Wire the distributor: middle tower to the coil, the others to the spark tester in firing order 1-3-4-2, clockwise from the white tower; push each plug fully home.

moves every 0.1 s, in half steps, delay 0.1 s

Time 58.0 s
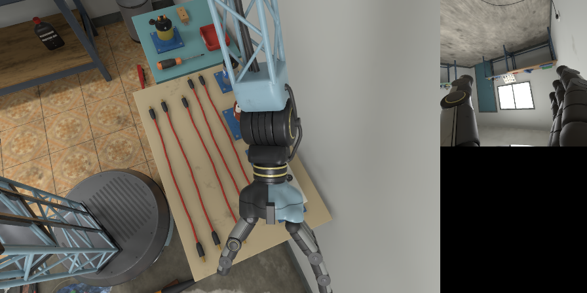C568 R524632241504551414598479493152t500408676i530590678m500590678r470590678e477503352

hold
Ri500503499r500503499
Ri500513494r500513494
Ri500520490r500520490
Ri500528483r500528483
Ri500522485r500522485
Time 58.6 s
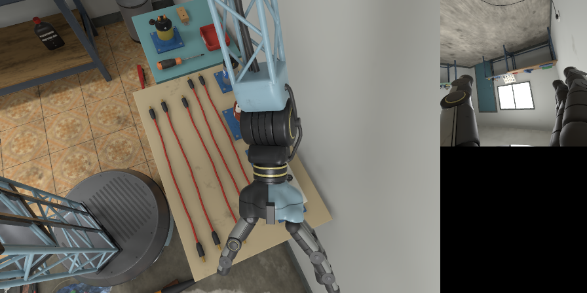C568 R524632241504551414598479493152t500408676i530606671m500590678r470606671e477503352

Ri500512491r500512491
Ri500506495r500506495
Ri500503497r500503497
hold
Ri500502498r500502498 B495500500
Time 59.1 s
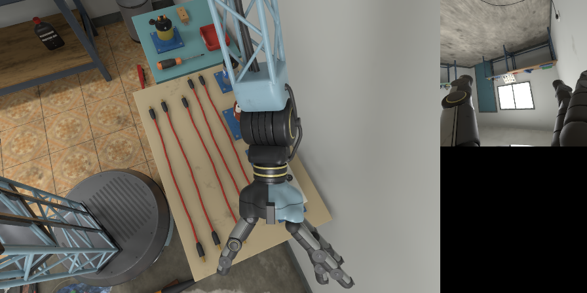C568 R524632241504551414598479493152t500407676i530623659m500590678r470623659e477503352

Ri500504496r500504496 B482500500
B469500500
B464500500
B472500500
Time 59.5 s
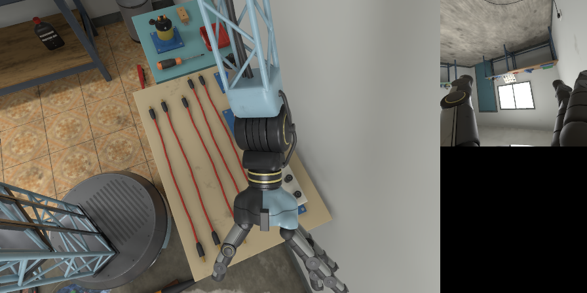C568 R520632236504551414598480493152t500407676i530622660m500590678r470622660e473503347

B486500500
hold
hold
hold
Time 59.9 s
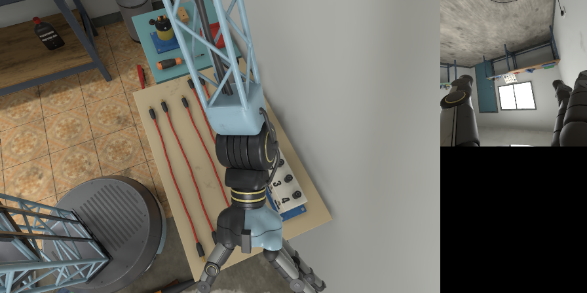C568 R514632231505551414598479493152t500407676i530622660m500590678r470622660e467503342

hold
hold
hold
hold
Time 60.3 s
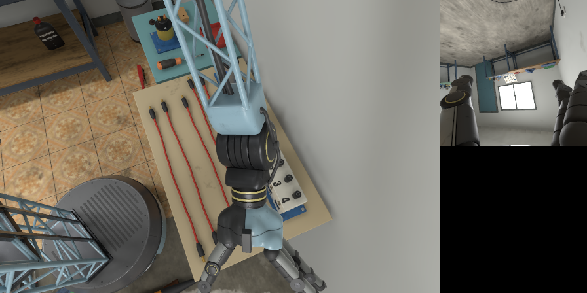C568 R514632231504551414598479493152t500407676i530622660m500590678r470622660e467503342

hold
R493492507501508496500t500502500i500503497m500498500r500503497
R487484517500518490500t500505500m500495500
R480476524501526484500t500508500m500492500
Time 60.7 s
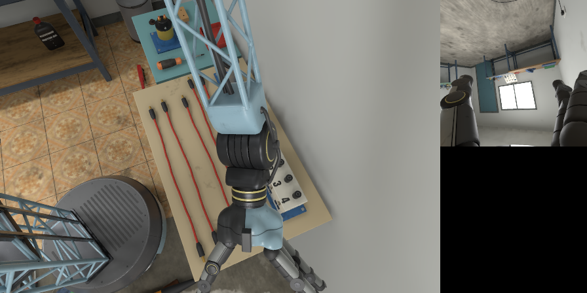C568 R514632231503551414597478491152t500408676i530622660m500590678r470622660e467503342

R475472529501530482500t500510500m500490500
R472472535503534481500t500510499m500490499
R471476540503536483500t500509499m500490499
R467480544505536483500t500507500m500490500
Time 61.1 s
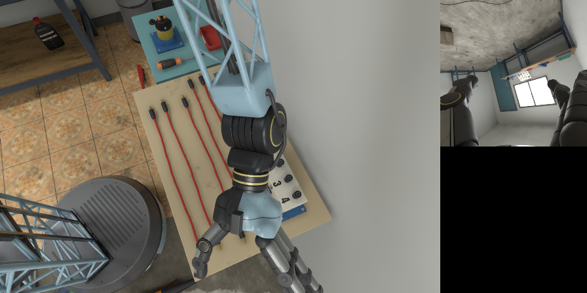C568 R509626237492552415590466471135t500419676i530621660m500578678r470621660e466495341

R466486547505536485500t500506500m500490500
R463490553507536484500t500507500m500489500e497462482
R462496558508536486500t500507500m500488500e498464480
R461502564510536488500t500508500m500488500
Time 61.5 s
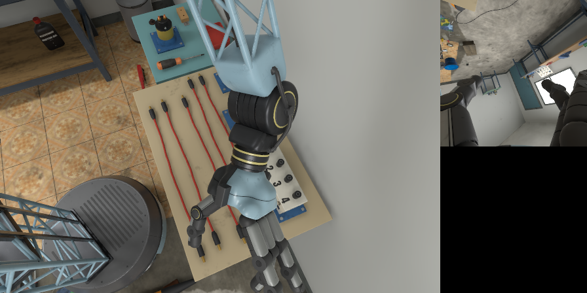C568 R501623248478557421574457449115t500427676i530621660m500565678r470621660e465487339

R460508570512536490500t500508499m500488500
R459516576514536489500t500508500m500489500
R459522580516536489500t500509500m500489495
R458528585518536489500t500509500m500488489
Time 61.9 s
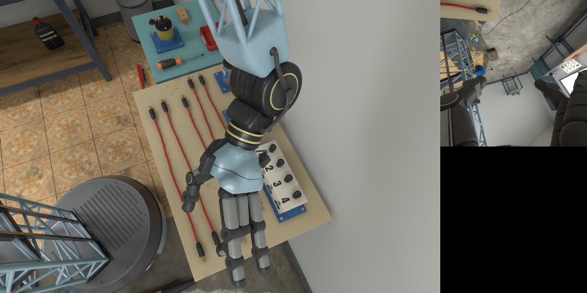C568 R493625263466566433555456429092t500436676i530621660m500551678r470621660e464481337

R459534589521534490500t500510500m500489485e503478473
R460538593521532490500t500510500m500490487e507484470
R462542594521532490500t500509498m500491492
R464546592521532490500t500510493m500490497
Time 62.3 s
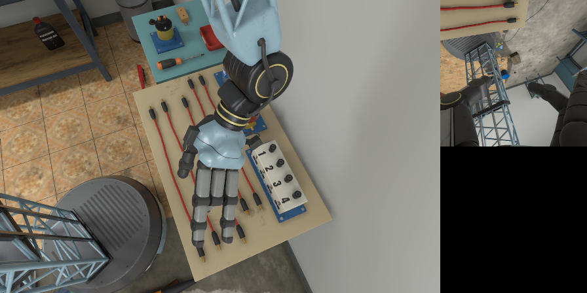C568 R484632282457576452532463413066t500446676i530621660m500535663r470621660e464476333

R465548591521530490500t500511488m500494499
R466548593521530490500t500511485m500495500
R466550593521528490500t500510488
R466552593518528489500t500509492
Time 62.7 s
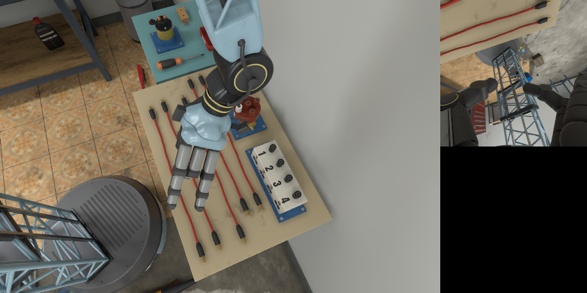C568 R477642301455585472510473404044t500460665i530621660m500527660r470621660e465476330

R466552593518530487500t500508497
R466550593518532487500t500506500e515512473
R467550591516532487500t500496503i500503497m500495498r500503497e517516471
R467550591516532487500t500503501i500505496m500499500r500505496
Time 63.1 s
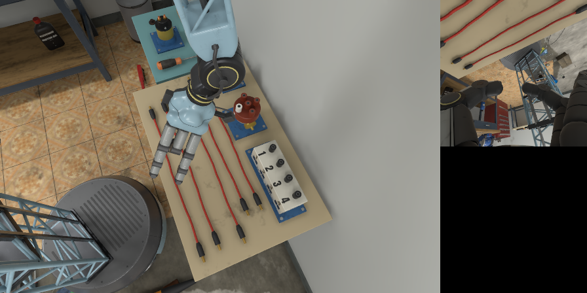C568 R470653322459591491488485402032t500470657i530621660m500525660r470621660e467479328

R466550593514534485500m500501500r500503497
R463546590511536484500m500502501r500504496
R462542584509536484500i500501499
R463536578507536484500
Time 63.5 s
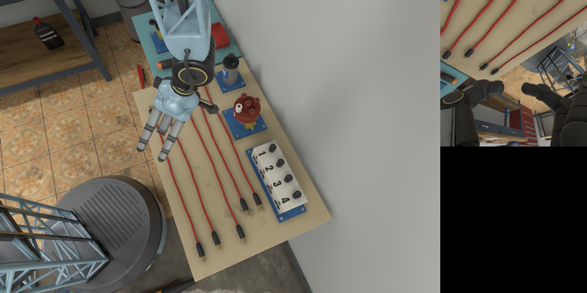C568 R463663341468594508464495407030t500472658i530625657m500524660r470623658e469483325

R464532571505538485500
R463526564501538486500
R461520556500538486500
R460512548498536486500
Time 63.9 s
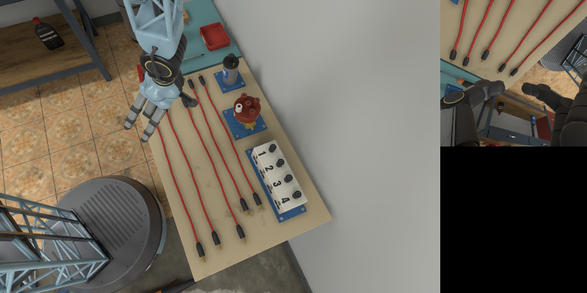C568 R456670357481597517440503420029t500472658i530625657m500525660r470625657e472489323

R460504540494536487500
R457494530490536490500
R456488524488536490500e490500532
R456478516486534490500e480488546
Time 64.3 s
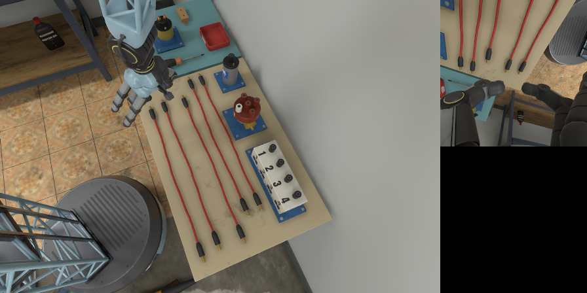C568 R448671365494599516421505438029t500472658i530625657m500525660r470625656e473493323

R455472508484532491500e472474558
R462472503484528493500
R470476501487522494500
R484486501
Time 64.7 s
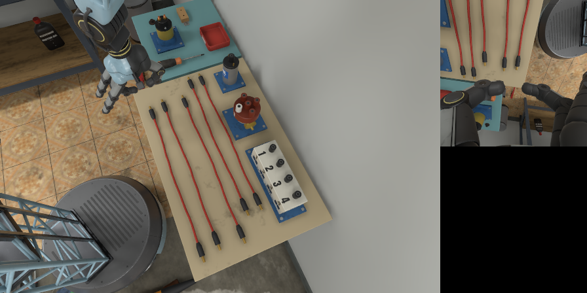C568 R440666367503600505409505458029t500472658i530625657m500525660r470625656e469489333

R494496499498504498500
hold
hold
hold
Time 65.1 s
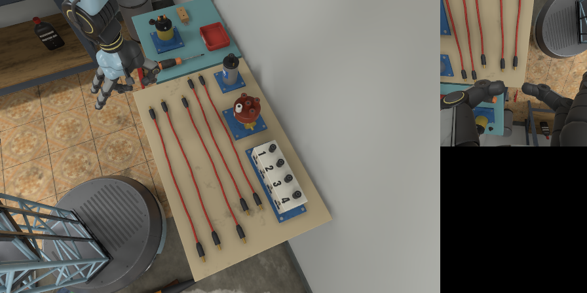C568 R437664367505600502407506463029t500472658i530625657m500525660r470625656e467488336

R500508502e497504505
R500522500e497518505
R500536500e498536502
R500548500e502548500
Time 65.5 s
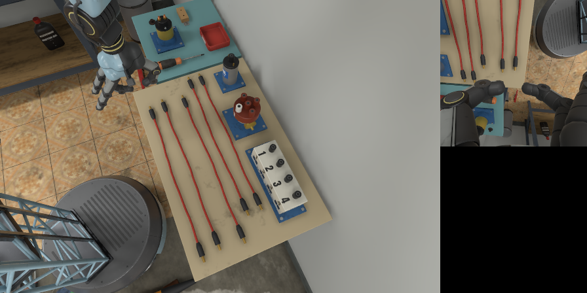C568 R438666367505600502407506463029t500472658i530625657m500525660r470625656e466490337

R500554500e504556499
R500552500e504552499
R500540500e500542498
R500542500e500542498
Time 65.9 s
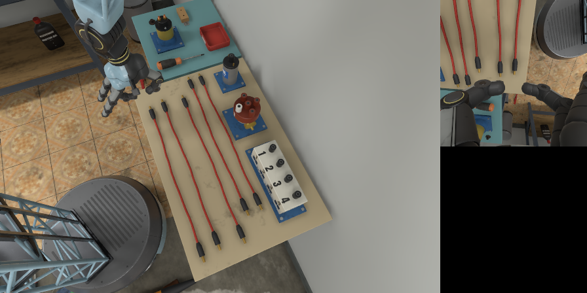C568 R438677367505600502407505463029t500472658i530625657m500525660r470625656e467501337

R500544500e500544500
R500544500e500544500
R500542500e500542500
R500536498e498536498
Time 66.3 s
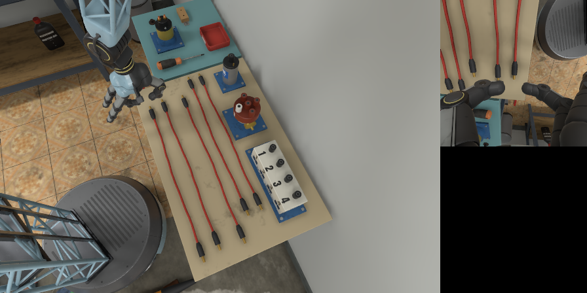C568 R438686367505600502407506463029t500472658i530625657m500525660r470625656e467510337

R500524500e496522499
Re496508501
hold
hold
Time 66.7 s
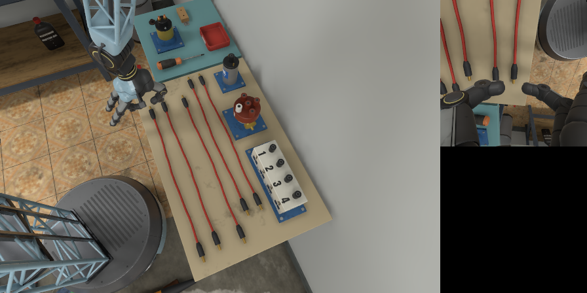C568 R438691367505600502407506463029t500472658i530625657m500525660r470625656e466515336

hold
hold
R497520496
R495542495
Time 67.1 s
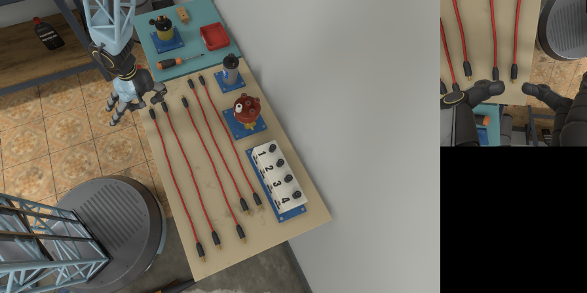C568 R438691367505600502407506463029t500472658i530625657m500525660r470625656e466515337

R495558495
R495560495
R497550496
R498538498
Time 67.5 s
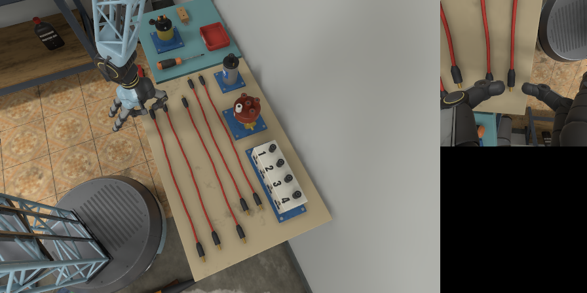C568 R437702366505600502407505463029t500472658i530625657m500525660r470625656e470527336

R500526500
R498520498500500502500
R493514497499498504500
R489510496497494507500
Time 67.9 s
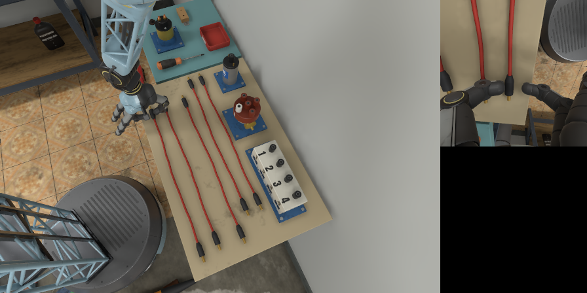C568 R436708366505600502407505463029t500472658i530625657m500525660r470625656e471534335

R485506495495492509500
R482506493495494509500
R487506494
Rt500502500
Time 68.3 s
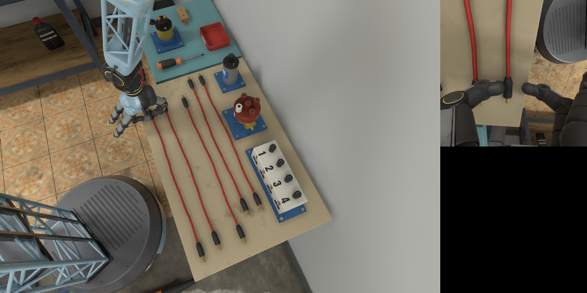C568 R434710365500600500409500459030t500472658i530625657m500525660r470625656e469533340

hold
hold
hold
hold
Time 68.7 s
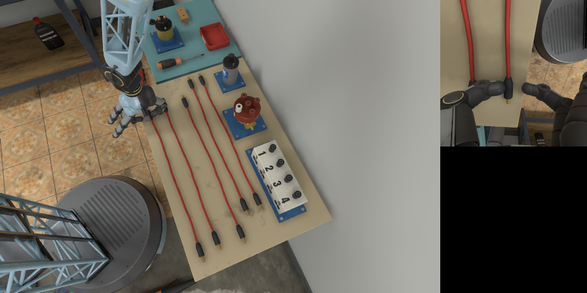C568 R433710365499600499409499459029t500472657i530625657m500525660r470625656e468533340

Rt500500501m500496500
Rm500495500
Rt500499501m500495500
Rm500495500
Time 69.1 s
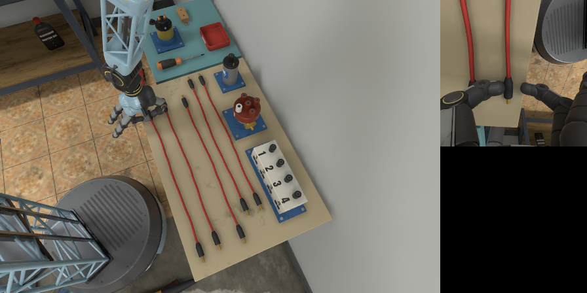C568 R433710365499600499409499459026t500472657i530625657m500521660r470625656e468533341

Rm500495500
Rm500495500
Rm500495500
Rt500501500m500495500
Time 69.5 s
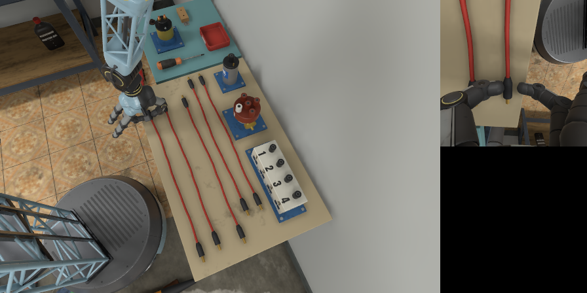C568 R433710365499600499409499459021t500471658i530625657m500516660r470625656e468533341

Rm500495500
Rm500495500
Rm500495500
Rt500508498i500497502m500492495r500497503
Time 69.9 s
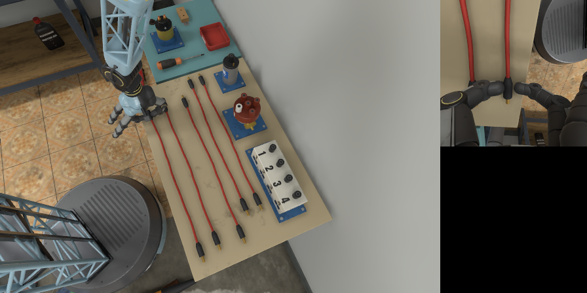C568 R433710365499600499409499459015t500471657i530625657m500510660r470625656e468533341

Rt500516494i500494505m500481486r500494505
Rt500524488i500493506m500472475r500493506
Ri500492506m500472476r500492506
Rt500525487i500492506m500468474r500492506
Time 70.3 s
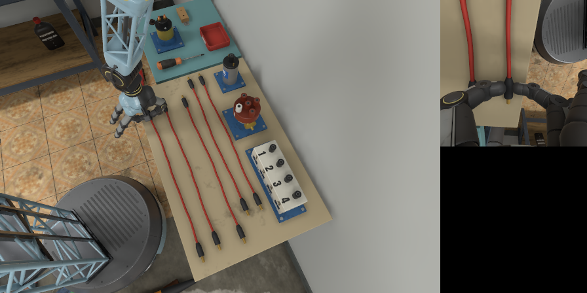C568 R433710365499600499409499459010t500474657i530619662m500507659r470619661e468533341

Rt500525487i500492506m500467473r500492506
Ri500492505m500467472r500492505
Rt500525486i500492505m500466470r500492505
Rt500525485i500492505m500465469r500492505
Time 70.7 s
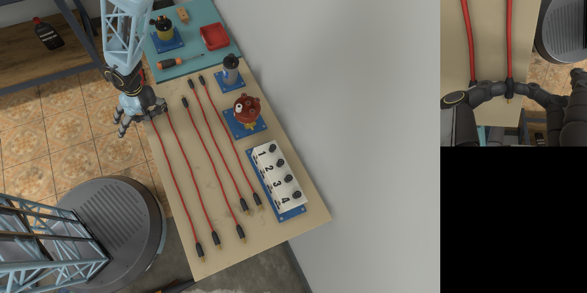C568 R434710365499600499409499459009t500476657i530609669m500508660r470609668e468533341

Rt500526485i500492505m500464468r500492505
Ri500492504r500492505
hold
R498498498
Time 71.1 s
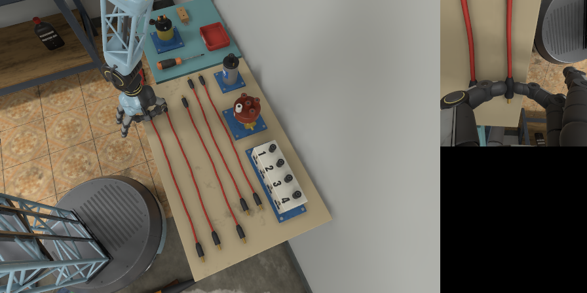C568 R434710365499600499409499459009t500476658i530599675m500508660r470600674e468533341

R498484498i500497501m500464467r500498501
R500466500
R506450501498500498500
R518446501495500493500
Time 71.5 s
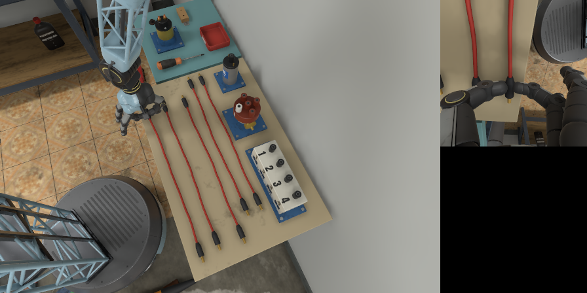C568 R433705365499600499409499459008t500477658i530595676m500509661r470598676e468529340

R539446501489498484500
R557454502484498477500
R567460502479500471500
R574466503478500467500
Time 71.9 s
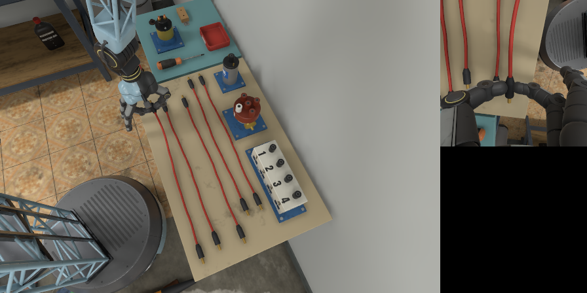C568 R443694365511599491410507458008t500477658i530595676m500509661r470597676e460516348

R576470503478500467500
R574472503478498465500
R573474501476498466500
R569476502476496466500
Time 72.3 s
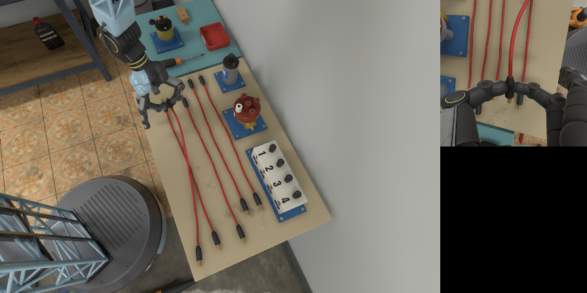C568 R459688365533591477413520455008t500477658i530595676m500509661r470597676e449511361

R565478503476492468500
R559480502476488470500
R555482500476486470500
R553482501476484470500
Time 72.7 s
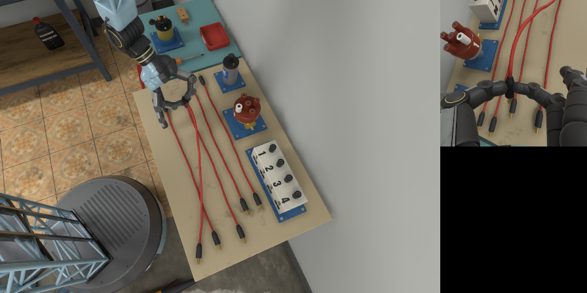C568 R472683365553577465421530446008t500477658i530595676m500509661r470597676e441514371

R553484501476484470500
R553484501478484469500
R551484499479484471500
R553484501477482472500m500463465r500499500
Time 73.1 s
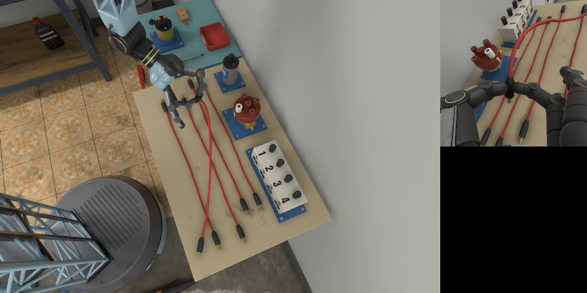C568 R484679365571559462435535433008t500477658i530595676m500509661r470597676e434522381

R553484499477482472500
R553484501477482472500e462560537
R555482500475482472500r500498500
R559482500473482474500
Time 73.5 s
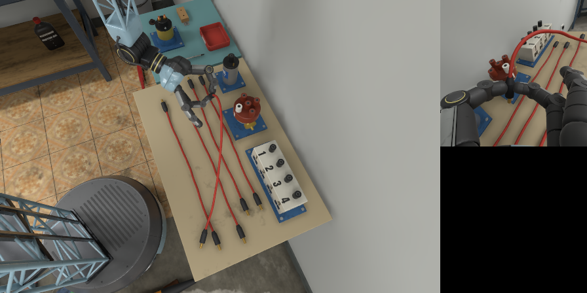C568 R495675365585538463450533420008t500477658i530595676m500509661r470596676e427532388

R562480497474480478500
R564480497472480481500
R567478498471478483500
R569478498471478485500
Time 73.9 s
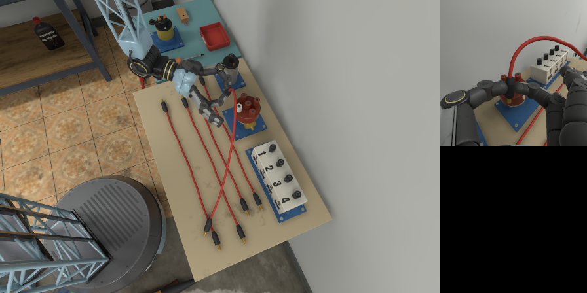C568 R509670364594518470466522409008t500477658i530595676m500509661r470594676e423543391

R573478497471478485500
R572486495471480487500
R572494495476484488500
R562504493484488493500
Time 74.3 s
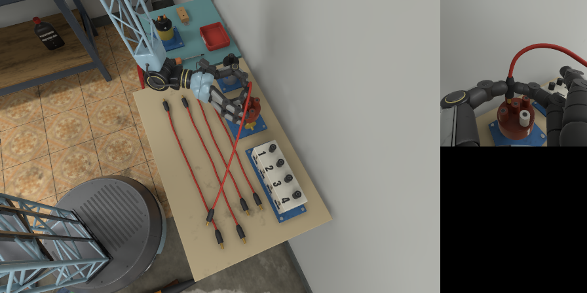C568 R524666364598504481481505402008t500477658i530595676m500509661r470594676e423552392

R546510494491494495500
R528510495
R511506496498498500500
hold
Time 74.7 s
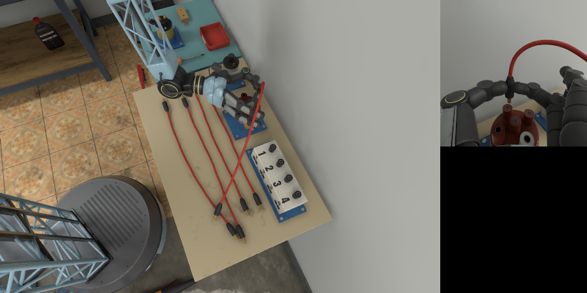C568 R532667363599500485485500401008t500477658i530595676m500509661r470594676e426559389

hold
hold
hold
R499506504
R497512509
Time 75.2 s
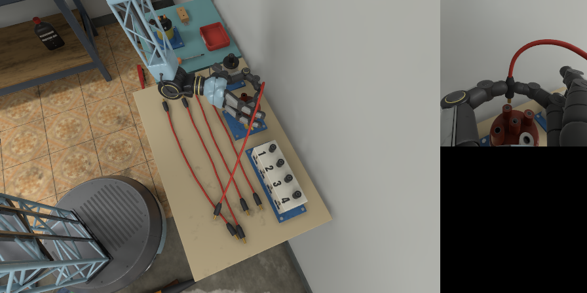C568 R532667363599500486486500401008t500477658i530595676m500509661r470594676e426559389

R499514506
R500512502
R500512498
R500512498
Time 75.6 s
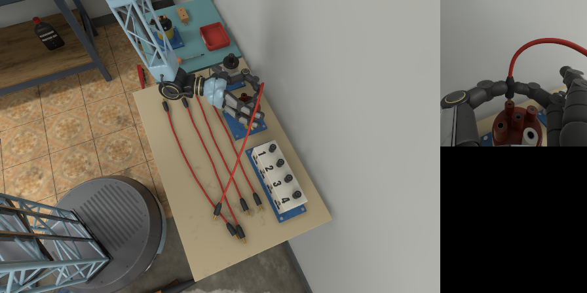C568 R532670364599500486486500401008t500477658i530595676m500509661r470594676e426561389

R500512500
R500510500
R500506500
R500506500
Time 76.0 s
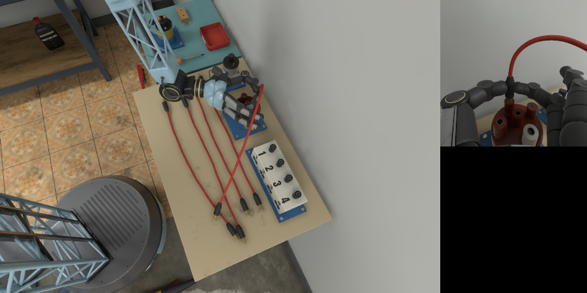C568 R532672364599500486486500401008t500477658i530595676m500509661r470594676e427564389

hold
R500504500
hold
R500512500e496512501
R500520500e494520501
R500524500
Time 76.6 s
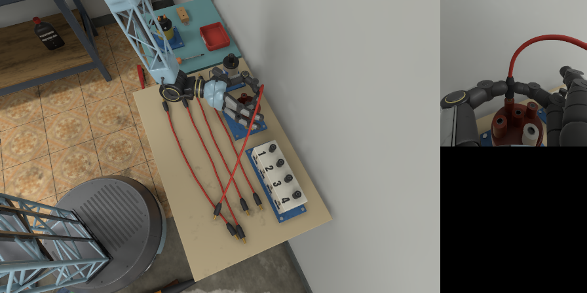C568 R532673364599501486486500401008t500477658i530595676m500509661r470594676e426564389

R500522500
R500528500
R500534500t500525484m500464467
R500528500
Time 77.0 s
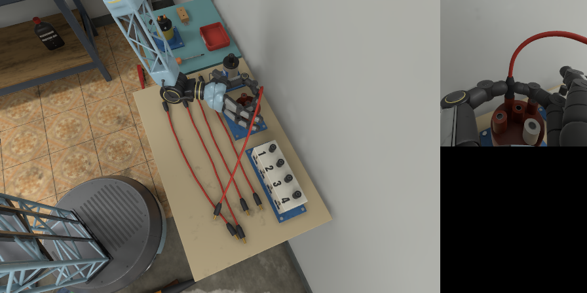C568 R532675364599500486486500401009t500477658i530595676m500509661r470594676e426567388

hold
hold
R500516500
R500506500
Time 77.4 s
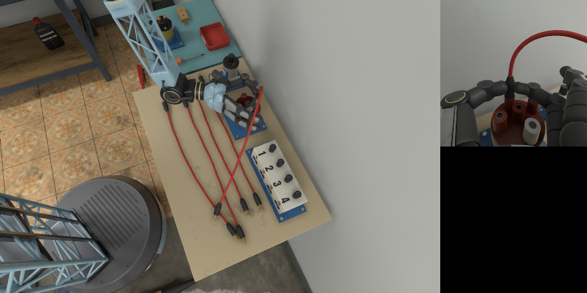C568 R532675364599499486486501401008t500477658i530595676m500509661r470594676e426568388

R500500500
R500496500
hold
hold
R500498500t500514493m500479486
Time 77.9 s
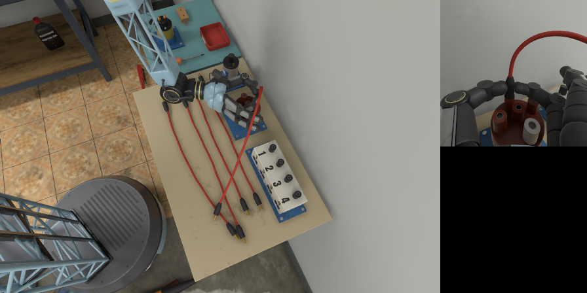C568 R532675364599501486486500401008t500477658i530595676m500509661r470594676e426566388

R500502500t500499500m500499500
Rm500500501
Rt500499500m500501500
R502500500t500499500
Rt500499500i500502499m500501499r500502499
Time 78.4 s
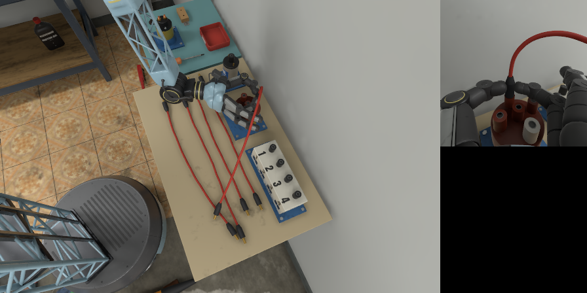C568 R532675364599500486486500401011t500475658i530595676m500510662r470594676e426567388

R498498500t500495500i500504498m500505499r500504498
R496500501t500493500i500515492m500513498r500516491
R490500502t500491500i500520488m500516499r500520489
R484498503t500495500i500519488m500511500r500517490
R481496507t500499500i500515489m500505500r500514490
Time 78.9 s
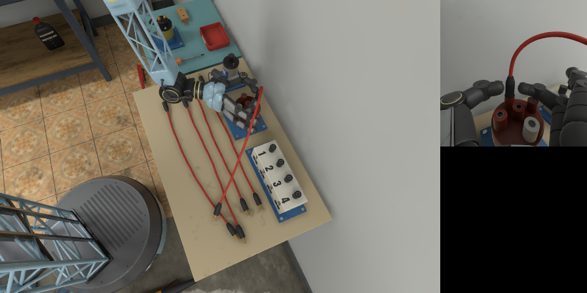C568 R531675364599501486486500401028t500470658i530608669m500521660r470608669e426566389

R475496510t500502500i500509493r500510492
R462494513499500504500t500504500i500506495r500508494
R448492507495500509500t500504500
R443494476493498518500t500504500m500499500
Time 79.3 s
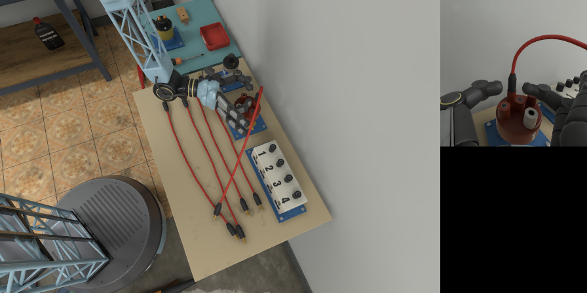C568 R526674366599502486486499401033t500469657i530623659m500525660r470623658e423564391

R448500436488498526500e495444507
R458504414486494533500e506448499
R465508409486490533500
R472512410485484531500r500500499
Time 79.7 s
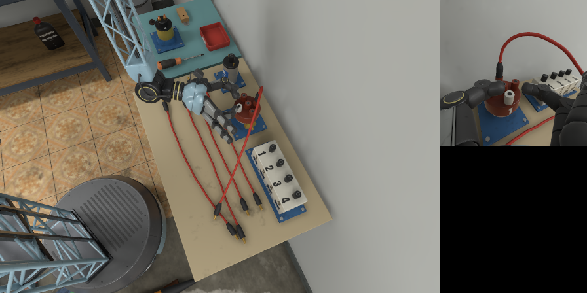C568 R515674356598517488490490401029t500473657i530624657m500525660r470624657e421553393

R476514413487482529500
R479516414488480526500r500501499
R479514418488478526500
R480514420488476526500e544500472
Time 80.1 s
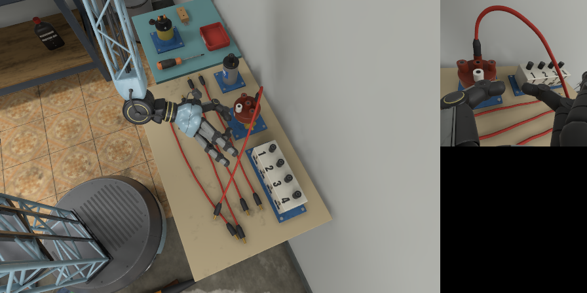C568 R509677338593537498506479402028t500473658i530624657m500525660r470624657e428549389

R482514420489476528500e543504468
R482516420488476526500
R482516420486476527500
R481518418486476527500
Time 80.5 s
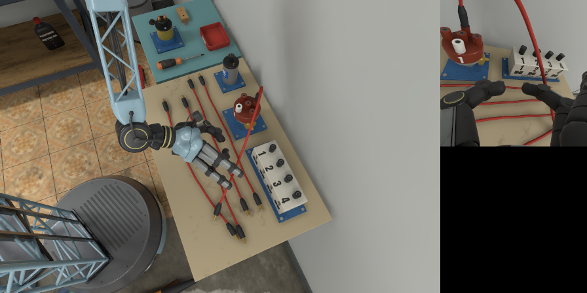C568 R505681322584554509527474407028t500473658i530624657m500525660r470625657e437550382

R482514420488476526500
R479516418490474524500e548524453
R481520416489472520500e545540453
R480524412489468516500e542562450
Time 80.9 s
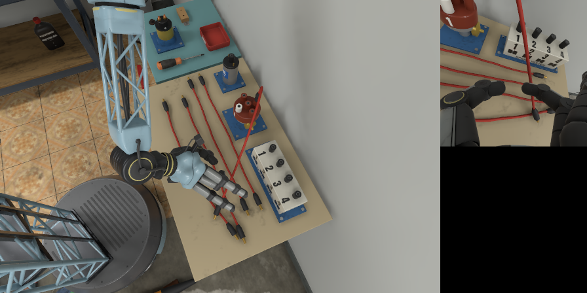C568 R500685305570569517548473416028t500473658i530624657m500525660r470625657e448553372

R484524409490466510500e541576444
R484526409491466506500e535592437
R485526413492466503500e533590433
R485522426494470501500e524580441
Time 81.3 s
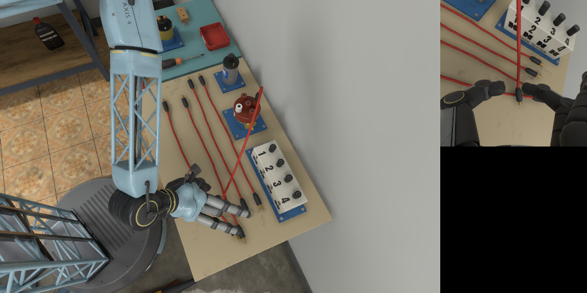C568 R496690286559576527568472433028t500473658i530624657m500525660r470625657e456568360

R488518443496476501500e516566451
R494510468
hold
R500500500500500498500
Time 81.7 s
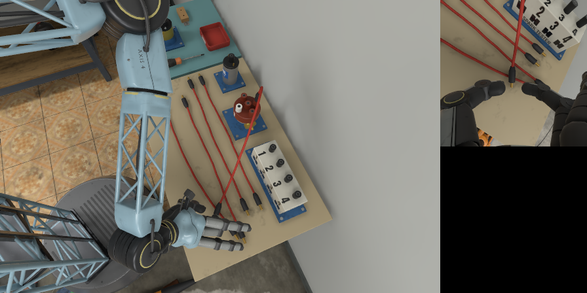C568 R493694274552578534579471446028t500473658i530624657m500525660r470625657e460581350

hold
hold
R510512508492504503500
R518526519485508507500
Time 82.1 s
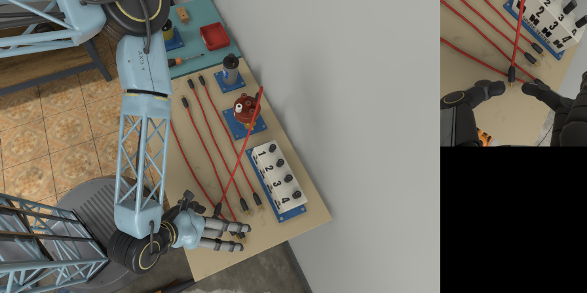C568 R493694274553578534579470447028t500473658i530624657m500525660r470625657e460582350

R523536526483508507500e467490553
R523538524483508507500e466498547
R521534517487506506500
R518528511492504503500
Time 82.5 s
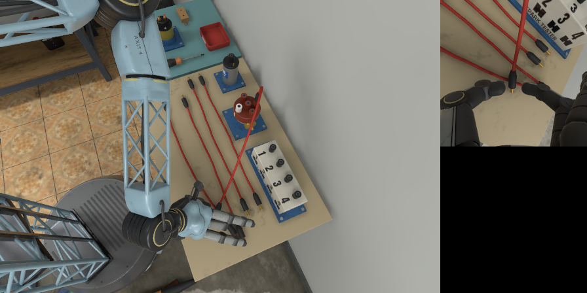C568 R498701278550583523578468446028t500473658i530624657m500525660r470625657e454580358

R511522506
R509516505
R505508503498500500500
hold
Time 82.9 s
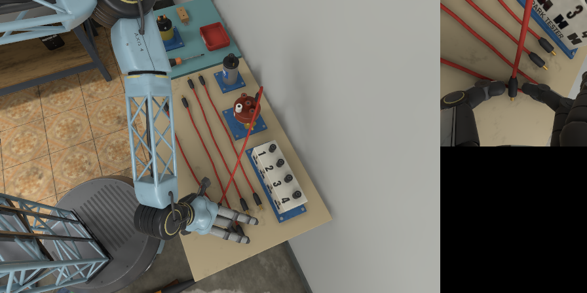C568 R501706280549585520577468445028t500473658i530624657m500525660r470625657e453581359

hold
hold
Rt500503500m500497500
Rt500504500m500495500
Rt500504500m500495500
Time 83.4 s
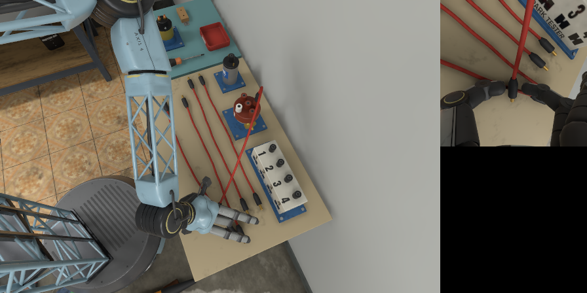C568 R501706280549585519577467446026t500474658i530624657m500523660r470625657e453581360

Rt500504500m500495500
Rm500495500
Rt500503500m500495500
Rt500503500m500495500
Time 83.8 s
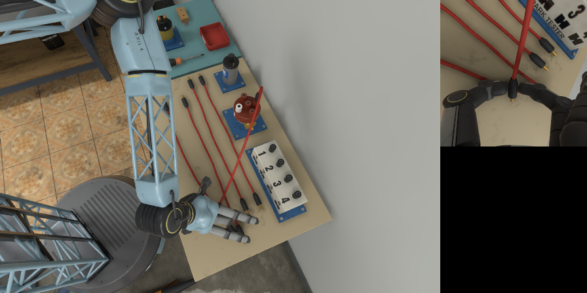C568 R501706280549585519577467446016t500478658i530624657m500517660r470625657e453581360

Rt500503498m500493497r500499501
Rt500512493i500494505m500479487r500494505
Rt500520486i500493506m500468475r500493506
Rt500523484i500492506m500466472r500493506
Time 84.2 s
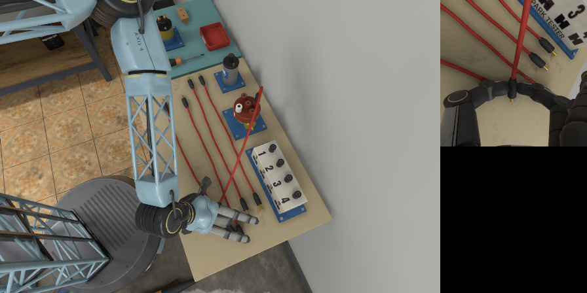C568 R501706280549585519577467446011t500480657i530622659m500514659r470622659e453581360

Rt500524485i500492506m500465473r500492506
Ri500492506r500492506
Ri500492505r500492506
Ri500492505r500492505
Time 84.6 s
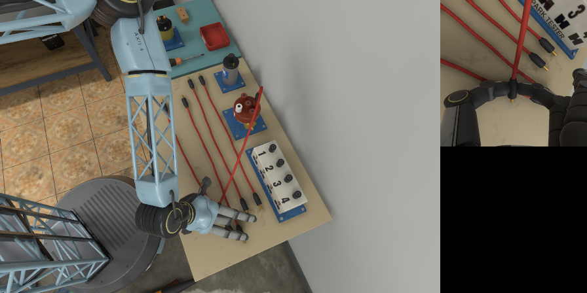C568 R501706280549585519577467446009t500481657i530612667m500514659r470613667e453581360

Ri500492505r500492505
Ri500492505r500494504
Ri500492505r500493504
hold
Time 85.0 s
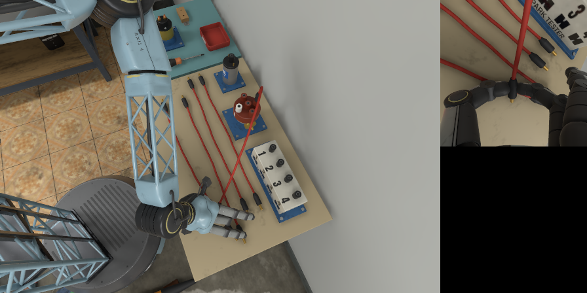C568 R501706280549585519577467446009t500481657i530602673m500514659r470604672e453581360

R500492500i500496502r500498501
R498480498r500498501e497492507
R498466498e499480508
R498454498502500500500e505470505
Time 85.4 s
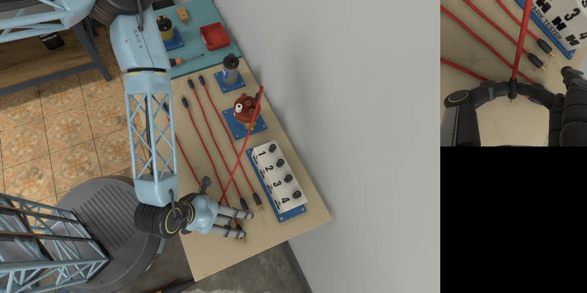C568 R500703280549585519577467446009t500481657i530597676m500514659r470600674e453580360

R512446498509502494500i500498500e515468493
R532446498517504491500e528468475
R553450501522506488500
R565454503528506485500
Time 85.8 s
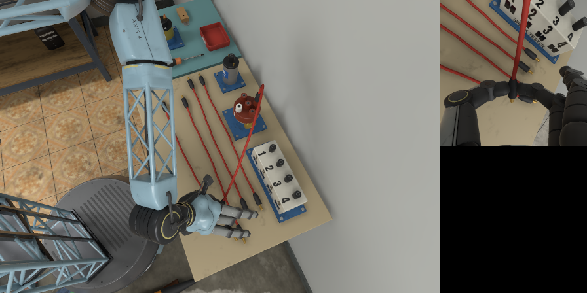C568 R505692280553581524575468442009t500481657i530595676m500514659r470599675e456573359

R574458505531506482500e548472437
R576462505533508482500e544478437
R578464506533508482500e541478436
R578464506533506482500e539480434
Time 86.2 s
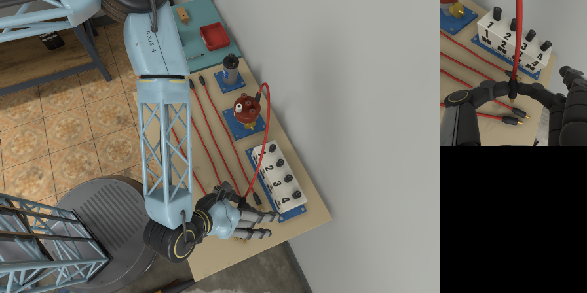C568 R521684281564567537568474431009t500481657i530595676m500514659r470599675e465567347

R580462506531506482500e535480435
R580462506531508482500e532480438
R574464507531508482500e528488438
R568468506533508482500e524496441
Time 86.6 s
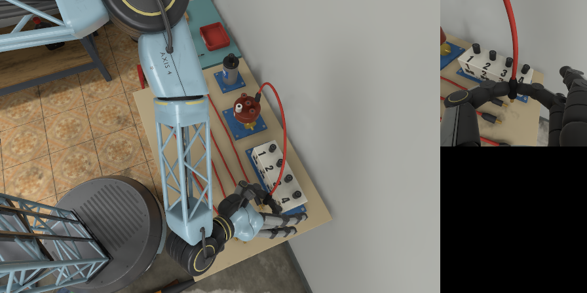C568 R538675283574549547561482423009t500481657i530595676m500514659r470599675e472562334

R562472505533508482500
R558478506531508482500
R554486509528506485500
R551498513524506488500
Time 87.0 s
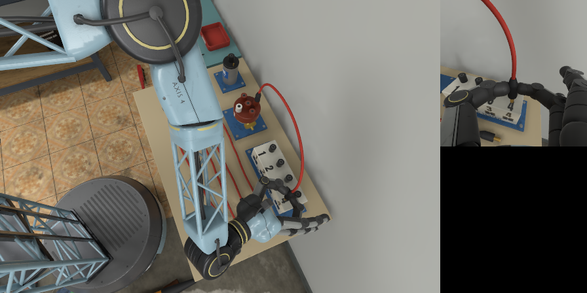C568 R551669284581527552555493417009t500481657i530595676m500514659r470599675e477562321

R544508517519504491500e504524475
R533514516509502494500
R519514513504502497500
R507506505
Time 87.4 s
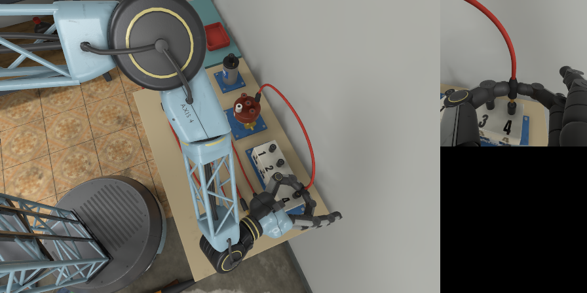C568 R560671287583517553554499416009t500481657i530595676m500514659r470599675e478566315

R500502500
hold
hold
R500506500
R498512498502500500500
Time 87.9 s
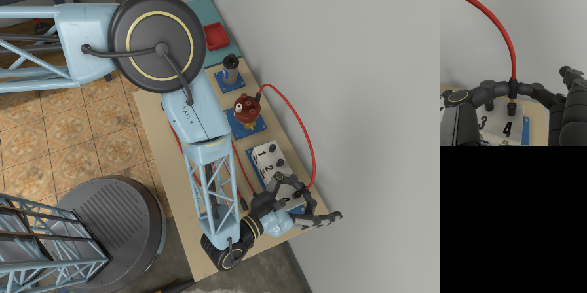C568 R560671287584517552553499415009t500481657i530595676m500514659r470599675e478567315

R498516498
R500514498
R500512500
R498512500
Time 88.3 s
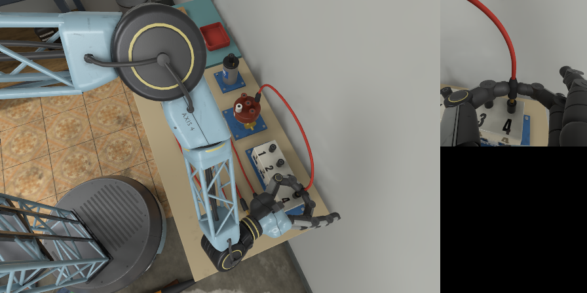C568 R560674287584516552553500415009t500481657i530595676m500514659r470599675e478569313

R498512500
R500510500
R500506500
hold
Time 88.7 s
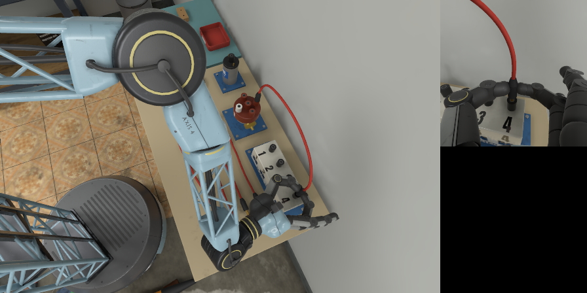C568 R560676287584516552553500415009t500482657i530595676m500514659r470599675e478571313

hold
R500512500
R500518500
R500524500
R500522500
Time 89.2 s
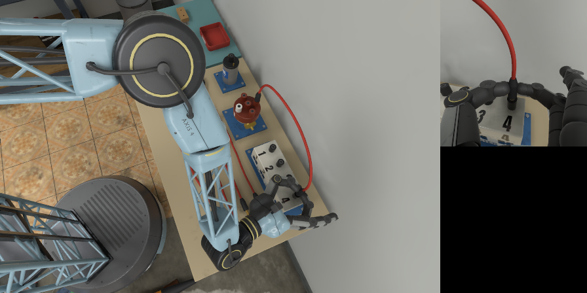C568 R560678287584516552553500415009t500482657i530595676m500514659r470599675e478572312

R498528500
R498532500
R500526500
hold
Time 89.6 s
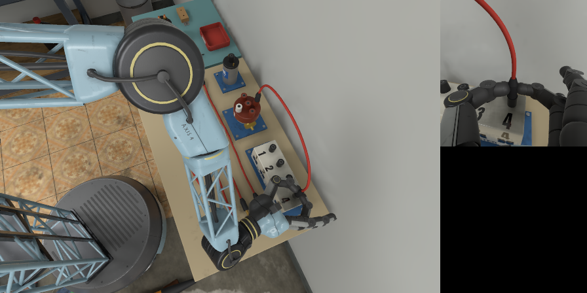C568 R560680287584515552553500415009t500482656i530595676m500514659r470599675e477574311

hold
R500514500e497512505
R500506500
R500500500
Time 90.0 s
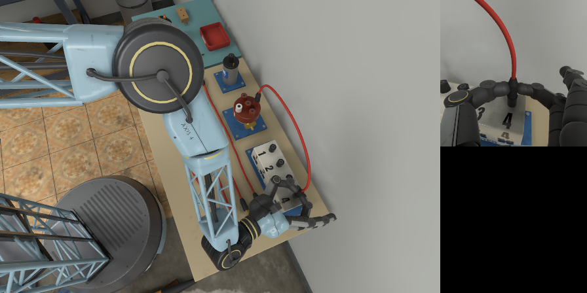C568 R560680287584516552553500415009t500482656i530595676m500514659r470599675e477574312

R500498500
R500496500
hold
hold
R500500500t500512493m500479488
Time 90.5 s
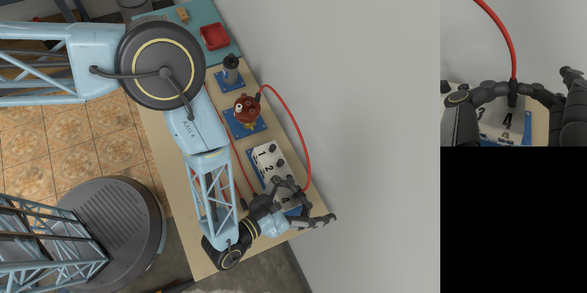C568 R560679287584516552553500415009t500482657i530595676m500514659r470599675e477573312

R500504500t500501500m500499500
Rt500499500
Rm500499500
R502502502t500500499m500499499
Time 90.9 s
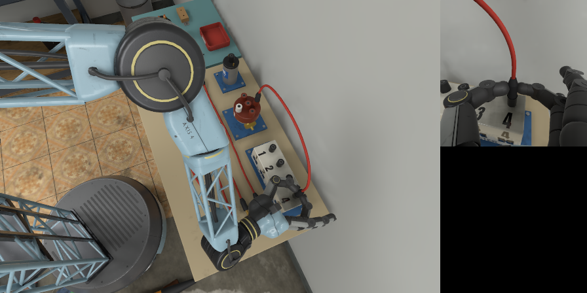C568 R560680287584516552553500415013t500480657i530595676m500516660r470599675e477574312

R500500502t500499499m500500499
R498500500t500496499i500502499m500504499r500502499
R495500497t500491501i500514493m500510500r500513492
R491498494t500492501i500517491m500511500r500515490
R486494492t500496501i500520488m500506501r500515490
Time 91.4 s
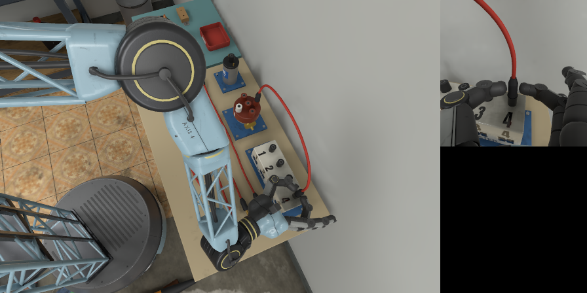C568 R559680287584516552553500415024t500474657i530602672m500522659r470606671e477574312

R482492491t500500501i500517488m500501501r500514489
R476492488500502498500i500512491r500511492
R457490489497506496500i500507494r500507494
R438490497497512496500r500504497e495488529
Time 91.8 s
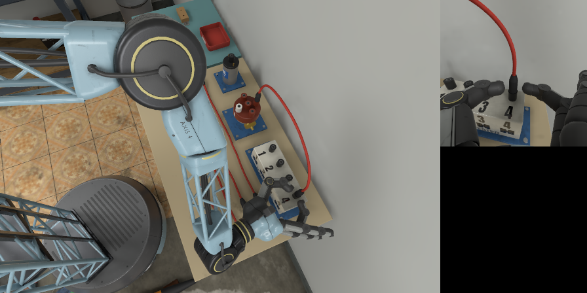C568 R555678284585516551552499414030t500472658i530622659m500525660r470622659e478572312

R427496521497522494500i500502498
R423504548497532496500
R430508561503536504500e488456559
R436510564508534513500e487450555
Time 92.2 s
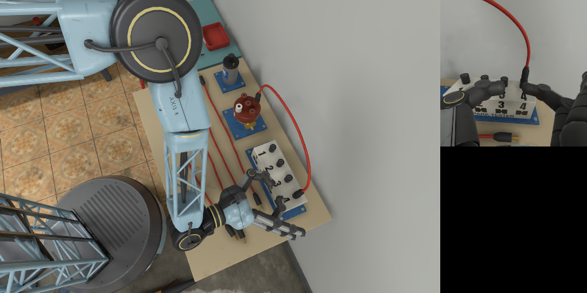C568 R540678290593515535535496407029t500473658i530624657m500525660r470625657e476568320

R439510560513532518500e490444545
R443510557516530522500
R445510557516528522500
R447508556516528522500
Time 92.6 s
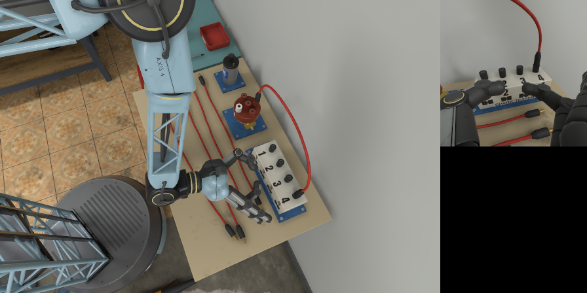C568 R527680301596525514512509401029t500473658i530624657m500525660r470625657e474556329

R447508554516528523500e491442520
R449508554516528523500
R449508554516528523500
R449506554516528522500
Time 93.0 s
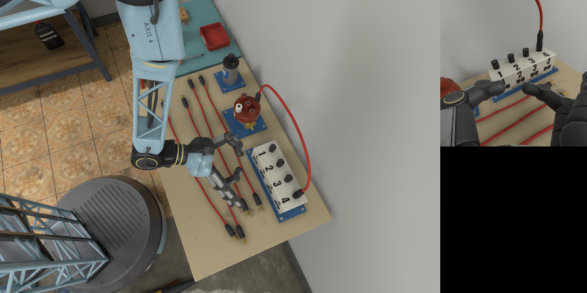C568 R516682312592539498489521403029t500473658i530624657m500525660r470625657e473545333

R448508552516528522500
R449508554516528523500
R449508554516528523500e493454505
R448508552516528523500
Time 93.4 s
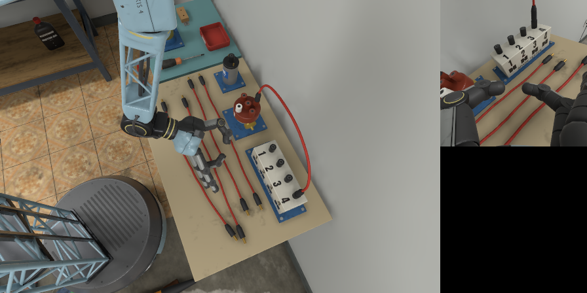C568 R505684323583554486466529410029t500473658i530624657m500525660r470625657e472535334

R448508552514526524500
R448510552515526526500
R447510554515524528500
R445510557517522529500
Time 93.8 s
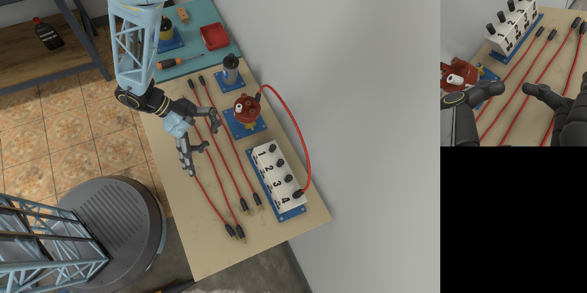C568 R493686334569569478444530423029t500473658i530624657m500525660r470625657e471528334

R441510557517520529500
R441510557516520532500
R441512559516518534500
R441512559516518534500
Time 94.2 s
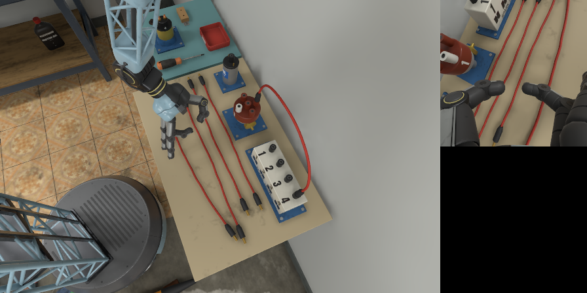C568 R480689346549584478428525436029t500473658i530624657m500525660r470625657e470522331

R441512557518518531500
R441512557518518531500
R441512557518516533500
R443512557518516533500
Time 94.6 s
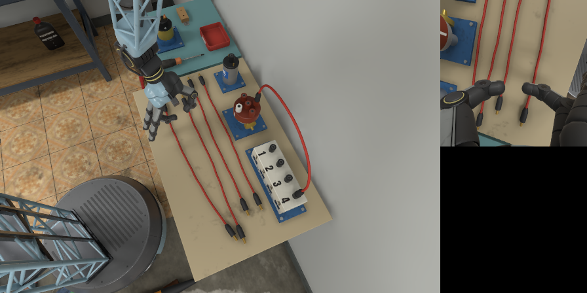C568 R466691359526595484415515449029t500473658i530624657m500525660r470625657e471520328

R443514557518518533500
R443514555516518532500
R452512547513514528500
R462510535512510522500e515530471
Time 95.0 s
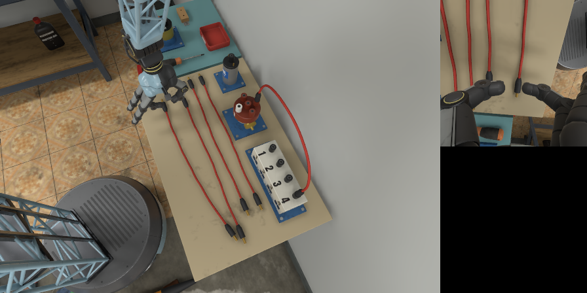C568 R453694371503600493408500461029t500473658i530624657m500525660r470625657e474524323

R481506520508506513500e513522471
hold
R500502500
hold
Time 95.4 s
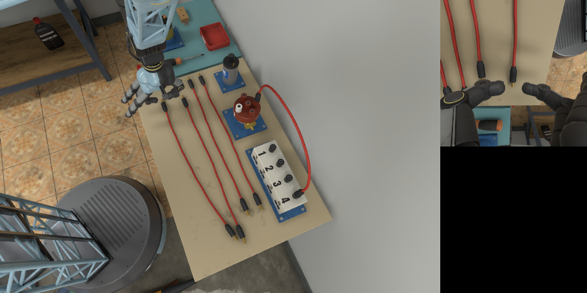C568 R450695375495600498407495464029t500473658i530624657m500525660r470625657e476528319

R500504498
R500518498
R498536498500502500500
R498548498
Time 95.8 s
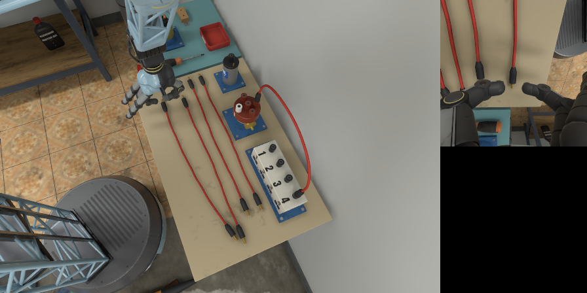C568 R449698375495600498407495464029t500473658i530624657m500525660r470625657e476529320

R500548498
R498540498
R498532500
R498524500
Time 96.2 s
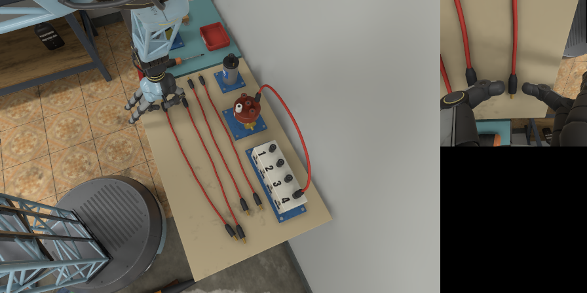C568 R449707375495600498407495465029t500473658i530624657m500525660r470625657e476537322

R498518500
R500510500
hold
hold
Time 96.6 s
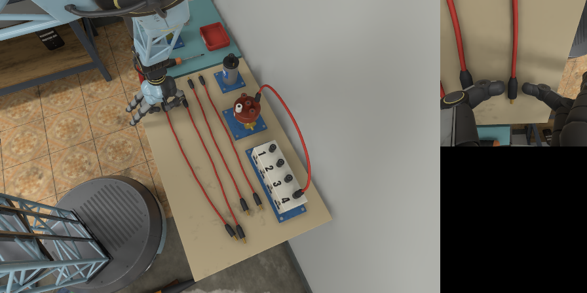C568 R449710375495600498407495465029t500473658i530624657m500525660r470625657e476541323

hold
Rt500503500m500496500
Rt500505500m500495500
Rm500495500
Rt500504500m500495500
Rt500503500m500495500
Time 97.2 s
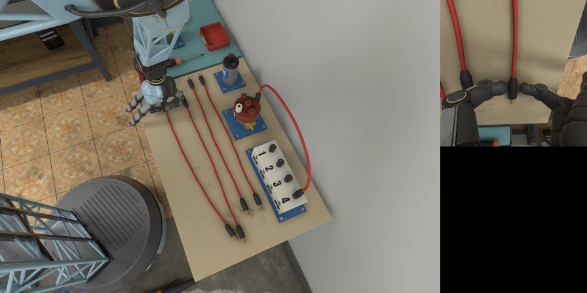C568 R449710375495600498407495465020t500477658i530624657m500520660r470625657e476541323

Rt500503500m500495500
Rt500504500m500495500
Rt500499499m500499499
Rt500508495i500497503m500486492r500498502
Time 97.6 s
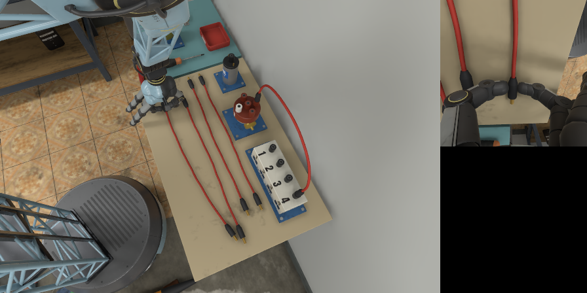C568 R449710375495600498407495465013t500479659i530624657m500516661r470625657e476541323

Rt500517488i500493506m500472480r500495505
Rt500524484m500465472r500491507
Ri500492506m500467475r500491507
Rt500524485i500492506m500466474r500492506
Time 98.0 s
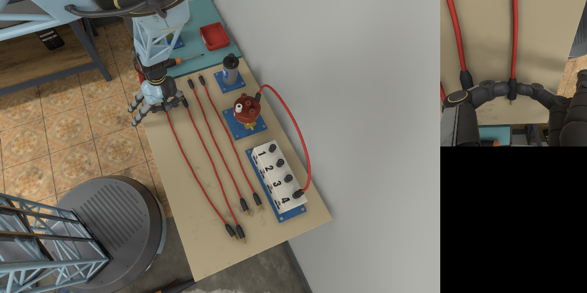C568 R449710375495600498407495465009t500481656i530618662m500513658r470617663e476541323

Ri500492506m500465474r500492505
Ri500492505m500465473r500492505
Ri500492505r500492505
Ri500492505r500492505
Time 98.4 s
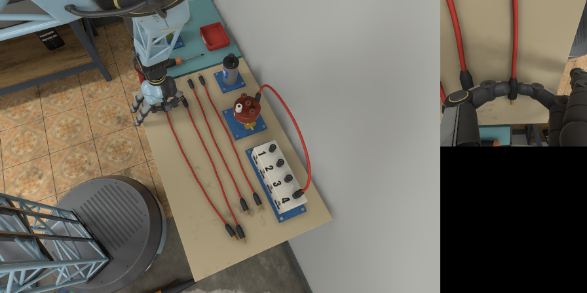C568 R449710375495600498407495465009t500482657i530608669m500514659r470608669e476541323

Ri500492505r500492505
Ri500493504r500493504
hold
hold
R502486502
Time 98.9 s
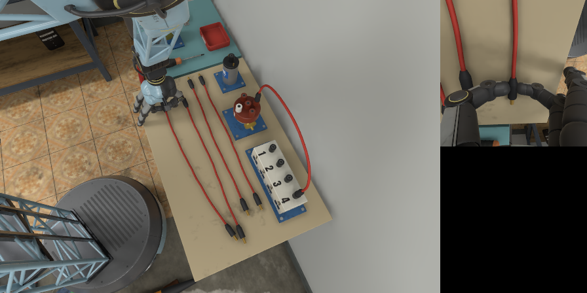C568 R448710375495600498407494465009t500482657i530601674m500514659r470601674e476541323

R502470502
R505454503499500496500
R509448506497500494500
R521442517492500489500
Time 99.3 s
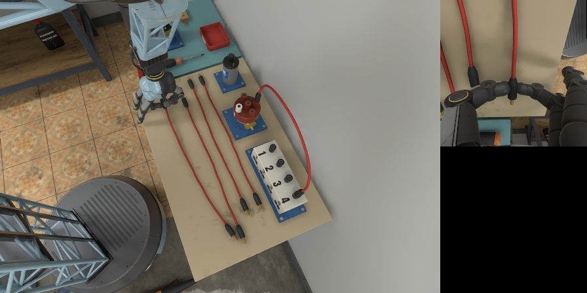C568 R449703375496600498407496465009t500482657i530599675m500514659r470598675e476536322

R535442524484500480500
R546446532479500473500
R551454536478498469500
R555458537478498467500e457476579
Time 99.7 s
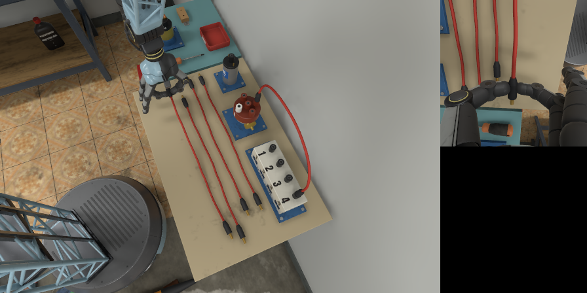C568 R457692380511599487407506464009t500482657i530599675m500514659r470598675e471525331

R558460538476500468500
R556462539476498468500
R553464537476496466500
R549466534476492466500
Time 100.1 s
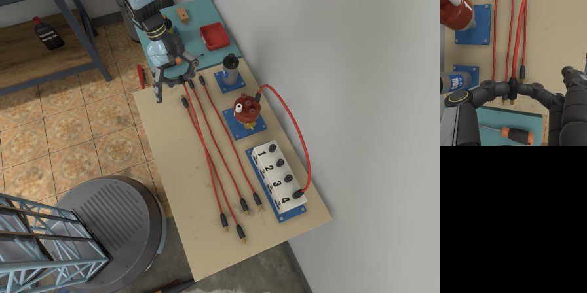C568 R470683387532591472410520461009t500482657i530599675m500514659r470598675e462521347

R544468531476490468500
R541472527476486470500
R539476526476484470500
R535478524477484472500
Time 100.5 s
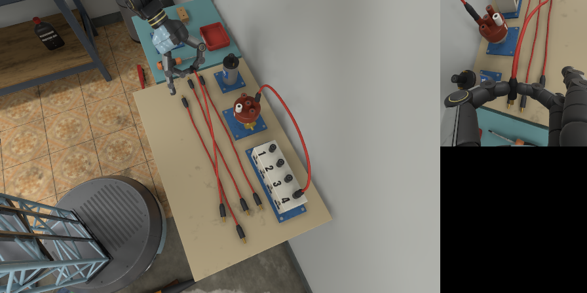C568 R480676393553576462419531450009t500482657i530599675m500514659r470598675e452522362

R534478522477482472500
R536476522475482472500
R536478522475482472500
R535478524477482472500
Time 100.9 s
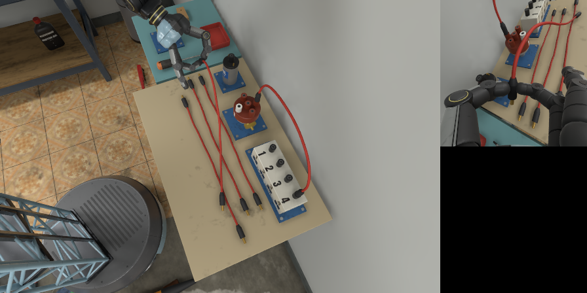C568 R488671398571557458433535435009t500482657i530599675m500514659r470598675e443527374

R534478522477482472500
R534478520477482472500
R534480518475480474500
R531482517473480476500
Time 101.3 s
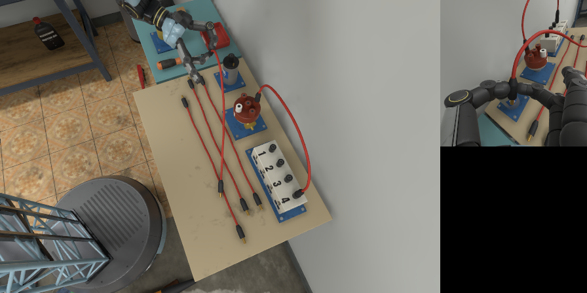C568 R495666403585536461449535421009t500482657i530599675m500514659r470598675e435534382

R527484515472478479500
R525486514471478483500
R522488512471478485500
R522488510471478487500
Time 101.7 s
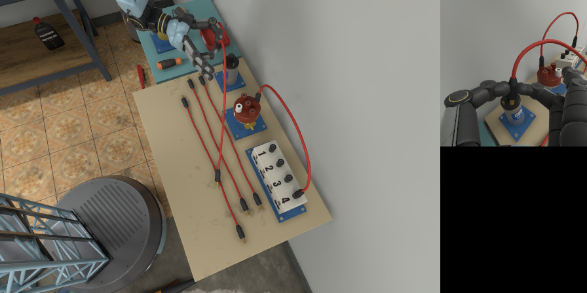C568 R501662406594517469466523409009t500482657i530599675m500514659r470598675e428541388

R522490508469478487500
R530496507472480489500
R539504503476482490500
R539510501484488493500
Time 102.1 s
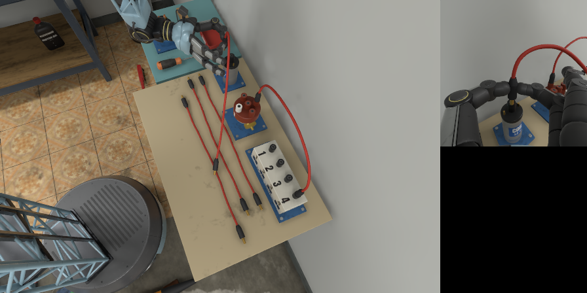C568 R507660408598503481481505402009t500482657i530599675m500514659r470598675e424547391

R530512499491494497500
R518506499
R506504497500498500500
hold
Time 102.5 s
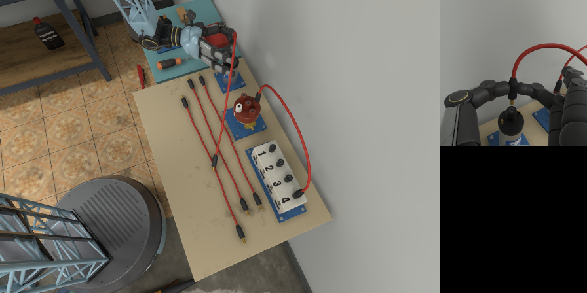C568 R513662408599500485485500401009t500482657i530599675m500514659r470598675e425551391

hold
hold
hold
R500506500498500500500
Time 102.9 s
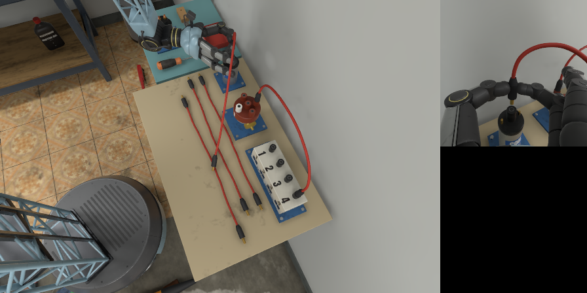C568 R513662408599500486486500401009t500482657i530599675m500514659r470598675e425551391

R498514500
R498516500
R500512500
R500510500
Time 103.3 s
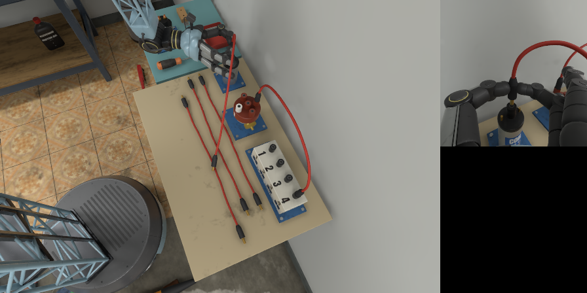C568 R513665408599500486486500401009t500482657i530599675m500514659r470598675e425554391

R500512500
R500512500
R500512500
hold
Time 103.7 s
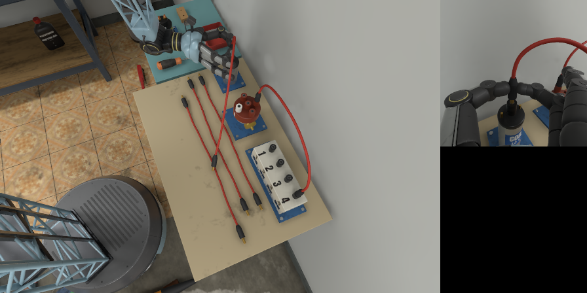C568 R513667408599500486486499401009t500482657i530599675m500514659r470598675e425556391

hold
hold
hold
hold
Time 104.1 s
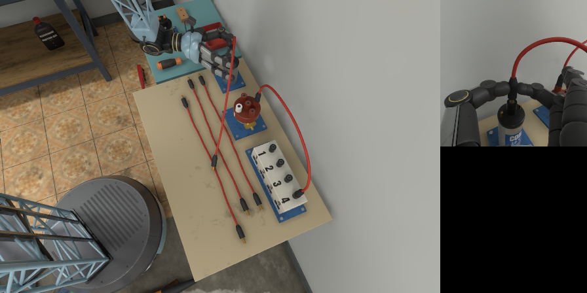C568 R513667408599500486486500401009t500482657i530599675m500514659r470598675e425557390

hold
hold
R500512500
R500518500
R500524500
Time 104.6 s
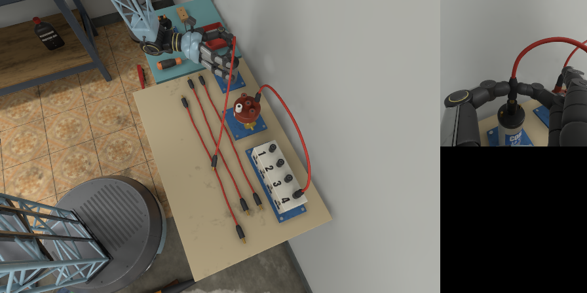C568 R513668408599500486486500401009t500482657i530599675m500514659r470598675e425557390

R500522500
R500528498
R500532498498500502500
R500526500
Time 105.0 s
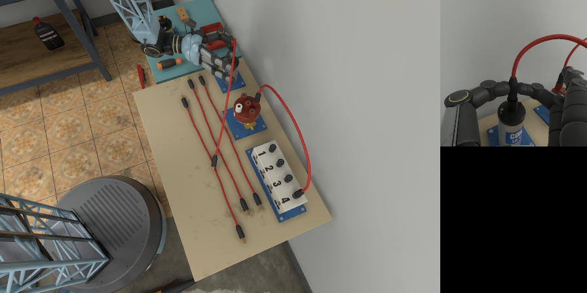C568 R513670408599500486486500401009t500482657i530599675m500514659r470598675e425560390

hold
hold
hold
hold
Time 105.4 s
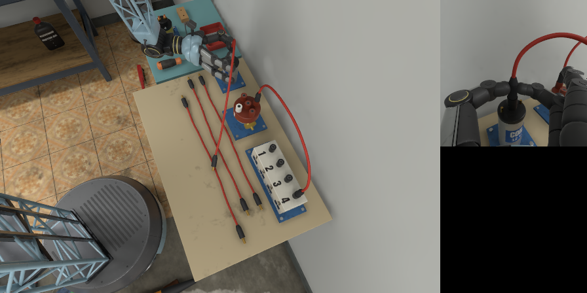C568 R513671408599500486486500401009t500482657i530599675m500514659r470598675e425561390

R500514500
R500506500
R500500500
R500496500
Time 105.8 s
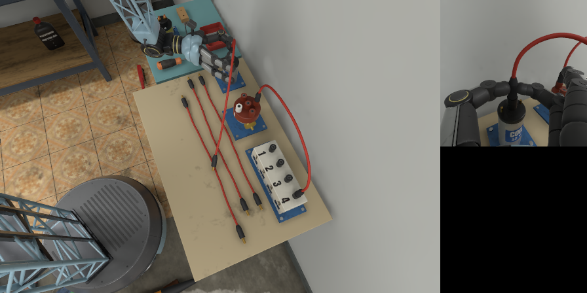C568 R513671408599501486486499401009t500482657i530599675m500514659r470598675e425560390

hold
hold
R500500500t500512493m500479488
R500502500t500500499m500499500
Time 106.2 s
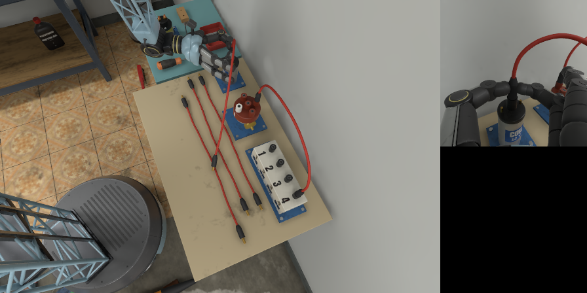C568 R513670408599501486486499401009t500482657i530599675m500514659r470598675e425559390

R500502500500500500500t500499500
R502502500m500500499
R502500500t500499500m500500499
hold
R498500500t500495500i500502499m500504500r500502499
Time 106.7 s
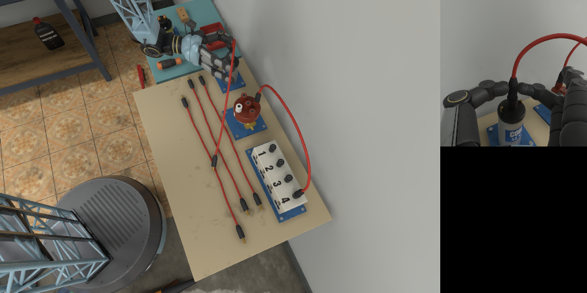C568 R512670408599501486486499401013t500480657i530599675m500516659r470598675e425560390

R496500501t500491501i500513492m500509501r500514492
R490498502t500491500i500516490m500511500r500516490
R486498500t500496500i500516490m500506500r500515490
R480498502i500515489r500512491
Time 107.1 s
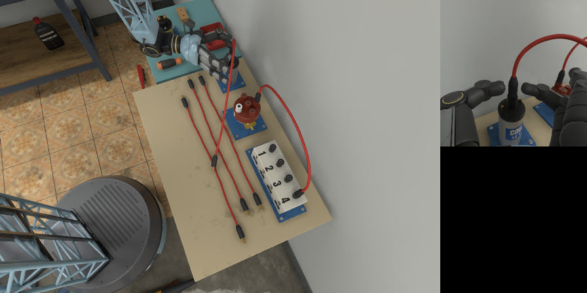C568 R511670409599501486486499401030t500472657i530611668m500525660r470611668e424559391

R474496501i500510492m500499500r500511491
R460494495498498502500t500501501i500506494r500508493
R450494482497494505500i500503497r500505495
R445500455491486508500i500504496
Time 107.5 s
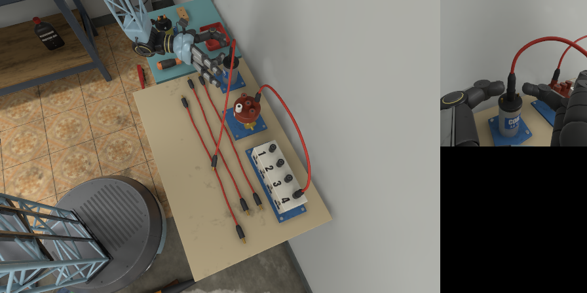C568 R504669408599502487487498401030t500472657i530621661m500525660r470622659e422557392

R449506428488478512500r500502499
R462512411484474515500
R476512409485472517500
R486518409483472517500
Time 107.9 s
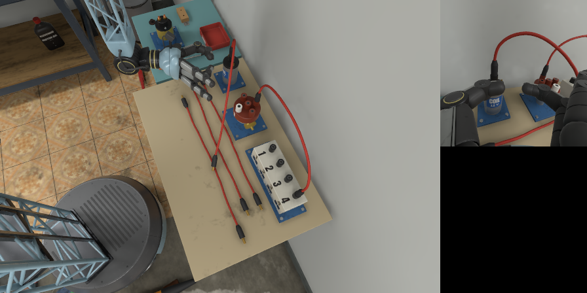C568 R495671393599510503504489401029t500473658i530621660m500525660r470626656e421549393

R490518410483472517500
R492520412482472515500
R494518412485474517500
R494520412485474517500
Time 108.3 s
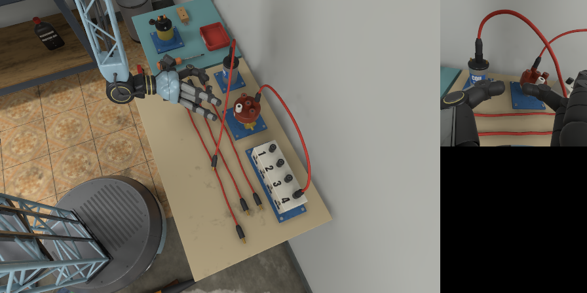C568 R492675375595524522527479406029t500473658i530621660m500525660r470625657e425547391

R496518411483472517500e522516488
R494518412483472517500e520524486
R495518414485472517500e527528481
R495520414485472517500e532534476
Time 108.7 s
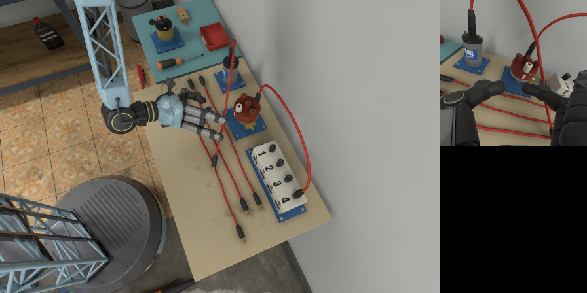C568 R491679357585539536548473417029t500473658i530621660m500525660r470625657e430550387

R499520413483472517500e528538477
R499522415483472517500e530540474
R499522415483472517500e529548470
R503526414485472517500e531554468
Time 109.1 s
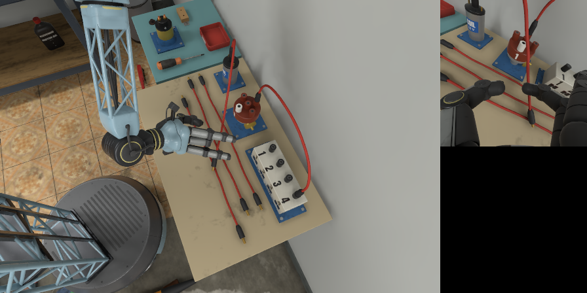C568 R490684339570553547567471432029t500473658i530621660m500525660r470625657e436558382

R505528416485472517500e529558466
R508530417483472517500e524562465
R508528419482472515500
R506524432486476515500
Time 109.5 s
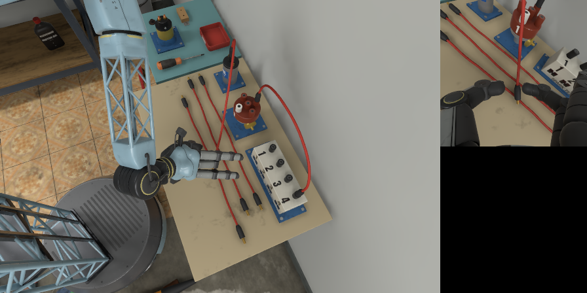C568 R491690322552567553583473451029t500473658i530621660m500525660r470625657e442570375

R505520446490482512500
R503512469
hold
R500498500498500500500
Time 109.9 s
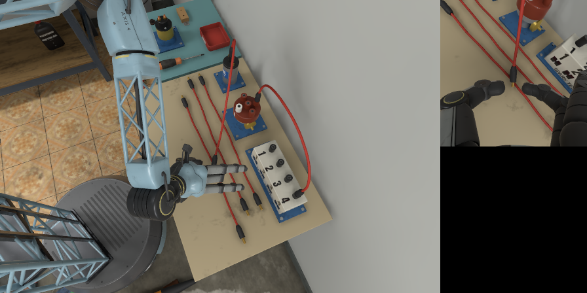C568 R491694312542573554590477462029t500473658i530621660m500525660r470625657e446578369

hold
hold
R508514511e493508505
R516528522e491512506
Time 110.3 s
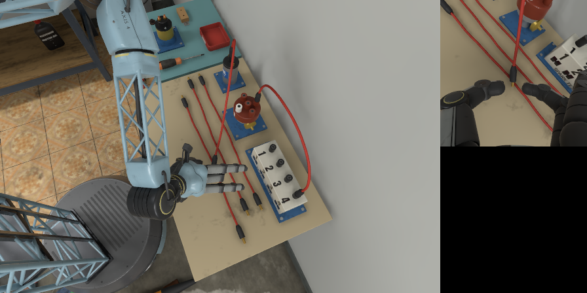C568 R491694312542574553590476462029t500473658i530621660m500525660r470625657e446578369

R519536527e491512506
R521534527e494508503
R518528521e494508503
R513522518
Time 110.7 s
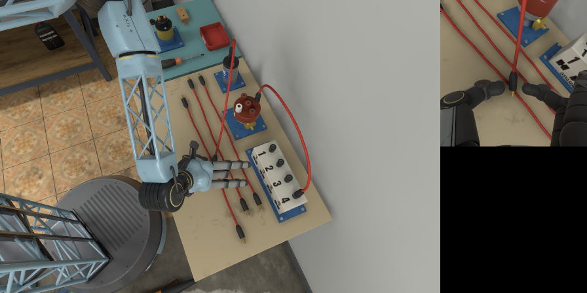C568 R496701318541574553590477463029t500473658i530621660m500525660r470625657e444581370

R511518514
R508514511
hold
hold
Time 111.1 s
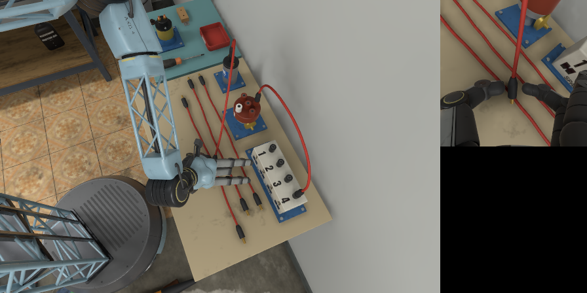C568 R498705321542574553590477462029t500473658i530621660m500525660r470625657e444582370

hold
R500500500
Rt500502500i500504497m500499501
Rt500505500m500496501
Rm500495500
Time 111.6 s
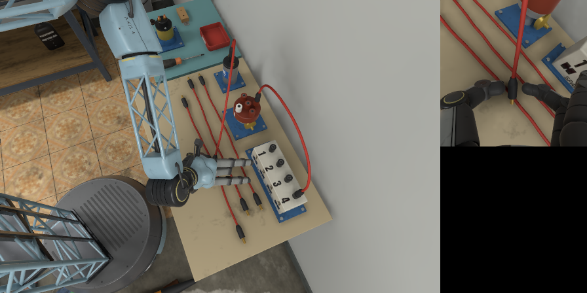C568 R498705321542574553590476462028t500473658i530623659m500525660r470625657e444582370

Rt500504500m500495500
Rt500503500m500495500
Rt500503500m500495500
Rt500503500m500495500
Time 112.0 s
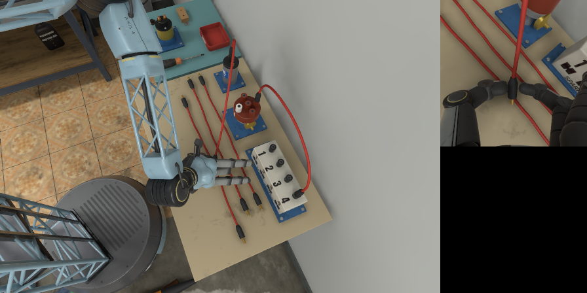C568 R498705321542574553590476462017t500478658i530625657m500519660r470625657e443582370

Rt500504500m500495500
Rt500500499m500499499
Rt500508494i500496503m500485491r500498502
Rt500517488i500493506m500472479r500494505
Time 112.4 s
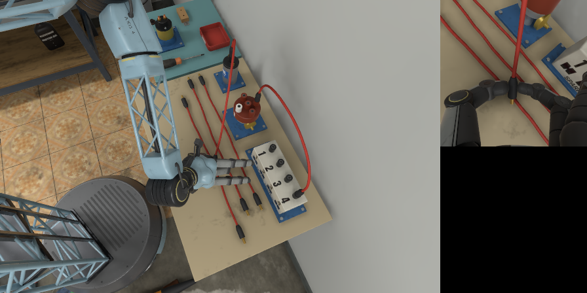C568 R498705321542574553590476462013t500479658i530624657m500516661r470625657e443582370

Rt500523484i500493506m500465472r500491508
Ri500492506m500466474r500492507
Rt500523486i500492506m500465473r500492506
Ri500492506r500492506
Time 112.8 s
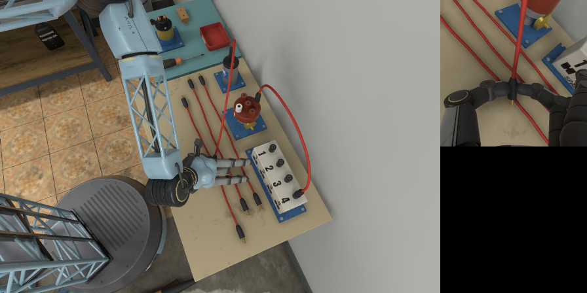C568 R498705321542574553590476462009t500482656i530615665m500514659r470616664e444582370

Ri500492505
Ri500492505r500498501
Ri500492505m500464472
Ri500492504
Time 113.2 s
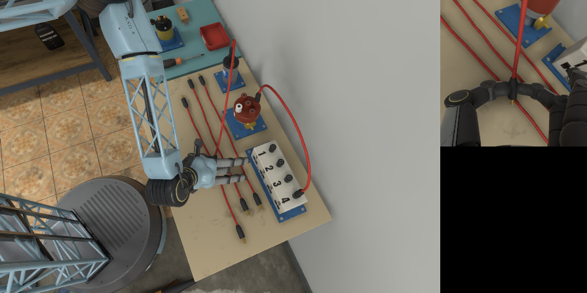C568 R498705321542574553590476462009t500482656i530606671m500514659r470608670e444582370

Rr500497502
Ri500496502r500495503
R500498500i500495502
R498486498
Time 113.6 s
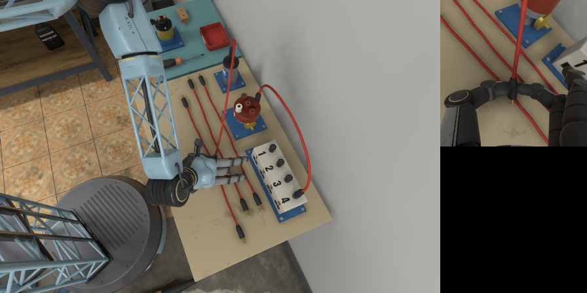C568 R498705321542574553590476462008t500482656i530599675m500514659r470605672e444582370

R497470496
R497456496502502498500r500498501e499476508
R500446502506504497500e500468510
R510442521515508493500e507462505
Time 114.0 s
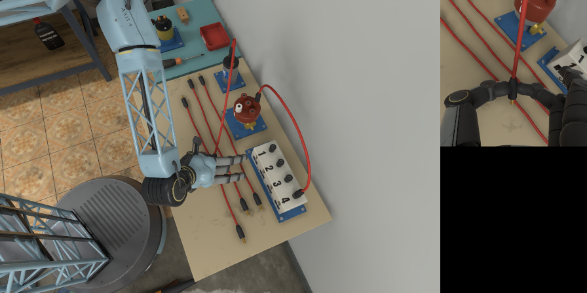C568 R497698320543573553589476461008t500482656i530595676m500514659r470602673e444578371

R523442541523512490500
R530448556528516487500r500498501
R538450562530518485500e517450493
R538452566532518484500e513460494
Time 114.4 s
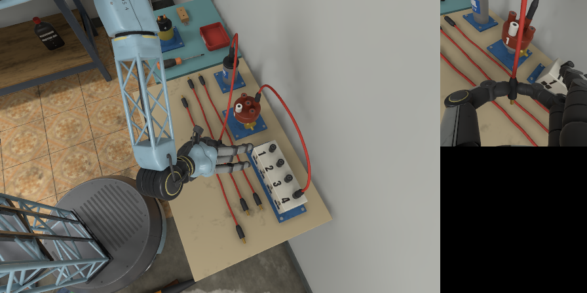C568 R502686329554560559583477449008t500482656i530595676m500514659r470601674e446568372

R539452570532518486500e511460494
R541452572532518486500e513458492
R544450574532518484500e509460494
R539454568532518484500e507470495
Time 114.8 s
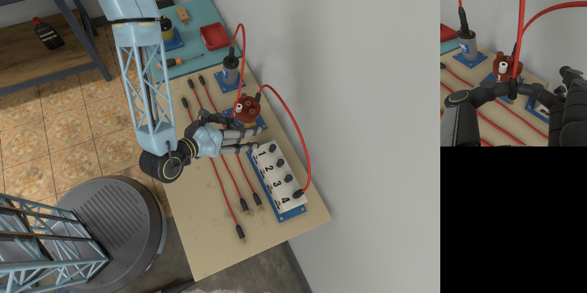C568 R511675344567540563573482434008t500482656i530595676m500514659r470600674e448559371

R534458563532518484500e510476490
R530468552532518484500e514492485
R525478540532518484500e514504485
R524492534530518487500
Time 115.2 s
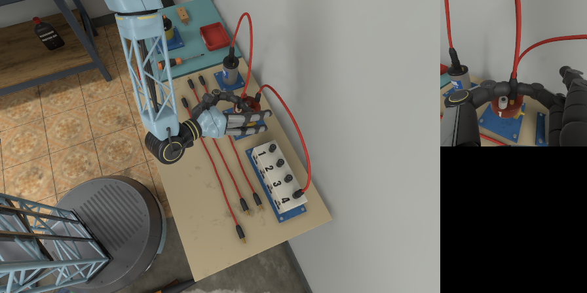C568 R519667356579517559561490421008t500482656i530595676m500514659r470600674e450553369

R528502532526516487500
R527510526517510491500
R524512518509504496500
R514508512
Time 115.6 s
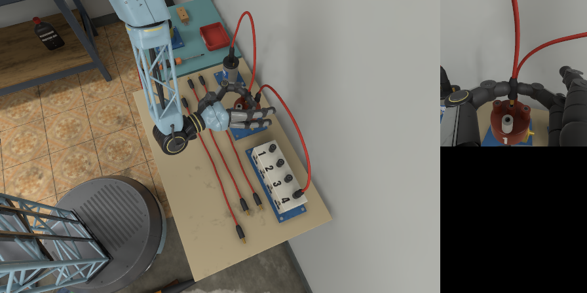C568 R525667362585502553553499415008t500482656i530595676m500514659r470600674e453558365

R505504503
hold
hold
R498504498
R498508498
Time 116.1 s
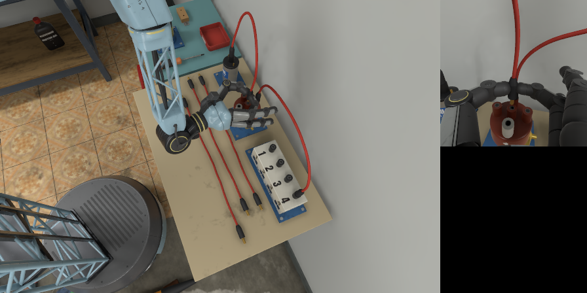C568 R526668363585501553553500415008t500482656i530595676m500514659r470600674e454559364

R498510498
R500510500
R500512500
R500512500
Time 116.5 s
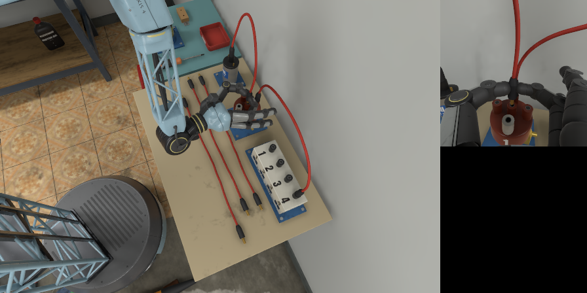C568 R526670363585501553553500415008t500482656i530595676m500514659r470600674e454561364

R500512500t500522487m500464471r500499500
R500512500
Rr500498501
Rt500522486m500464470r500497501
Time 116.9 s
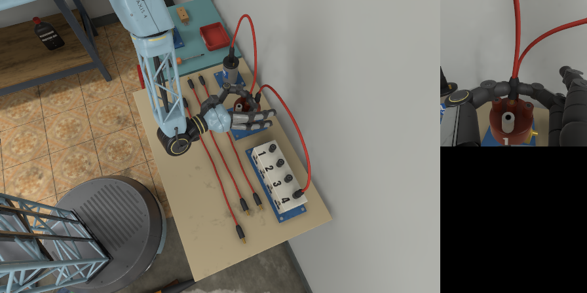C568 R526672363585501553553500415008t500482657i530595676m500514659r470599675e454563363

hold
hold
R500510498r500498501e495510505
R500518500
R498524500
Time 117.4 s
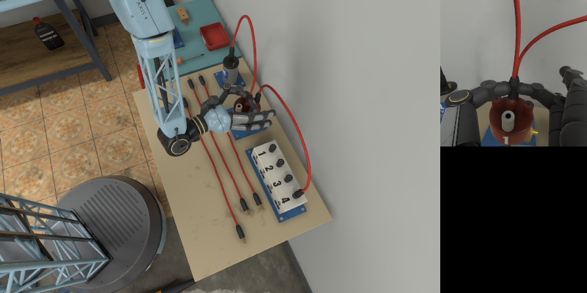C568 R526672363585501553553500415008t500482657i530595676m500514659r470596676e454564364

R500524500
R498528498
R498532498t500522485m500464472
R500530500
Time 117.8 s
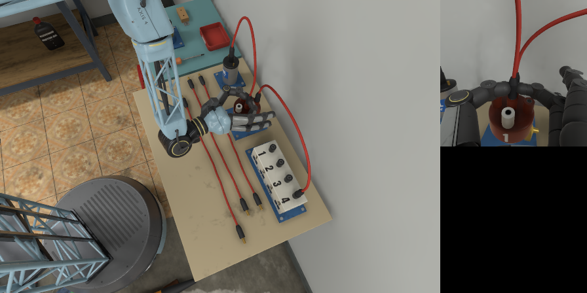C568 R526675363585501553553500415008t500482657i530595676m500514659r470594677e454566363

hold
hold
R500514498
R500506498
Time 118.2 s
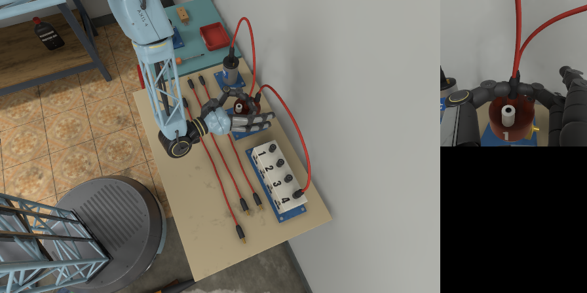C568 R526676363585501553553500415008t500482657i530595676m500514659r470594677e454567363

R500500500
R500496500
R500496500
hold
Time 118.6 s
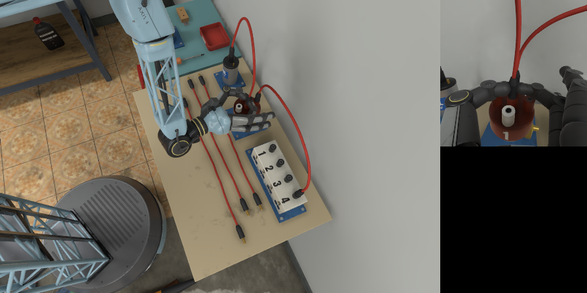C568 R526675363585502553553500415008t500482657i530595676m500514659r470594677e454566363

hold
R500500500t500512493m500479488
R500502500t500501500m500499500
Rt500499500
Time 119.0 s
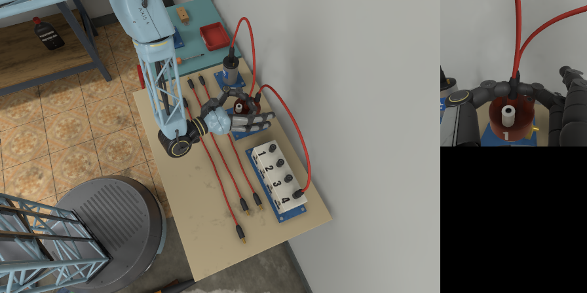C568 R526675363585501553553500415009t500482657i530595676m500514659r470594677e454566363

Rm500500499
Rt500499499m500500499
R500500500
R498500498t500495500i500502499m500504500r500502499
R495500497t500491501i500515492m500509500r500516491
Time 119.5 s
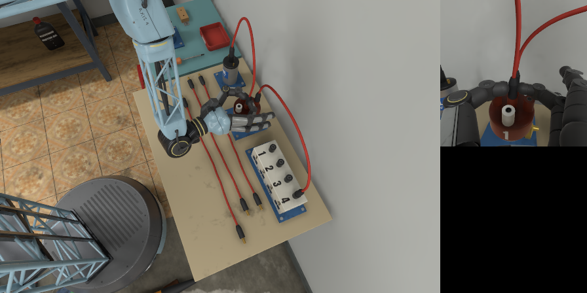C568 R526675363585501553553500415014t500480657i530595676m500517660r470594677e454566363

R491498494t500491501i500517491m500510500r500523487
R486498492t500496501i500516490m500506500r500523486
R482496489i500515489m500502500r500514489
R476496488i500513490r500508493e493504507
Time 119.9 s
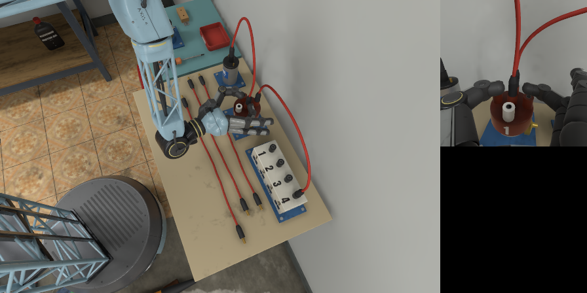C568 R523675361585502553553500415030t500472658i530612667m500526660r470617663e454566363

R463498486498504500500i500509493r500505495
R445502487494508503500i500505496r500504497
R429510502489514508500i500503498
R420520518486522513500
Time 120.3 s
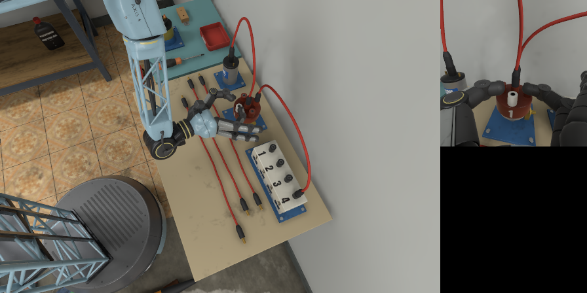C568 R514675358587505549549498413030t500472658i530623658m500526660r470625657e452565365

R430522527489528516500e475458533
R446520526493530519500e482456524
R467512520500530522500e498448511
R480508512504530524500
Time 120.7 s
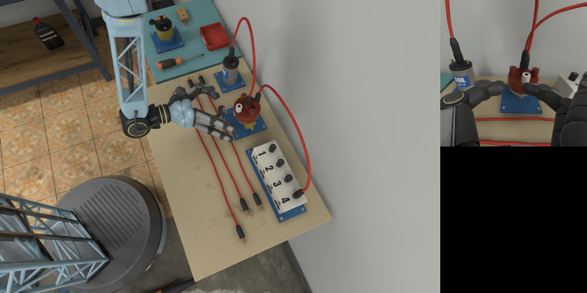C568 R501680363593518531532497405030t500472658i530625657m500526660r470625657e448557371

R492502510506530523500
R497500509508528523500
R497500507510528523500
R497500505510528523500
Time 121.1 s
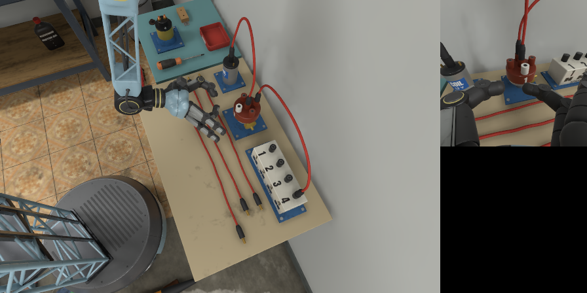C568 R499681364594533512511506401030t500472658i530625657m500526660r470625657e450546369

R497498507508530523500
R497498505508530523500
R497498505510528523500
R499498504510528523500
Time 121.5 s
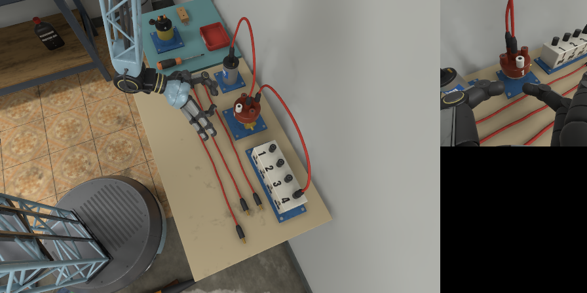C568 R498681365588547495488513402030t500472658i530625657m500526660r470625657e454536363

R499500504508528523500
R499500504508528523500
R499500504510530523500
R500498502510530523500
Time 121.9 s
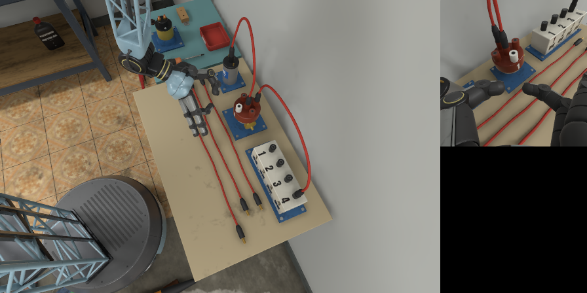C568 R497681365577561482465516408030t500472658i530625657m500526660r470625657e458528357

R496500503510528523500
R495500505510528523500
R489504506512526524500
R483508509515526526500
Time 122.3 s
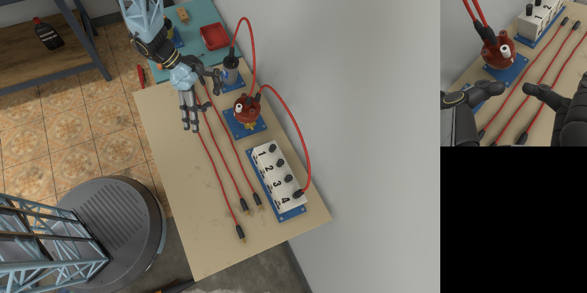C568 R496682366562573472444516419030t500472658i530625657m500526660r470625657e461522349

R476512512517524525500
R468514516519522525500
R463518519519520525500
R461520519521520525500
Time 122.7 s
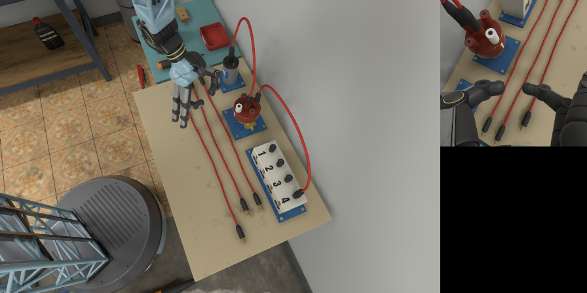C568 R490685369543586473428514432030t500472658i530625657m500526660r470625657e466520341

R458520518521520525500
R456520518521520525500
R456520518523518524500
R456522518523518526500
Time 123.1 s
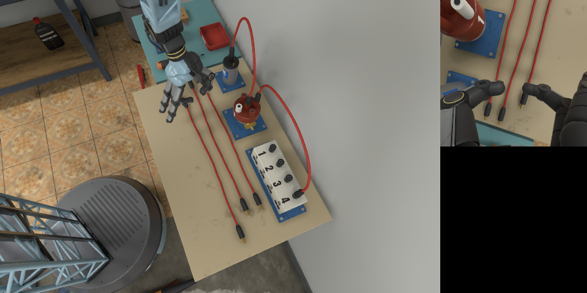C568 R480689374524595482417510445030t500472658i530625657m500526660r470625657e470522331

R456522516521520527500
R458522516521520525500
R464518515518516521500
R472516511515512516500
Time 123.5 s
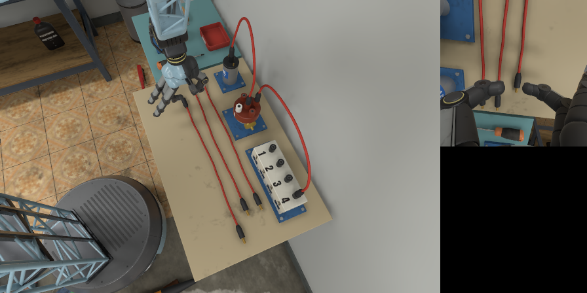C568 R471693378505600494409502458030t500472658i530625657m500526660r470625657e475526321

R483508505510506508500
R492504501
R498500500500500502500
hold
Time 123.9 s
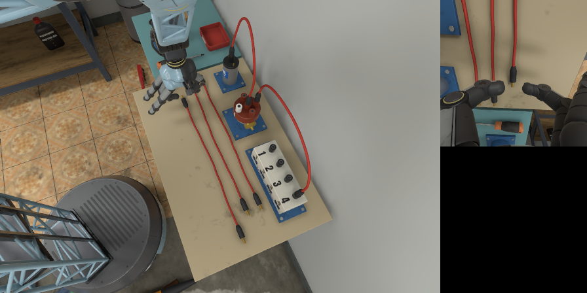C568 R468695380500600500407500462030t500472658i530625657m500526660r470625657e477530315

hold
R500520498
R500538500
R500548500
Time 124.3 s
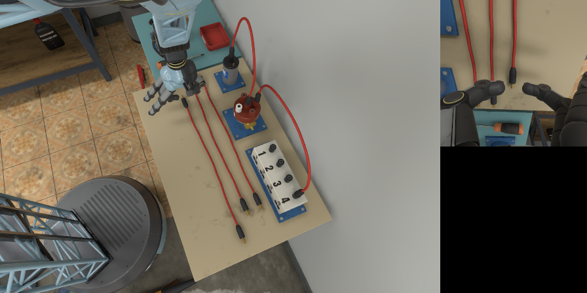C568 R468698379499600499407499462030t500472658i530625657m500526660r470625657e478531315

R500548500
R498542498
R498532500
R500524500
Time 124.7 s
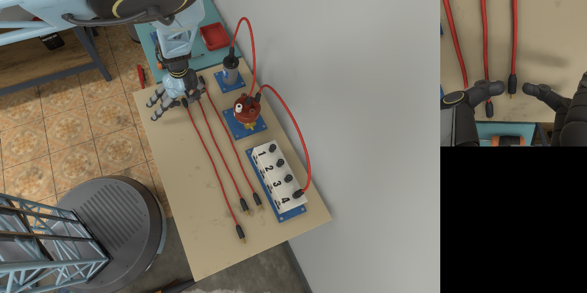C568 R468707379499600499407499462030t500472658i530625657m500526660r470625657e478539318

R500518500
R500510500
hold
hold
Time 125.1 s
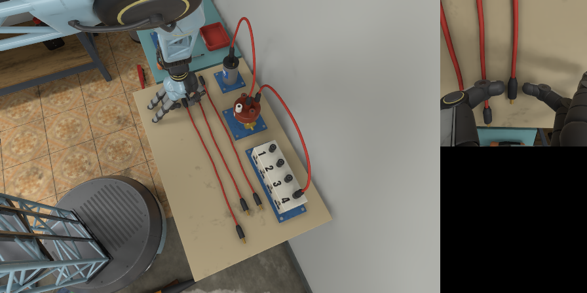C568 R468710379499600499407499462030t500472658i530625657m500526660r470625657e478543319

hold
Rt500503500m500497500
Rt500505500m500495500
hold
Rt500504500m500495500
Rt500503500m500495500
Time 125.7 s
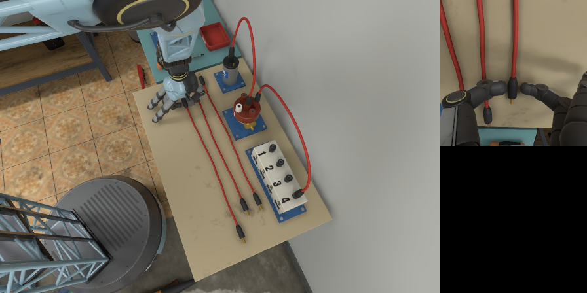C568 R468710379499600499407499462021t500477658i530625657m500521660r470625657e478543319

Rt500503500m500495500
Rt500503500m500495500
Rt500504500m500495500
Rt500503498m500494497
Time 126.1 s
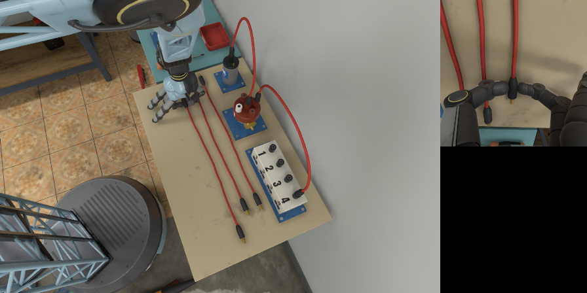C568 R468710379499600499407499462014t500479658i530625657m500516660r470625657e478543319

Rt500512492i500496503m500480487r500497503
Rt500520486i500493506m500468476r500493506
Rt500523484i500492506m500466473r500491508
Rt500524485i500492506m500465473r500492506
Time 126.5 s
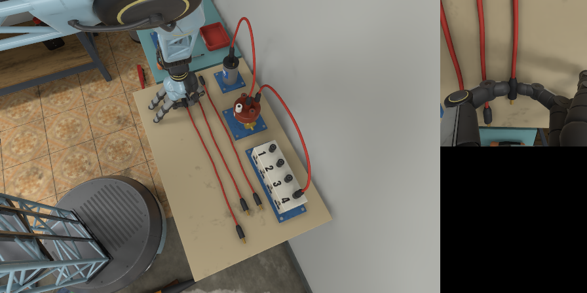C568 R468710379499600499407499462009t500481657i530620661m500514659r470620661e478543319

Ri500492506r500492506
Ri500492505r500493505
Rt500522485i500492505m500464471
Ri500492505r500497502
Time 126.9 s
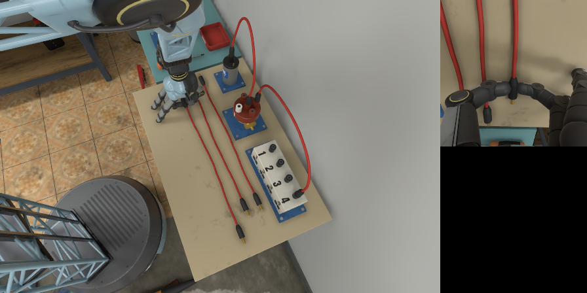C568 R468710379499600499407498462009t500483657i530611668m500515659r470611668e478542319

R502502500i500492505
hold
Ri500492505
hold
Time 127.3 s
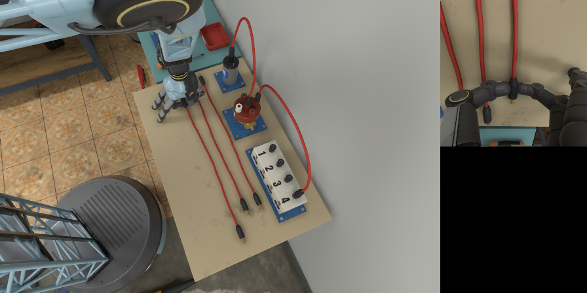C568 R468710379498600499407498462009t500483657i530607670m500515659r470609670e478543318

R502496502i500492505r500499500
R502482502
R504466501501500496500
R506452499499500494500
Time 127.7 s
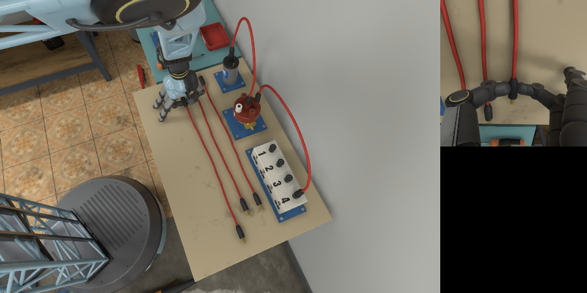C568 R468707379498600499407498462009t500483657i530600674m500515659r470603673e478541318

R516442499494500491500
R530438499487500484500
R544442496482500477500
R554448494477500474500
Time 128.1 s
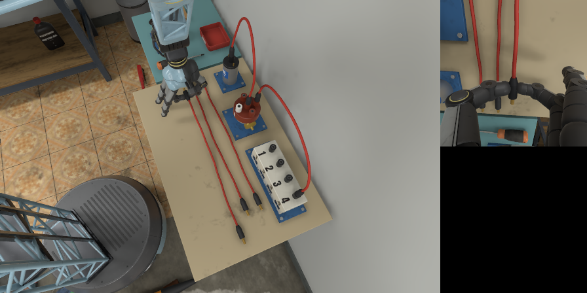C568 R473695379507600493407504462009t500483657i530599675m500515659r470602674e476530321

R558454494474500470500
R560456493474500468500e467478567
R556460494474500468500
R552462495474498470500
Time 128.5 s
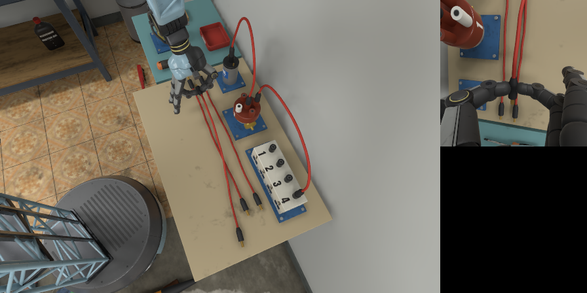C568 R485685377527593477410517460009t500483657i530599675m500515659r470602674e470521333

R546468496472494470500
R538474497472492470500
R530480497472490470500
R526484495472486470500
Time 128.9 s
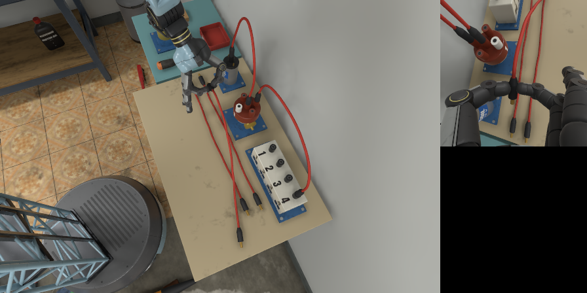C568 R495679376546580463416527453009t500483657i530599675m500515659r470602674e463520346

R522486498473484472500
R520488498473486472500
R520488496473486472500
R520488496473486472500
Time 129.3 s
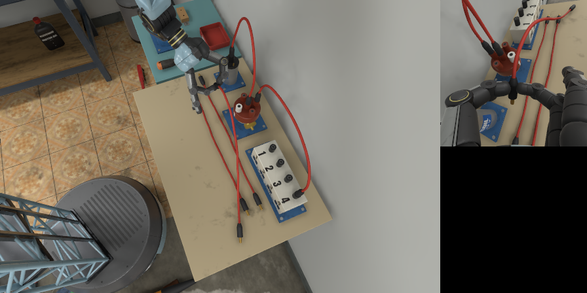C568 R500675375564562455427531439009t500483657i530599675m500515659r470602674e455525359

R522488496473484472500
R521490494471484473500
R522488496471484475500
R522486496471484477500
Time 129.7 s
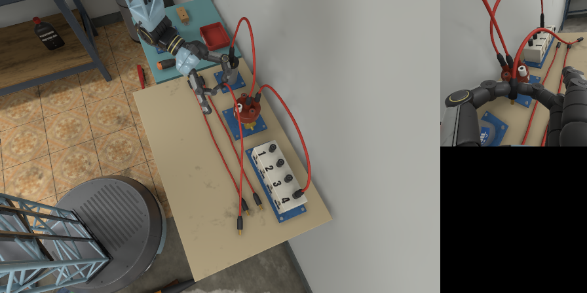C568 R505672374579539453441530425009t500483657i530599675m500515659r470602674e448533370

R523486494470482481500
R525486493469482483500
R525486493467482486500
R527486493467482486500t500522486i500500499m500463470
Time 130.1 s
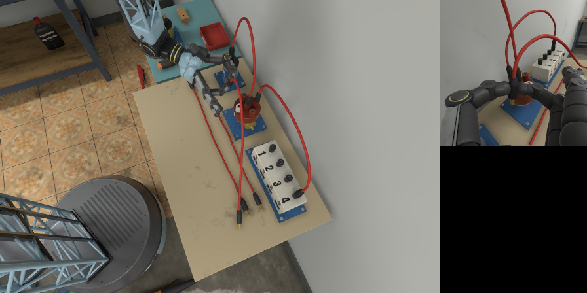C568 R511668373589519458454519413009t500483657i530599675m500515659r470602674e442541377

R531490490469482487500
R539496489472484489500i500499500
R541504489478488492500i500496501
R537510489487492494500
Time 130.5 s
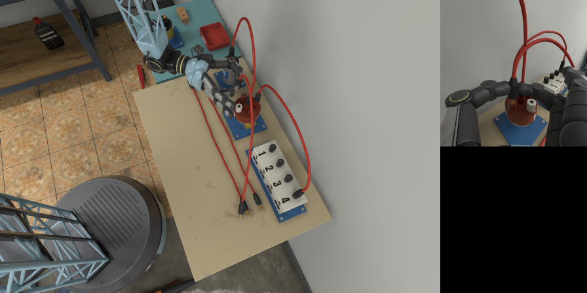C568 R518666371594503466466503406009t500483657i530598675m500515659r470602674e438549381

R525510492
hold
R502500498
hold
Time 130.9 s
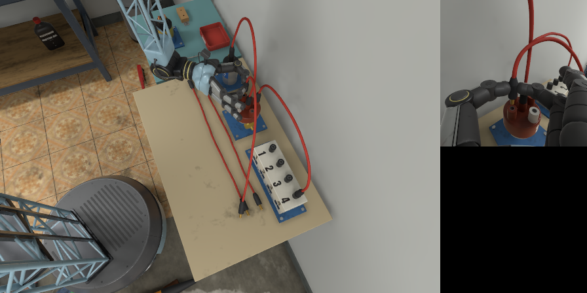C568 R522668370595500469469500405009t500483657i530594676m500515659r470602674e439554380

hold
hold
hold
hold
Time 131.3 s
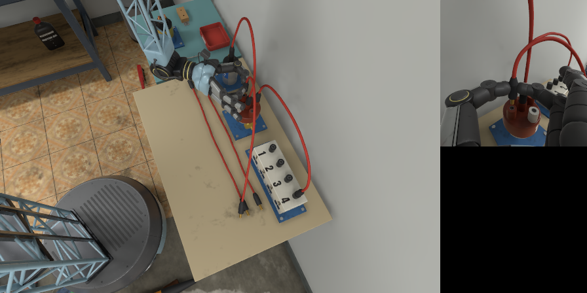C568 R522668370595501469469500405009t500483657i530594676m500515659r470602674e439554380

hold
R500504500
R498508500498500498500
R498510500
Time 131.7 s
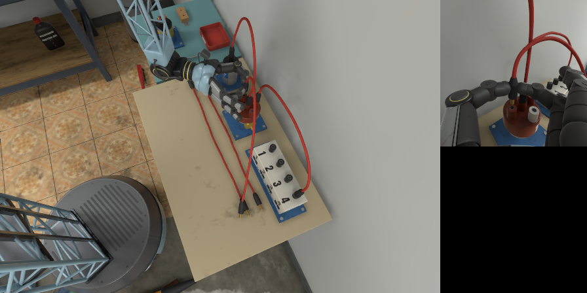C568 R522668370595500469469500405009t500483657i530594676m500515659r470602674e439554380

R498512500
R500510500
R500512500
R500510500
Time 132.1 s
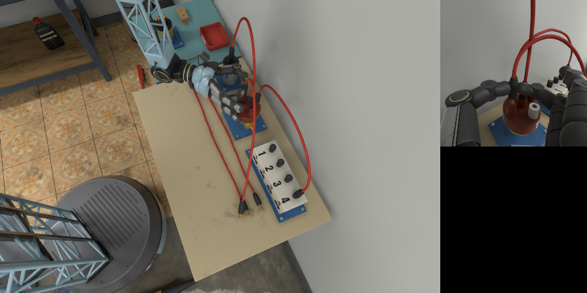C568 R522671370595500469469499405009t500483657i530594676m500515659r470602674e439557380

R500510500
R500508500
hold
hold
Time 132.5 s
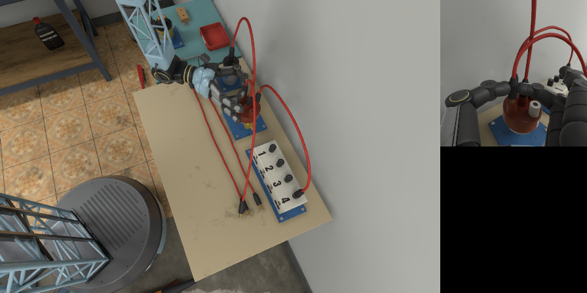C568 R522672370595499469469499405009t500483657i530594676m500514660r470602674e439559380

R498502500m500463469
hold
hold
R500510500
R500518500
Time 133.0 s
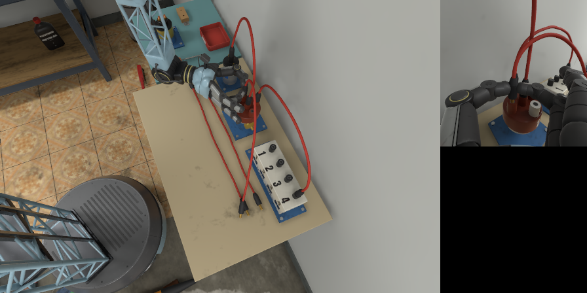C568 R522672370595499469469499405009t500483657i530594676m500515660r470602674e439559380

R500524500
R500522500
R498526498
R500532500t500522484m500464471
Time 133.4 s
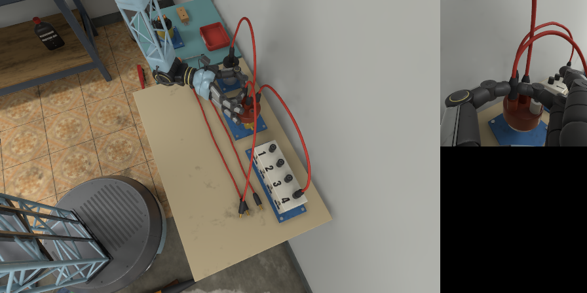C568 R522674370595499469469500405009t500483657i530594676m500515660r470602674e439562380

R500528500
hold
hold
R500514500
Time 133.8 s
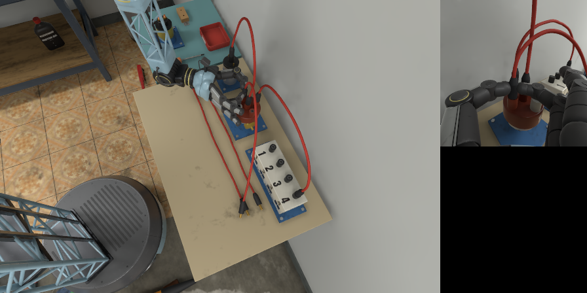C568 R522676370595499469469500405009t500483657i530594676m500515660r470602674e439563379

R500506500
R500500500
R500496500
hold
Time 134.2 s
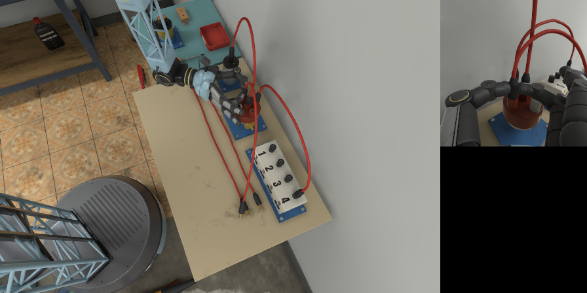C568 R522675370595500469469500405009t500483657i530594676m500515660r470602674e439562379

R500496500
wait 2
R500500500t500512493m500479488r500503498
R500502500t500499500m500499500r500501500
Rm500499500
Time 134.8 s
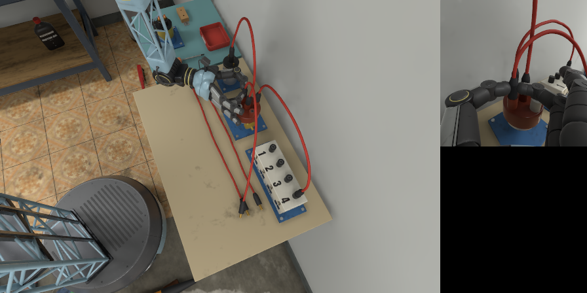C568 R522675370595499469469499405009t500482657i530594676m500515660r470601675e439562379

Rm500501500
Rt500499500
R500500500i500502499m500501500
R498500500t500495500i500507497m500504500r500505497
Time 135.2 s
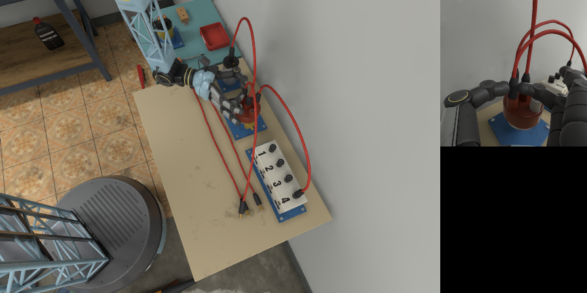C568 R522675370595499469469499405013t500481657i530594676m500517660r470602674e439562380

R494500501t500490501i500515492m500509500r500513491
R490498502t500492500i500522487m500509499r500515489
R486498502t500496501i500519488m500505500r500510493
R481498505t500499500i500515490m500501500r500511491
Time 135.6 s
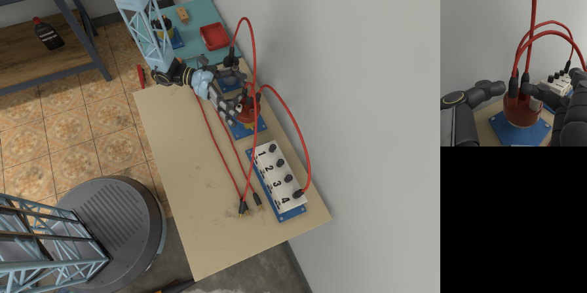C568 R521675371595500469469499405029t500473657i530612666m500525660r470614666e438562380

R473496509500498500500i500508493r500508493
R461492511494494503500i500505496r500506495
R453492510487490504500
R464494502479486508500
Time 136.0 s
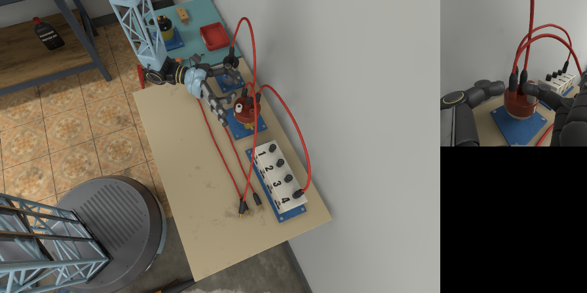C568 R514674373596500472472496404029t500473657i530624658m500525660r470621661e436560382

R482498493473480511500r500503497
R496502487472478511500
R498504480473478511500r500502498
R500504467474478513500r500504496
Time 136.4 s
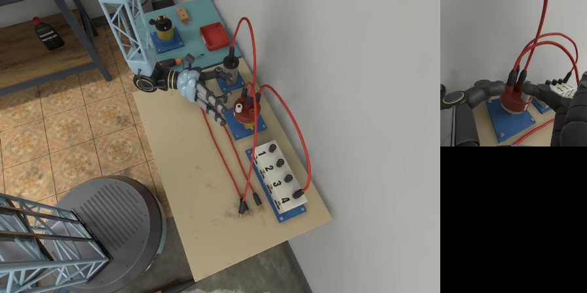C568 R510674371599503485486476404029t500473657i530624657m500525660r470622660e432557385

R500508453474476515500
R500512431477476518500i500500499
R501518413477478520500
R503518400477478520500i500501499
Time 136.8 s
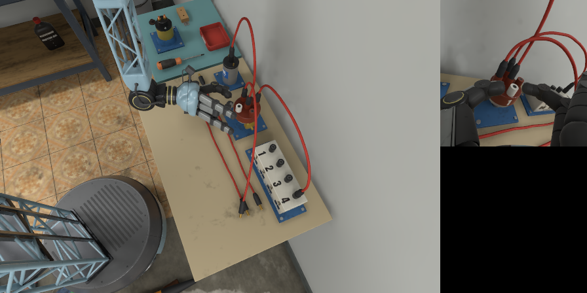C568 R510676360599514501506459409029t500473657i530623659m500525660r470622660e432555385

R503520394480478522500i500503497
R503520392480478522500i500503497
R503520392480478522500i500505496e528522475
R503520392480478522500i500503497
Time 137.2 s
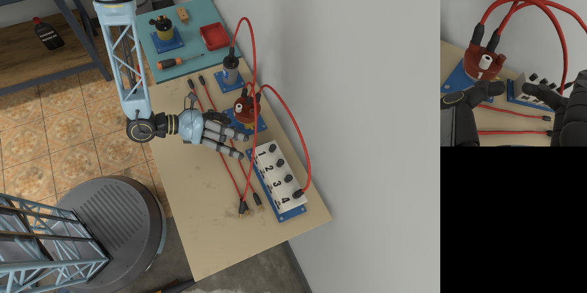C568 R511681338595530514528448419029t500473657i530620661m500525660r470622660e439556380

R503520392480478522500
R503520392480478522500i500504496
R503520392480478522500i500503497e535536459
R503520394480476522500e535538457
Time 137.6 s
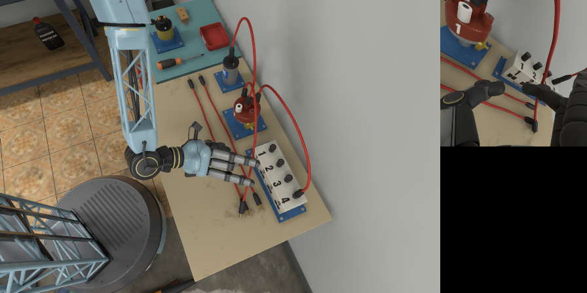C568 R511685316585547523549443434029t500473657i530620661m500525660r470622660e446562373

R503520394482476524500e538540451
R505520393488476526500i500503497e547542433
R505520393497476527500e553542421
R507518401505478528500i500503497e557536411
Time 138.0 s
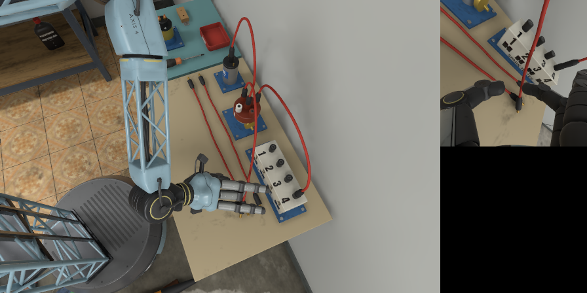C568 R512690294571563531569447450029t500473657i530619662m500525660r470622660e454571362

R504518410509480527500i500503497e554536405
R503514426510482525500i500503497e545532411
R502510445509486519500e532524429
R501506471506492511500
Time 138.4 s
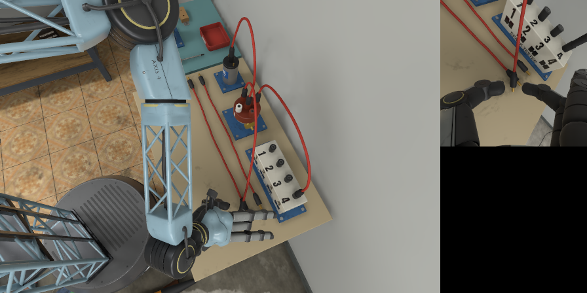C568 R512694276553572544584464459029t500473657i530616664m500525660r470622660e465579343

hold
R500498500i500506495
hold
hold
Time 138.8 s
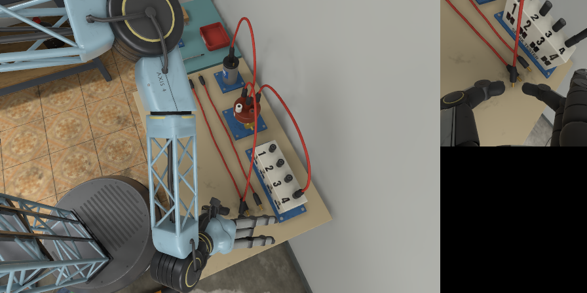C568 R512694274549573547586468460029t500473657i530617664m500525660r470622660e467580337

Ri500505496
R505508507i500505496
R515520514i500505496
R522530519i500504496
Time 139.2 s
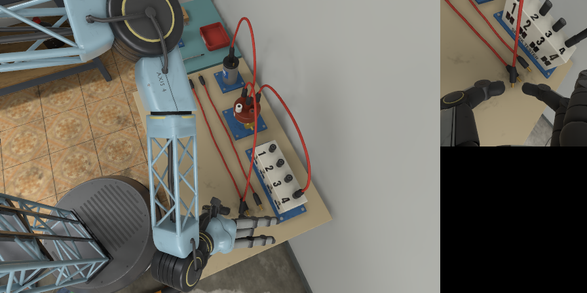C568 R513695275550573547586468460029t500473657i530622660m500525660r470622660e467580337

R524534522502500500500e494518501
R522532520i500503497
R517528517
R513520514
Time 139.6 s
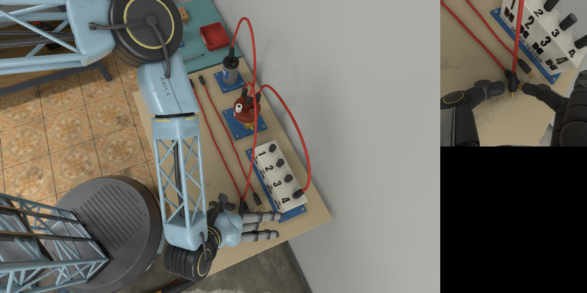C568 R518702279549573548586468460029t500473657i530622660m500525660r470622660e466583337

R510516510i500504496
R507510507
hold
Ri500504496
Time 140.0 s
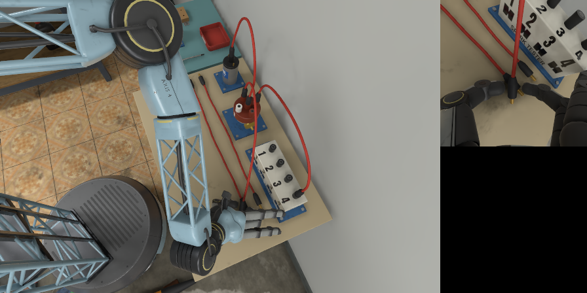C568 R520705281550573548586468460029t500473657i530622659m500525660r470622660e466584337

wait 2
Rt500503500i500503497m500497500r500503497
Rt500505500m500495500
Rm500495500
Rt500504500m500495500
R500500500500498500500m500495500
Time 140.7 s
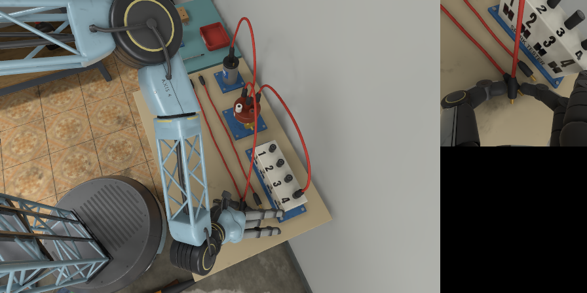C568 R520705281550573547586468460021t500476657i530621660m500521660r470621660e466584337

Rt500503500m500495500
Rt500503500m500495500
Rt500504500m500495500
Rt500507495i500502498m500486492r500502498
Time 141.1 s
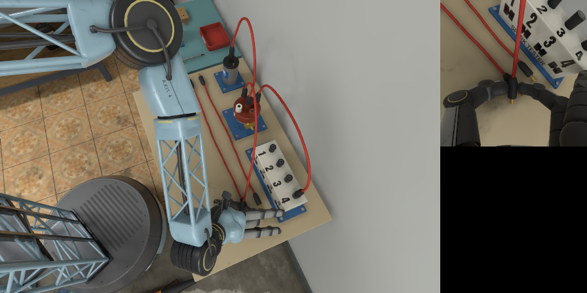C568 R520705281549573548586468460014t500479658i530621660m500516660r470621660e466585337

Rt500516489i500498501m500473481r500498501
Rt500523483i500495504m500465470r500495504
Rt500522485i500494505m500467473r500493505
Rt500523485i500495504m500465473r500495504
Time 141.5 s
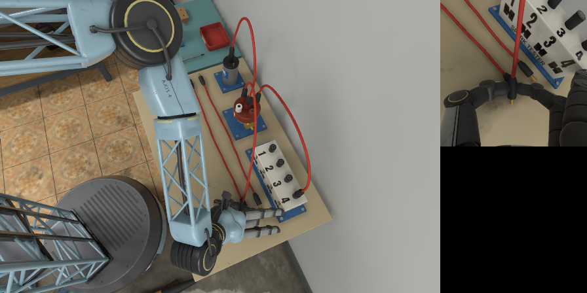C568 R520705281549573548586468460009t500481656i530616665m500513659r470616665e466585337

Rt500523486i500496503r500497502
Rr500499500
Ri500497502
hold
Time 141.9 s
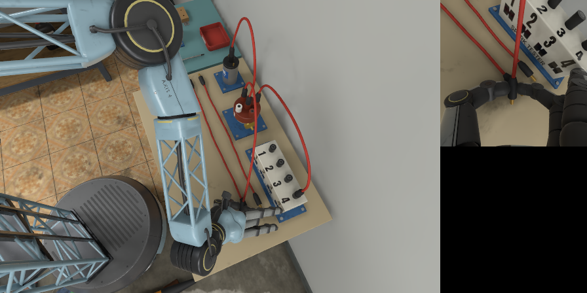C568 R520705281549573548586468460009t500482657i530610669m500514659r470607671e466585337

hold
R498486498
R495470497i500499500m500464472r500505497
R497456496502502498500e502476512
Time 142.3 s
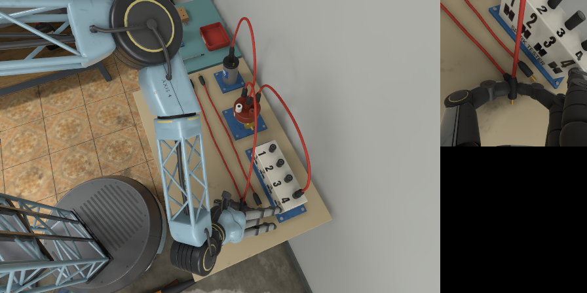C568 R520704281549573548586468460009t500482657i530608670m500514659r470602674e466584337

R500450498504504497500i500498501e504472509
R511446506511510494500i500495503e511458502
R527442515516518489500i500494503e515450493
R538450522522522486500e515454491
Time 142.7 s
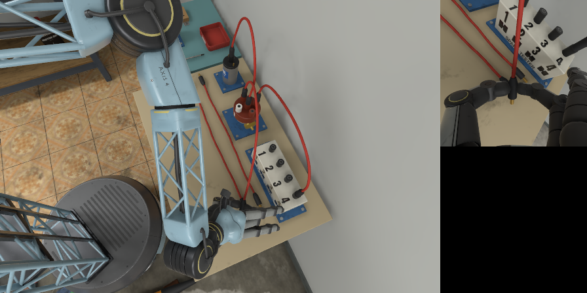C568 R520694281553570548584467456009t500482657i530605671m500514659r470607671e467577339

R541458527523524484500i500496502
R541464527523524484500i500496502
R539466526523524484500
R537468524523524484500
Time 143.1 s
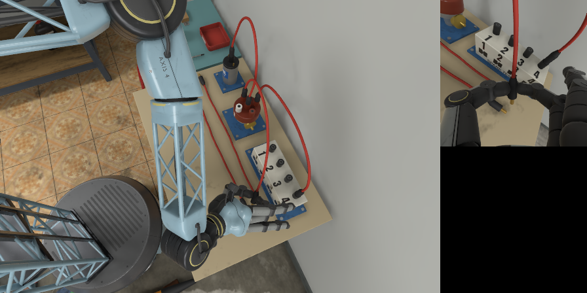C568 R529684286568555548571467437009t500482657i530599675m500514659r470607671e470568337

R535472524523524484500i500498501e508476488
R532472523523524484500e508480486
R531474523523524484500e508480486
R530474521525524483500e508482486
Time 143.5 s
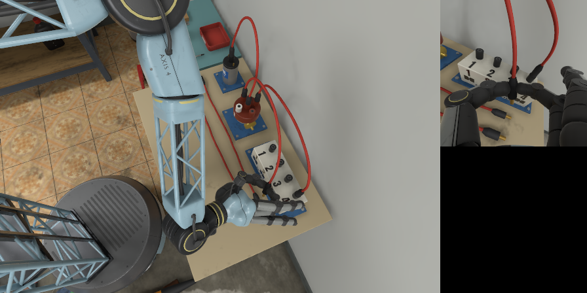C568 R537678291582539543555472421009t500482657i530597676m500514659r470607671e472562334

R528478521525524483500e507488484
R526480520523524484500
R524480518523524484500
R521484517523524484500
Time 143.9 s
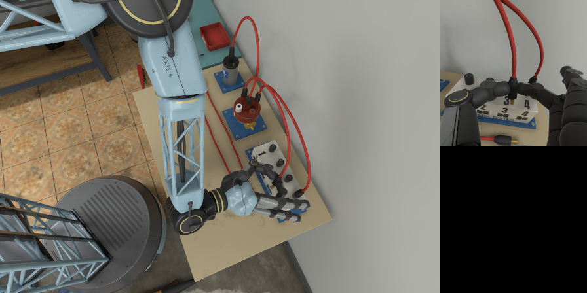C568 R543672295592522533537482409009t500482657i530596676m500514659r470607671e474558331

R521488515523524484500
R527496514522524484500
R535504512518520487500
R534510510513514492500
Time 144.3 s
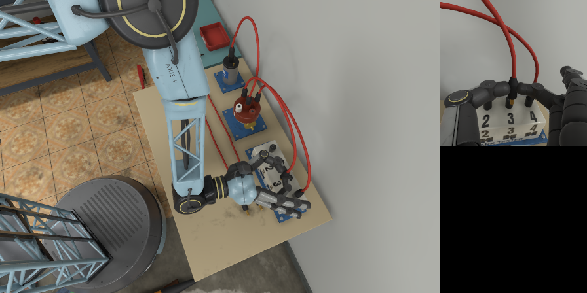C568 R548670298598506518518494402009t500482657i530596676m500514659r470607671e475558326

R530512507
R517508505502502498500
hold
hold
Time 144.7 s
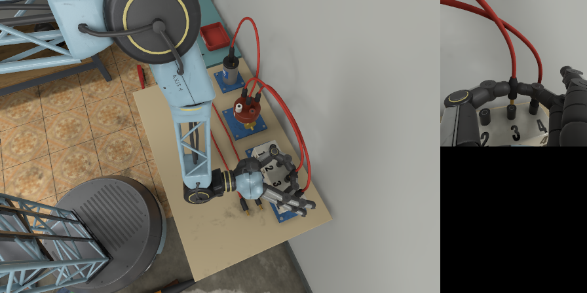C568 R554672299599501512512499401009t500482657i530596676m500514659r470607671e476561324

hold
R498504498
R498508498
R498510498e498512502
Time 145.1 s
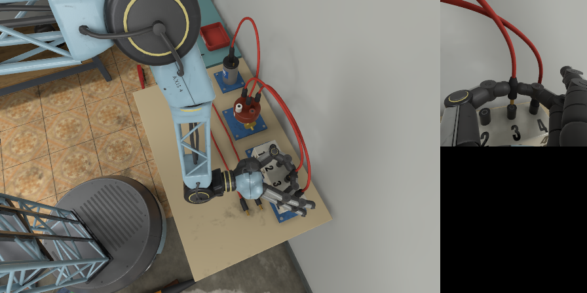C568 R554672299599501512512499401009t500482657i530596676m500514659r470607671e476561324

R500510498502500500500e498510502
R500512500
R500510500
R500510500
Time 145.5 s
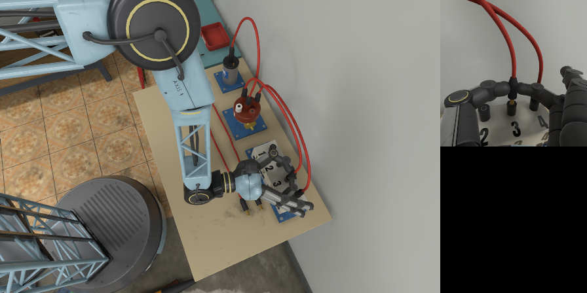C568 R554675299599500512512500401009t500482657i530596676m500514659r470607671e476564324

R500510500
hold
hold
hold
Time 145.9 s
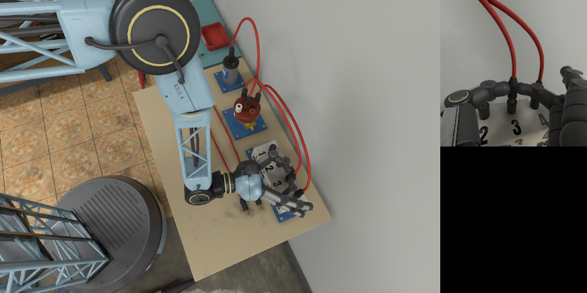C568 R554676299599500512512500401009t500482657i530596676m500514659r470607671e476566323

hold
R500510500
R500518500
R498524500
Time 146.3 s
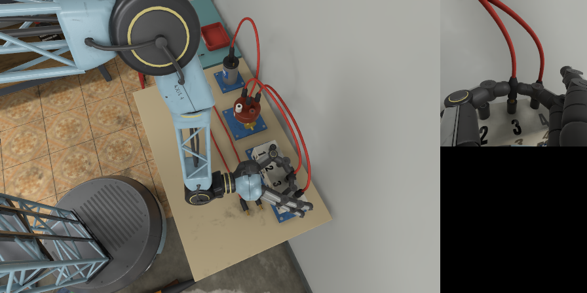C568 R554677299599500512512500401009t500482657i530596676m500514659r470607671e476566323

R500524500
R498526500
R498532498
R500530498
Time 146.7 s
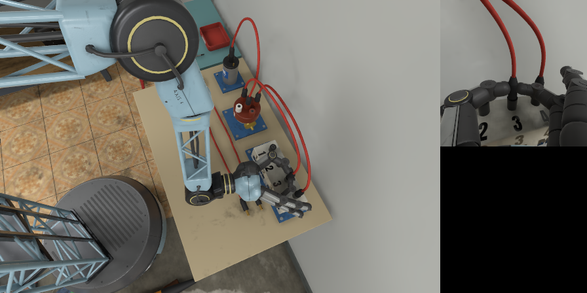C568 R554679299599500512512500401009t500482656i530596676m500514659r470607671e475569323

hold
hold
R498514500
R498504500
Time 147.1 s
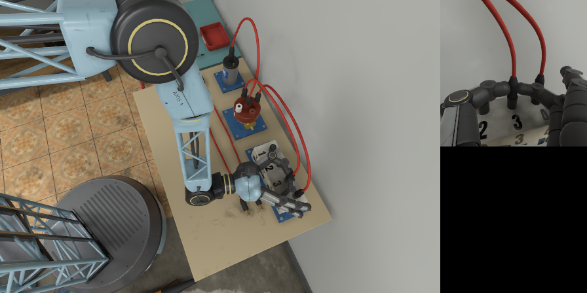C568 R554680299599500512512500401009t500482656i530596676m500514659r470607671e475569322

R500498500
R500496498
R500494498
hold
hold
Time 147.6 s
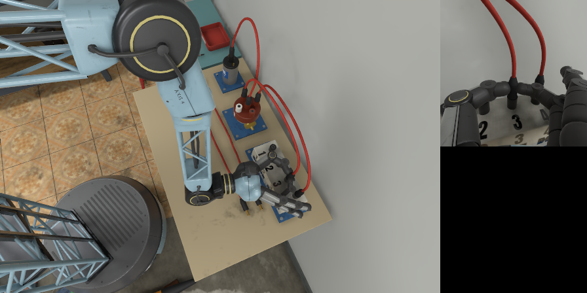C568 R554679299599501512512500401009t500482657i530596676m500514659r470607671e476568322

R500498500t500512493m500479488
R500502500t500501500m500499500
Rt500499500
Rm500500499
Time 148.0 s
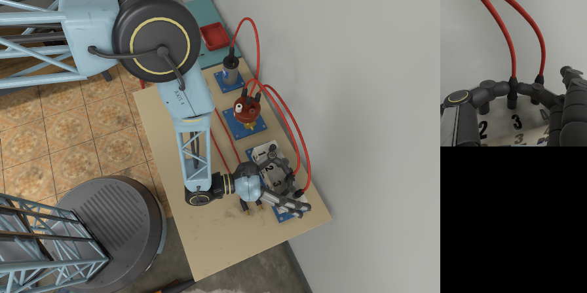C568 R554679299599500512512500401011t500481657i530596676m500515660r470607671e476569322

R502500500t500499499m500500499
R500498500
R498498500t500496500i500502499m500504500r500501499
R494500499t500491501i500515492m500510500r500508494e496500511
R489500498t500490501i500517490m500511500r500511492e496500511
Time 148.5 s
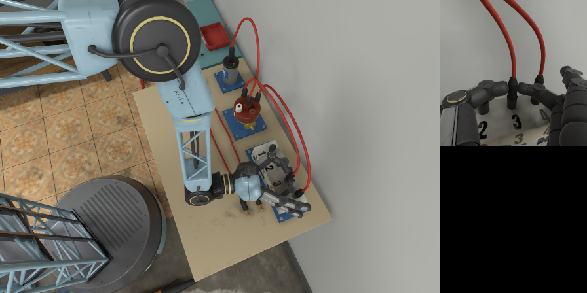C568 R554679299599500512512500401015t500479657i530596676m500517660r470607671e476568322

R484498499t500495501i500515490m500506501r500511492e499498504
R480496500t500500501i500511492r500514489
R472496501t500502500i500512490m500499500
R458492505498502502500m500499500r500507494
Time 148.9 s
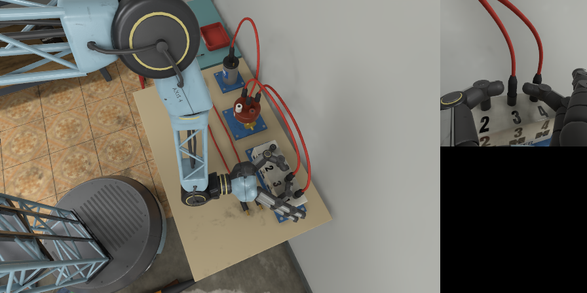C568 R551679298599500512512500401031t500471658i530615665m500526660r470618663e475568324

R446486516495506505500i500506495
R436480538493512507500
R428482562492520512500e482440560
R429484580497524517500e479430563
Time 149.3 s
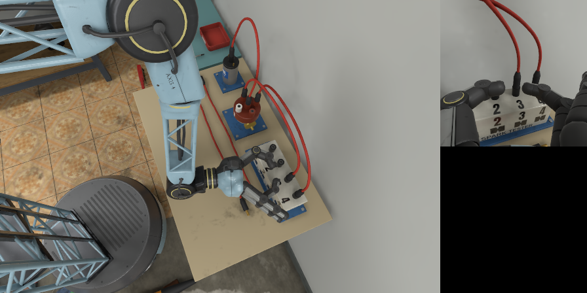C568 R540676302600504507507497400029t500473657i530625657m500525660r470624658e474562329

R433488589504526520500e478428557
R437494592510526521500
R440498594514526522500
R440500594516526523500
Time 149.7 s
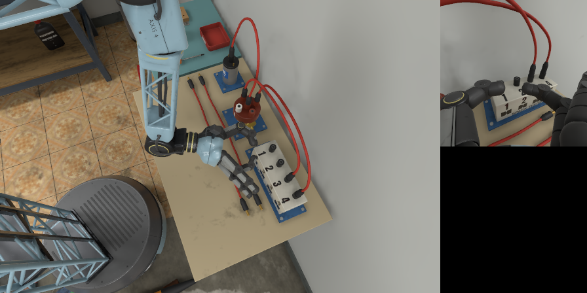C568 R526674319598517490490499401029t500473657i530624657m500525660r470624657e470548340

R440502594517524525500
R440502594519524525500
R440502596518526523500
R440502596518526523500
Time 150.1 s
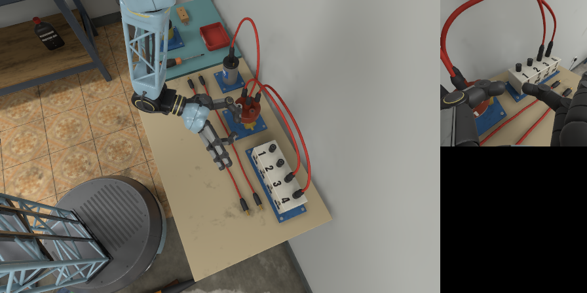C568 R513675338590535476472507404029t500473657i530624657m500525660r470624657e467536344

R440502594518526523500
R441500592518524523500
R443502591519524525500
R443504591519526525500
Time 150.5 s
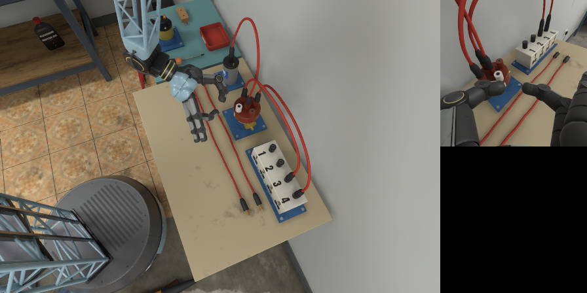C568 R500675358578552466453513413029t500473657i530624657m500525660r470624657e465530347

R443504589521526525500
R446504583521524525500
R452508574521522525500
R462514562523520524500
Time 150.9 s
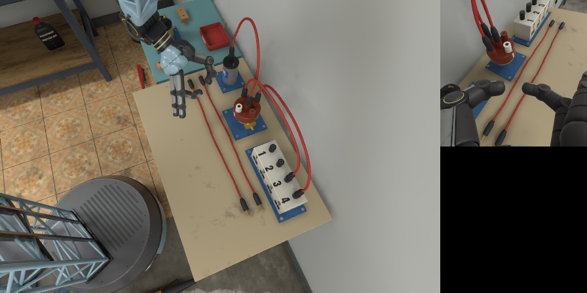C568 R488676376561569462436515425029t500473657i530624657m500525660r470624657e464528347

R470520550525518524500
R476524537527518524500
R479526530529516523500e533520443
R481528528529516525500
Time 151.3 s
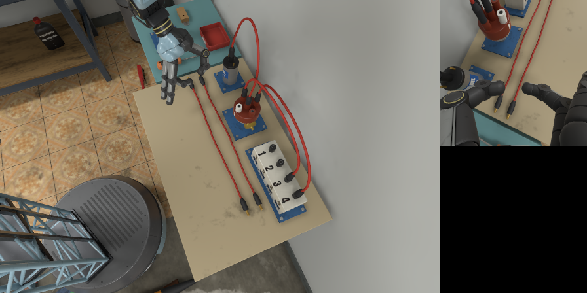C568 R480680387544584467424515437029t500473657i530624657m500525660r470624657e467529342

R482528526529516525500
R484528525529516523500
R482530526529514523500
R482530526529514523500
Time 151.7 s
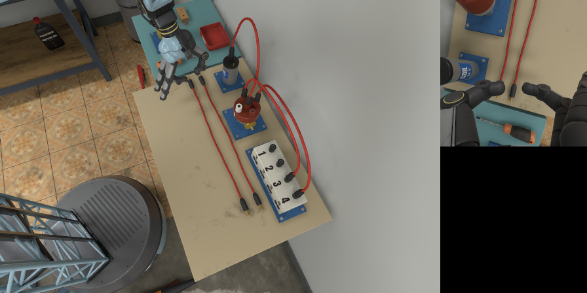C568 R476686393526595481415513449029t500473657i530624657m500525660r470624657e473534330

R484530525529516523500
R485526521526514520500
R489518516521510517500
R494510509
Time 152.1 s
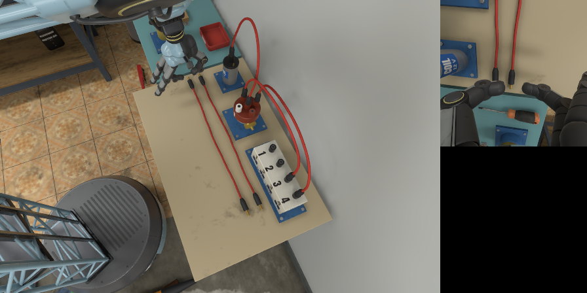C568 R472692399510599497409508460029t500473657i530624657m500525660r470624657e478542319

hold
R500502502502500502500
R500502500
hold
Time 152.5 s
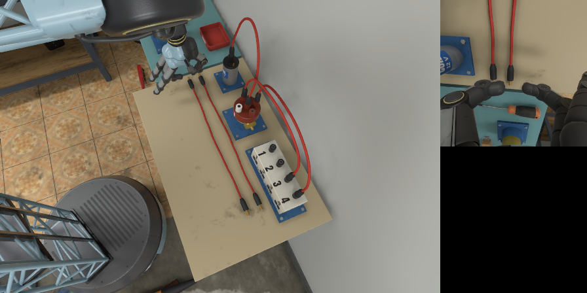C568 R471693400506600502407506463029t500473657i530624657m500525660r470624657e479544316

hold
hold
R500518500
R502538500
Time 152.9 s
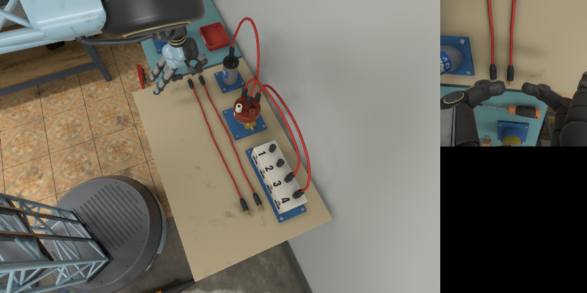C568 R471693400505600502407506463029t500473657i530624657m500525660r470624657e479544315

R502550500
R502548502
R500542500
R502532500
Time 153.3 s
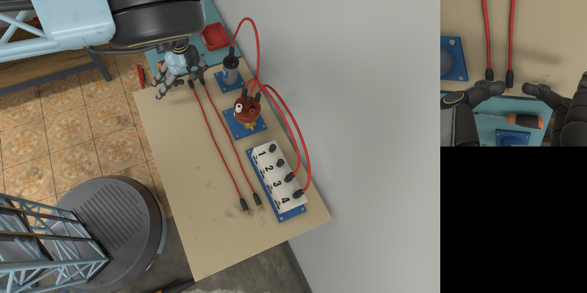C568 R471702400505600502407506463029t500473657i530624657m500525660r470624657e478551318

R502524500
R500518500e500520498
R496510499500498500500
R489504496498496502500
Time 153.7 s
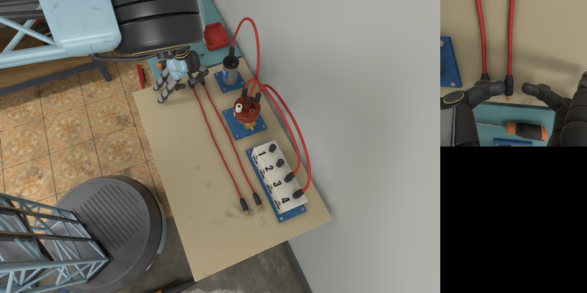C568 R471708400505600502407506463029t500473657i530624657m500525660r470624657e478556319

R485502495497494505500
R482506493497492507500
R485506495497492509500
R489506494497494509500
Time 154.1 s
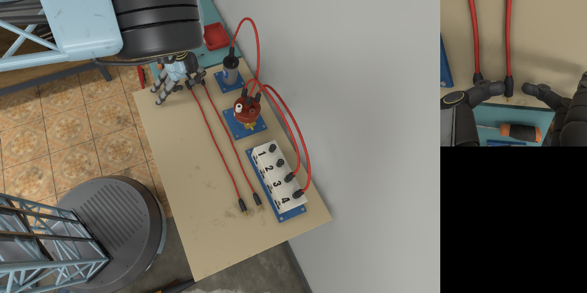C568 R468709399502600501409502459029t500473657i530624657m500525660r470624657e478557318

R491504495t500500501
hold
R496504499498500500500
hold
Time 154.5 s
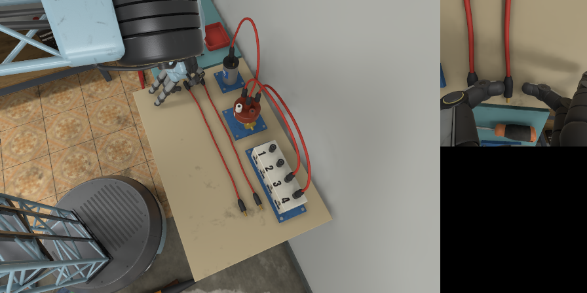C568 R467710399499600500410499456029t500472658i530624657m500525660r470624657e478558317

Rt500501501
Rt500500501m500498500
Rm500495500
R498504498m500495500
Rm500495500
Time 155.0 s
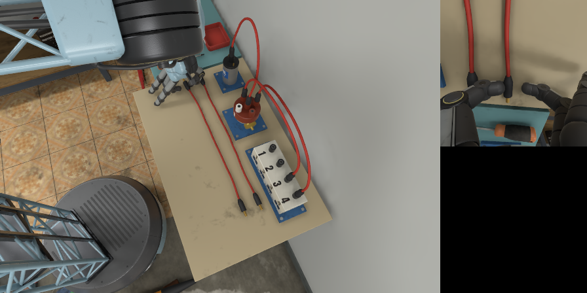C568 R467710399499600499410499456028t500472658i530624657m500523660r470624657e478558318

Rm500495500
Rm500495500
Rm500495500
Rm500495500
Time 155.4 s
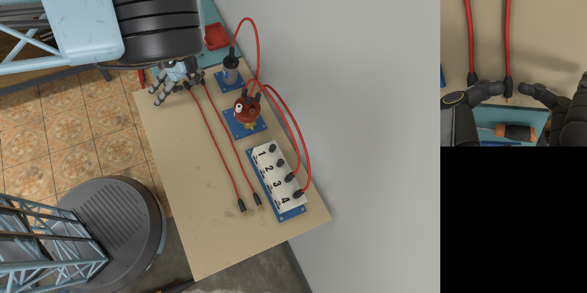C568 R467710399499600499410499456022t500472658i530624657m500517660r470624657e478558318

Rm500495500
Rm500495500
Rm500495500
Rt500502500m500499499
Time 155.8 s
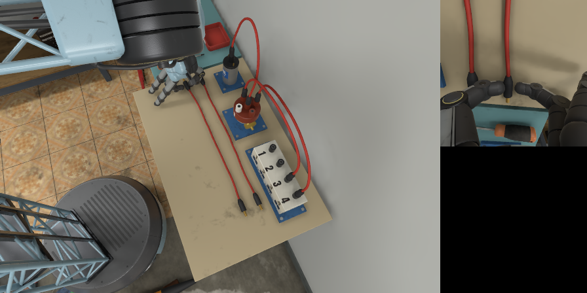C568 R467710399499600499410499456016t500472658i530624657m500511660r470624657e478558318

Rt500505499i500499501m500497497r500499501
Ri500498502r500498502
Ri500497502r500497502
Rt500504499m500497499
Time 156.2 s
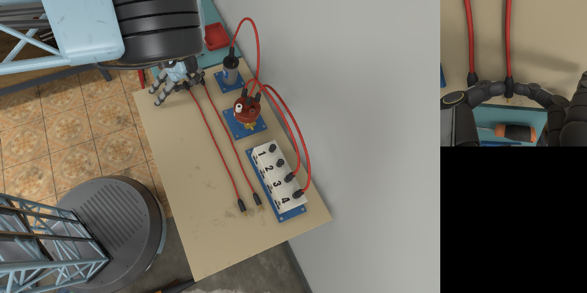C568 R467710399499600499410499456011t500474657i530624658m500508658r470624658e478558318

Ri500499501m500496499r500499501
Rt500505499i500496503m500495498r500496503
Ri500495504m500494497r500495504
Rt500506499i500497503m500493497r500497503
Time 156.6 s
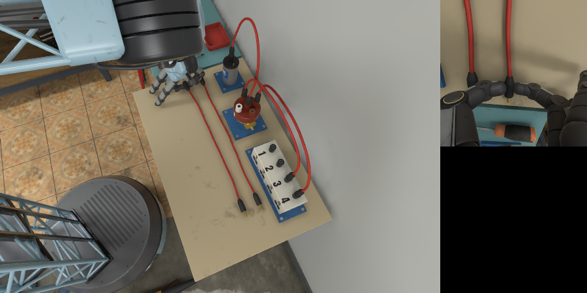C568 R467710399499600499410499456010t500475657i530621660m500508659r470621660e478558318

Rt500506498i500497502r500497502
Rt500507498m500492496
hold
Rt500508497i500499501m500490494r500499501
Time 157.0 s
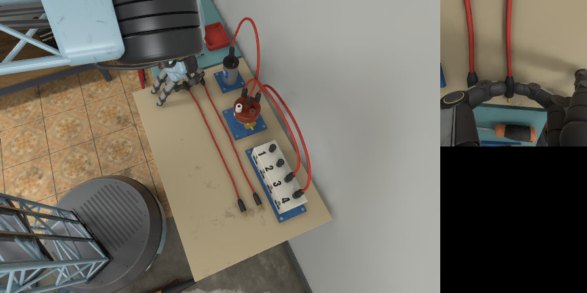C568 R467710399499600499410499456010t500475657i530615665m500508659r470615665e478558318

hold
R498502498i500498501m500489494r500498501
R498490498t500509497i500498501m500488493r500498501
R500474498
R503456495500500498500t500509496i500499501m500486491r500499501
R511446492499498494500
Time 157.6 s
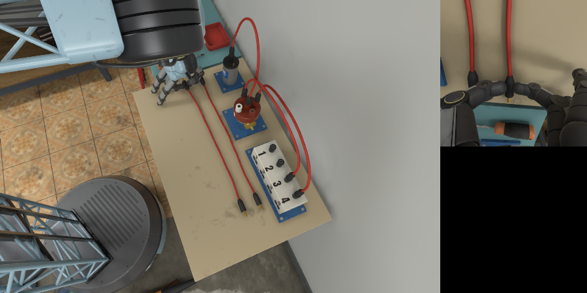C568 R467707398499600499410498456010t500476658i530613666m500509660r470613666e478556317

R525444479498498486500t500510495i500498501m500485490r500498501
R541444466496496478500
R555448454493496471500t500511495i500498501m500483489r500498501
R565452446492494465500e494434501
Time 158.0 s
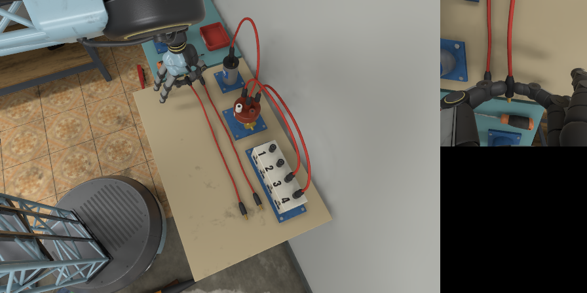C568 R472696394508600498411506455010t500476658i530611667m500509660r470611667e479543316

R567456443493494463500t500512494i500499501m500482488r500499501
R565460444493492463500
R560466449495488462500t500513493i500498501m500480486r500498501
R553470456495484462500
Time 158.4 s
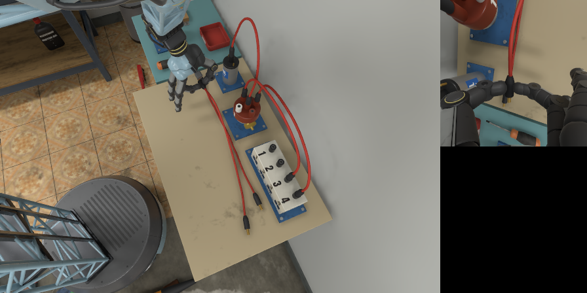C568 R486686382533594495418526450010t500476658i530610668m500509660r470610668e477530315

R542476462498482464500
R537478467498480466500t500514492i500499501m500479485r500499501
R533482470498476468500
R532482472501476469500t500515492i500498501m500477484r500498501
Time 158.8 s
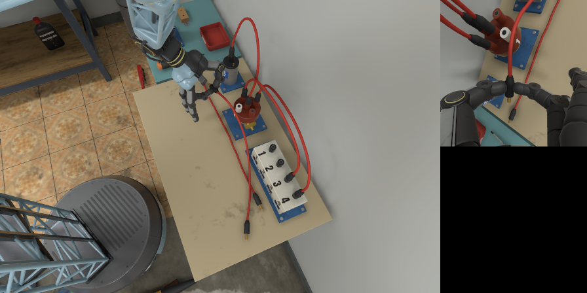C568 R496680374556583499434544439010t500476658i530608669m500509660r470608669e477526315

R529484470501476469500
R531484468500476467500t500516491i500498501m500476482r500498501
R531484470500476467500
R531484470500476467500
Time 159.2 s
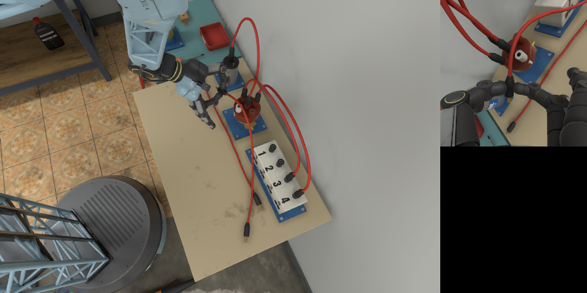C568 R504676368572569510457556429010t500476658i530606670m500509660r470606670e478527312

R531484470500476467500t500517490i500498501m500475481r500498501
R531484470501476469500t500518490m500474480
R531484470501476469500
R531484470501476469500t500518489i500498501m500473479r500498501
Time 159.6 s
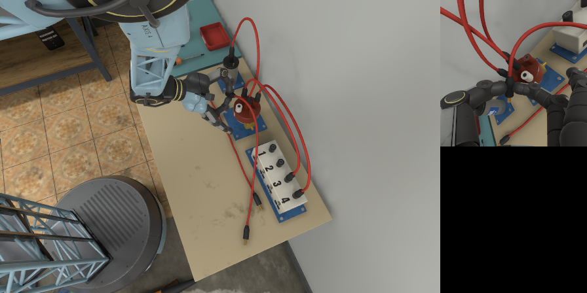C568 R510673362582551524483563424010t500476658i530604671m500509660r470604671e479530309

R530486472500476467500
R530486474498476468500t500519489i500498502m500472478r500498502
R524490477495474470500t500520488m500471477
R521492480491474471500
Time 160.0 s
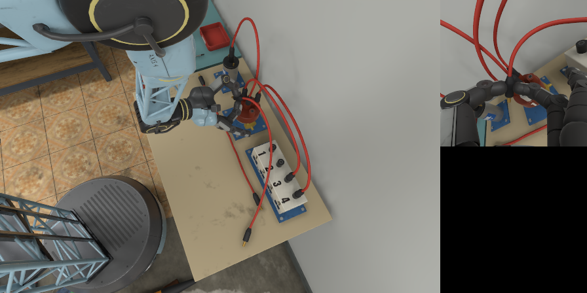C568 R517669357586532539511563423010t500476658i530603672m500509660r470603672e480536306

R515494483489476472500i500498501m500470476r500498501
R514494487489476472500
R510496490487476472500t500521487i500498501m500469474r500498501
R510496490487476472500
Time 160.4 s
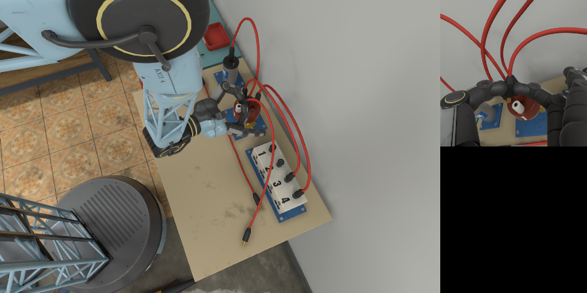C568 R521667353583519553537552423010t500476658i530601674m500509660r470601674e480540307

R510496490487478472500t500522486i500498501m500468473r500498501
R510498490487478472500
R510496490485476472500t500523486i500498501m500467472r500498501
R512496490485476472500
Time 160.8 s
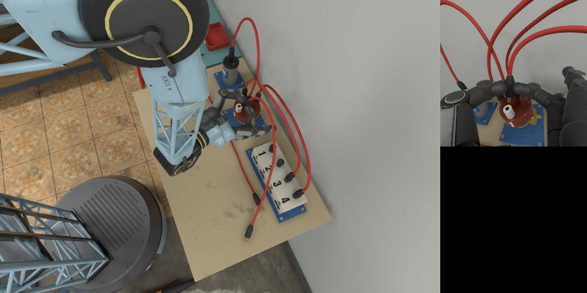C568 R523666352575509565559535427009t500476658i530599674m500509660r470599674e480545310

R512496490485476472500t500524484i500498501m500466470r500498501
R513498492487476474500e496524521
R518502501487478474500i500498501m500465469r500498501
R522508510488480476500
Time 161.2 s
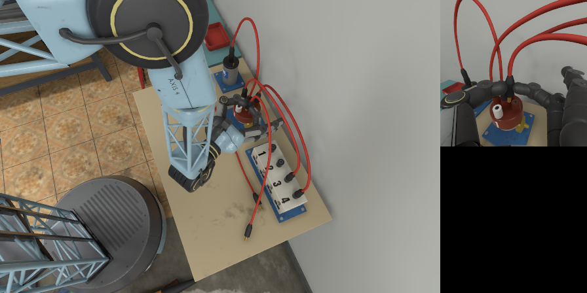C568 R525665350563503578577514437009t500476658i530597675m500509660r470597675e479549313

R521512517491488483500
R518514519497494492500i500498501m500465468r500498501
R511508514
hold
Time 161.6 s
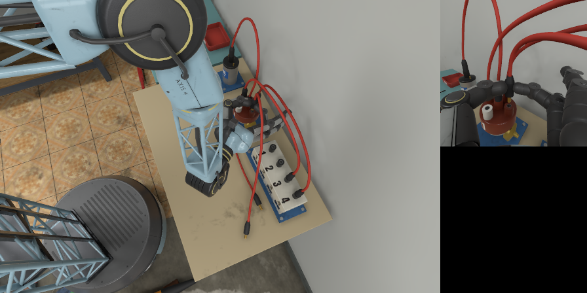C568 R529667353555500584584500445009t500476658i530596676m500509660r470596676e479554317

hold
hold
hold
R498506498
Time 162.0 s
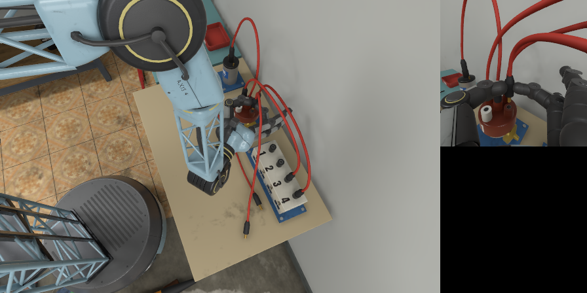C568 R530668354555500584584500445009t500476658i530595676m500509660r470595676e479555317

R495510497498500498500
R497514496
R500512500500500500500
R500512500
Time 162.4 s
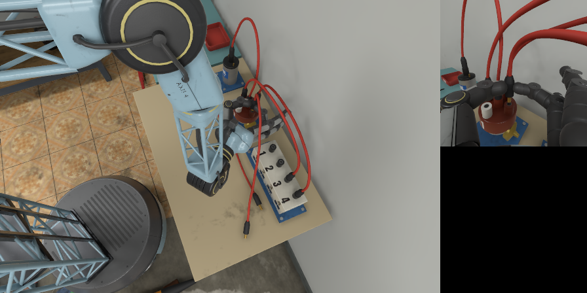C568 R529670353555501584584499445009t500476658i530595676m500509660r470595676e478557317

R500510500
R500512500
R498510500
R498508498
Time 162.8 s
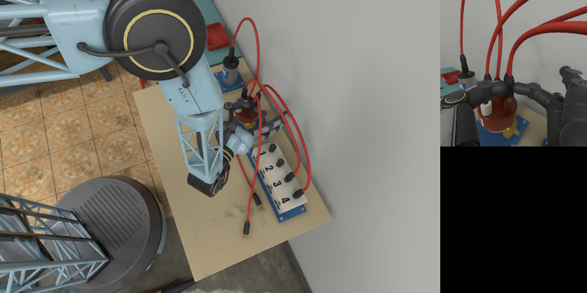C568 R529672353555500584584500445009t500476658i530595676m500509660r470595676e478559316

hold
hold
R498510500
R498518500
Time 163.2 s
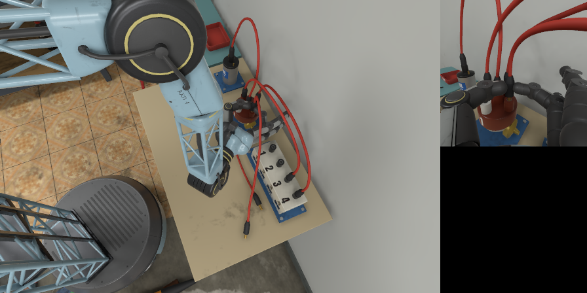C568 R529673353555500584584500445009t500476658i530595676m500509660r470595676e478560316

R498524500
R498522500
R498526498
R498532498t500525483m500465469
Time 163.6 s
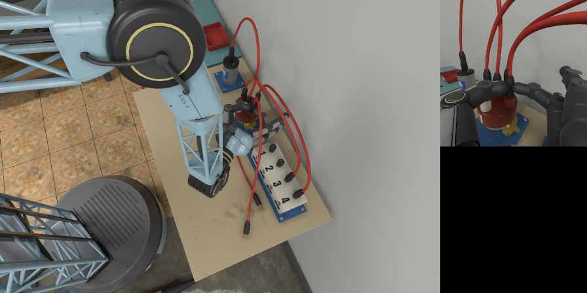C568 R529675353555499584584500445009t500476658i530595676m500509660r470595676e478562315

R498526500
hold
hold
R498514500
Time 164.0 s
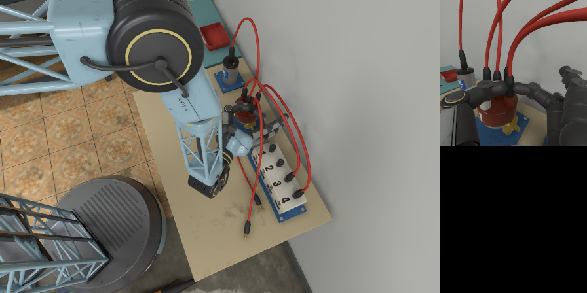C568 R529676353555499584584500445009t500476658i530595676m500509660r470595676e478564315

R498506500
R498500500
R498496500
hold
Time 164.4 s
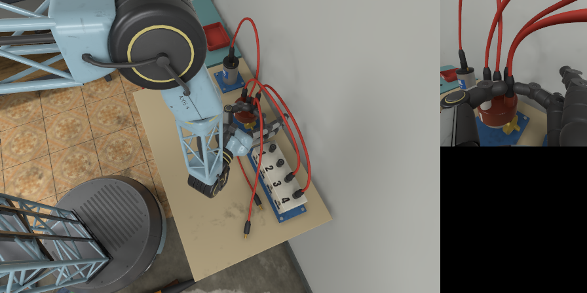C568 R529676353555501584584500445009t500477658i530595676m500509660r470595676e478562315

hold
R500500500t500513493m500480487
R500502500t500499500m500499500
Rm500501500
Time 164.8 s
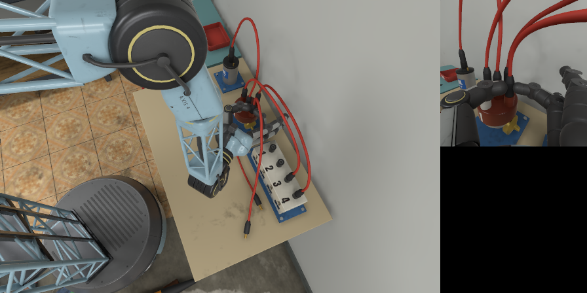C568 R529676353555500584584500445009t500476659i530595676m500509660r470595676e478563315

Rt500499500
R500500500t500499500m500501500
R500498500t500498500m500502500e497500509
R500498498t500495500i500502499m500506500r500502499
R497500496t500493500i500515491m500512500r500515491
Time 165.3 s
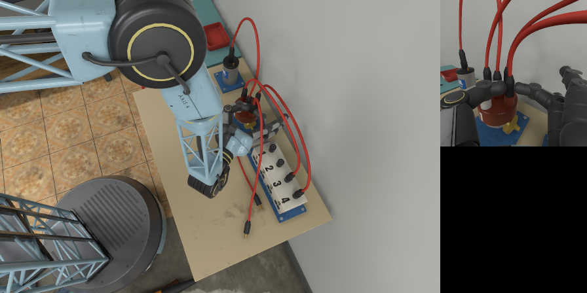C568 R529676353555500584584500445013t500474658i530595676m500511660r470595676e478563316

R492500489t500493499i500518490m500513500r500518489
R491498485t500498499i500519488r500519488
R489496484t500501500i500516488r500517488
R482496481t500503500i500512491r500512491
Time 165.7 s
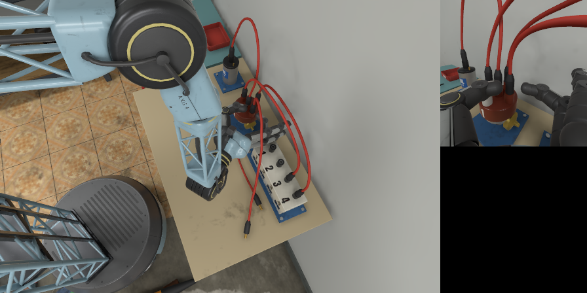C568 R528675351555501584584500445032t500469658i530614665m500524660r470614665e478562315

R469498473496500499500t500504500
R452502470492500499500t500503500i500504497
R429514480484498499500r500503497
R412524495476498500500r500502498e488490547
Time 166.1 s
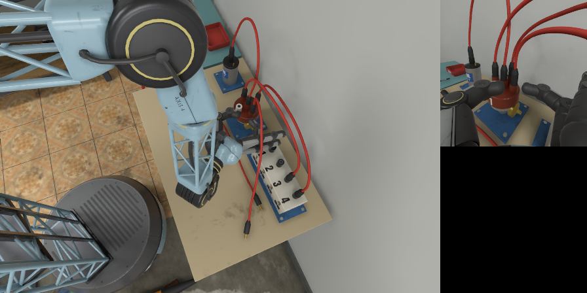C568 R520676346555504583584497445029t500472658i530625657m500525660r470623658e479561315

R402532509467498500500r500501499
R401534516465498500500
R412530506464498500500
R427526489462498503500
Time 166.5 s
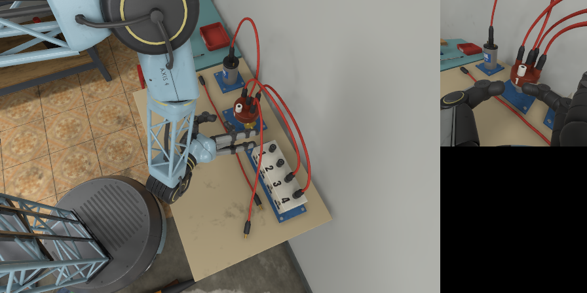C568 R500683347554523581584484448029t500473658i530625657m500525660r470625657e476558326

R453516462462498505500e480470550
R479506437462498505500
R499498417463498507500
R511492405463500507500
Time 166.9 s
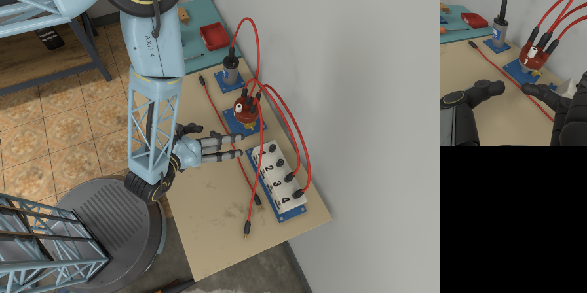C568 R491686337553545572585473455029t500473658i530625657m500525660r470625657e472553336

R518488397461500507500e492450514
R520488397461500507500e489460518
R522490397463500509500e491464516
R522492397465500508500e494474509
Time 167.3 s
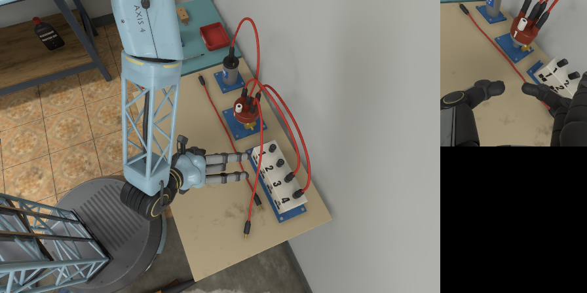C568 R494684316549565557587467463029t500473658i530625657m500525660r470625657e471543338

R528498395469502508500e500484498
R532504397475502508500e507496484
R539512400483500509500e518512462
R545518401492500510500e526520442
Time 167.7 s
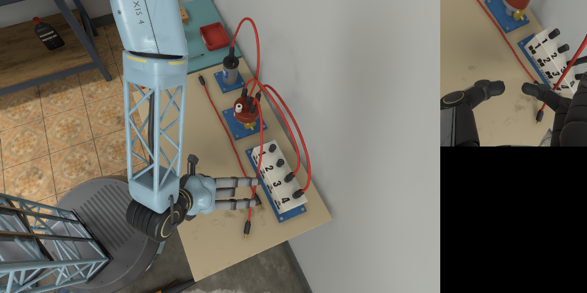C568 R500684294545578543589466469029t500473658i530625657m500525660r470625657e471540337

R550526404500500510500e531532425
R550528406504500509500e532538415
R551530408506500509500e529542414
R549526410506500509500
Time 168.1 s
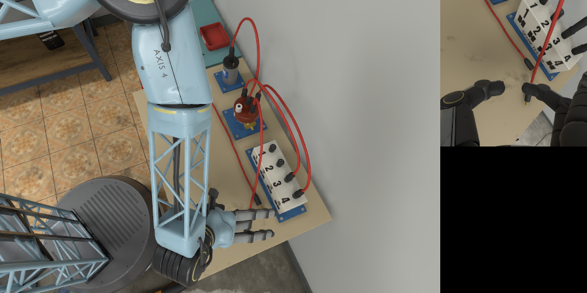C568 R510690274539581544591472470029t500473658i530625657m500525660r470625657e477547322

R541524422503500508500
R532518439503500506500
R519510468
hold
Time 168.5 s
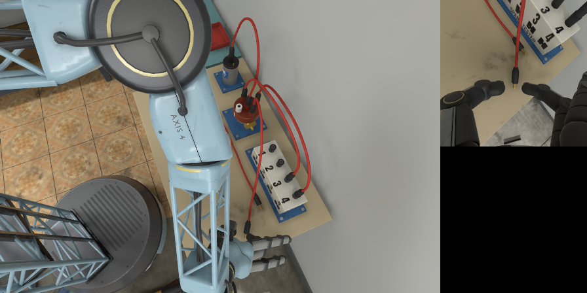C568 R518695259534581547593479470029t500473658i530625657m500525660r470625657e481554305

hold
hold
R506514509e498510511
R514528520e497520515
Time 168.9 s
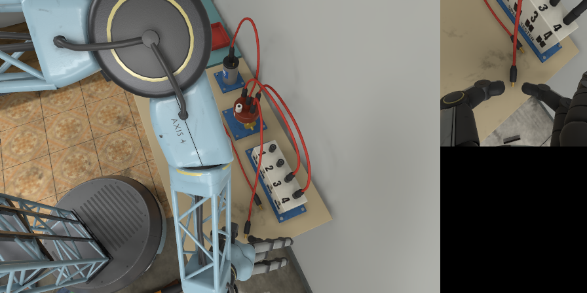C568 R518695258534581547593478469029t500473658i530625657m500525660r470625657e481554304

R517536525e496526513
R516534523
R514528520
R509524517
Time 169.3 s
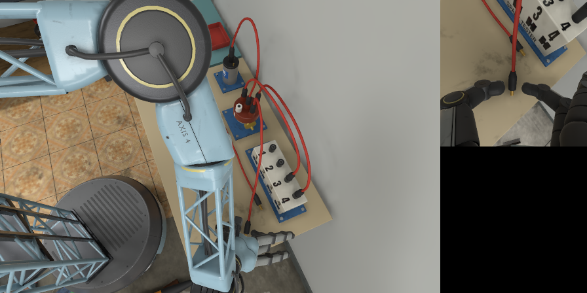C568 R522702263534581547593479469029t500473658i530625657m500525660r470625657e481559306

R508518513
R506514509
R503508506
hold
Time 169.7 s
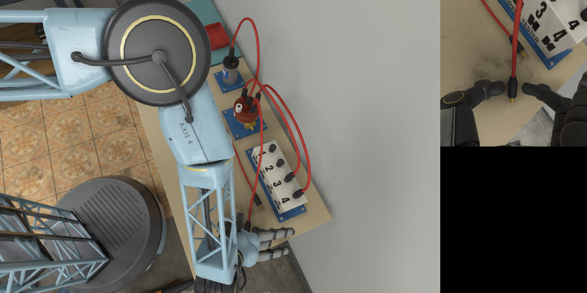C568 R523706266534581547593478469029t500473658i530625657m500525660r470625657e480562306

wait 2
Rt500503500m500496500
Rt500505500m500495500
Rm500495500
Rt500504500m500495500
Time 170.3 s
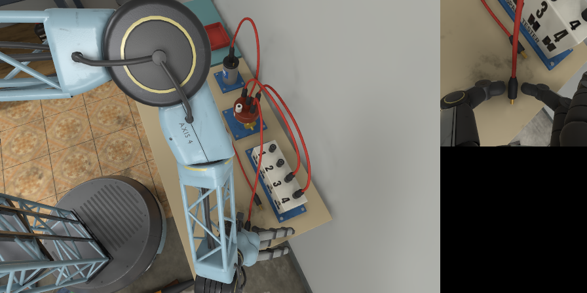C568 R523706266535581547593478469024t500475658i530625657m500522660r470625657e480562306

Rt500503500m500495500
Rt500503500m500495500
Rt500504500m500495500
Rt500499500m500499500
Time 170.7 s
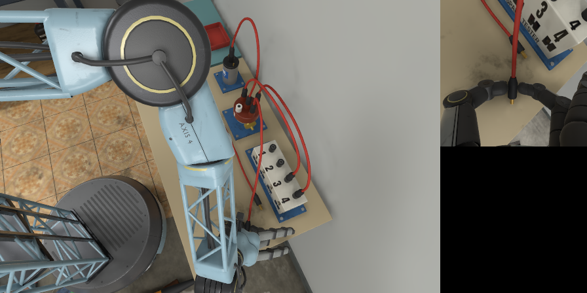C568 R523706266535581547593478469015t500478658i530625657m500517660r470625657e480562306

Rt500508495i500498502m500485491r500497503
Rt500517489i500495505m500472480r500494505
Rt500524483i500491507m500465471r500493506
Rt500523485i500491507m500467474r500492506
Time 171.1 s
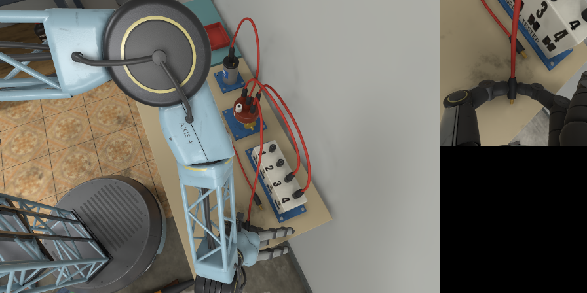C568 R523706266535581547593478469010t500480657i530623659m500513659r470622659e480562306

Rt500524485i500492506m500465473r500492506
Rt500523486i500492505r500492506
Ri500492505r500492505
Ri500492505r500492505
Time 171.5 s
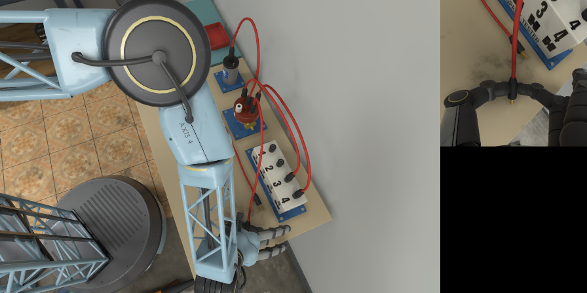C568 R523706266535581547593478469009t500482656i530612667m500514659r470613666e480562306

Ri500492505r500492505
Ri500492505r500492505
Ri500493504r500492504
Rm500464472r500493503
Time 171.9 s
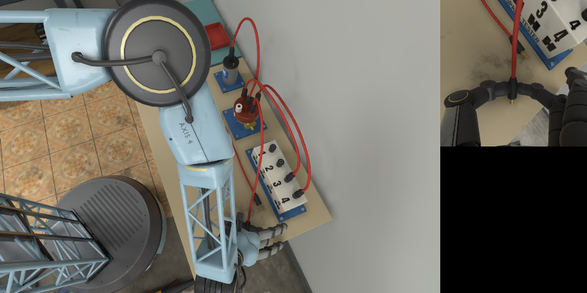C568 R523706266535581547593478469009t500482657i530602673m500514659r470603672e480562306

hold
R500492498r500496502
R497478496
R497462496500502500500
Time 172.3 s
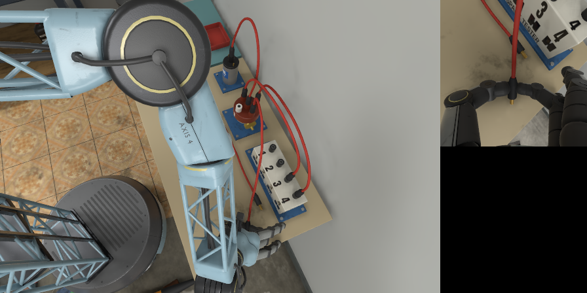C568 R523705266535581547593478469008t500482657i530598675m500513659r470596675e480562306

R496452499502504498500e500462512
R499448508503510493500e499460516
R506450523508520488500
R513458536511526484500
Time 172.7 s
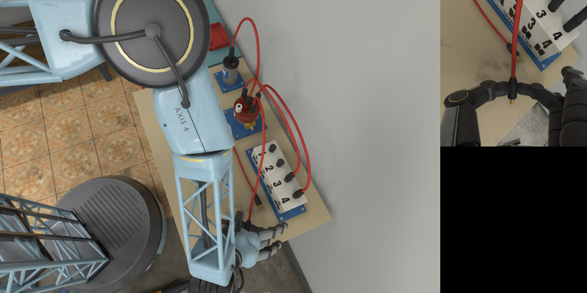C568 R523696266538580546591476466008t500482657i530598675m500513659r470594677e480554309

R516468544513528481500
R516474546513530481500
R517476548513530481500e495478519
R517476548513530481500e494480523
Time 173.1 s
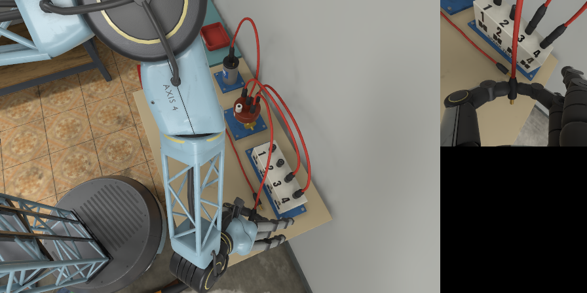C568 R526689274557570543579470446008t500482657i530598675m500513659r470594677e480546311

R516478546513530481500e495486517
R516480542513532479500e495490517
R515480540513532479500
R513482540513530479500
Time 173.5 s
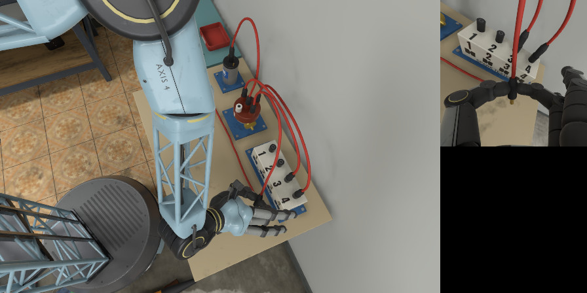C568 R530684283574558534560466427008t500482657i530598675m500513659r470594677e479542315

R513484538513530479500
R513484538513530481500
R515484538513530481500e494500523
R515482538513532479500
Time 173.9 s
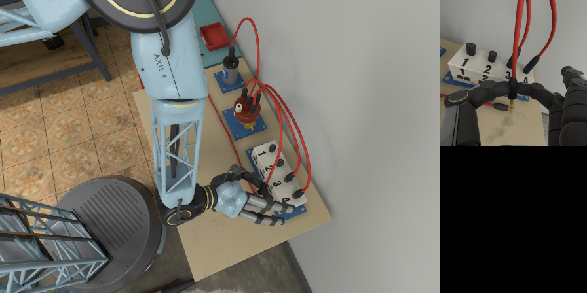C568 R534680291588544520537467413008t500482657i530598675m500513659r470594677e478542318

R513484538513532479500
R513484538513530481500
R515484538513530481500
R515484536513532479500
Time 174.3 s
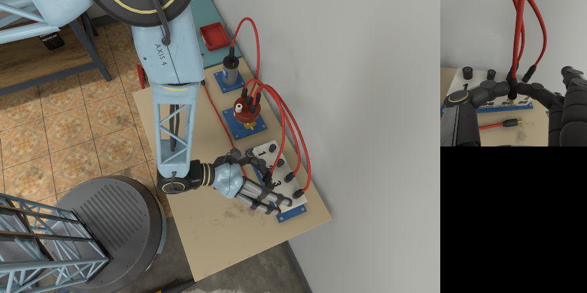C568 R537676299595530503512472405008t500482657i530598675m500513659r470594677e477543322

R514486534513532479500
R512486532513530479500
R514486532513530481500
R513488530511530482500
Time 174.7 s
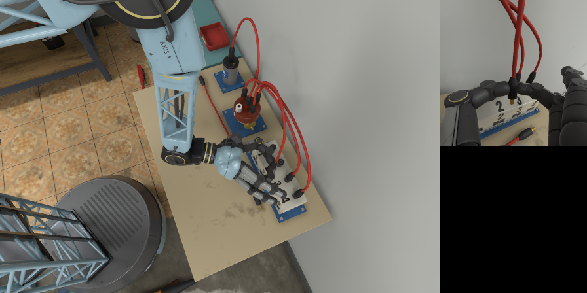C568 R540672305597517483487481403008t500482657i530598675m500513659r470594677e476546325

R513488530511532480500
R517492525513530479500
R528496519513528481500
R532506509510522486500
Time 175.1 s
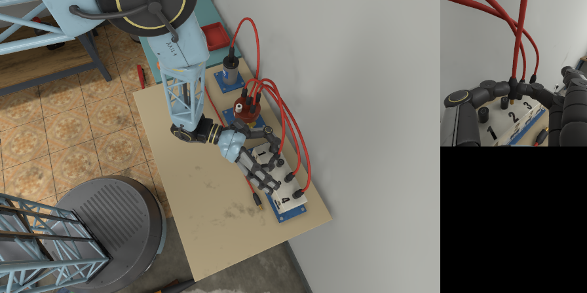C568 R543670311593506463463493407008t500482657i530598675m500513659r470594677e476551327

R530512499505514491500
R521512494
hold
hold
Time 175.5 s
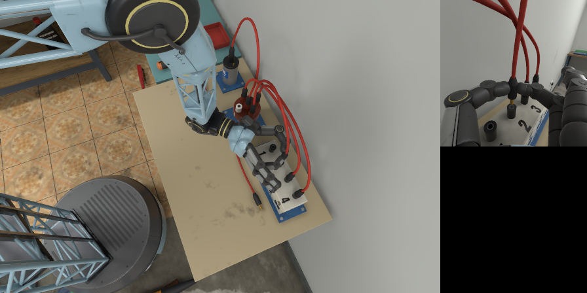C568 R549672311588501452452500412008t500482657i530598675m500513659r470594677e476557326

hold
hold
R500504500
R500510500
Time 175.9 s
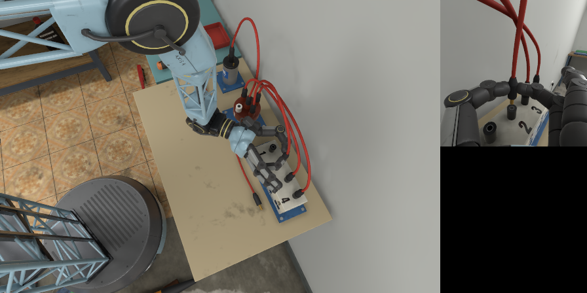C568 R549672311588501453453500412008t500482657i530598675m500513659r470594677e476557326

R498512500
R498512500
R500512500
R500512500
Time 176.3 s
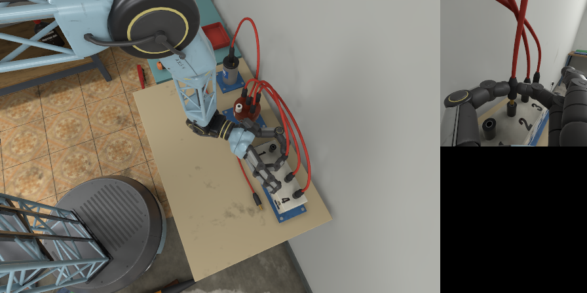C568 R549674311588501453453500412008t500482657i530598675m500513659r470594677e475559326

R500510500
R500510500
R500508500
hold
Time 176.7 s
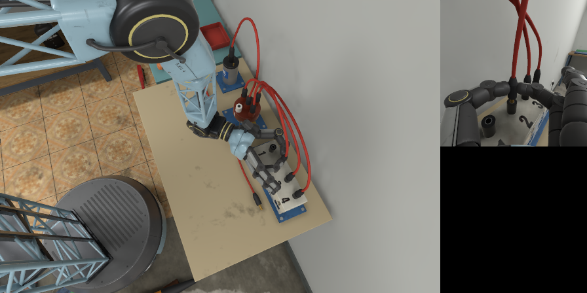C568 R549676311588501453453500412008t500482657i530598675m500514659r470594677e475562326

R500504500500500502500
hold
hold
hold
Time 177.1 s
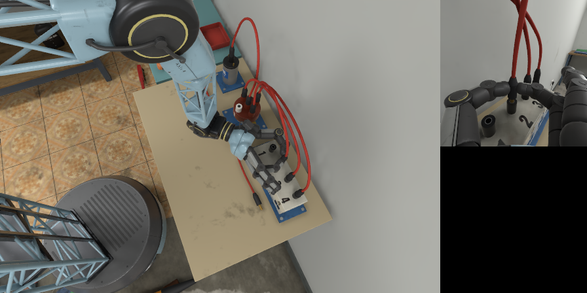C568 R549676311588502453453500412008t500482657i530598675m500514659r470594677e475562326

R500510500
R500518500
R498524500
R500524500
R498528500
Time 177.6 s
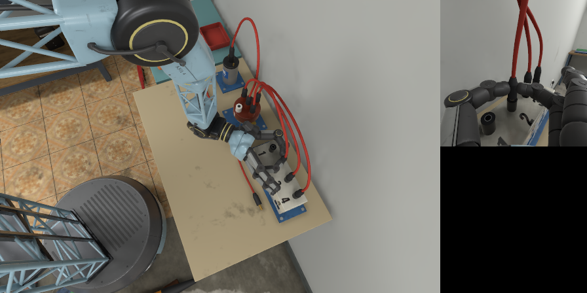C568 R549678311588501453453500412008t500482657i530598675m500514659r470594677e475564326

R500532500
R500524500
hold
R500524500
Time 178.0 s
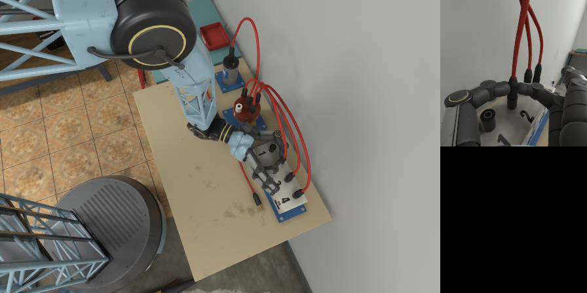C568 R549680311588501453453500412008t500482656i530598675m500514659r470594677e475566326

hold
hold
R500514500
R500506500
R500500500
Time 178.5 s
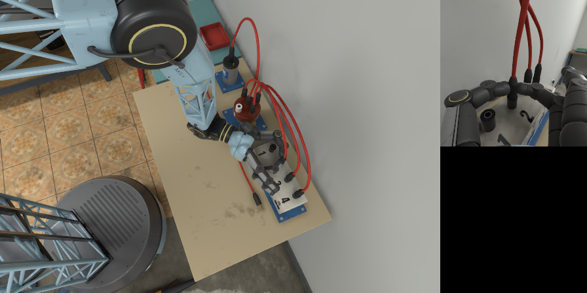C568 R549680311588502453453500412008t500482656i530598675m500514659r470594677e475565325

R500496500
hold
hold
R500500500t500512493m500479488
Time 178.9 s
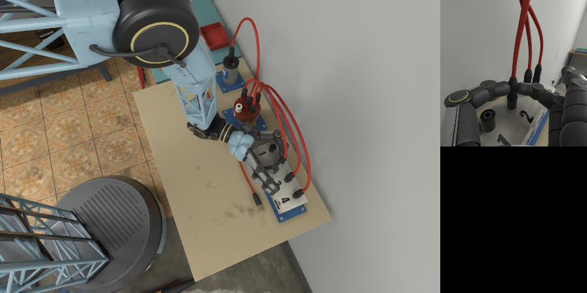C568 R549679311588502453453500412008t500482657i530598675m500514659r470594677e475564326

R500504500t500499500m500499500
hold
R502502500m500499500
Rt500500499m500500499
R502500500t500499500
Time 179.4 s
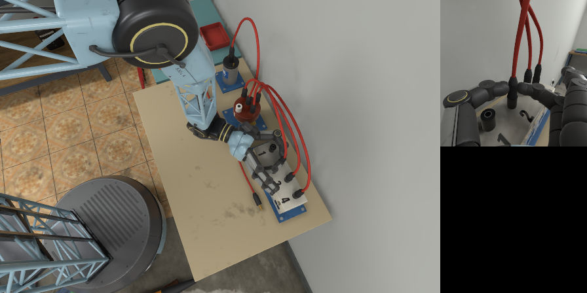C568 R549679311588502453453500412013t500480657i530598675m500516660r470594677e475565326

R500500500t500495500i500502499m500504500r500502499
R496500503t500491501i500514492m500510500r500515492
R491498506t500490501i500520487m500511500r500520489
R485496507t500495501i500519487m500507500r500522486
R479496510t500500501i500512491m500502500r500516489
R474496513i500509493m500499500r500511491
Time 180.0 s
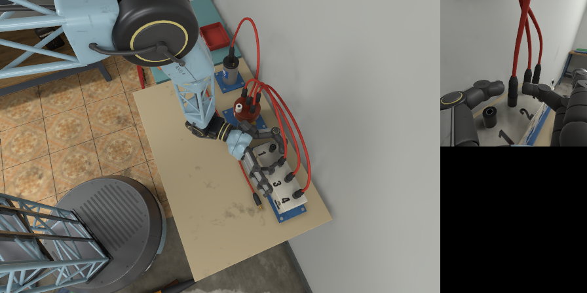C568 R547679312588502453453500412032t500471657i530615665m500526660r470613666e475564326

R460492517502502502500
R445488524505504505500t500501500r500502498
R426486531512508512500i500502498
R413484538517512517500r500503497
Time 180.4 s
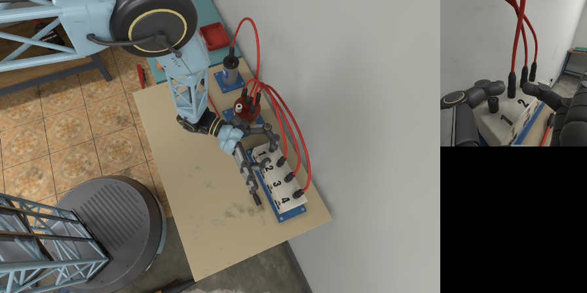C568 R539677316588504452452500412029t500473658i530623658m500525660r470620661e474561329

R417486545522514520500r500505496
R426492552527514524500
R437498558527516526500
R446502562527516526500
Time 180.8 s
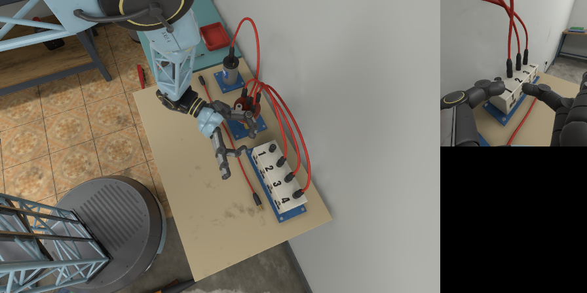C568 R522676325581524447444506417029t500473658i530625657m500525660r470622660e475548328

R451504566527514526500
R451504568529514525500
R451504568529514525500
R453506567529514527500
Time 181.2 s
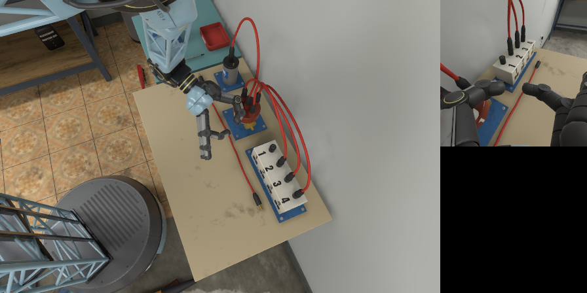C568 R510677339569548446434511425029t500473658i530625657m500525660r470623659e476540325

R453506565529514527500
R453504565529514525500
R453506565529514525500
R453508567529514527500
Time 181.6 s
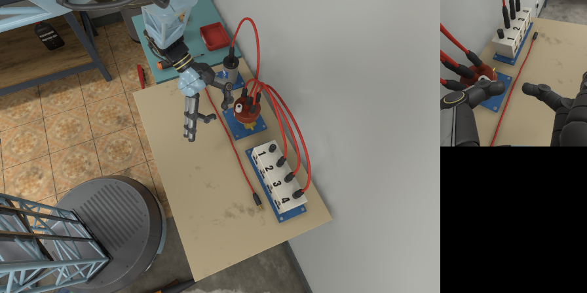C568 R500678353554570452425513435029t500473658i530625657m500525660r470623659e477536320

R457510569529514527500e511512461
R462514572529514525500
R469522579531514525500
R477528587531512527500
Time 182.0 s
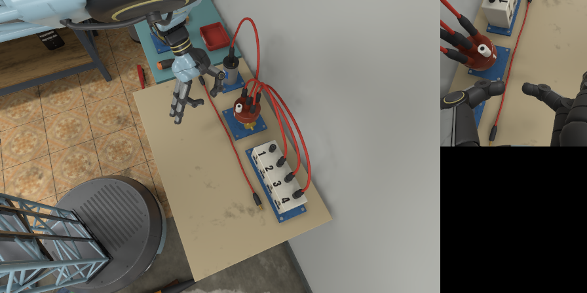C568 R490680367535586463417511445029t500473658i530625657m500525660r470623659e479537313

R482534593531512527500
R485538596531512525500e507566481
R487542598531512525500
R491542595531512525500
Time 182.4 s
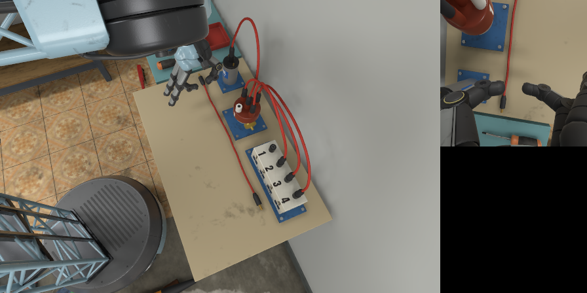C568 R485687387516597480411505455029t500473658i530625657m500525660r470623659e480547310

R492536583528510521500
R493528562523508514500
R496516535514504508500
hold
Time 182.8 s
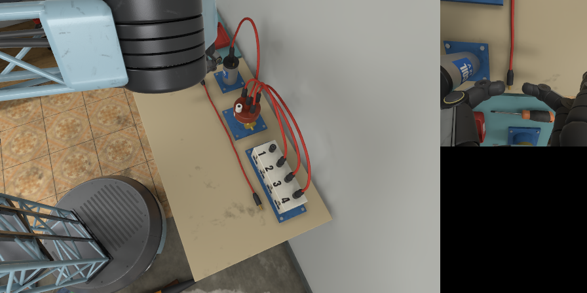C568 R483694404501600497407499462029t500473658i530625657m500525660r470623659e480561310

hold
R500500500
R500502500
R500518500
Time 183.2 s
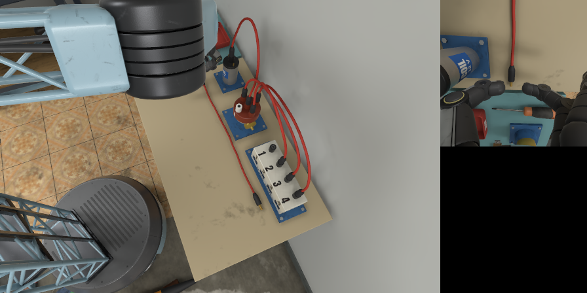C568 R483695406499600499407499463029t500473658i530625657m500525660r470623659e480562309

R500538500
R498548500
R498548500
R500542498
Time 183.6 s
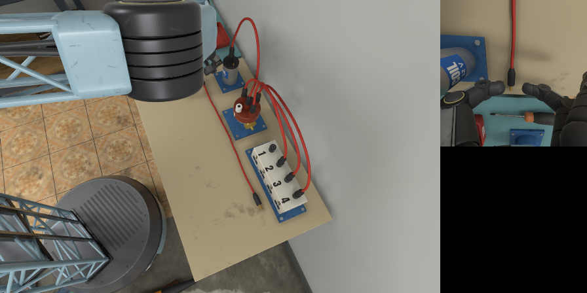C568 R483701406499600499407499463029t500473658i530625657m500525660r470623659e479566311

R500534498
R500524500
R498518500
R500510500
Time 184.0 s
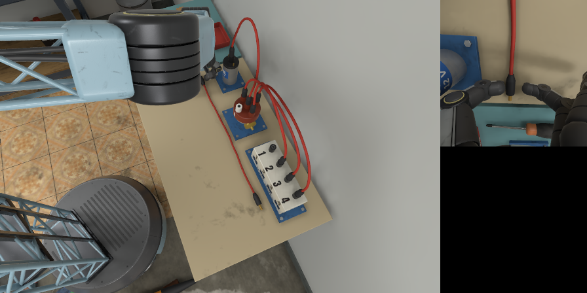C568 R483709406499600499407499463029t500473658i530625657m500525660r470623659e478571313

hold
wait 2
Rt500503500m500497501
Rt500505500m500496501
Rm500495500
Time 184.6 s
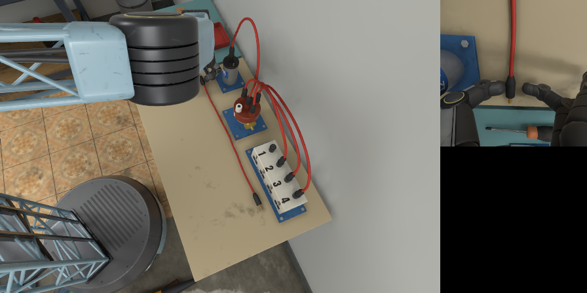C568 R483710406499600499407499463028t500473658i530625657m500525660r470623659e477572313

Rt500504500m500495500
Rt500498500m500495500
Rm500495500
Rm500495500
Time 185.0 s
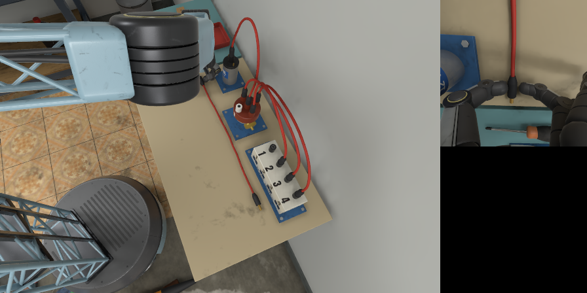C568 R483710406499600499407499463018t500477658i530625657m500519660r470623659e477572313

Rm500495500
Rm500495500
Rm500495500
Rt500506498i500499501m500494496r500501499
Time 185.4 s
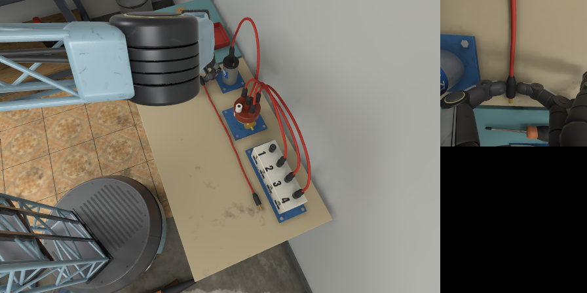C568 R483710406499600499407499463015t500475658i530625657m500513660r470623659e477572313

Rt500516492i500494505m500480486r500498501
Rt500524486i500493506m500469475r500495504
Rt500525484i500493506m500466472r500492506
Rt500525485i500492506m500465473r500494505
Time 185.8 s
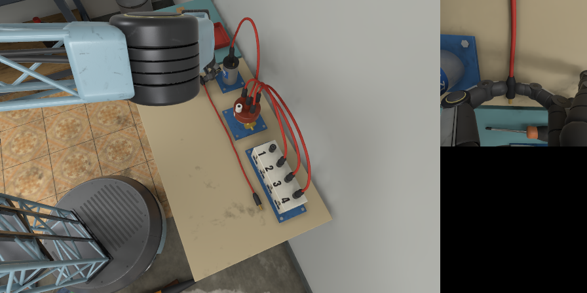C568 R483710406499600499407499463010t500478657i530620661m500511659r470618663e477572313

Ri500492506m500465472r500495504
Ri500492506r500496503
Ri500492505m500464471r500495503
Ri500492505r500495503
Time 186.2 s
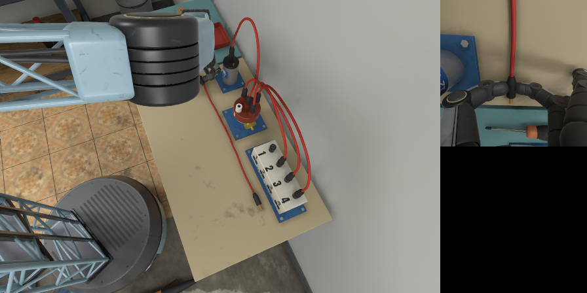C568 R483710406499600499407499463009t500479657i530613667m500511659r470613667e477572313

hold
R500502502502500498500i500492505r500493504
Ri500492505r500492505
hold
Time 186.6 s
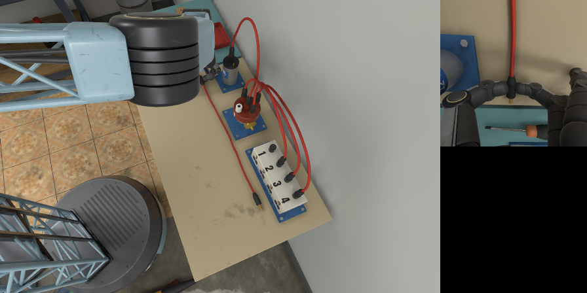C568 R482710406498600499407498463009t500479657i530609669m500511659r470609669e477572313

Ri500493504r500492505
R504496499
R504484499e504490489
R502468500i500494503
R500454498499500494500i500495502
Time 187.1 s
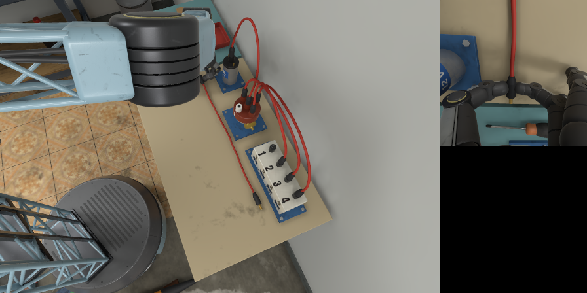C568 R483708406498600499407498463009t500479657i530603673m500511659r470603673e478572312

R503448495494500489500
R502452489488500480500i500496502
R505462485483500473500
R505472483480498469500
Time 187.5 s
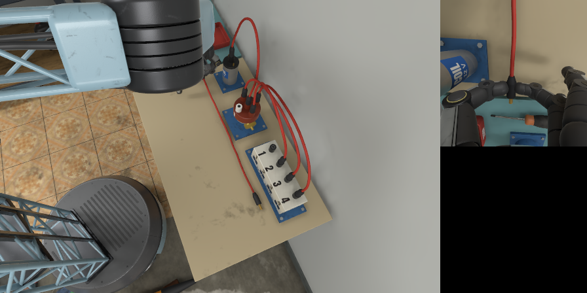C568 R483699404506600496407504463009t500479657i530598675m500511659r470601674e479562313

R505482483480498469500
R505486481480500467500
R507486481478500467500
R505486483478498467500e477486565
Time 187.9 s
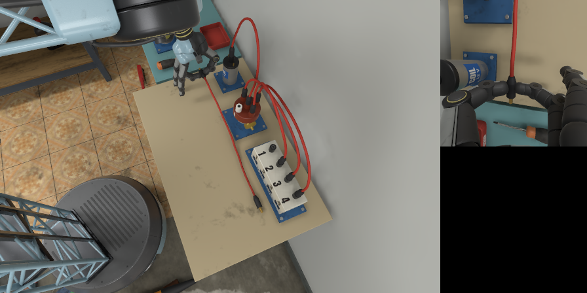C568 R485694400528594483410520461009t500479657i530596676m500511659r470601674e476552325

R505488483478494469500e474496561
R507490481478492469500
R507490482478488469500
R505490485478486469500
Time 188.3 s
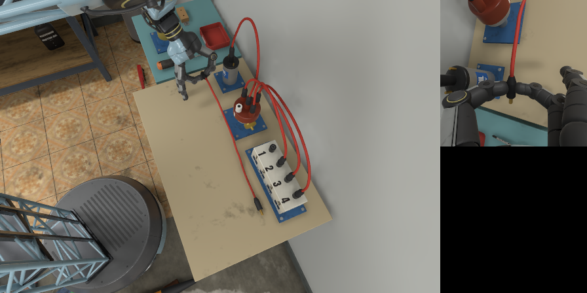C568 R487691396549582471418533453009t500479657i530596676m500511659r470601674e471550337

R505492485479484471500
R507492484479484473500
R507492484479484473500
R505492485479484471500
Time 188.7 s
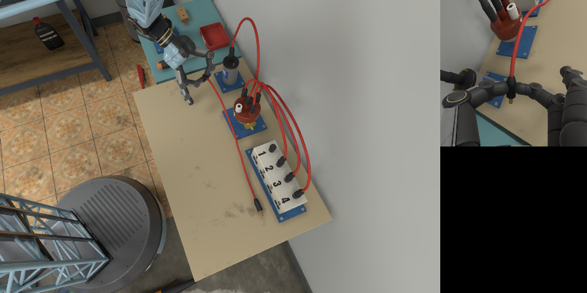C568 R489689392568566467431540439009t500479657i530596676m500511659r470601674e465551349

R505494483479482471500
R507494482479482473500
R509492480479484473500
R509490480479484473500
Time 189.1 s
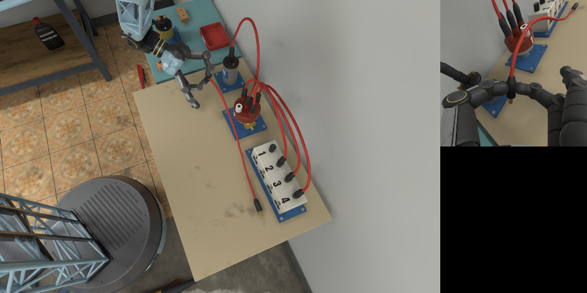C568 R491687389583546469448542425009t500479657i530596676m500511659r470601674e459554359

R512488478479482473500
R517482471477480476500
R524476461476480478500
R530470452474480482500
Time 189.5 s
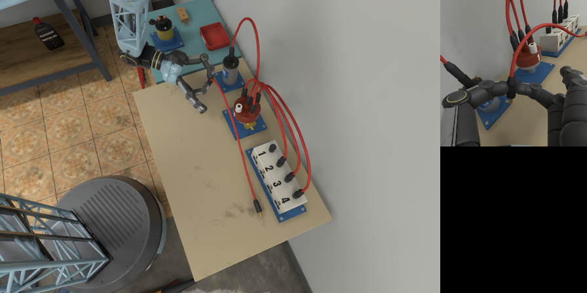C568 R494683384593526475466537413009t500479657i530596676m500511659r470601674e453558365

R537464445473480485500
R542458438473478486500
R545456435471478487500
R547458435471480487500
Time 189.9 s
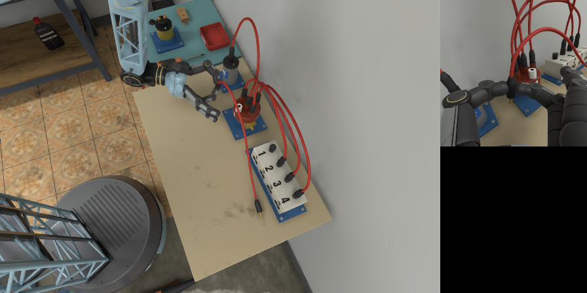C568 R501676373599511487485523404009t500479657i530596676m500511659r470601674e453555366

R550466440476482488500
R554476450478484490500
R551488465484488493500
R539502481491494495500
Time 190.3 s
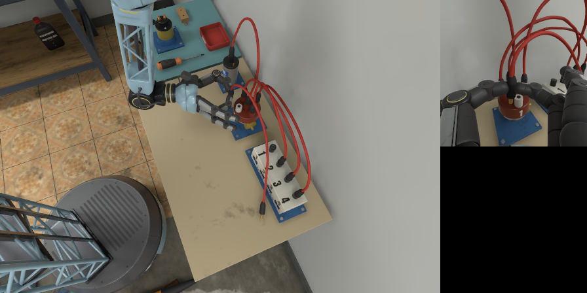C568 R512668361600502500500505400009t500479657i530596676m500511659r470601674e454552364

R525506493
hold
R502500500500500500500
hold
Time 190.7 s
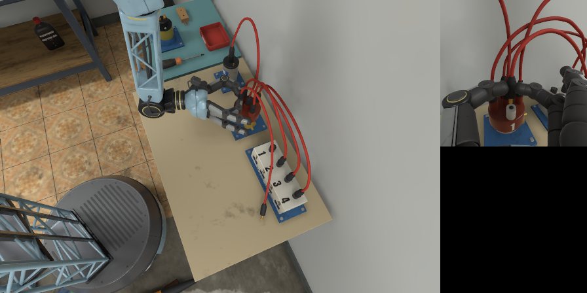C568 R518668359600500503503501400009t500479657i530596676m500511659r470601674e455553363

hold
hold
hold
hold
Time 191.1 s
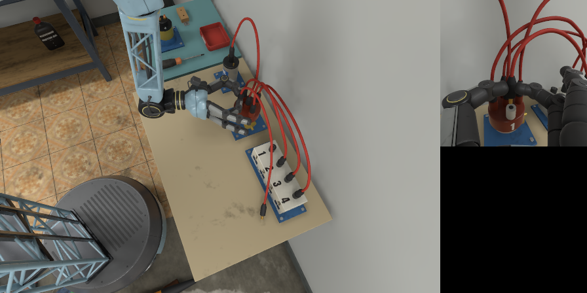C568 R518669359600500503503501400009t500479657i530596676m500511659r470601674e455553363

hold
hold
R500504498
R500508498498500500500
R500510498
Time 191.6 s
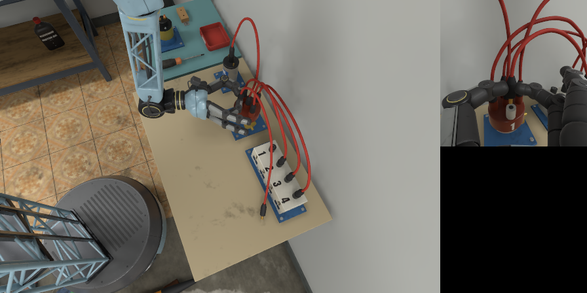C568 R518669359600500503503501400009t500479657i530596676m500511659r470601674e455554363

R498512500
R498512498
R500512498
R502510500
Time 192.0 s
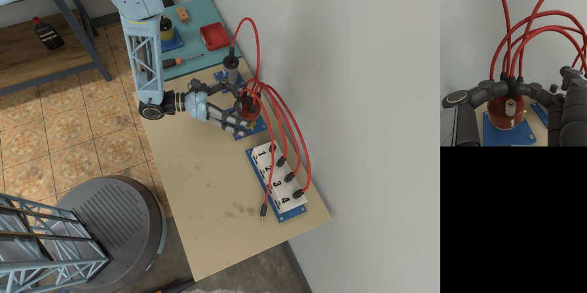C568 R518671358600500503503500400009t500479657i530596676m500511659r470601674e455556363

R500510500
R498508500
hold
hold
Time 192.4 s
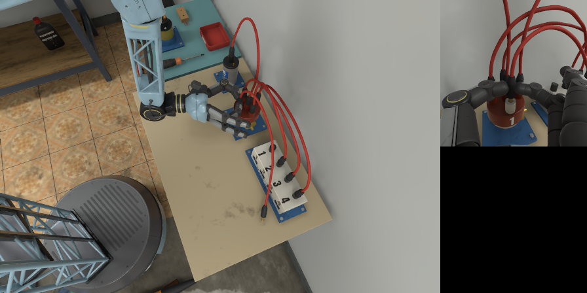C568 R518673358600500503503500400009t500479657i530596676m500511660r470601674e455558363

hold
hold
hold
R500510500
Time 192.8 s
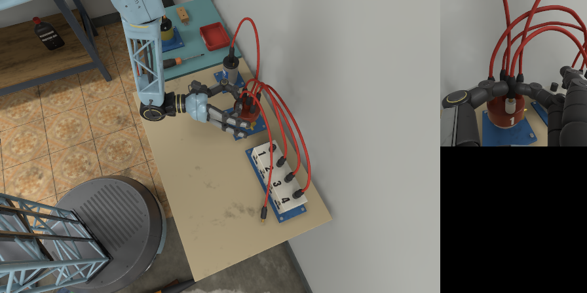C568 R518673358600500503503500400009t500479657i530596676m500511660r470601674e455558363

R500518500
R498524500
R500524500
R498526500
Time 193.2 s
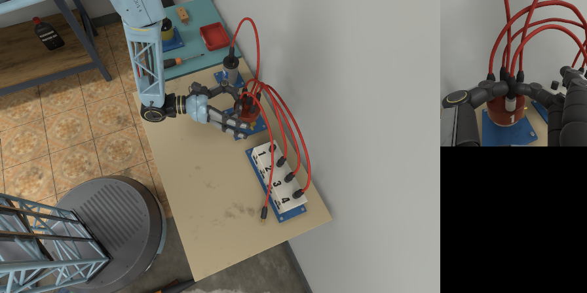C568 R518675359600499503503500400009t500479657i530596676m500511660r470601674e455560363

R500530500
R500524500
hold
hold
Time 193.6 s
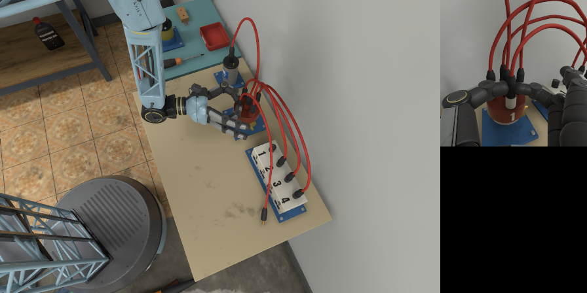C568 R518676359600499503503501400009t500479657i530596676m500511659r470601674e455562362

hold
hold
R500514500
R500504500
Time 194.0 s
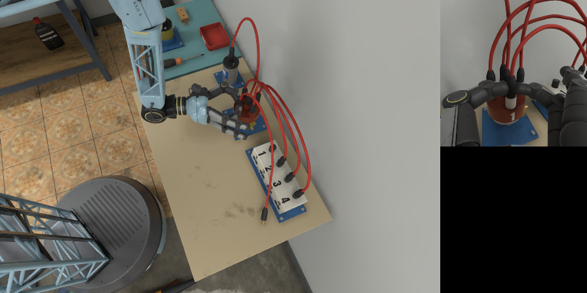C568 R518676359600499503503501400009t500479657i530596676m500511659r470601674e455562362

R500500500
R500496500
R500496500
hold
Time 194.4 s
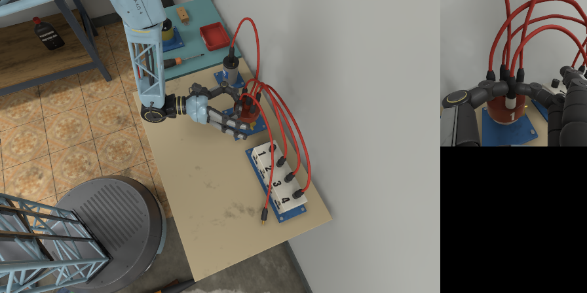C568 R518676358600500503503500400009t500479657i530596676m500511660r470601674e455561362

hold
R500500500t500513493i500499500m500479487
R500504500t500499500i500499500m500499500
Ri500501500
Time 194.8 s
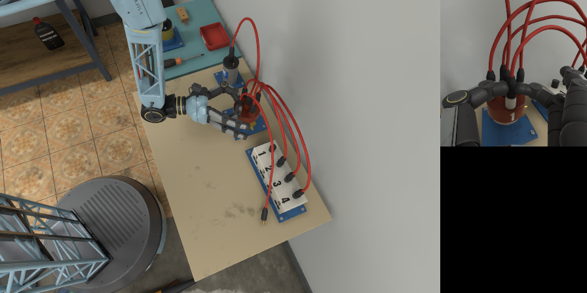C568 R518676358600500503503500400009t500479657i530595676m500511660r470601674e455561363

R500502500i500501500m500499500
R502500500t500500499m500500499
Rt500499499
R498500500t500496499i500502499m500504499r500502499
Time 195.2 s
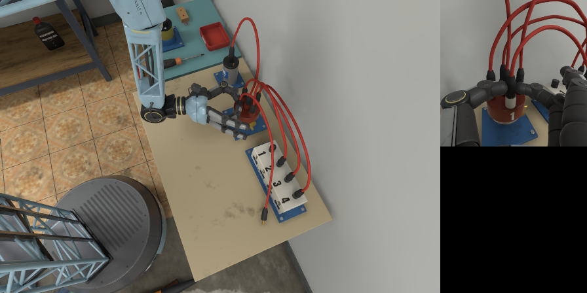C568 R518676358600500503503500400013t500477658i530596676m500513660r470601674e455561362

R494500499t500492500i500515492m500512500r500512492
R490498500t500492500i500520488m500515500r500517488
R486498499t500496501i500520487m500509501r500517488
R480498500t500500501i500514489r500513490
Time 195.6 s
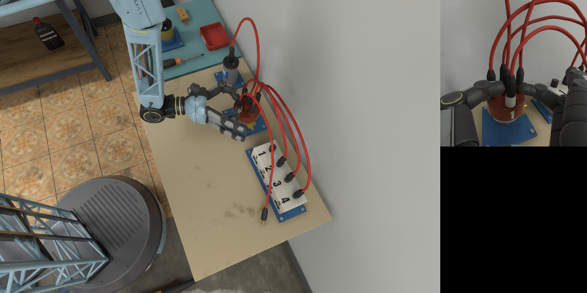C568 R517676358600500503503500400028t500471657i530608670m500522660r470610668e455561363

R473496497t500503500i500509492m500499500
R463494486497500507500t500503500i500505496r500503497
R459496475494500513500i500503497r500503497
R474500456492498522500r500504496
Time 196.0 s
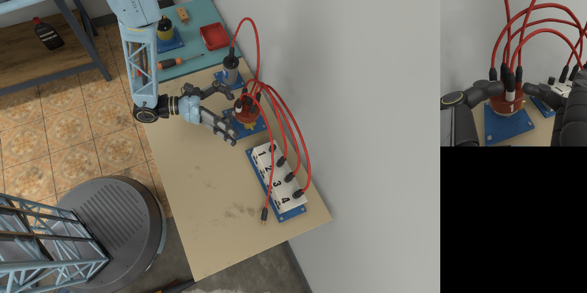C568 R511675357600502503503499400031t500471657i530619662m500525660r470621660e454559364

R496508442487496529500i500505496
R516510428485490529500i500508493
R521514421485484529500t500501500r500503497
R523516415485480527500i500504496
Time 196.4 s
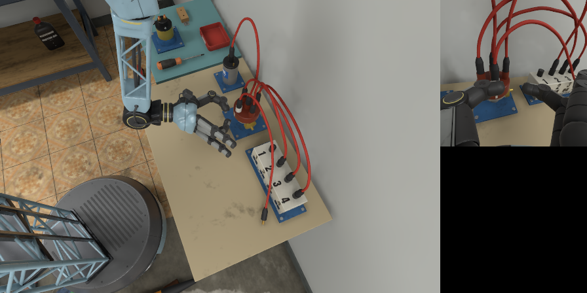C568 R509677346598520506508492401030t500472658i530621660m500525660r470621660e458550360

R523516415484476523500e524476465
R523518415486474523500r500503497e522488466
R524518417485474521500e524490463
R525516414485474521500r500503497e526496455
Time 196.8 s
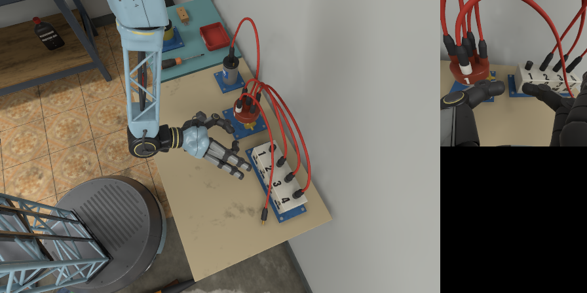C568 R514681329591538519526484405029t500473658i530625657m500525660r470620661e463546352

R523516413485472521500r500503497e526496455
R523516415486472523500r500503497e524498455
R524516417485474521500r500507494e524500453
R525518414485474521500e524508451
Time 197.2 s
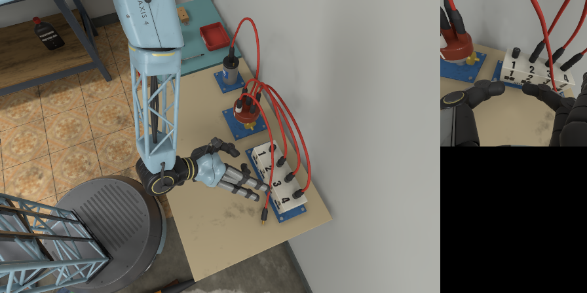C568 R518685311579553531547480414029t500473658i530625656m500525660r470617663e469545342

R525518414487472519500r500508493e526514453
R526518416486470515500r500503497e524526451
R526516416485468509500e521536447
R524516420488466502500e519546448
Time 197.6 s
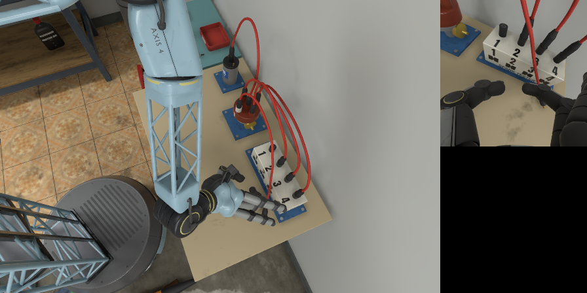C568 R523689293564566540566479428029t500473658i530625656m500525660r470625657e474549332

R519518425489466498500
R520516427491466495500
R520516431491466494500
R516514440493472493500
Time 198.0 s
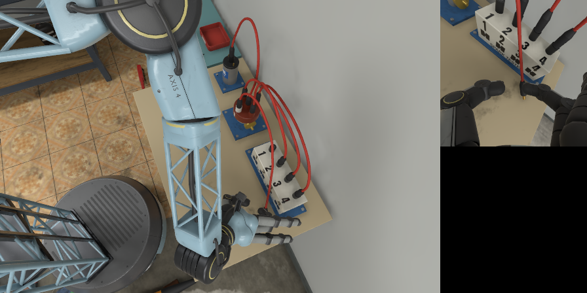C568 R528692277553569549582474449029t500473658i530625656m500525660r470625657e477559320

R512510455495478495500e504538465
R506504475497488496500
hold
R500500500
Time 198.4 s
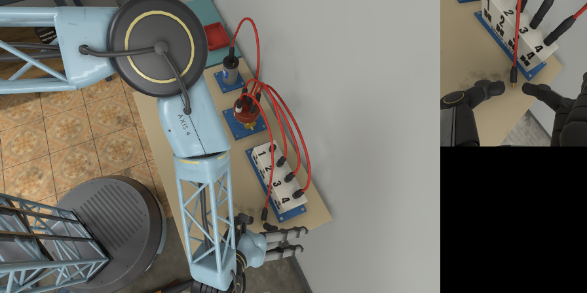C568 R530695268546570555588470464029t500473658i530625656m500525660r470625657e479567311

hold
R502502502
R508512511
R516524520
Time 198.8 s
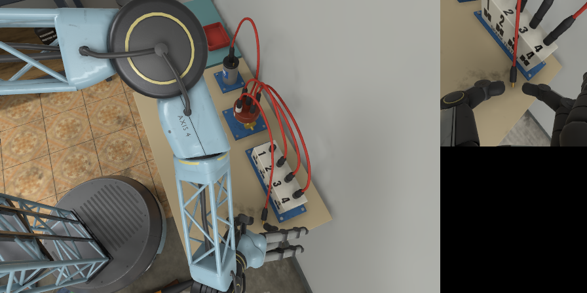C568 R530695268547570555588469464029t500473658i530625656m500525660r470625657e479567311

R521530527500502500500
R523530526
R520526523
R515522518
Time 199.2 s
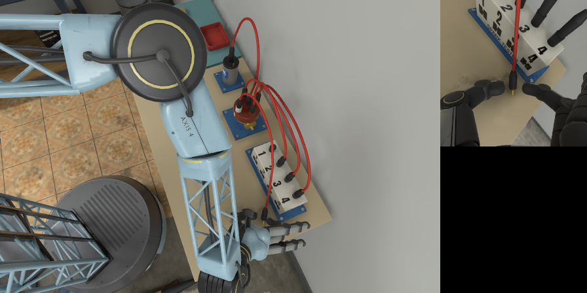C568 R535700272547570554588469463029t500473658i530625656m500525660r470625657e478570312

R510518512
R508512509
R503506506
hold
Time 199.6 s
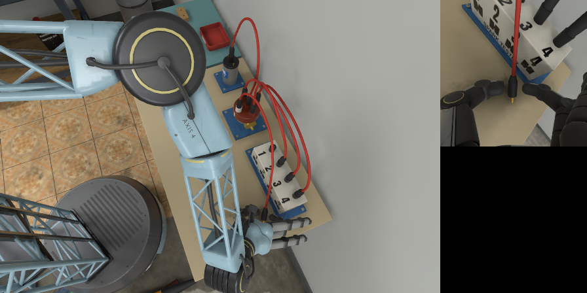C568 R537704275547570554588469463029t500473658i530625656m500525660r470625657e478572312

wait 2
Rt500503500m500497500
Rt500505500m500495500
hold
Rt500504500m500495500
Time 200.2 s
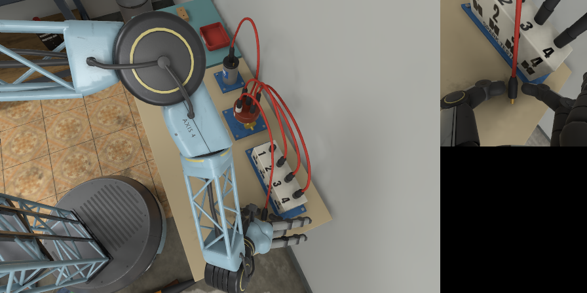C568 R537705276547570554588469463025t500475658i530625656m500523660r470625657e478572312

Rt500503500m500495500
Rt500503500m500495500
Rt500503500m500495500
Rt500504500m500495500
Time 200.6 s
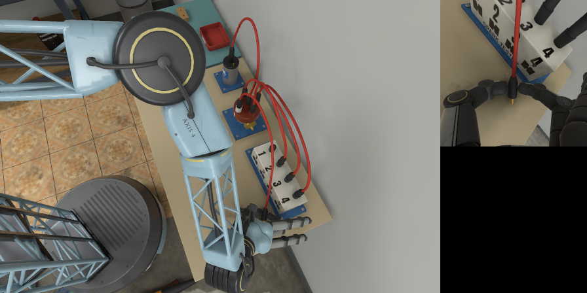C568 R537705276547570554588469463015t500479658i530625656m500517660r470625657e478572312

Rt500503498i500499502m500493497r500499501
Rt500512492i500494505m500480487r500494505
Rt500520486i500493506m500468475r500493506
Rt500523484i500490509m500466472r500492506
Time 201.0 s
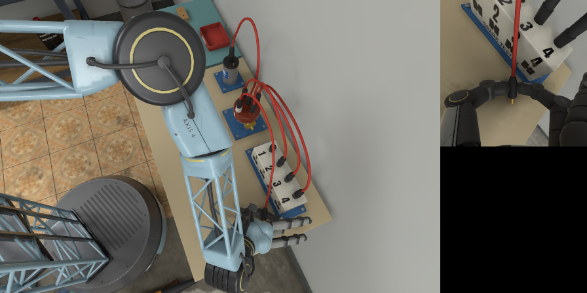C568 R537705276547570554588469463010t500481658i530624658m500514660r470623658e478572312

Rt500524484i500493505m500464471r500492506
Ri500495504r500492506
Ri500494504r500492505
Ri500493504r500492505
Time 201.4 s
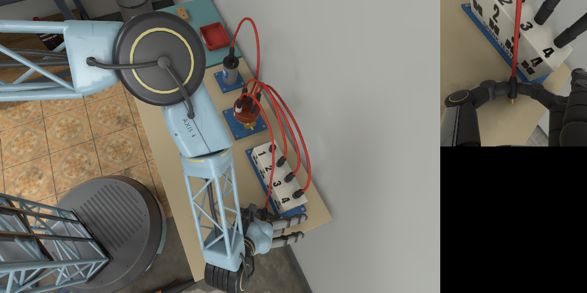C568 R537705276547570554588469463009t500482657i530612668m500514660r470613666e478572312

Ri500495503r500492505
Ri500495503m500463470r500492505
Ri500495503r500492505
Rr500493504
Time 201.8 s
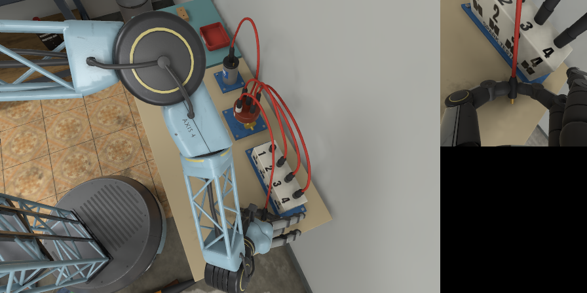C568 R537705276547570554588469463009t500482657i530605672m500514660r470604672e478572312

hold
R500494500
R498480498e501490506
R495464497500502498500e500478514
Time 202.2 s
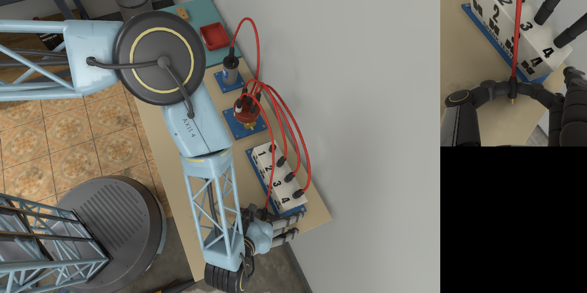C568 R537704276547570554588469463009t500482658i530601674m500514660r470597676e478572312

R491454497502504498500e501468516
R493450507505510495500
R496452523508518490500
R496460537512524488500
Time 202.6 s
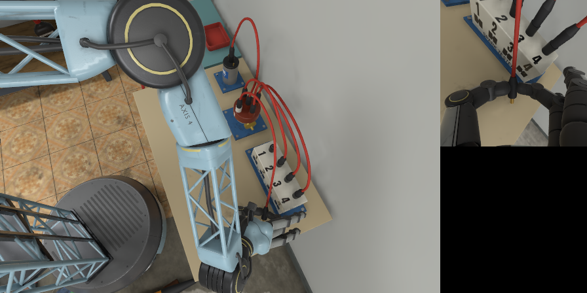C568 R536695276551568553586468460009t500482658i530601674m500514660r470597676e478566315

R496468545514528485500
R498474547515530483500
R498478547515530483500e494478523
R499478549516530485500e492482526
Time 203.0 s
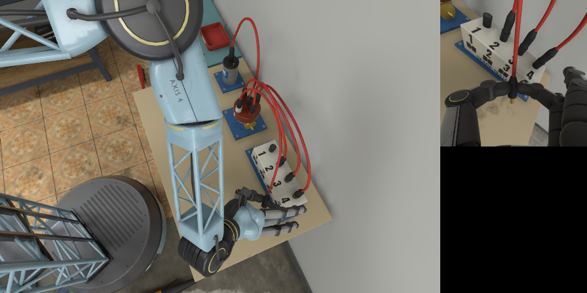C568 R536688284567557547572464441009t500482658i530601674m500514660r470597676e477557320

R499480549516530485500
R501480549513530483500
R500480547513530483500
R501480549515530483500
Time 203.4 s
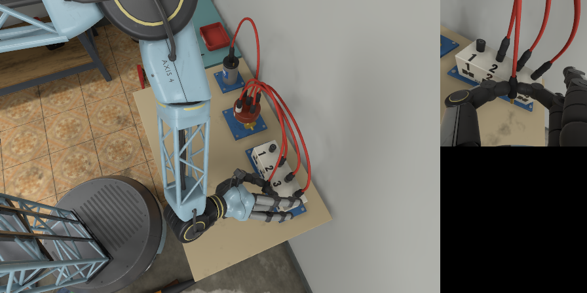C568 R536683294582544536553464423009t500482658i530601674m500514660r470597676e476552325

R501478549515530483500
R501478549513530483500
R501480549514530485500e490494526
R501480549514528485500
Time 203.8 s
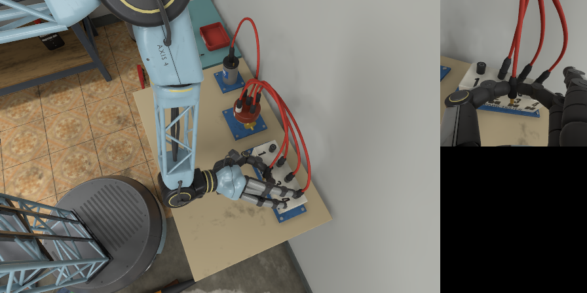C568 R537678303593530520530468410009t500482658i530601674m500514660r470597676e475549329

R503480548515530483500
R502482544515530483500
R502482544513530483500
R503484540513530483500
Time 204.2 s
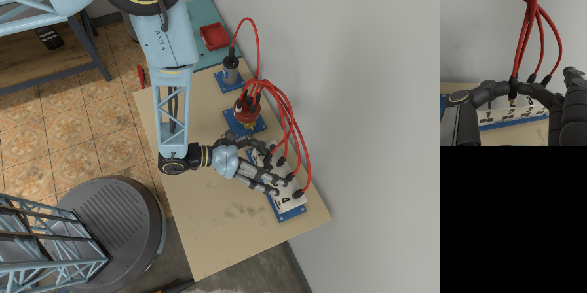C568 R537674313598518502507476403009t500482658i530601674m500514660r470597676e473548333

R503486538513530483500
R502488534515530483500
R504488532515530483500
R509492529513530483500
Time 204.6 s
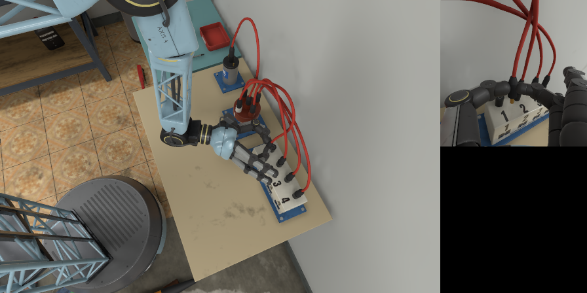C568 R538671320598508482483487402009t500482658i530601674m500514660r470597676e472550335

R518498523512528486500
R525504514510522488500
R527512501507512493500
R522510496
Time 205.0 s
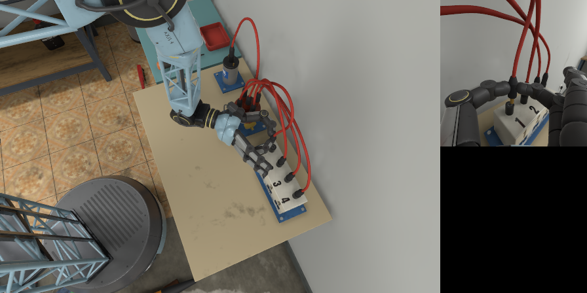C568 R541670325593500463463498407009t500482658i530601674m500514660r470597676e472555335

hold
R502500500500500500500
hold
R500500500
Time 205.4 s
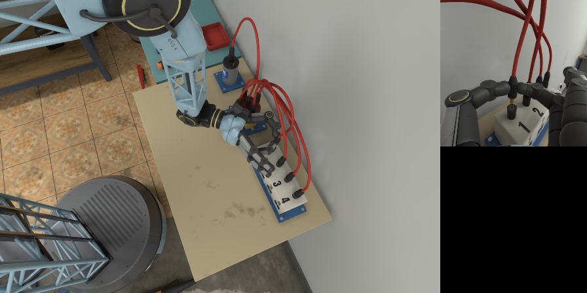C568 R544672324592499461461500408009t500482658i530601674m500514660r470597676e472558335

R500504500
R498508500
R498510500
R500510500
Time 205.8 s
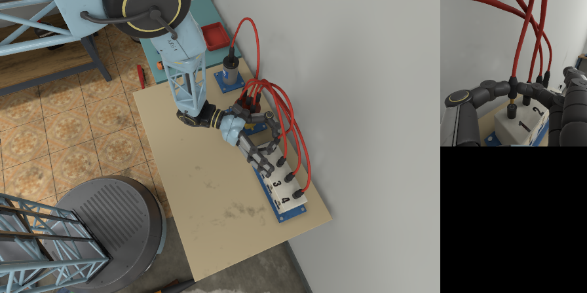C568 R543672324592499461461500408009t500482658i530601674m500514660r470597676e472559335

R500510500
R498512498
R498512500
R500512500
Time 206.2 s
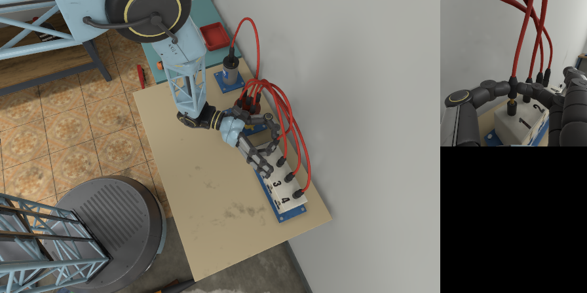C568 R543675324592499461461500408009t500482658i530601674m500514660r470597676e472561335

R500510500
hold
R500504500500500502500
hold
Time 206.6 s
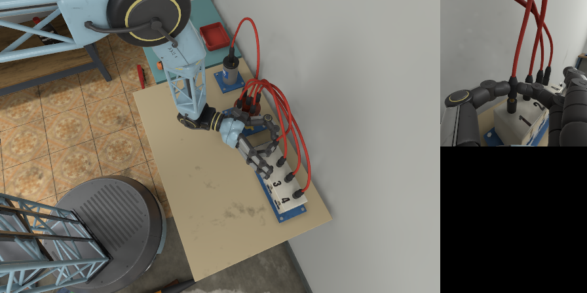C568 R543676324592499461461500408009t500482658i530601674m500514660r470597676e472563335

hold
R498502500t500523485i500499500m500463469r500499500
R498506500
R500514500
R500522500i500497501m500463468r500498500
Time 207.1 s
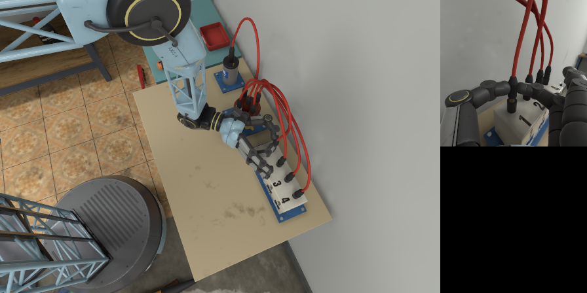C568 R544676324592500461461500408009t500482658i530600674m500514660r470596676e472562334

R500524500
R498524500i500496501
R498530500t500524483i500497501m500463470
R498532500
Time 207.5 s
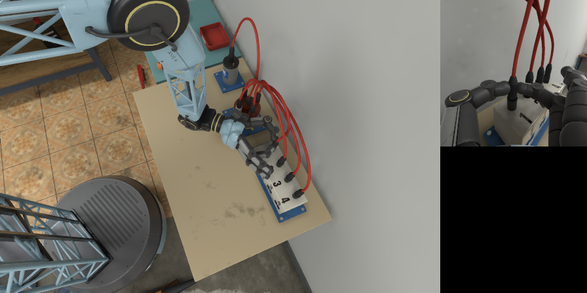C568 R544679324592499461461500408009t500482658i530596676m500514660r470594676e471565334

hold
hold
R500514500
R500506500
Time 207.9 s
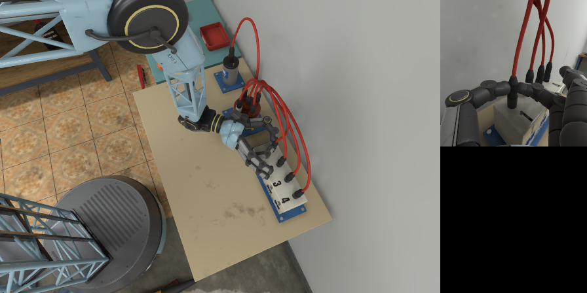C568 R544680324592499461461500408009t500482657i530594676m500514660r470594676e471567334

R500500500
R500496500
hold
R500496500
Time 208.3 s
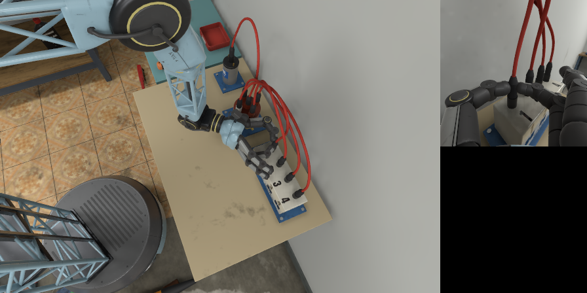C568 R544679324592500461461500408009t500482658i530594676m500514660r470594676e471565334

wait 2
R500500500t500513492m500479487
R500502500t500499500m500499500
Rm500500501
Rt500499500m500501500
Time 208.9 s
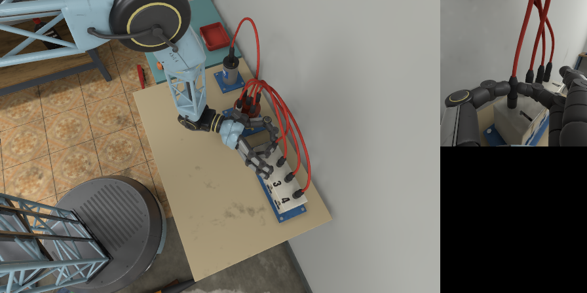C568 R543679324592500461461500408009t500482658i530594676m500514660r470594676e471566334

R502500500t500499500
Rt500499500i500502499m500501500r500502499
R498500500t500495500i500506497m500505500r500506498
R494500501t500491500i500517491m500509499r500518491
R490500502t500491500i500520488m500510499r500520489
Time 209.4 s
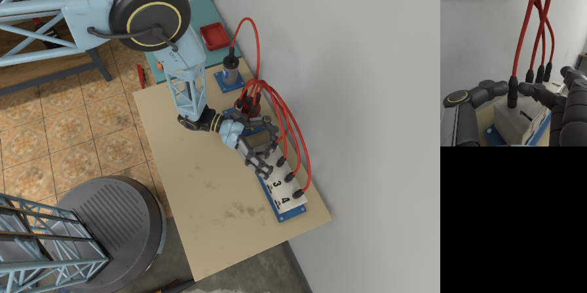C568 R543679324592500461461500408017t500478658i530598674m500518661r470598675e471565335

R484498503t500495500i500519488m500506500r500518488
R478496504t500499500i500513491m500502500r500514490
R470496501i500509493r500509492
R455492496500498500500i500505496m500499500r500506495
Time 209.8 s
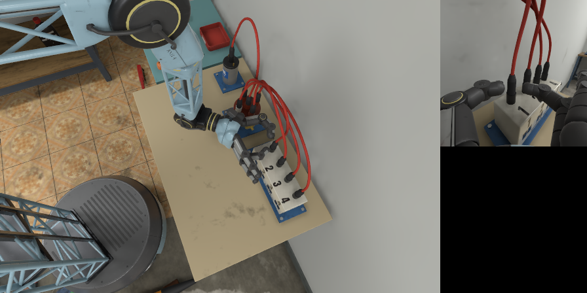C568 R540679325592500461461500408030t500472657i530621661m500526660r470620661e471564335

R439484489500494502500i500503497
R427472478501486508500
R419462470502478514500
R416456464503472518500i500504496
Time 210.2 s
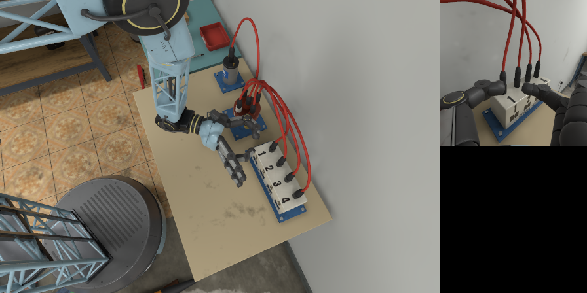C568 R526675322595504468468499405029t500473658i530621660m500525660r470624657e471559336

R418454464503468518500i500503497
R420450461504468520500
R422450461504468520500i500503497
R431456466503474516500i500503497
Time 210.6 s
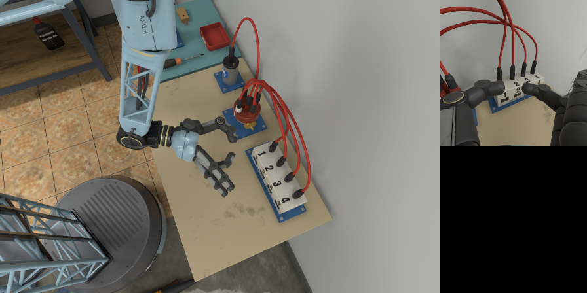C568 R509665315598519490490499400029t500473658i530620661m500525660r470624657e472543334

R444468473502480512500
R469482487501488506500i500503497
Ri500503497
Ri500503497
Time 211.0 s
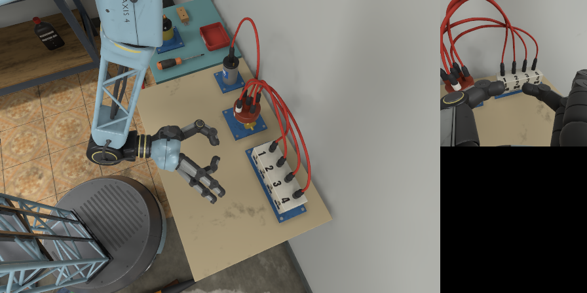C568 R499660311596526503503500400029t500473658i530618662m500525660r470624657e472536333

R502500500500500500500i500503497
R500500498i500503497
Ri500504496
hold
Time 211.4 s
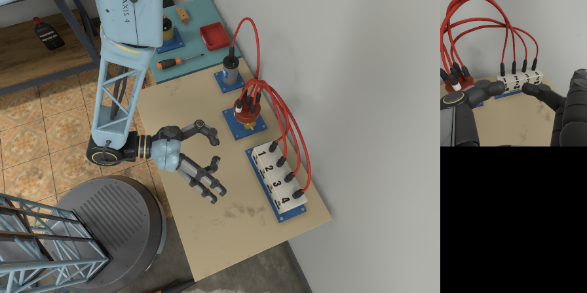C568 R499660311596526503503500400029t500473658i530616665m500525660r470624657e472536333

Ri500506495
hold
hold
Ri500505496
Ri500505496
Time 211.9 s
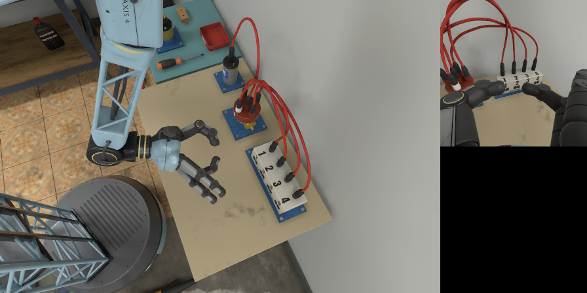C568 R499660311596526503503500400029t500473658i530618663m500525660r470624657e472536333

Ri500505496
Ri500504496
Ri500503497
hold
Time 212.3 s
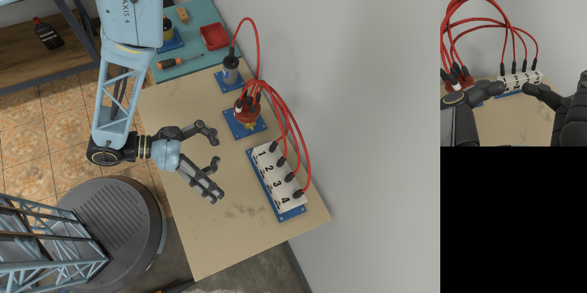C568 R499660311596526503503500400029t500473658i530623659m500525660r470624657e472536333

hold
hold
hold
hold
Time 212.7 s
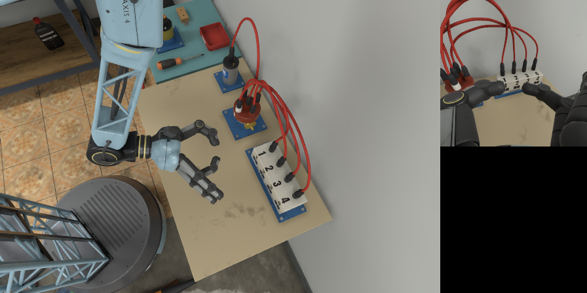C568 R499660311596526503503500400029t500473658i530624657m500525660r470624657e472536333

done
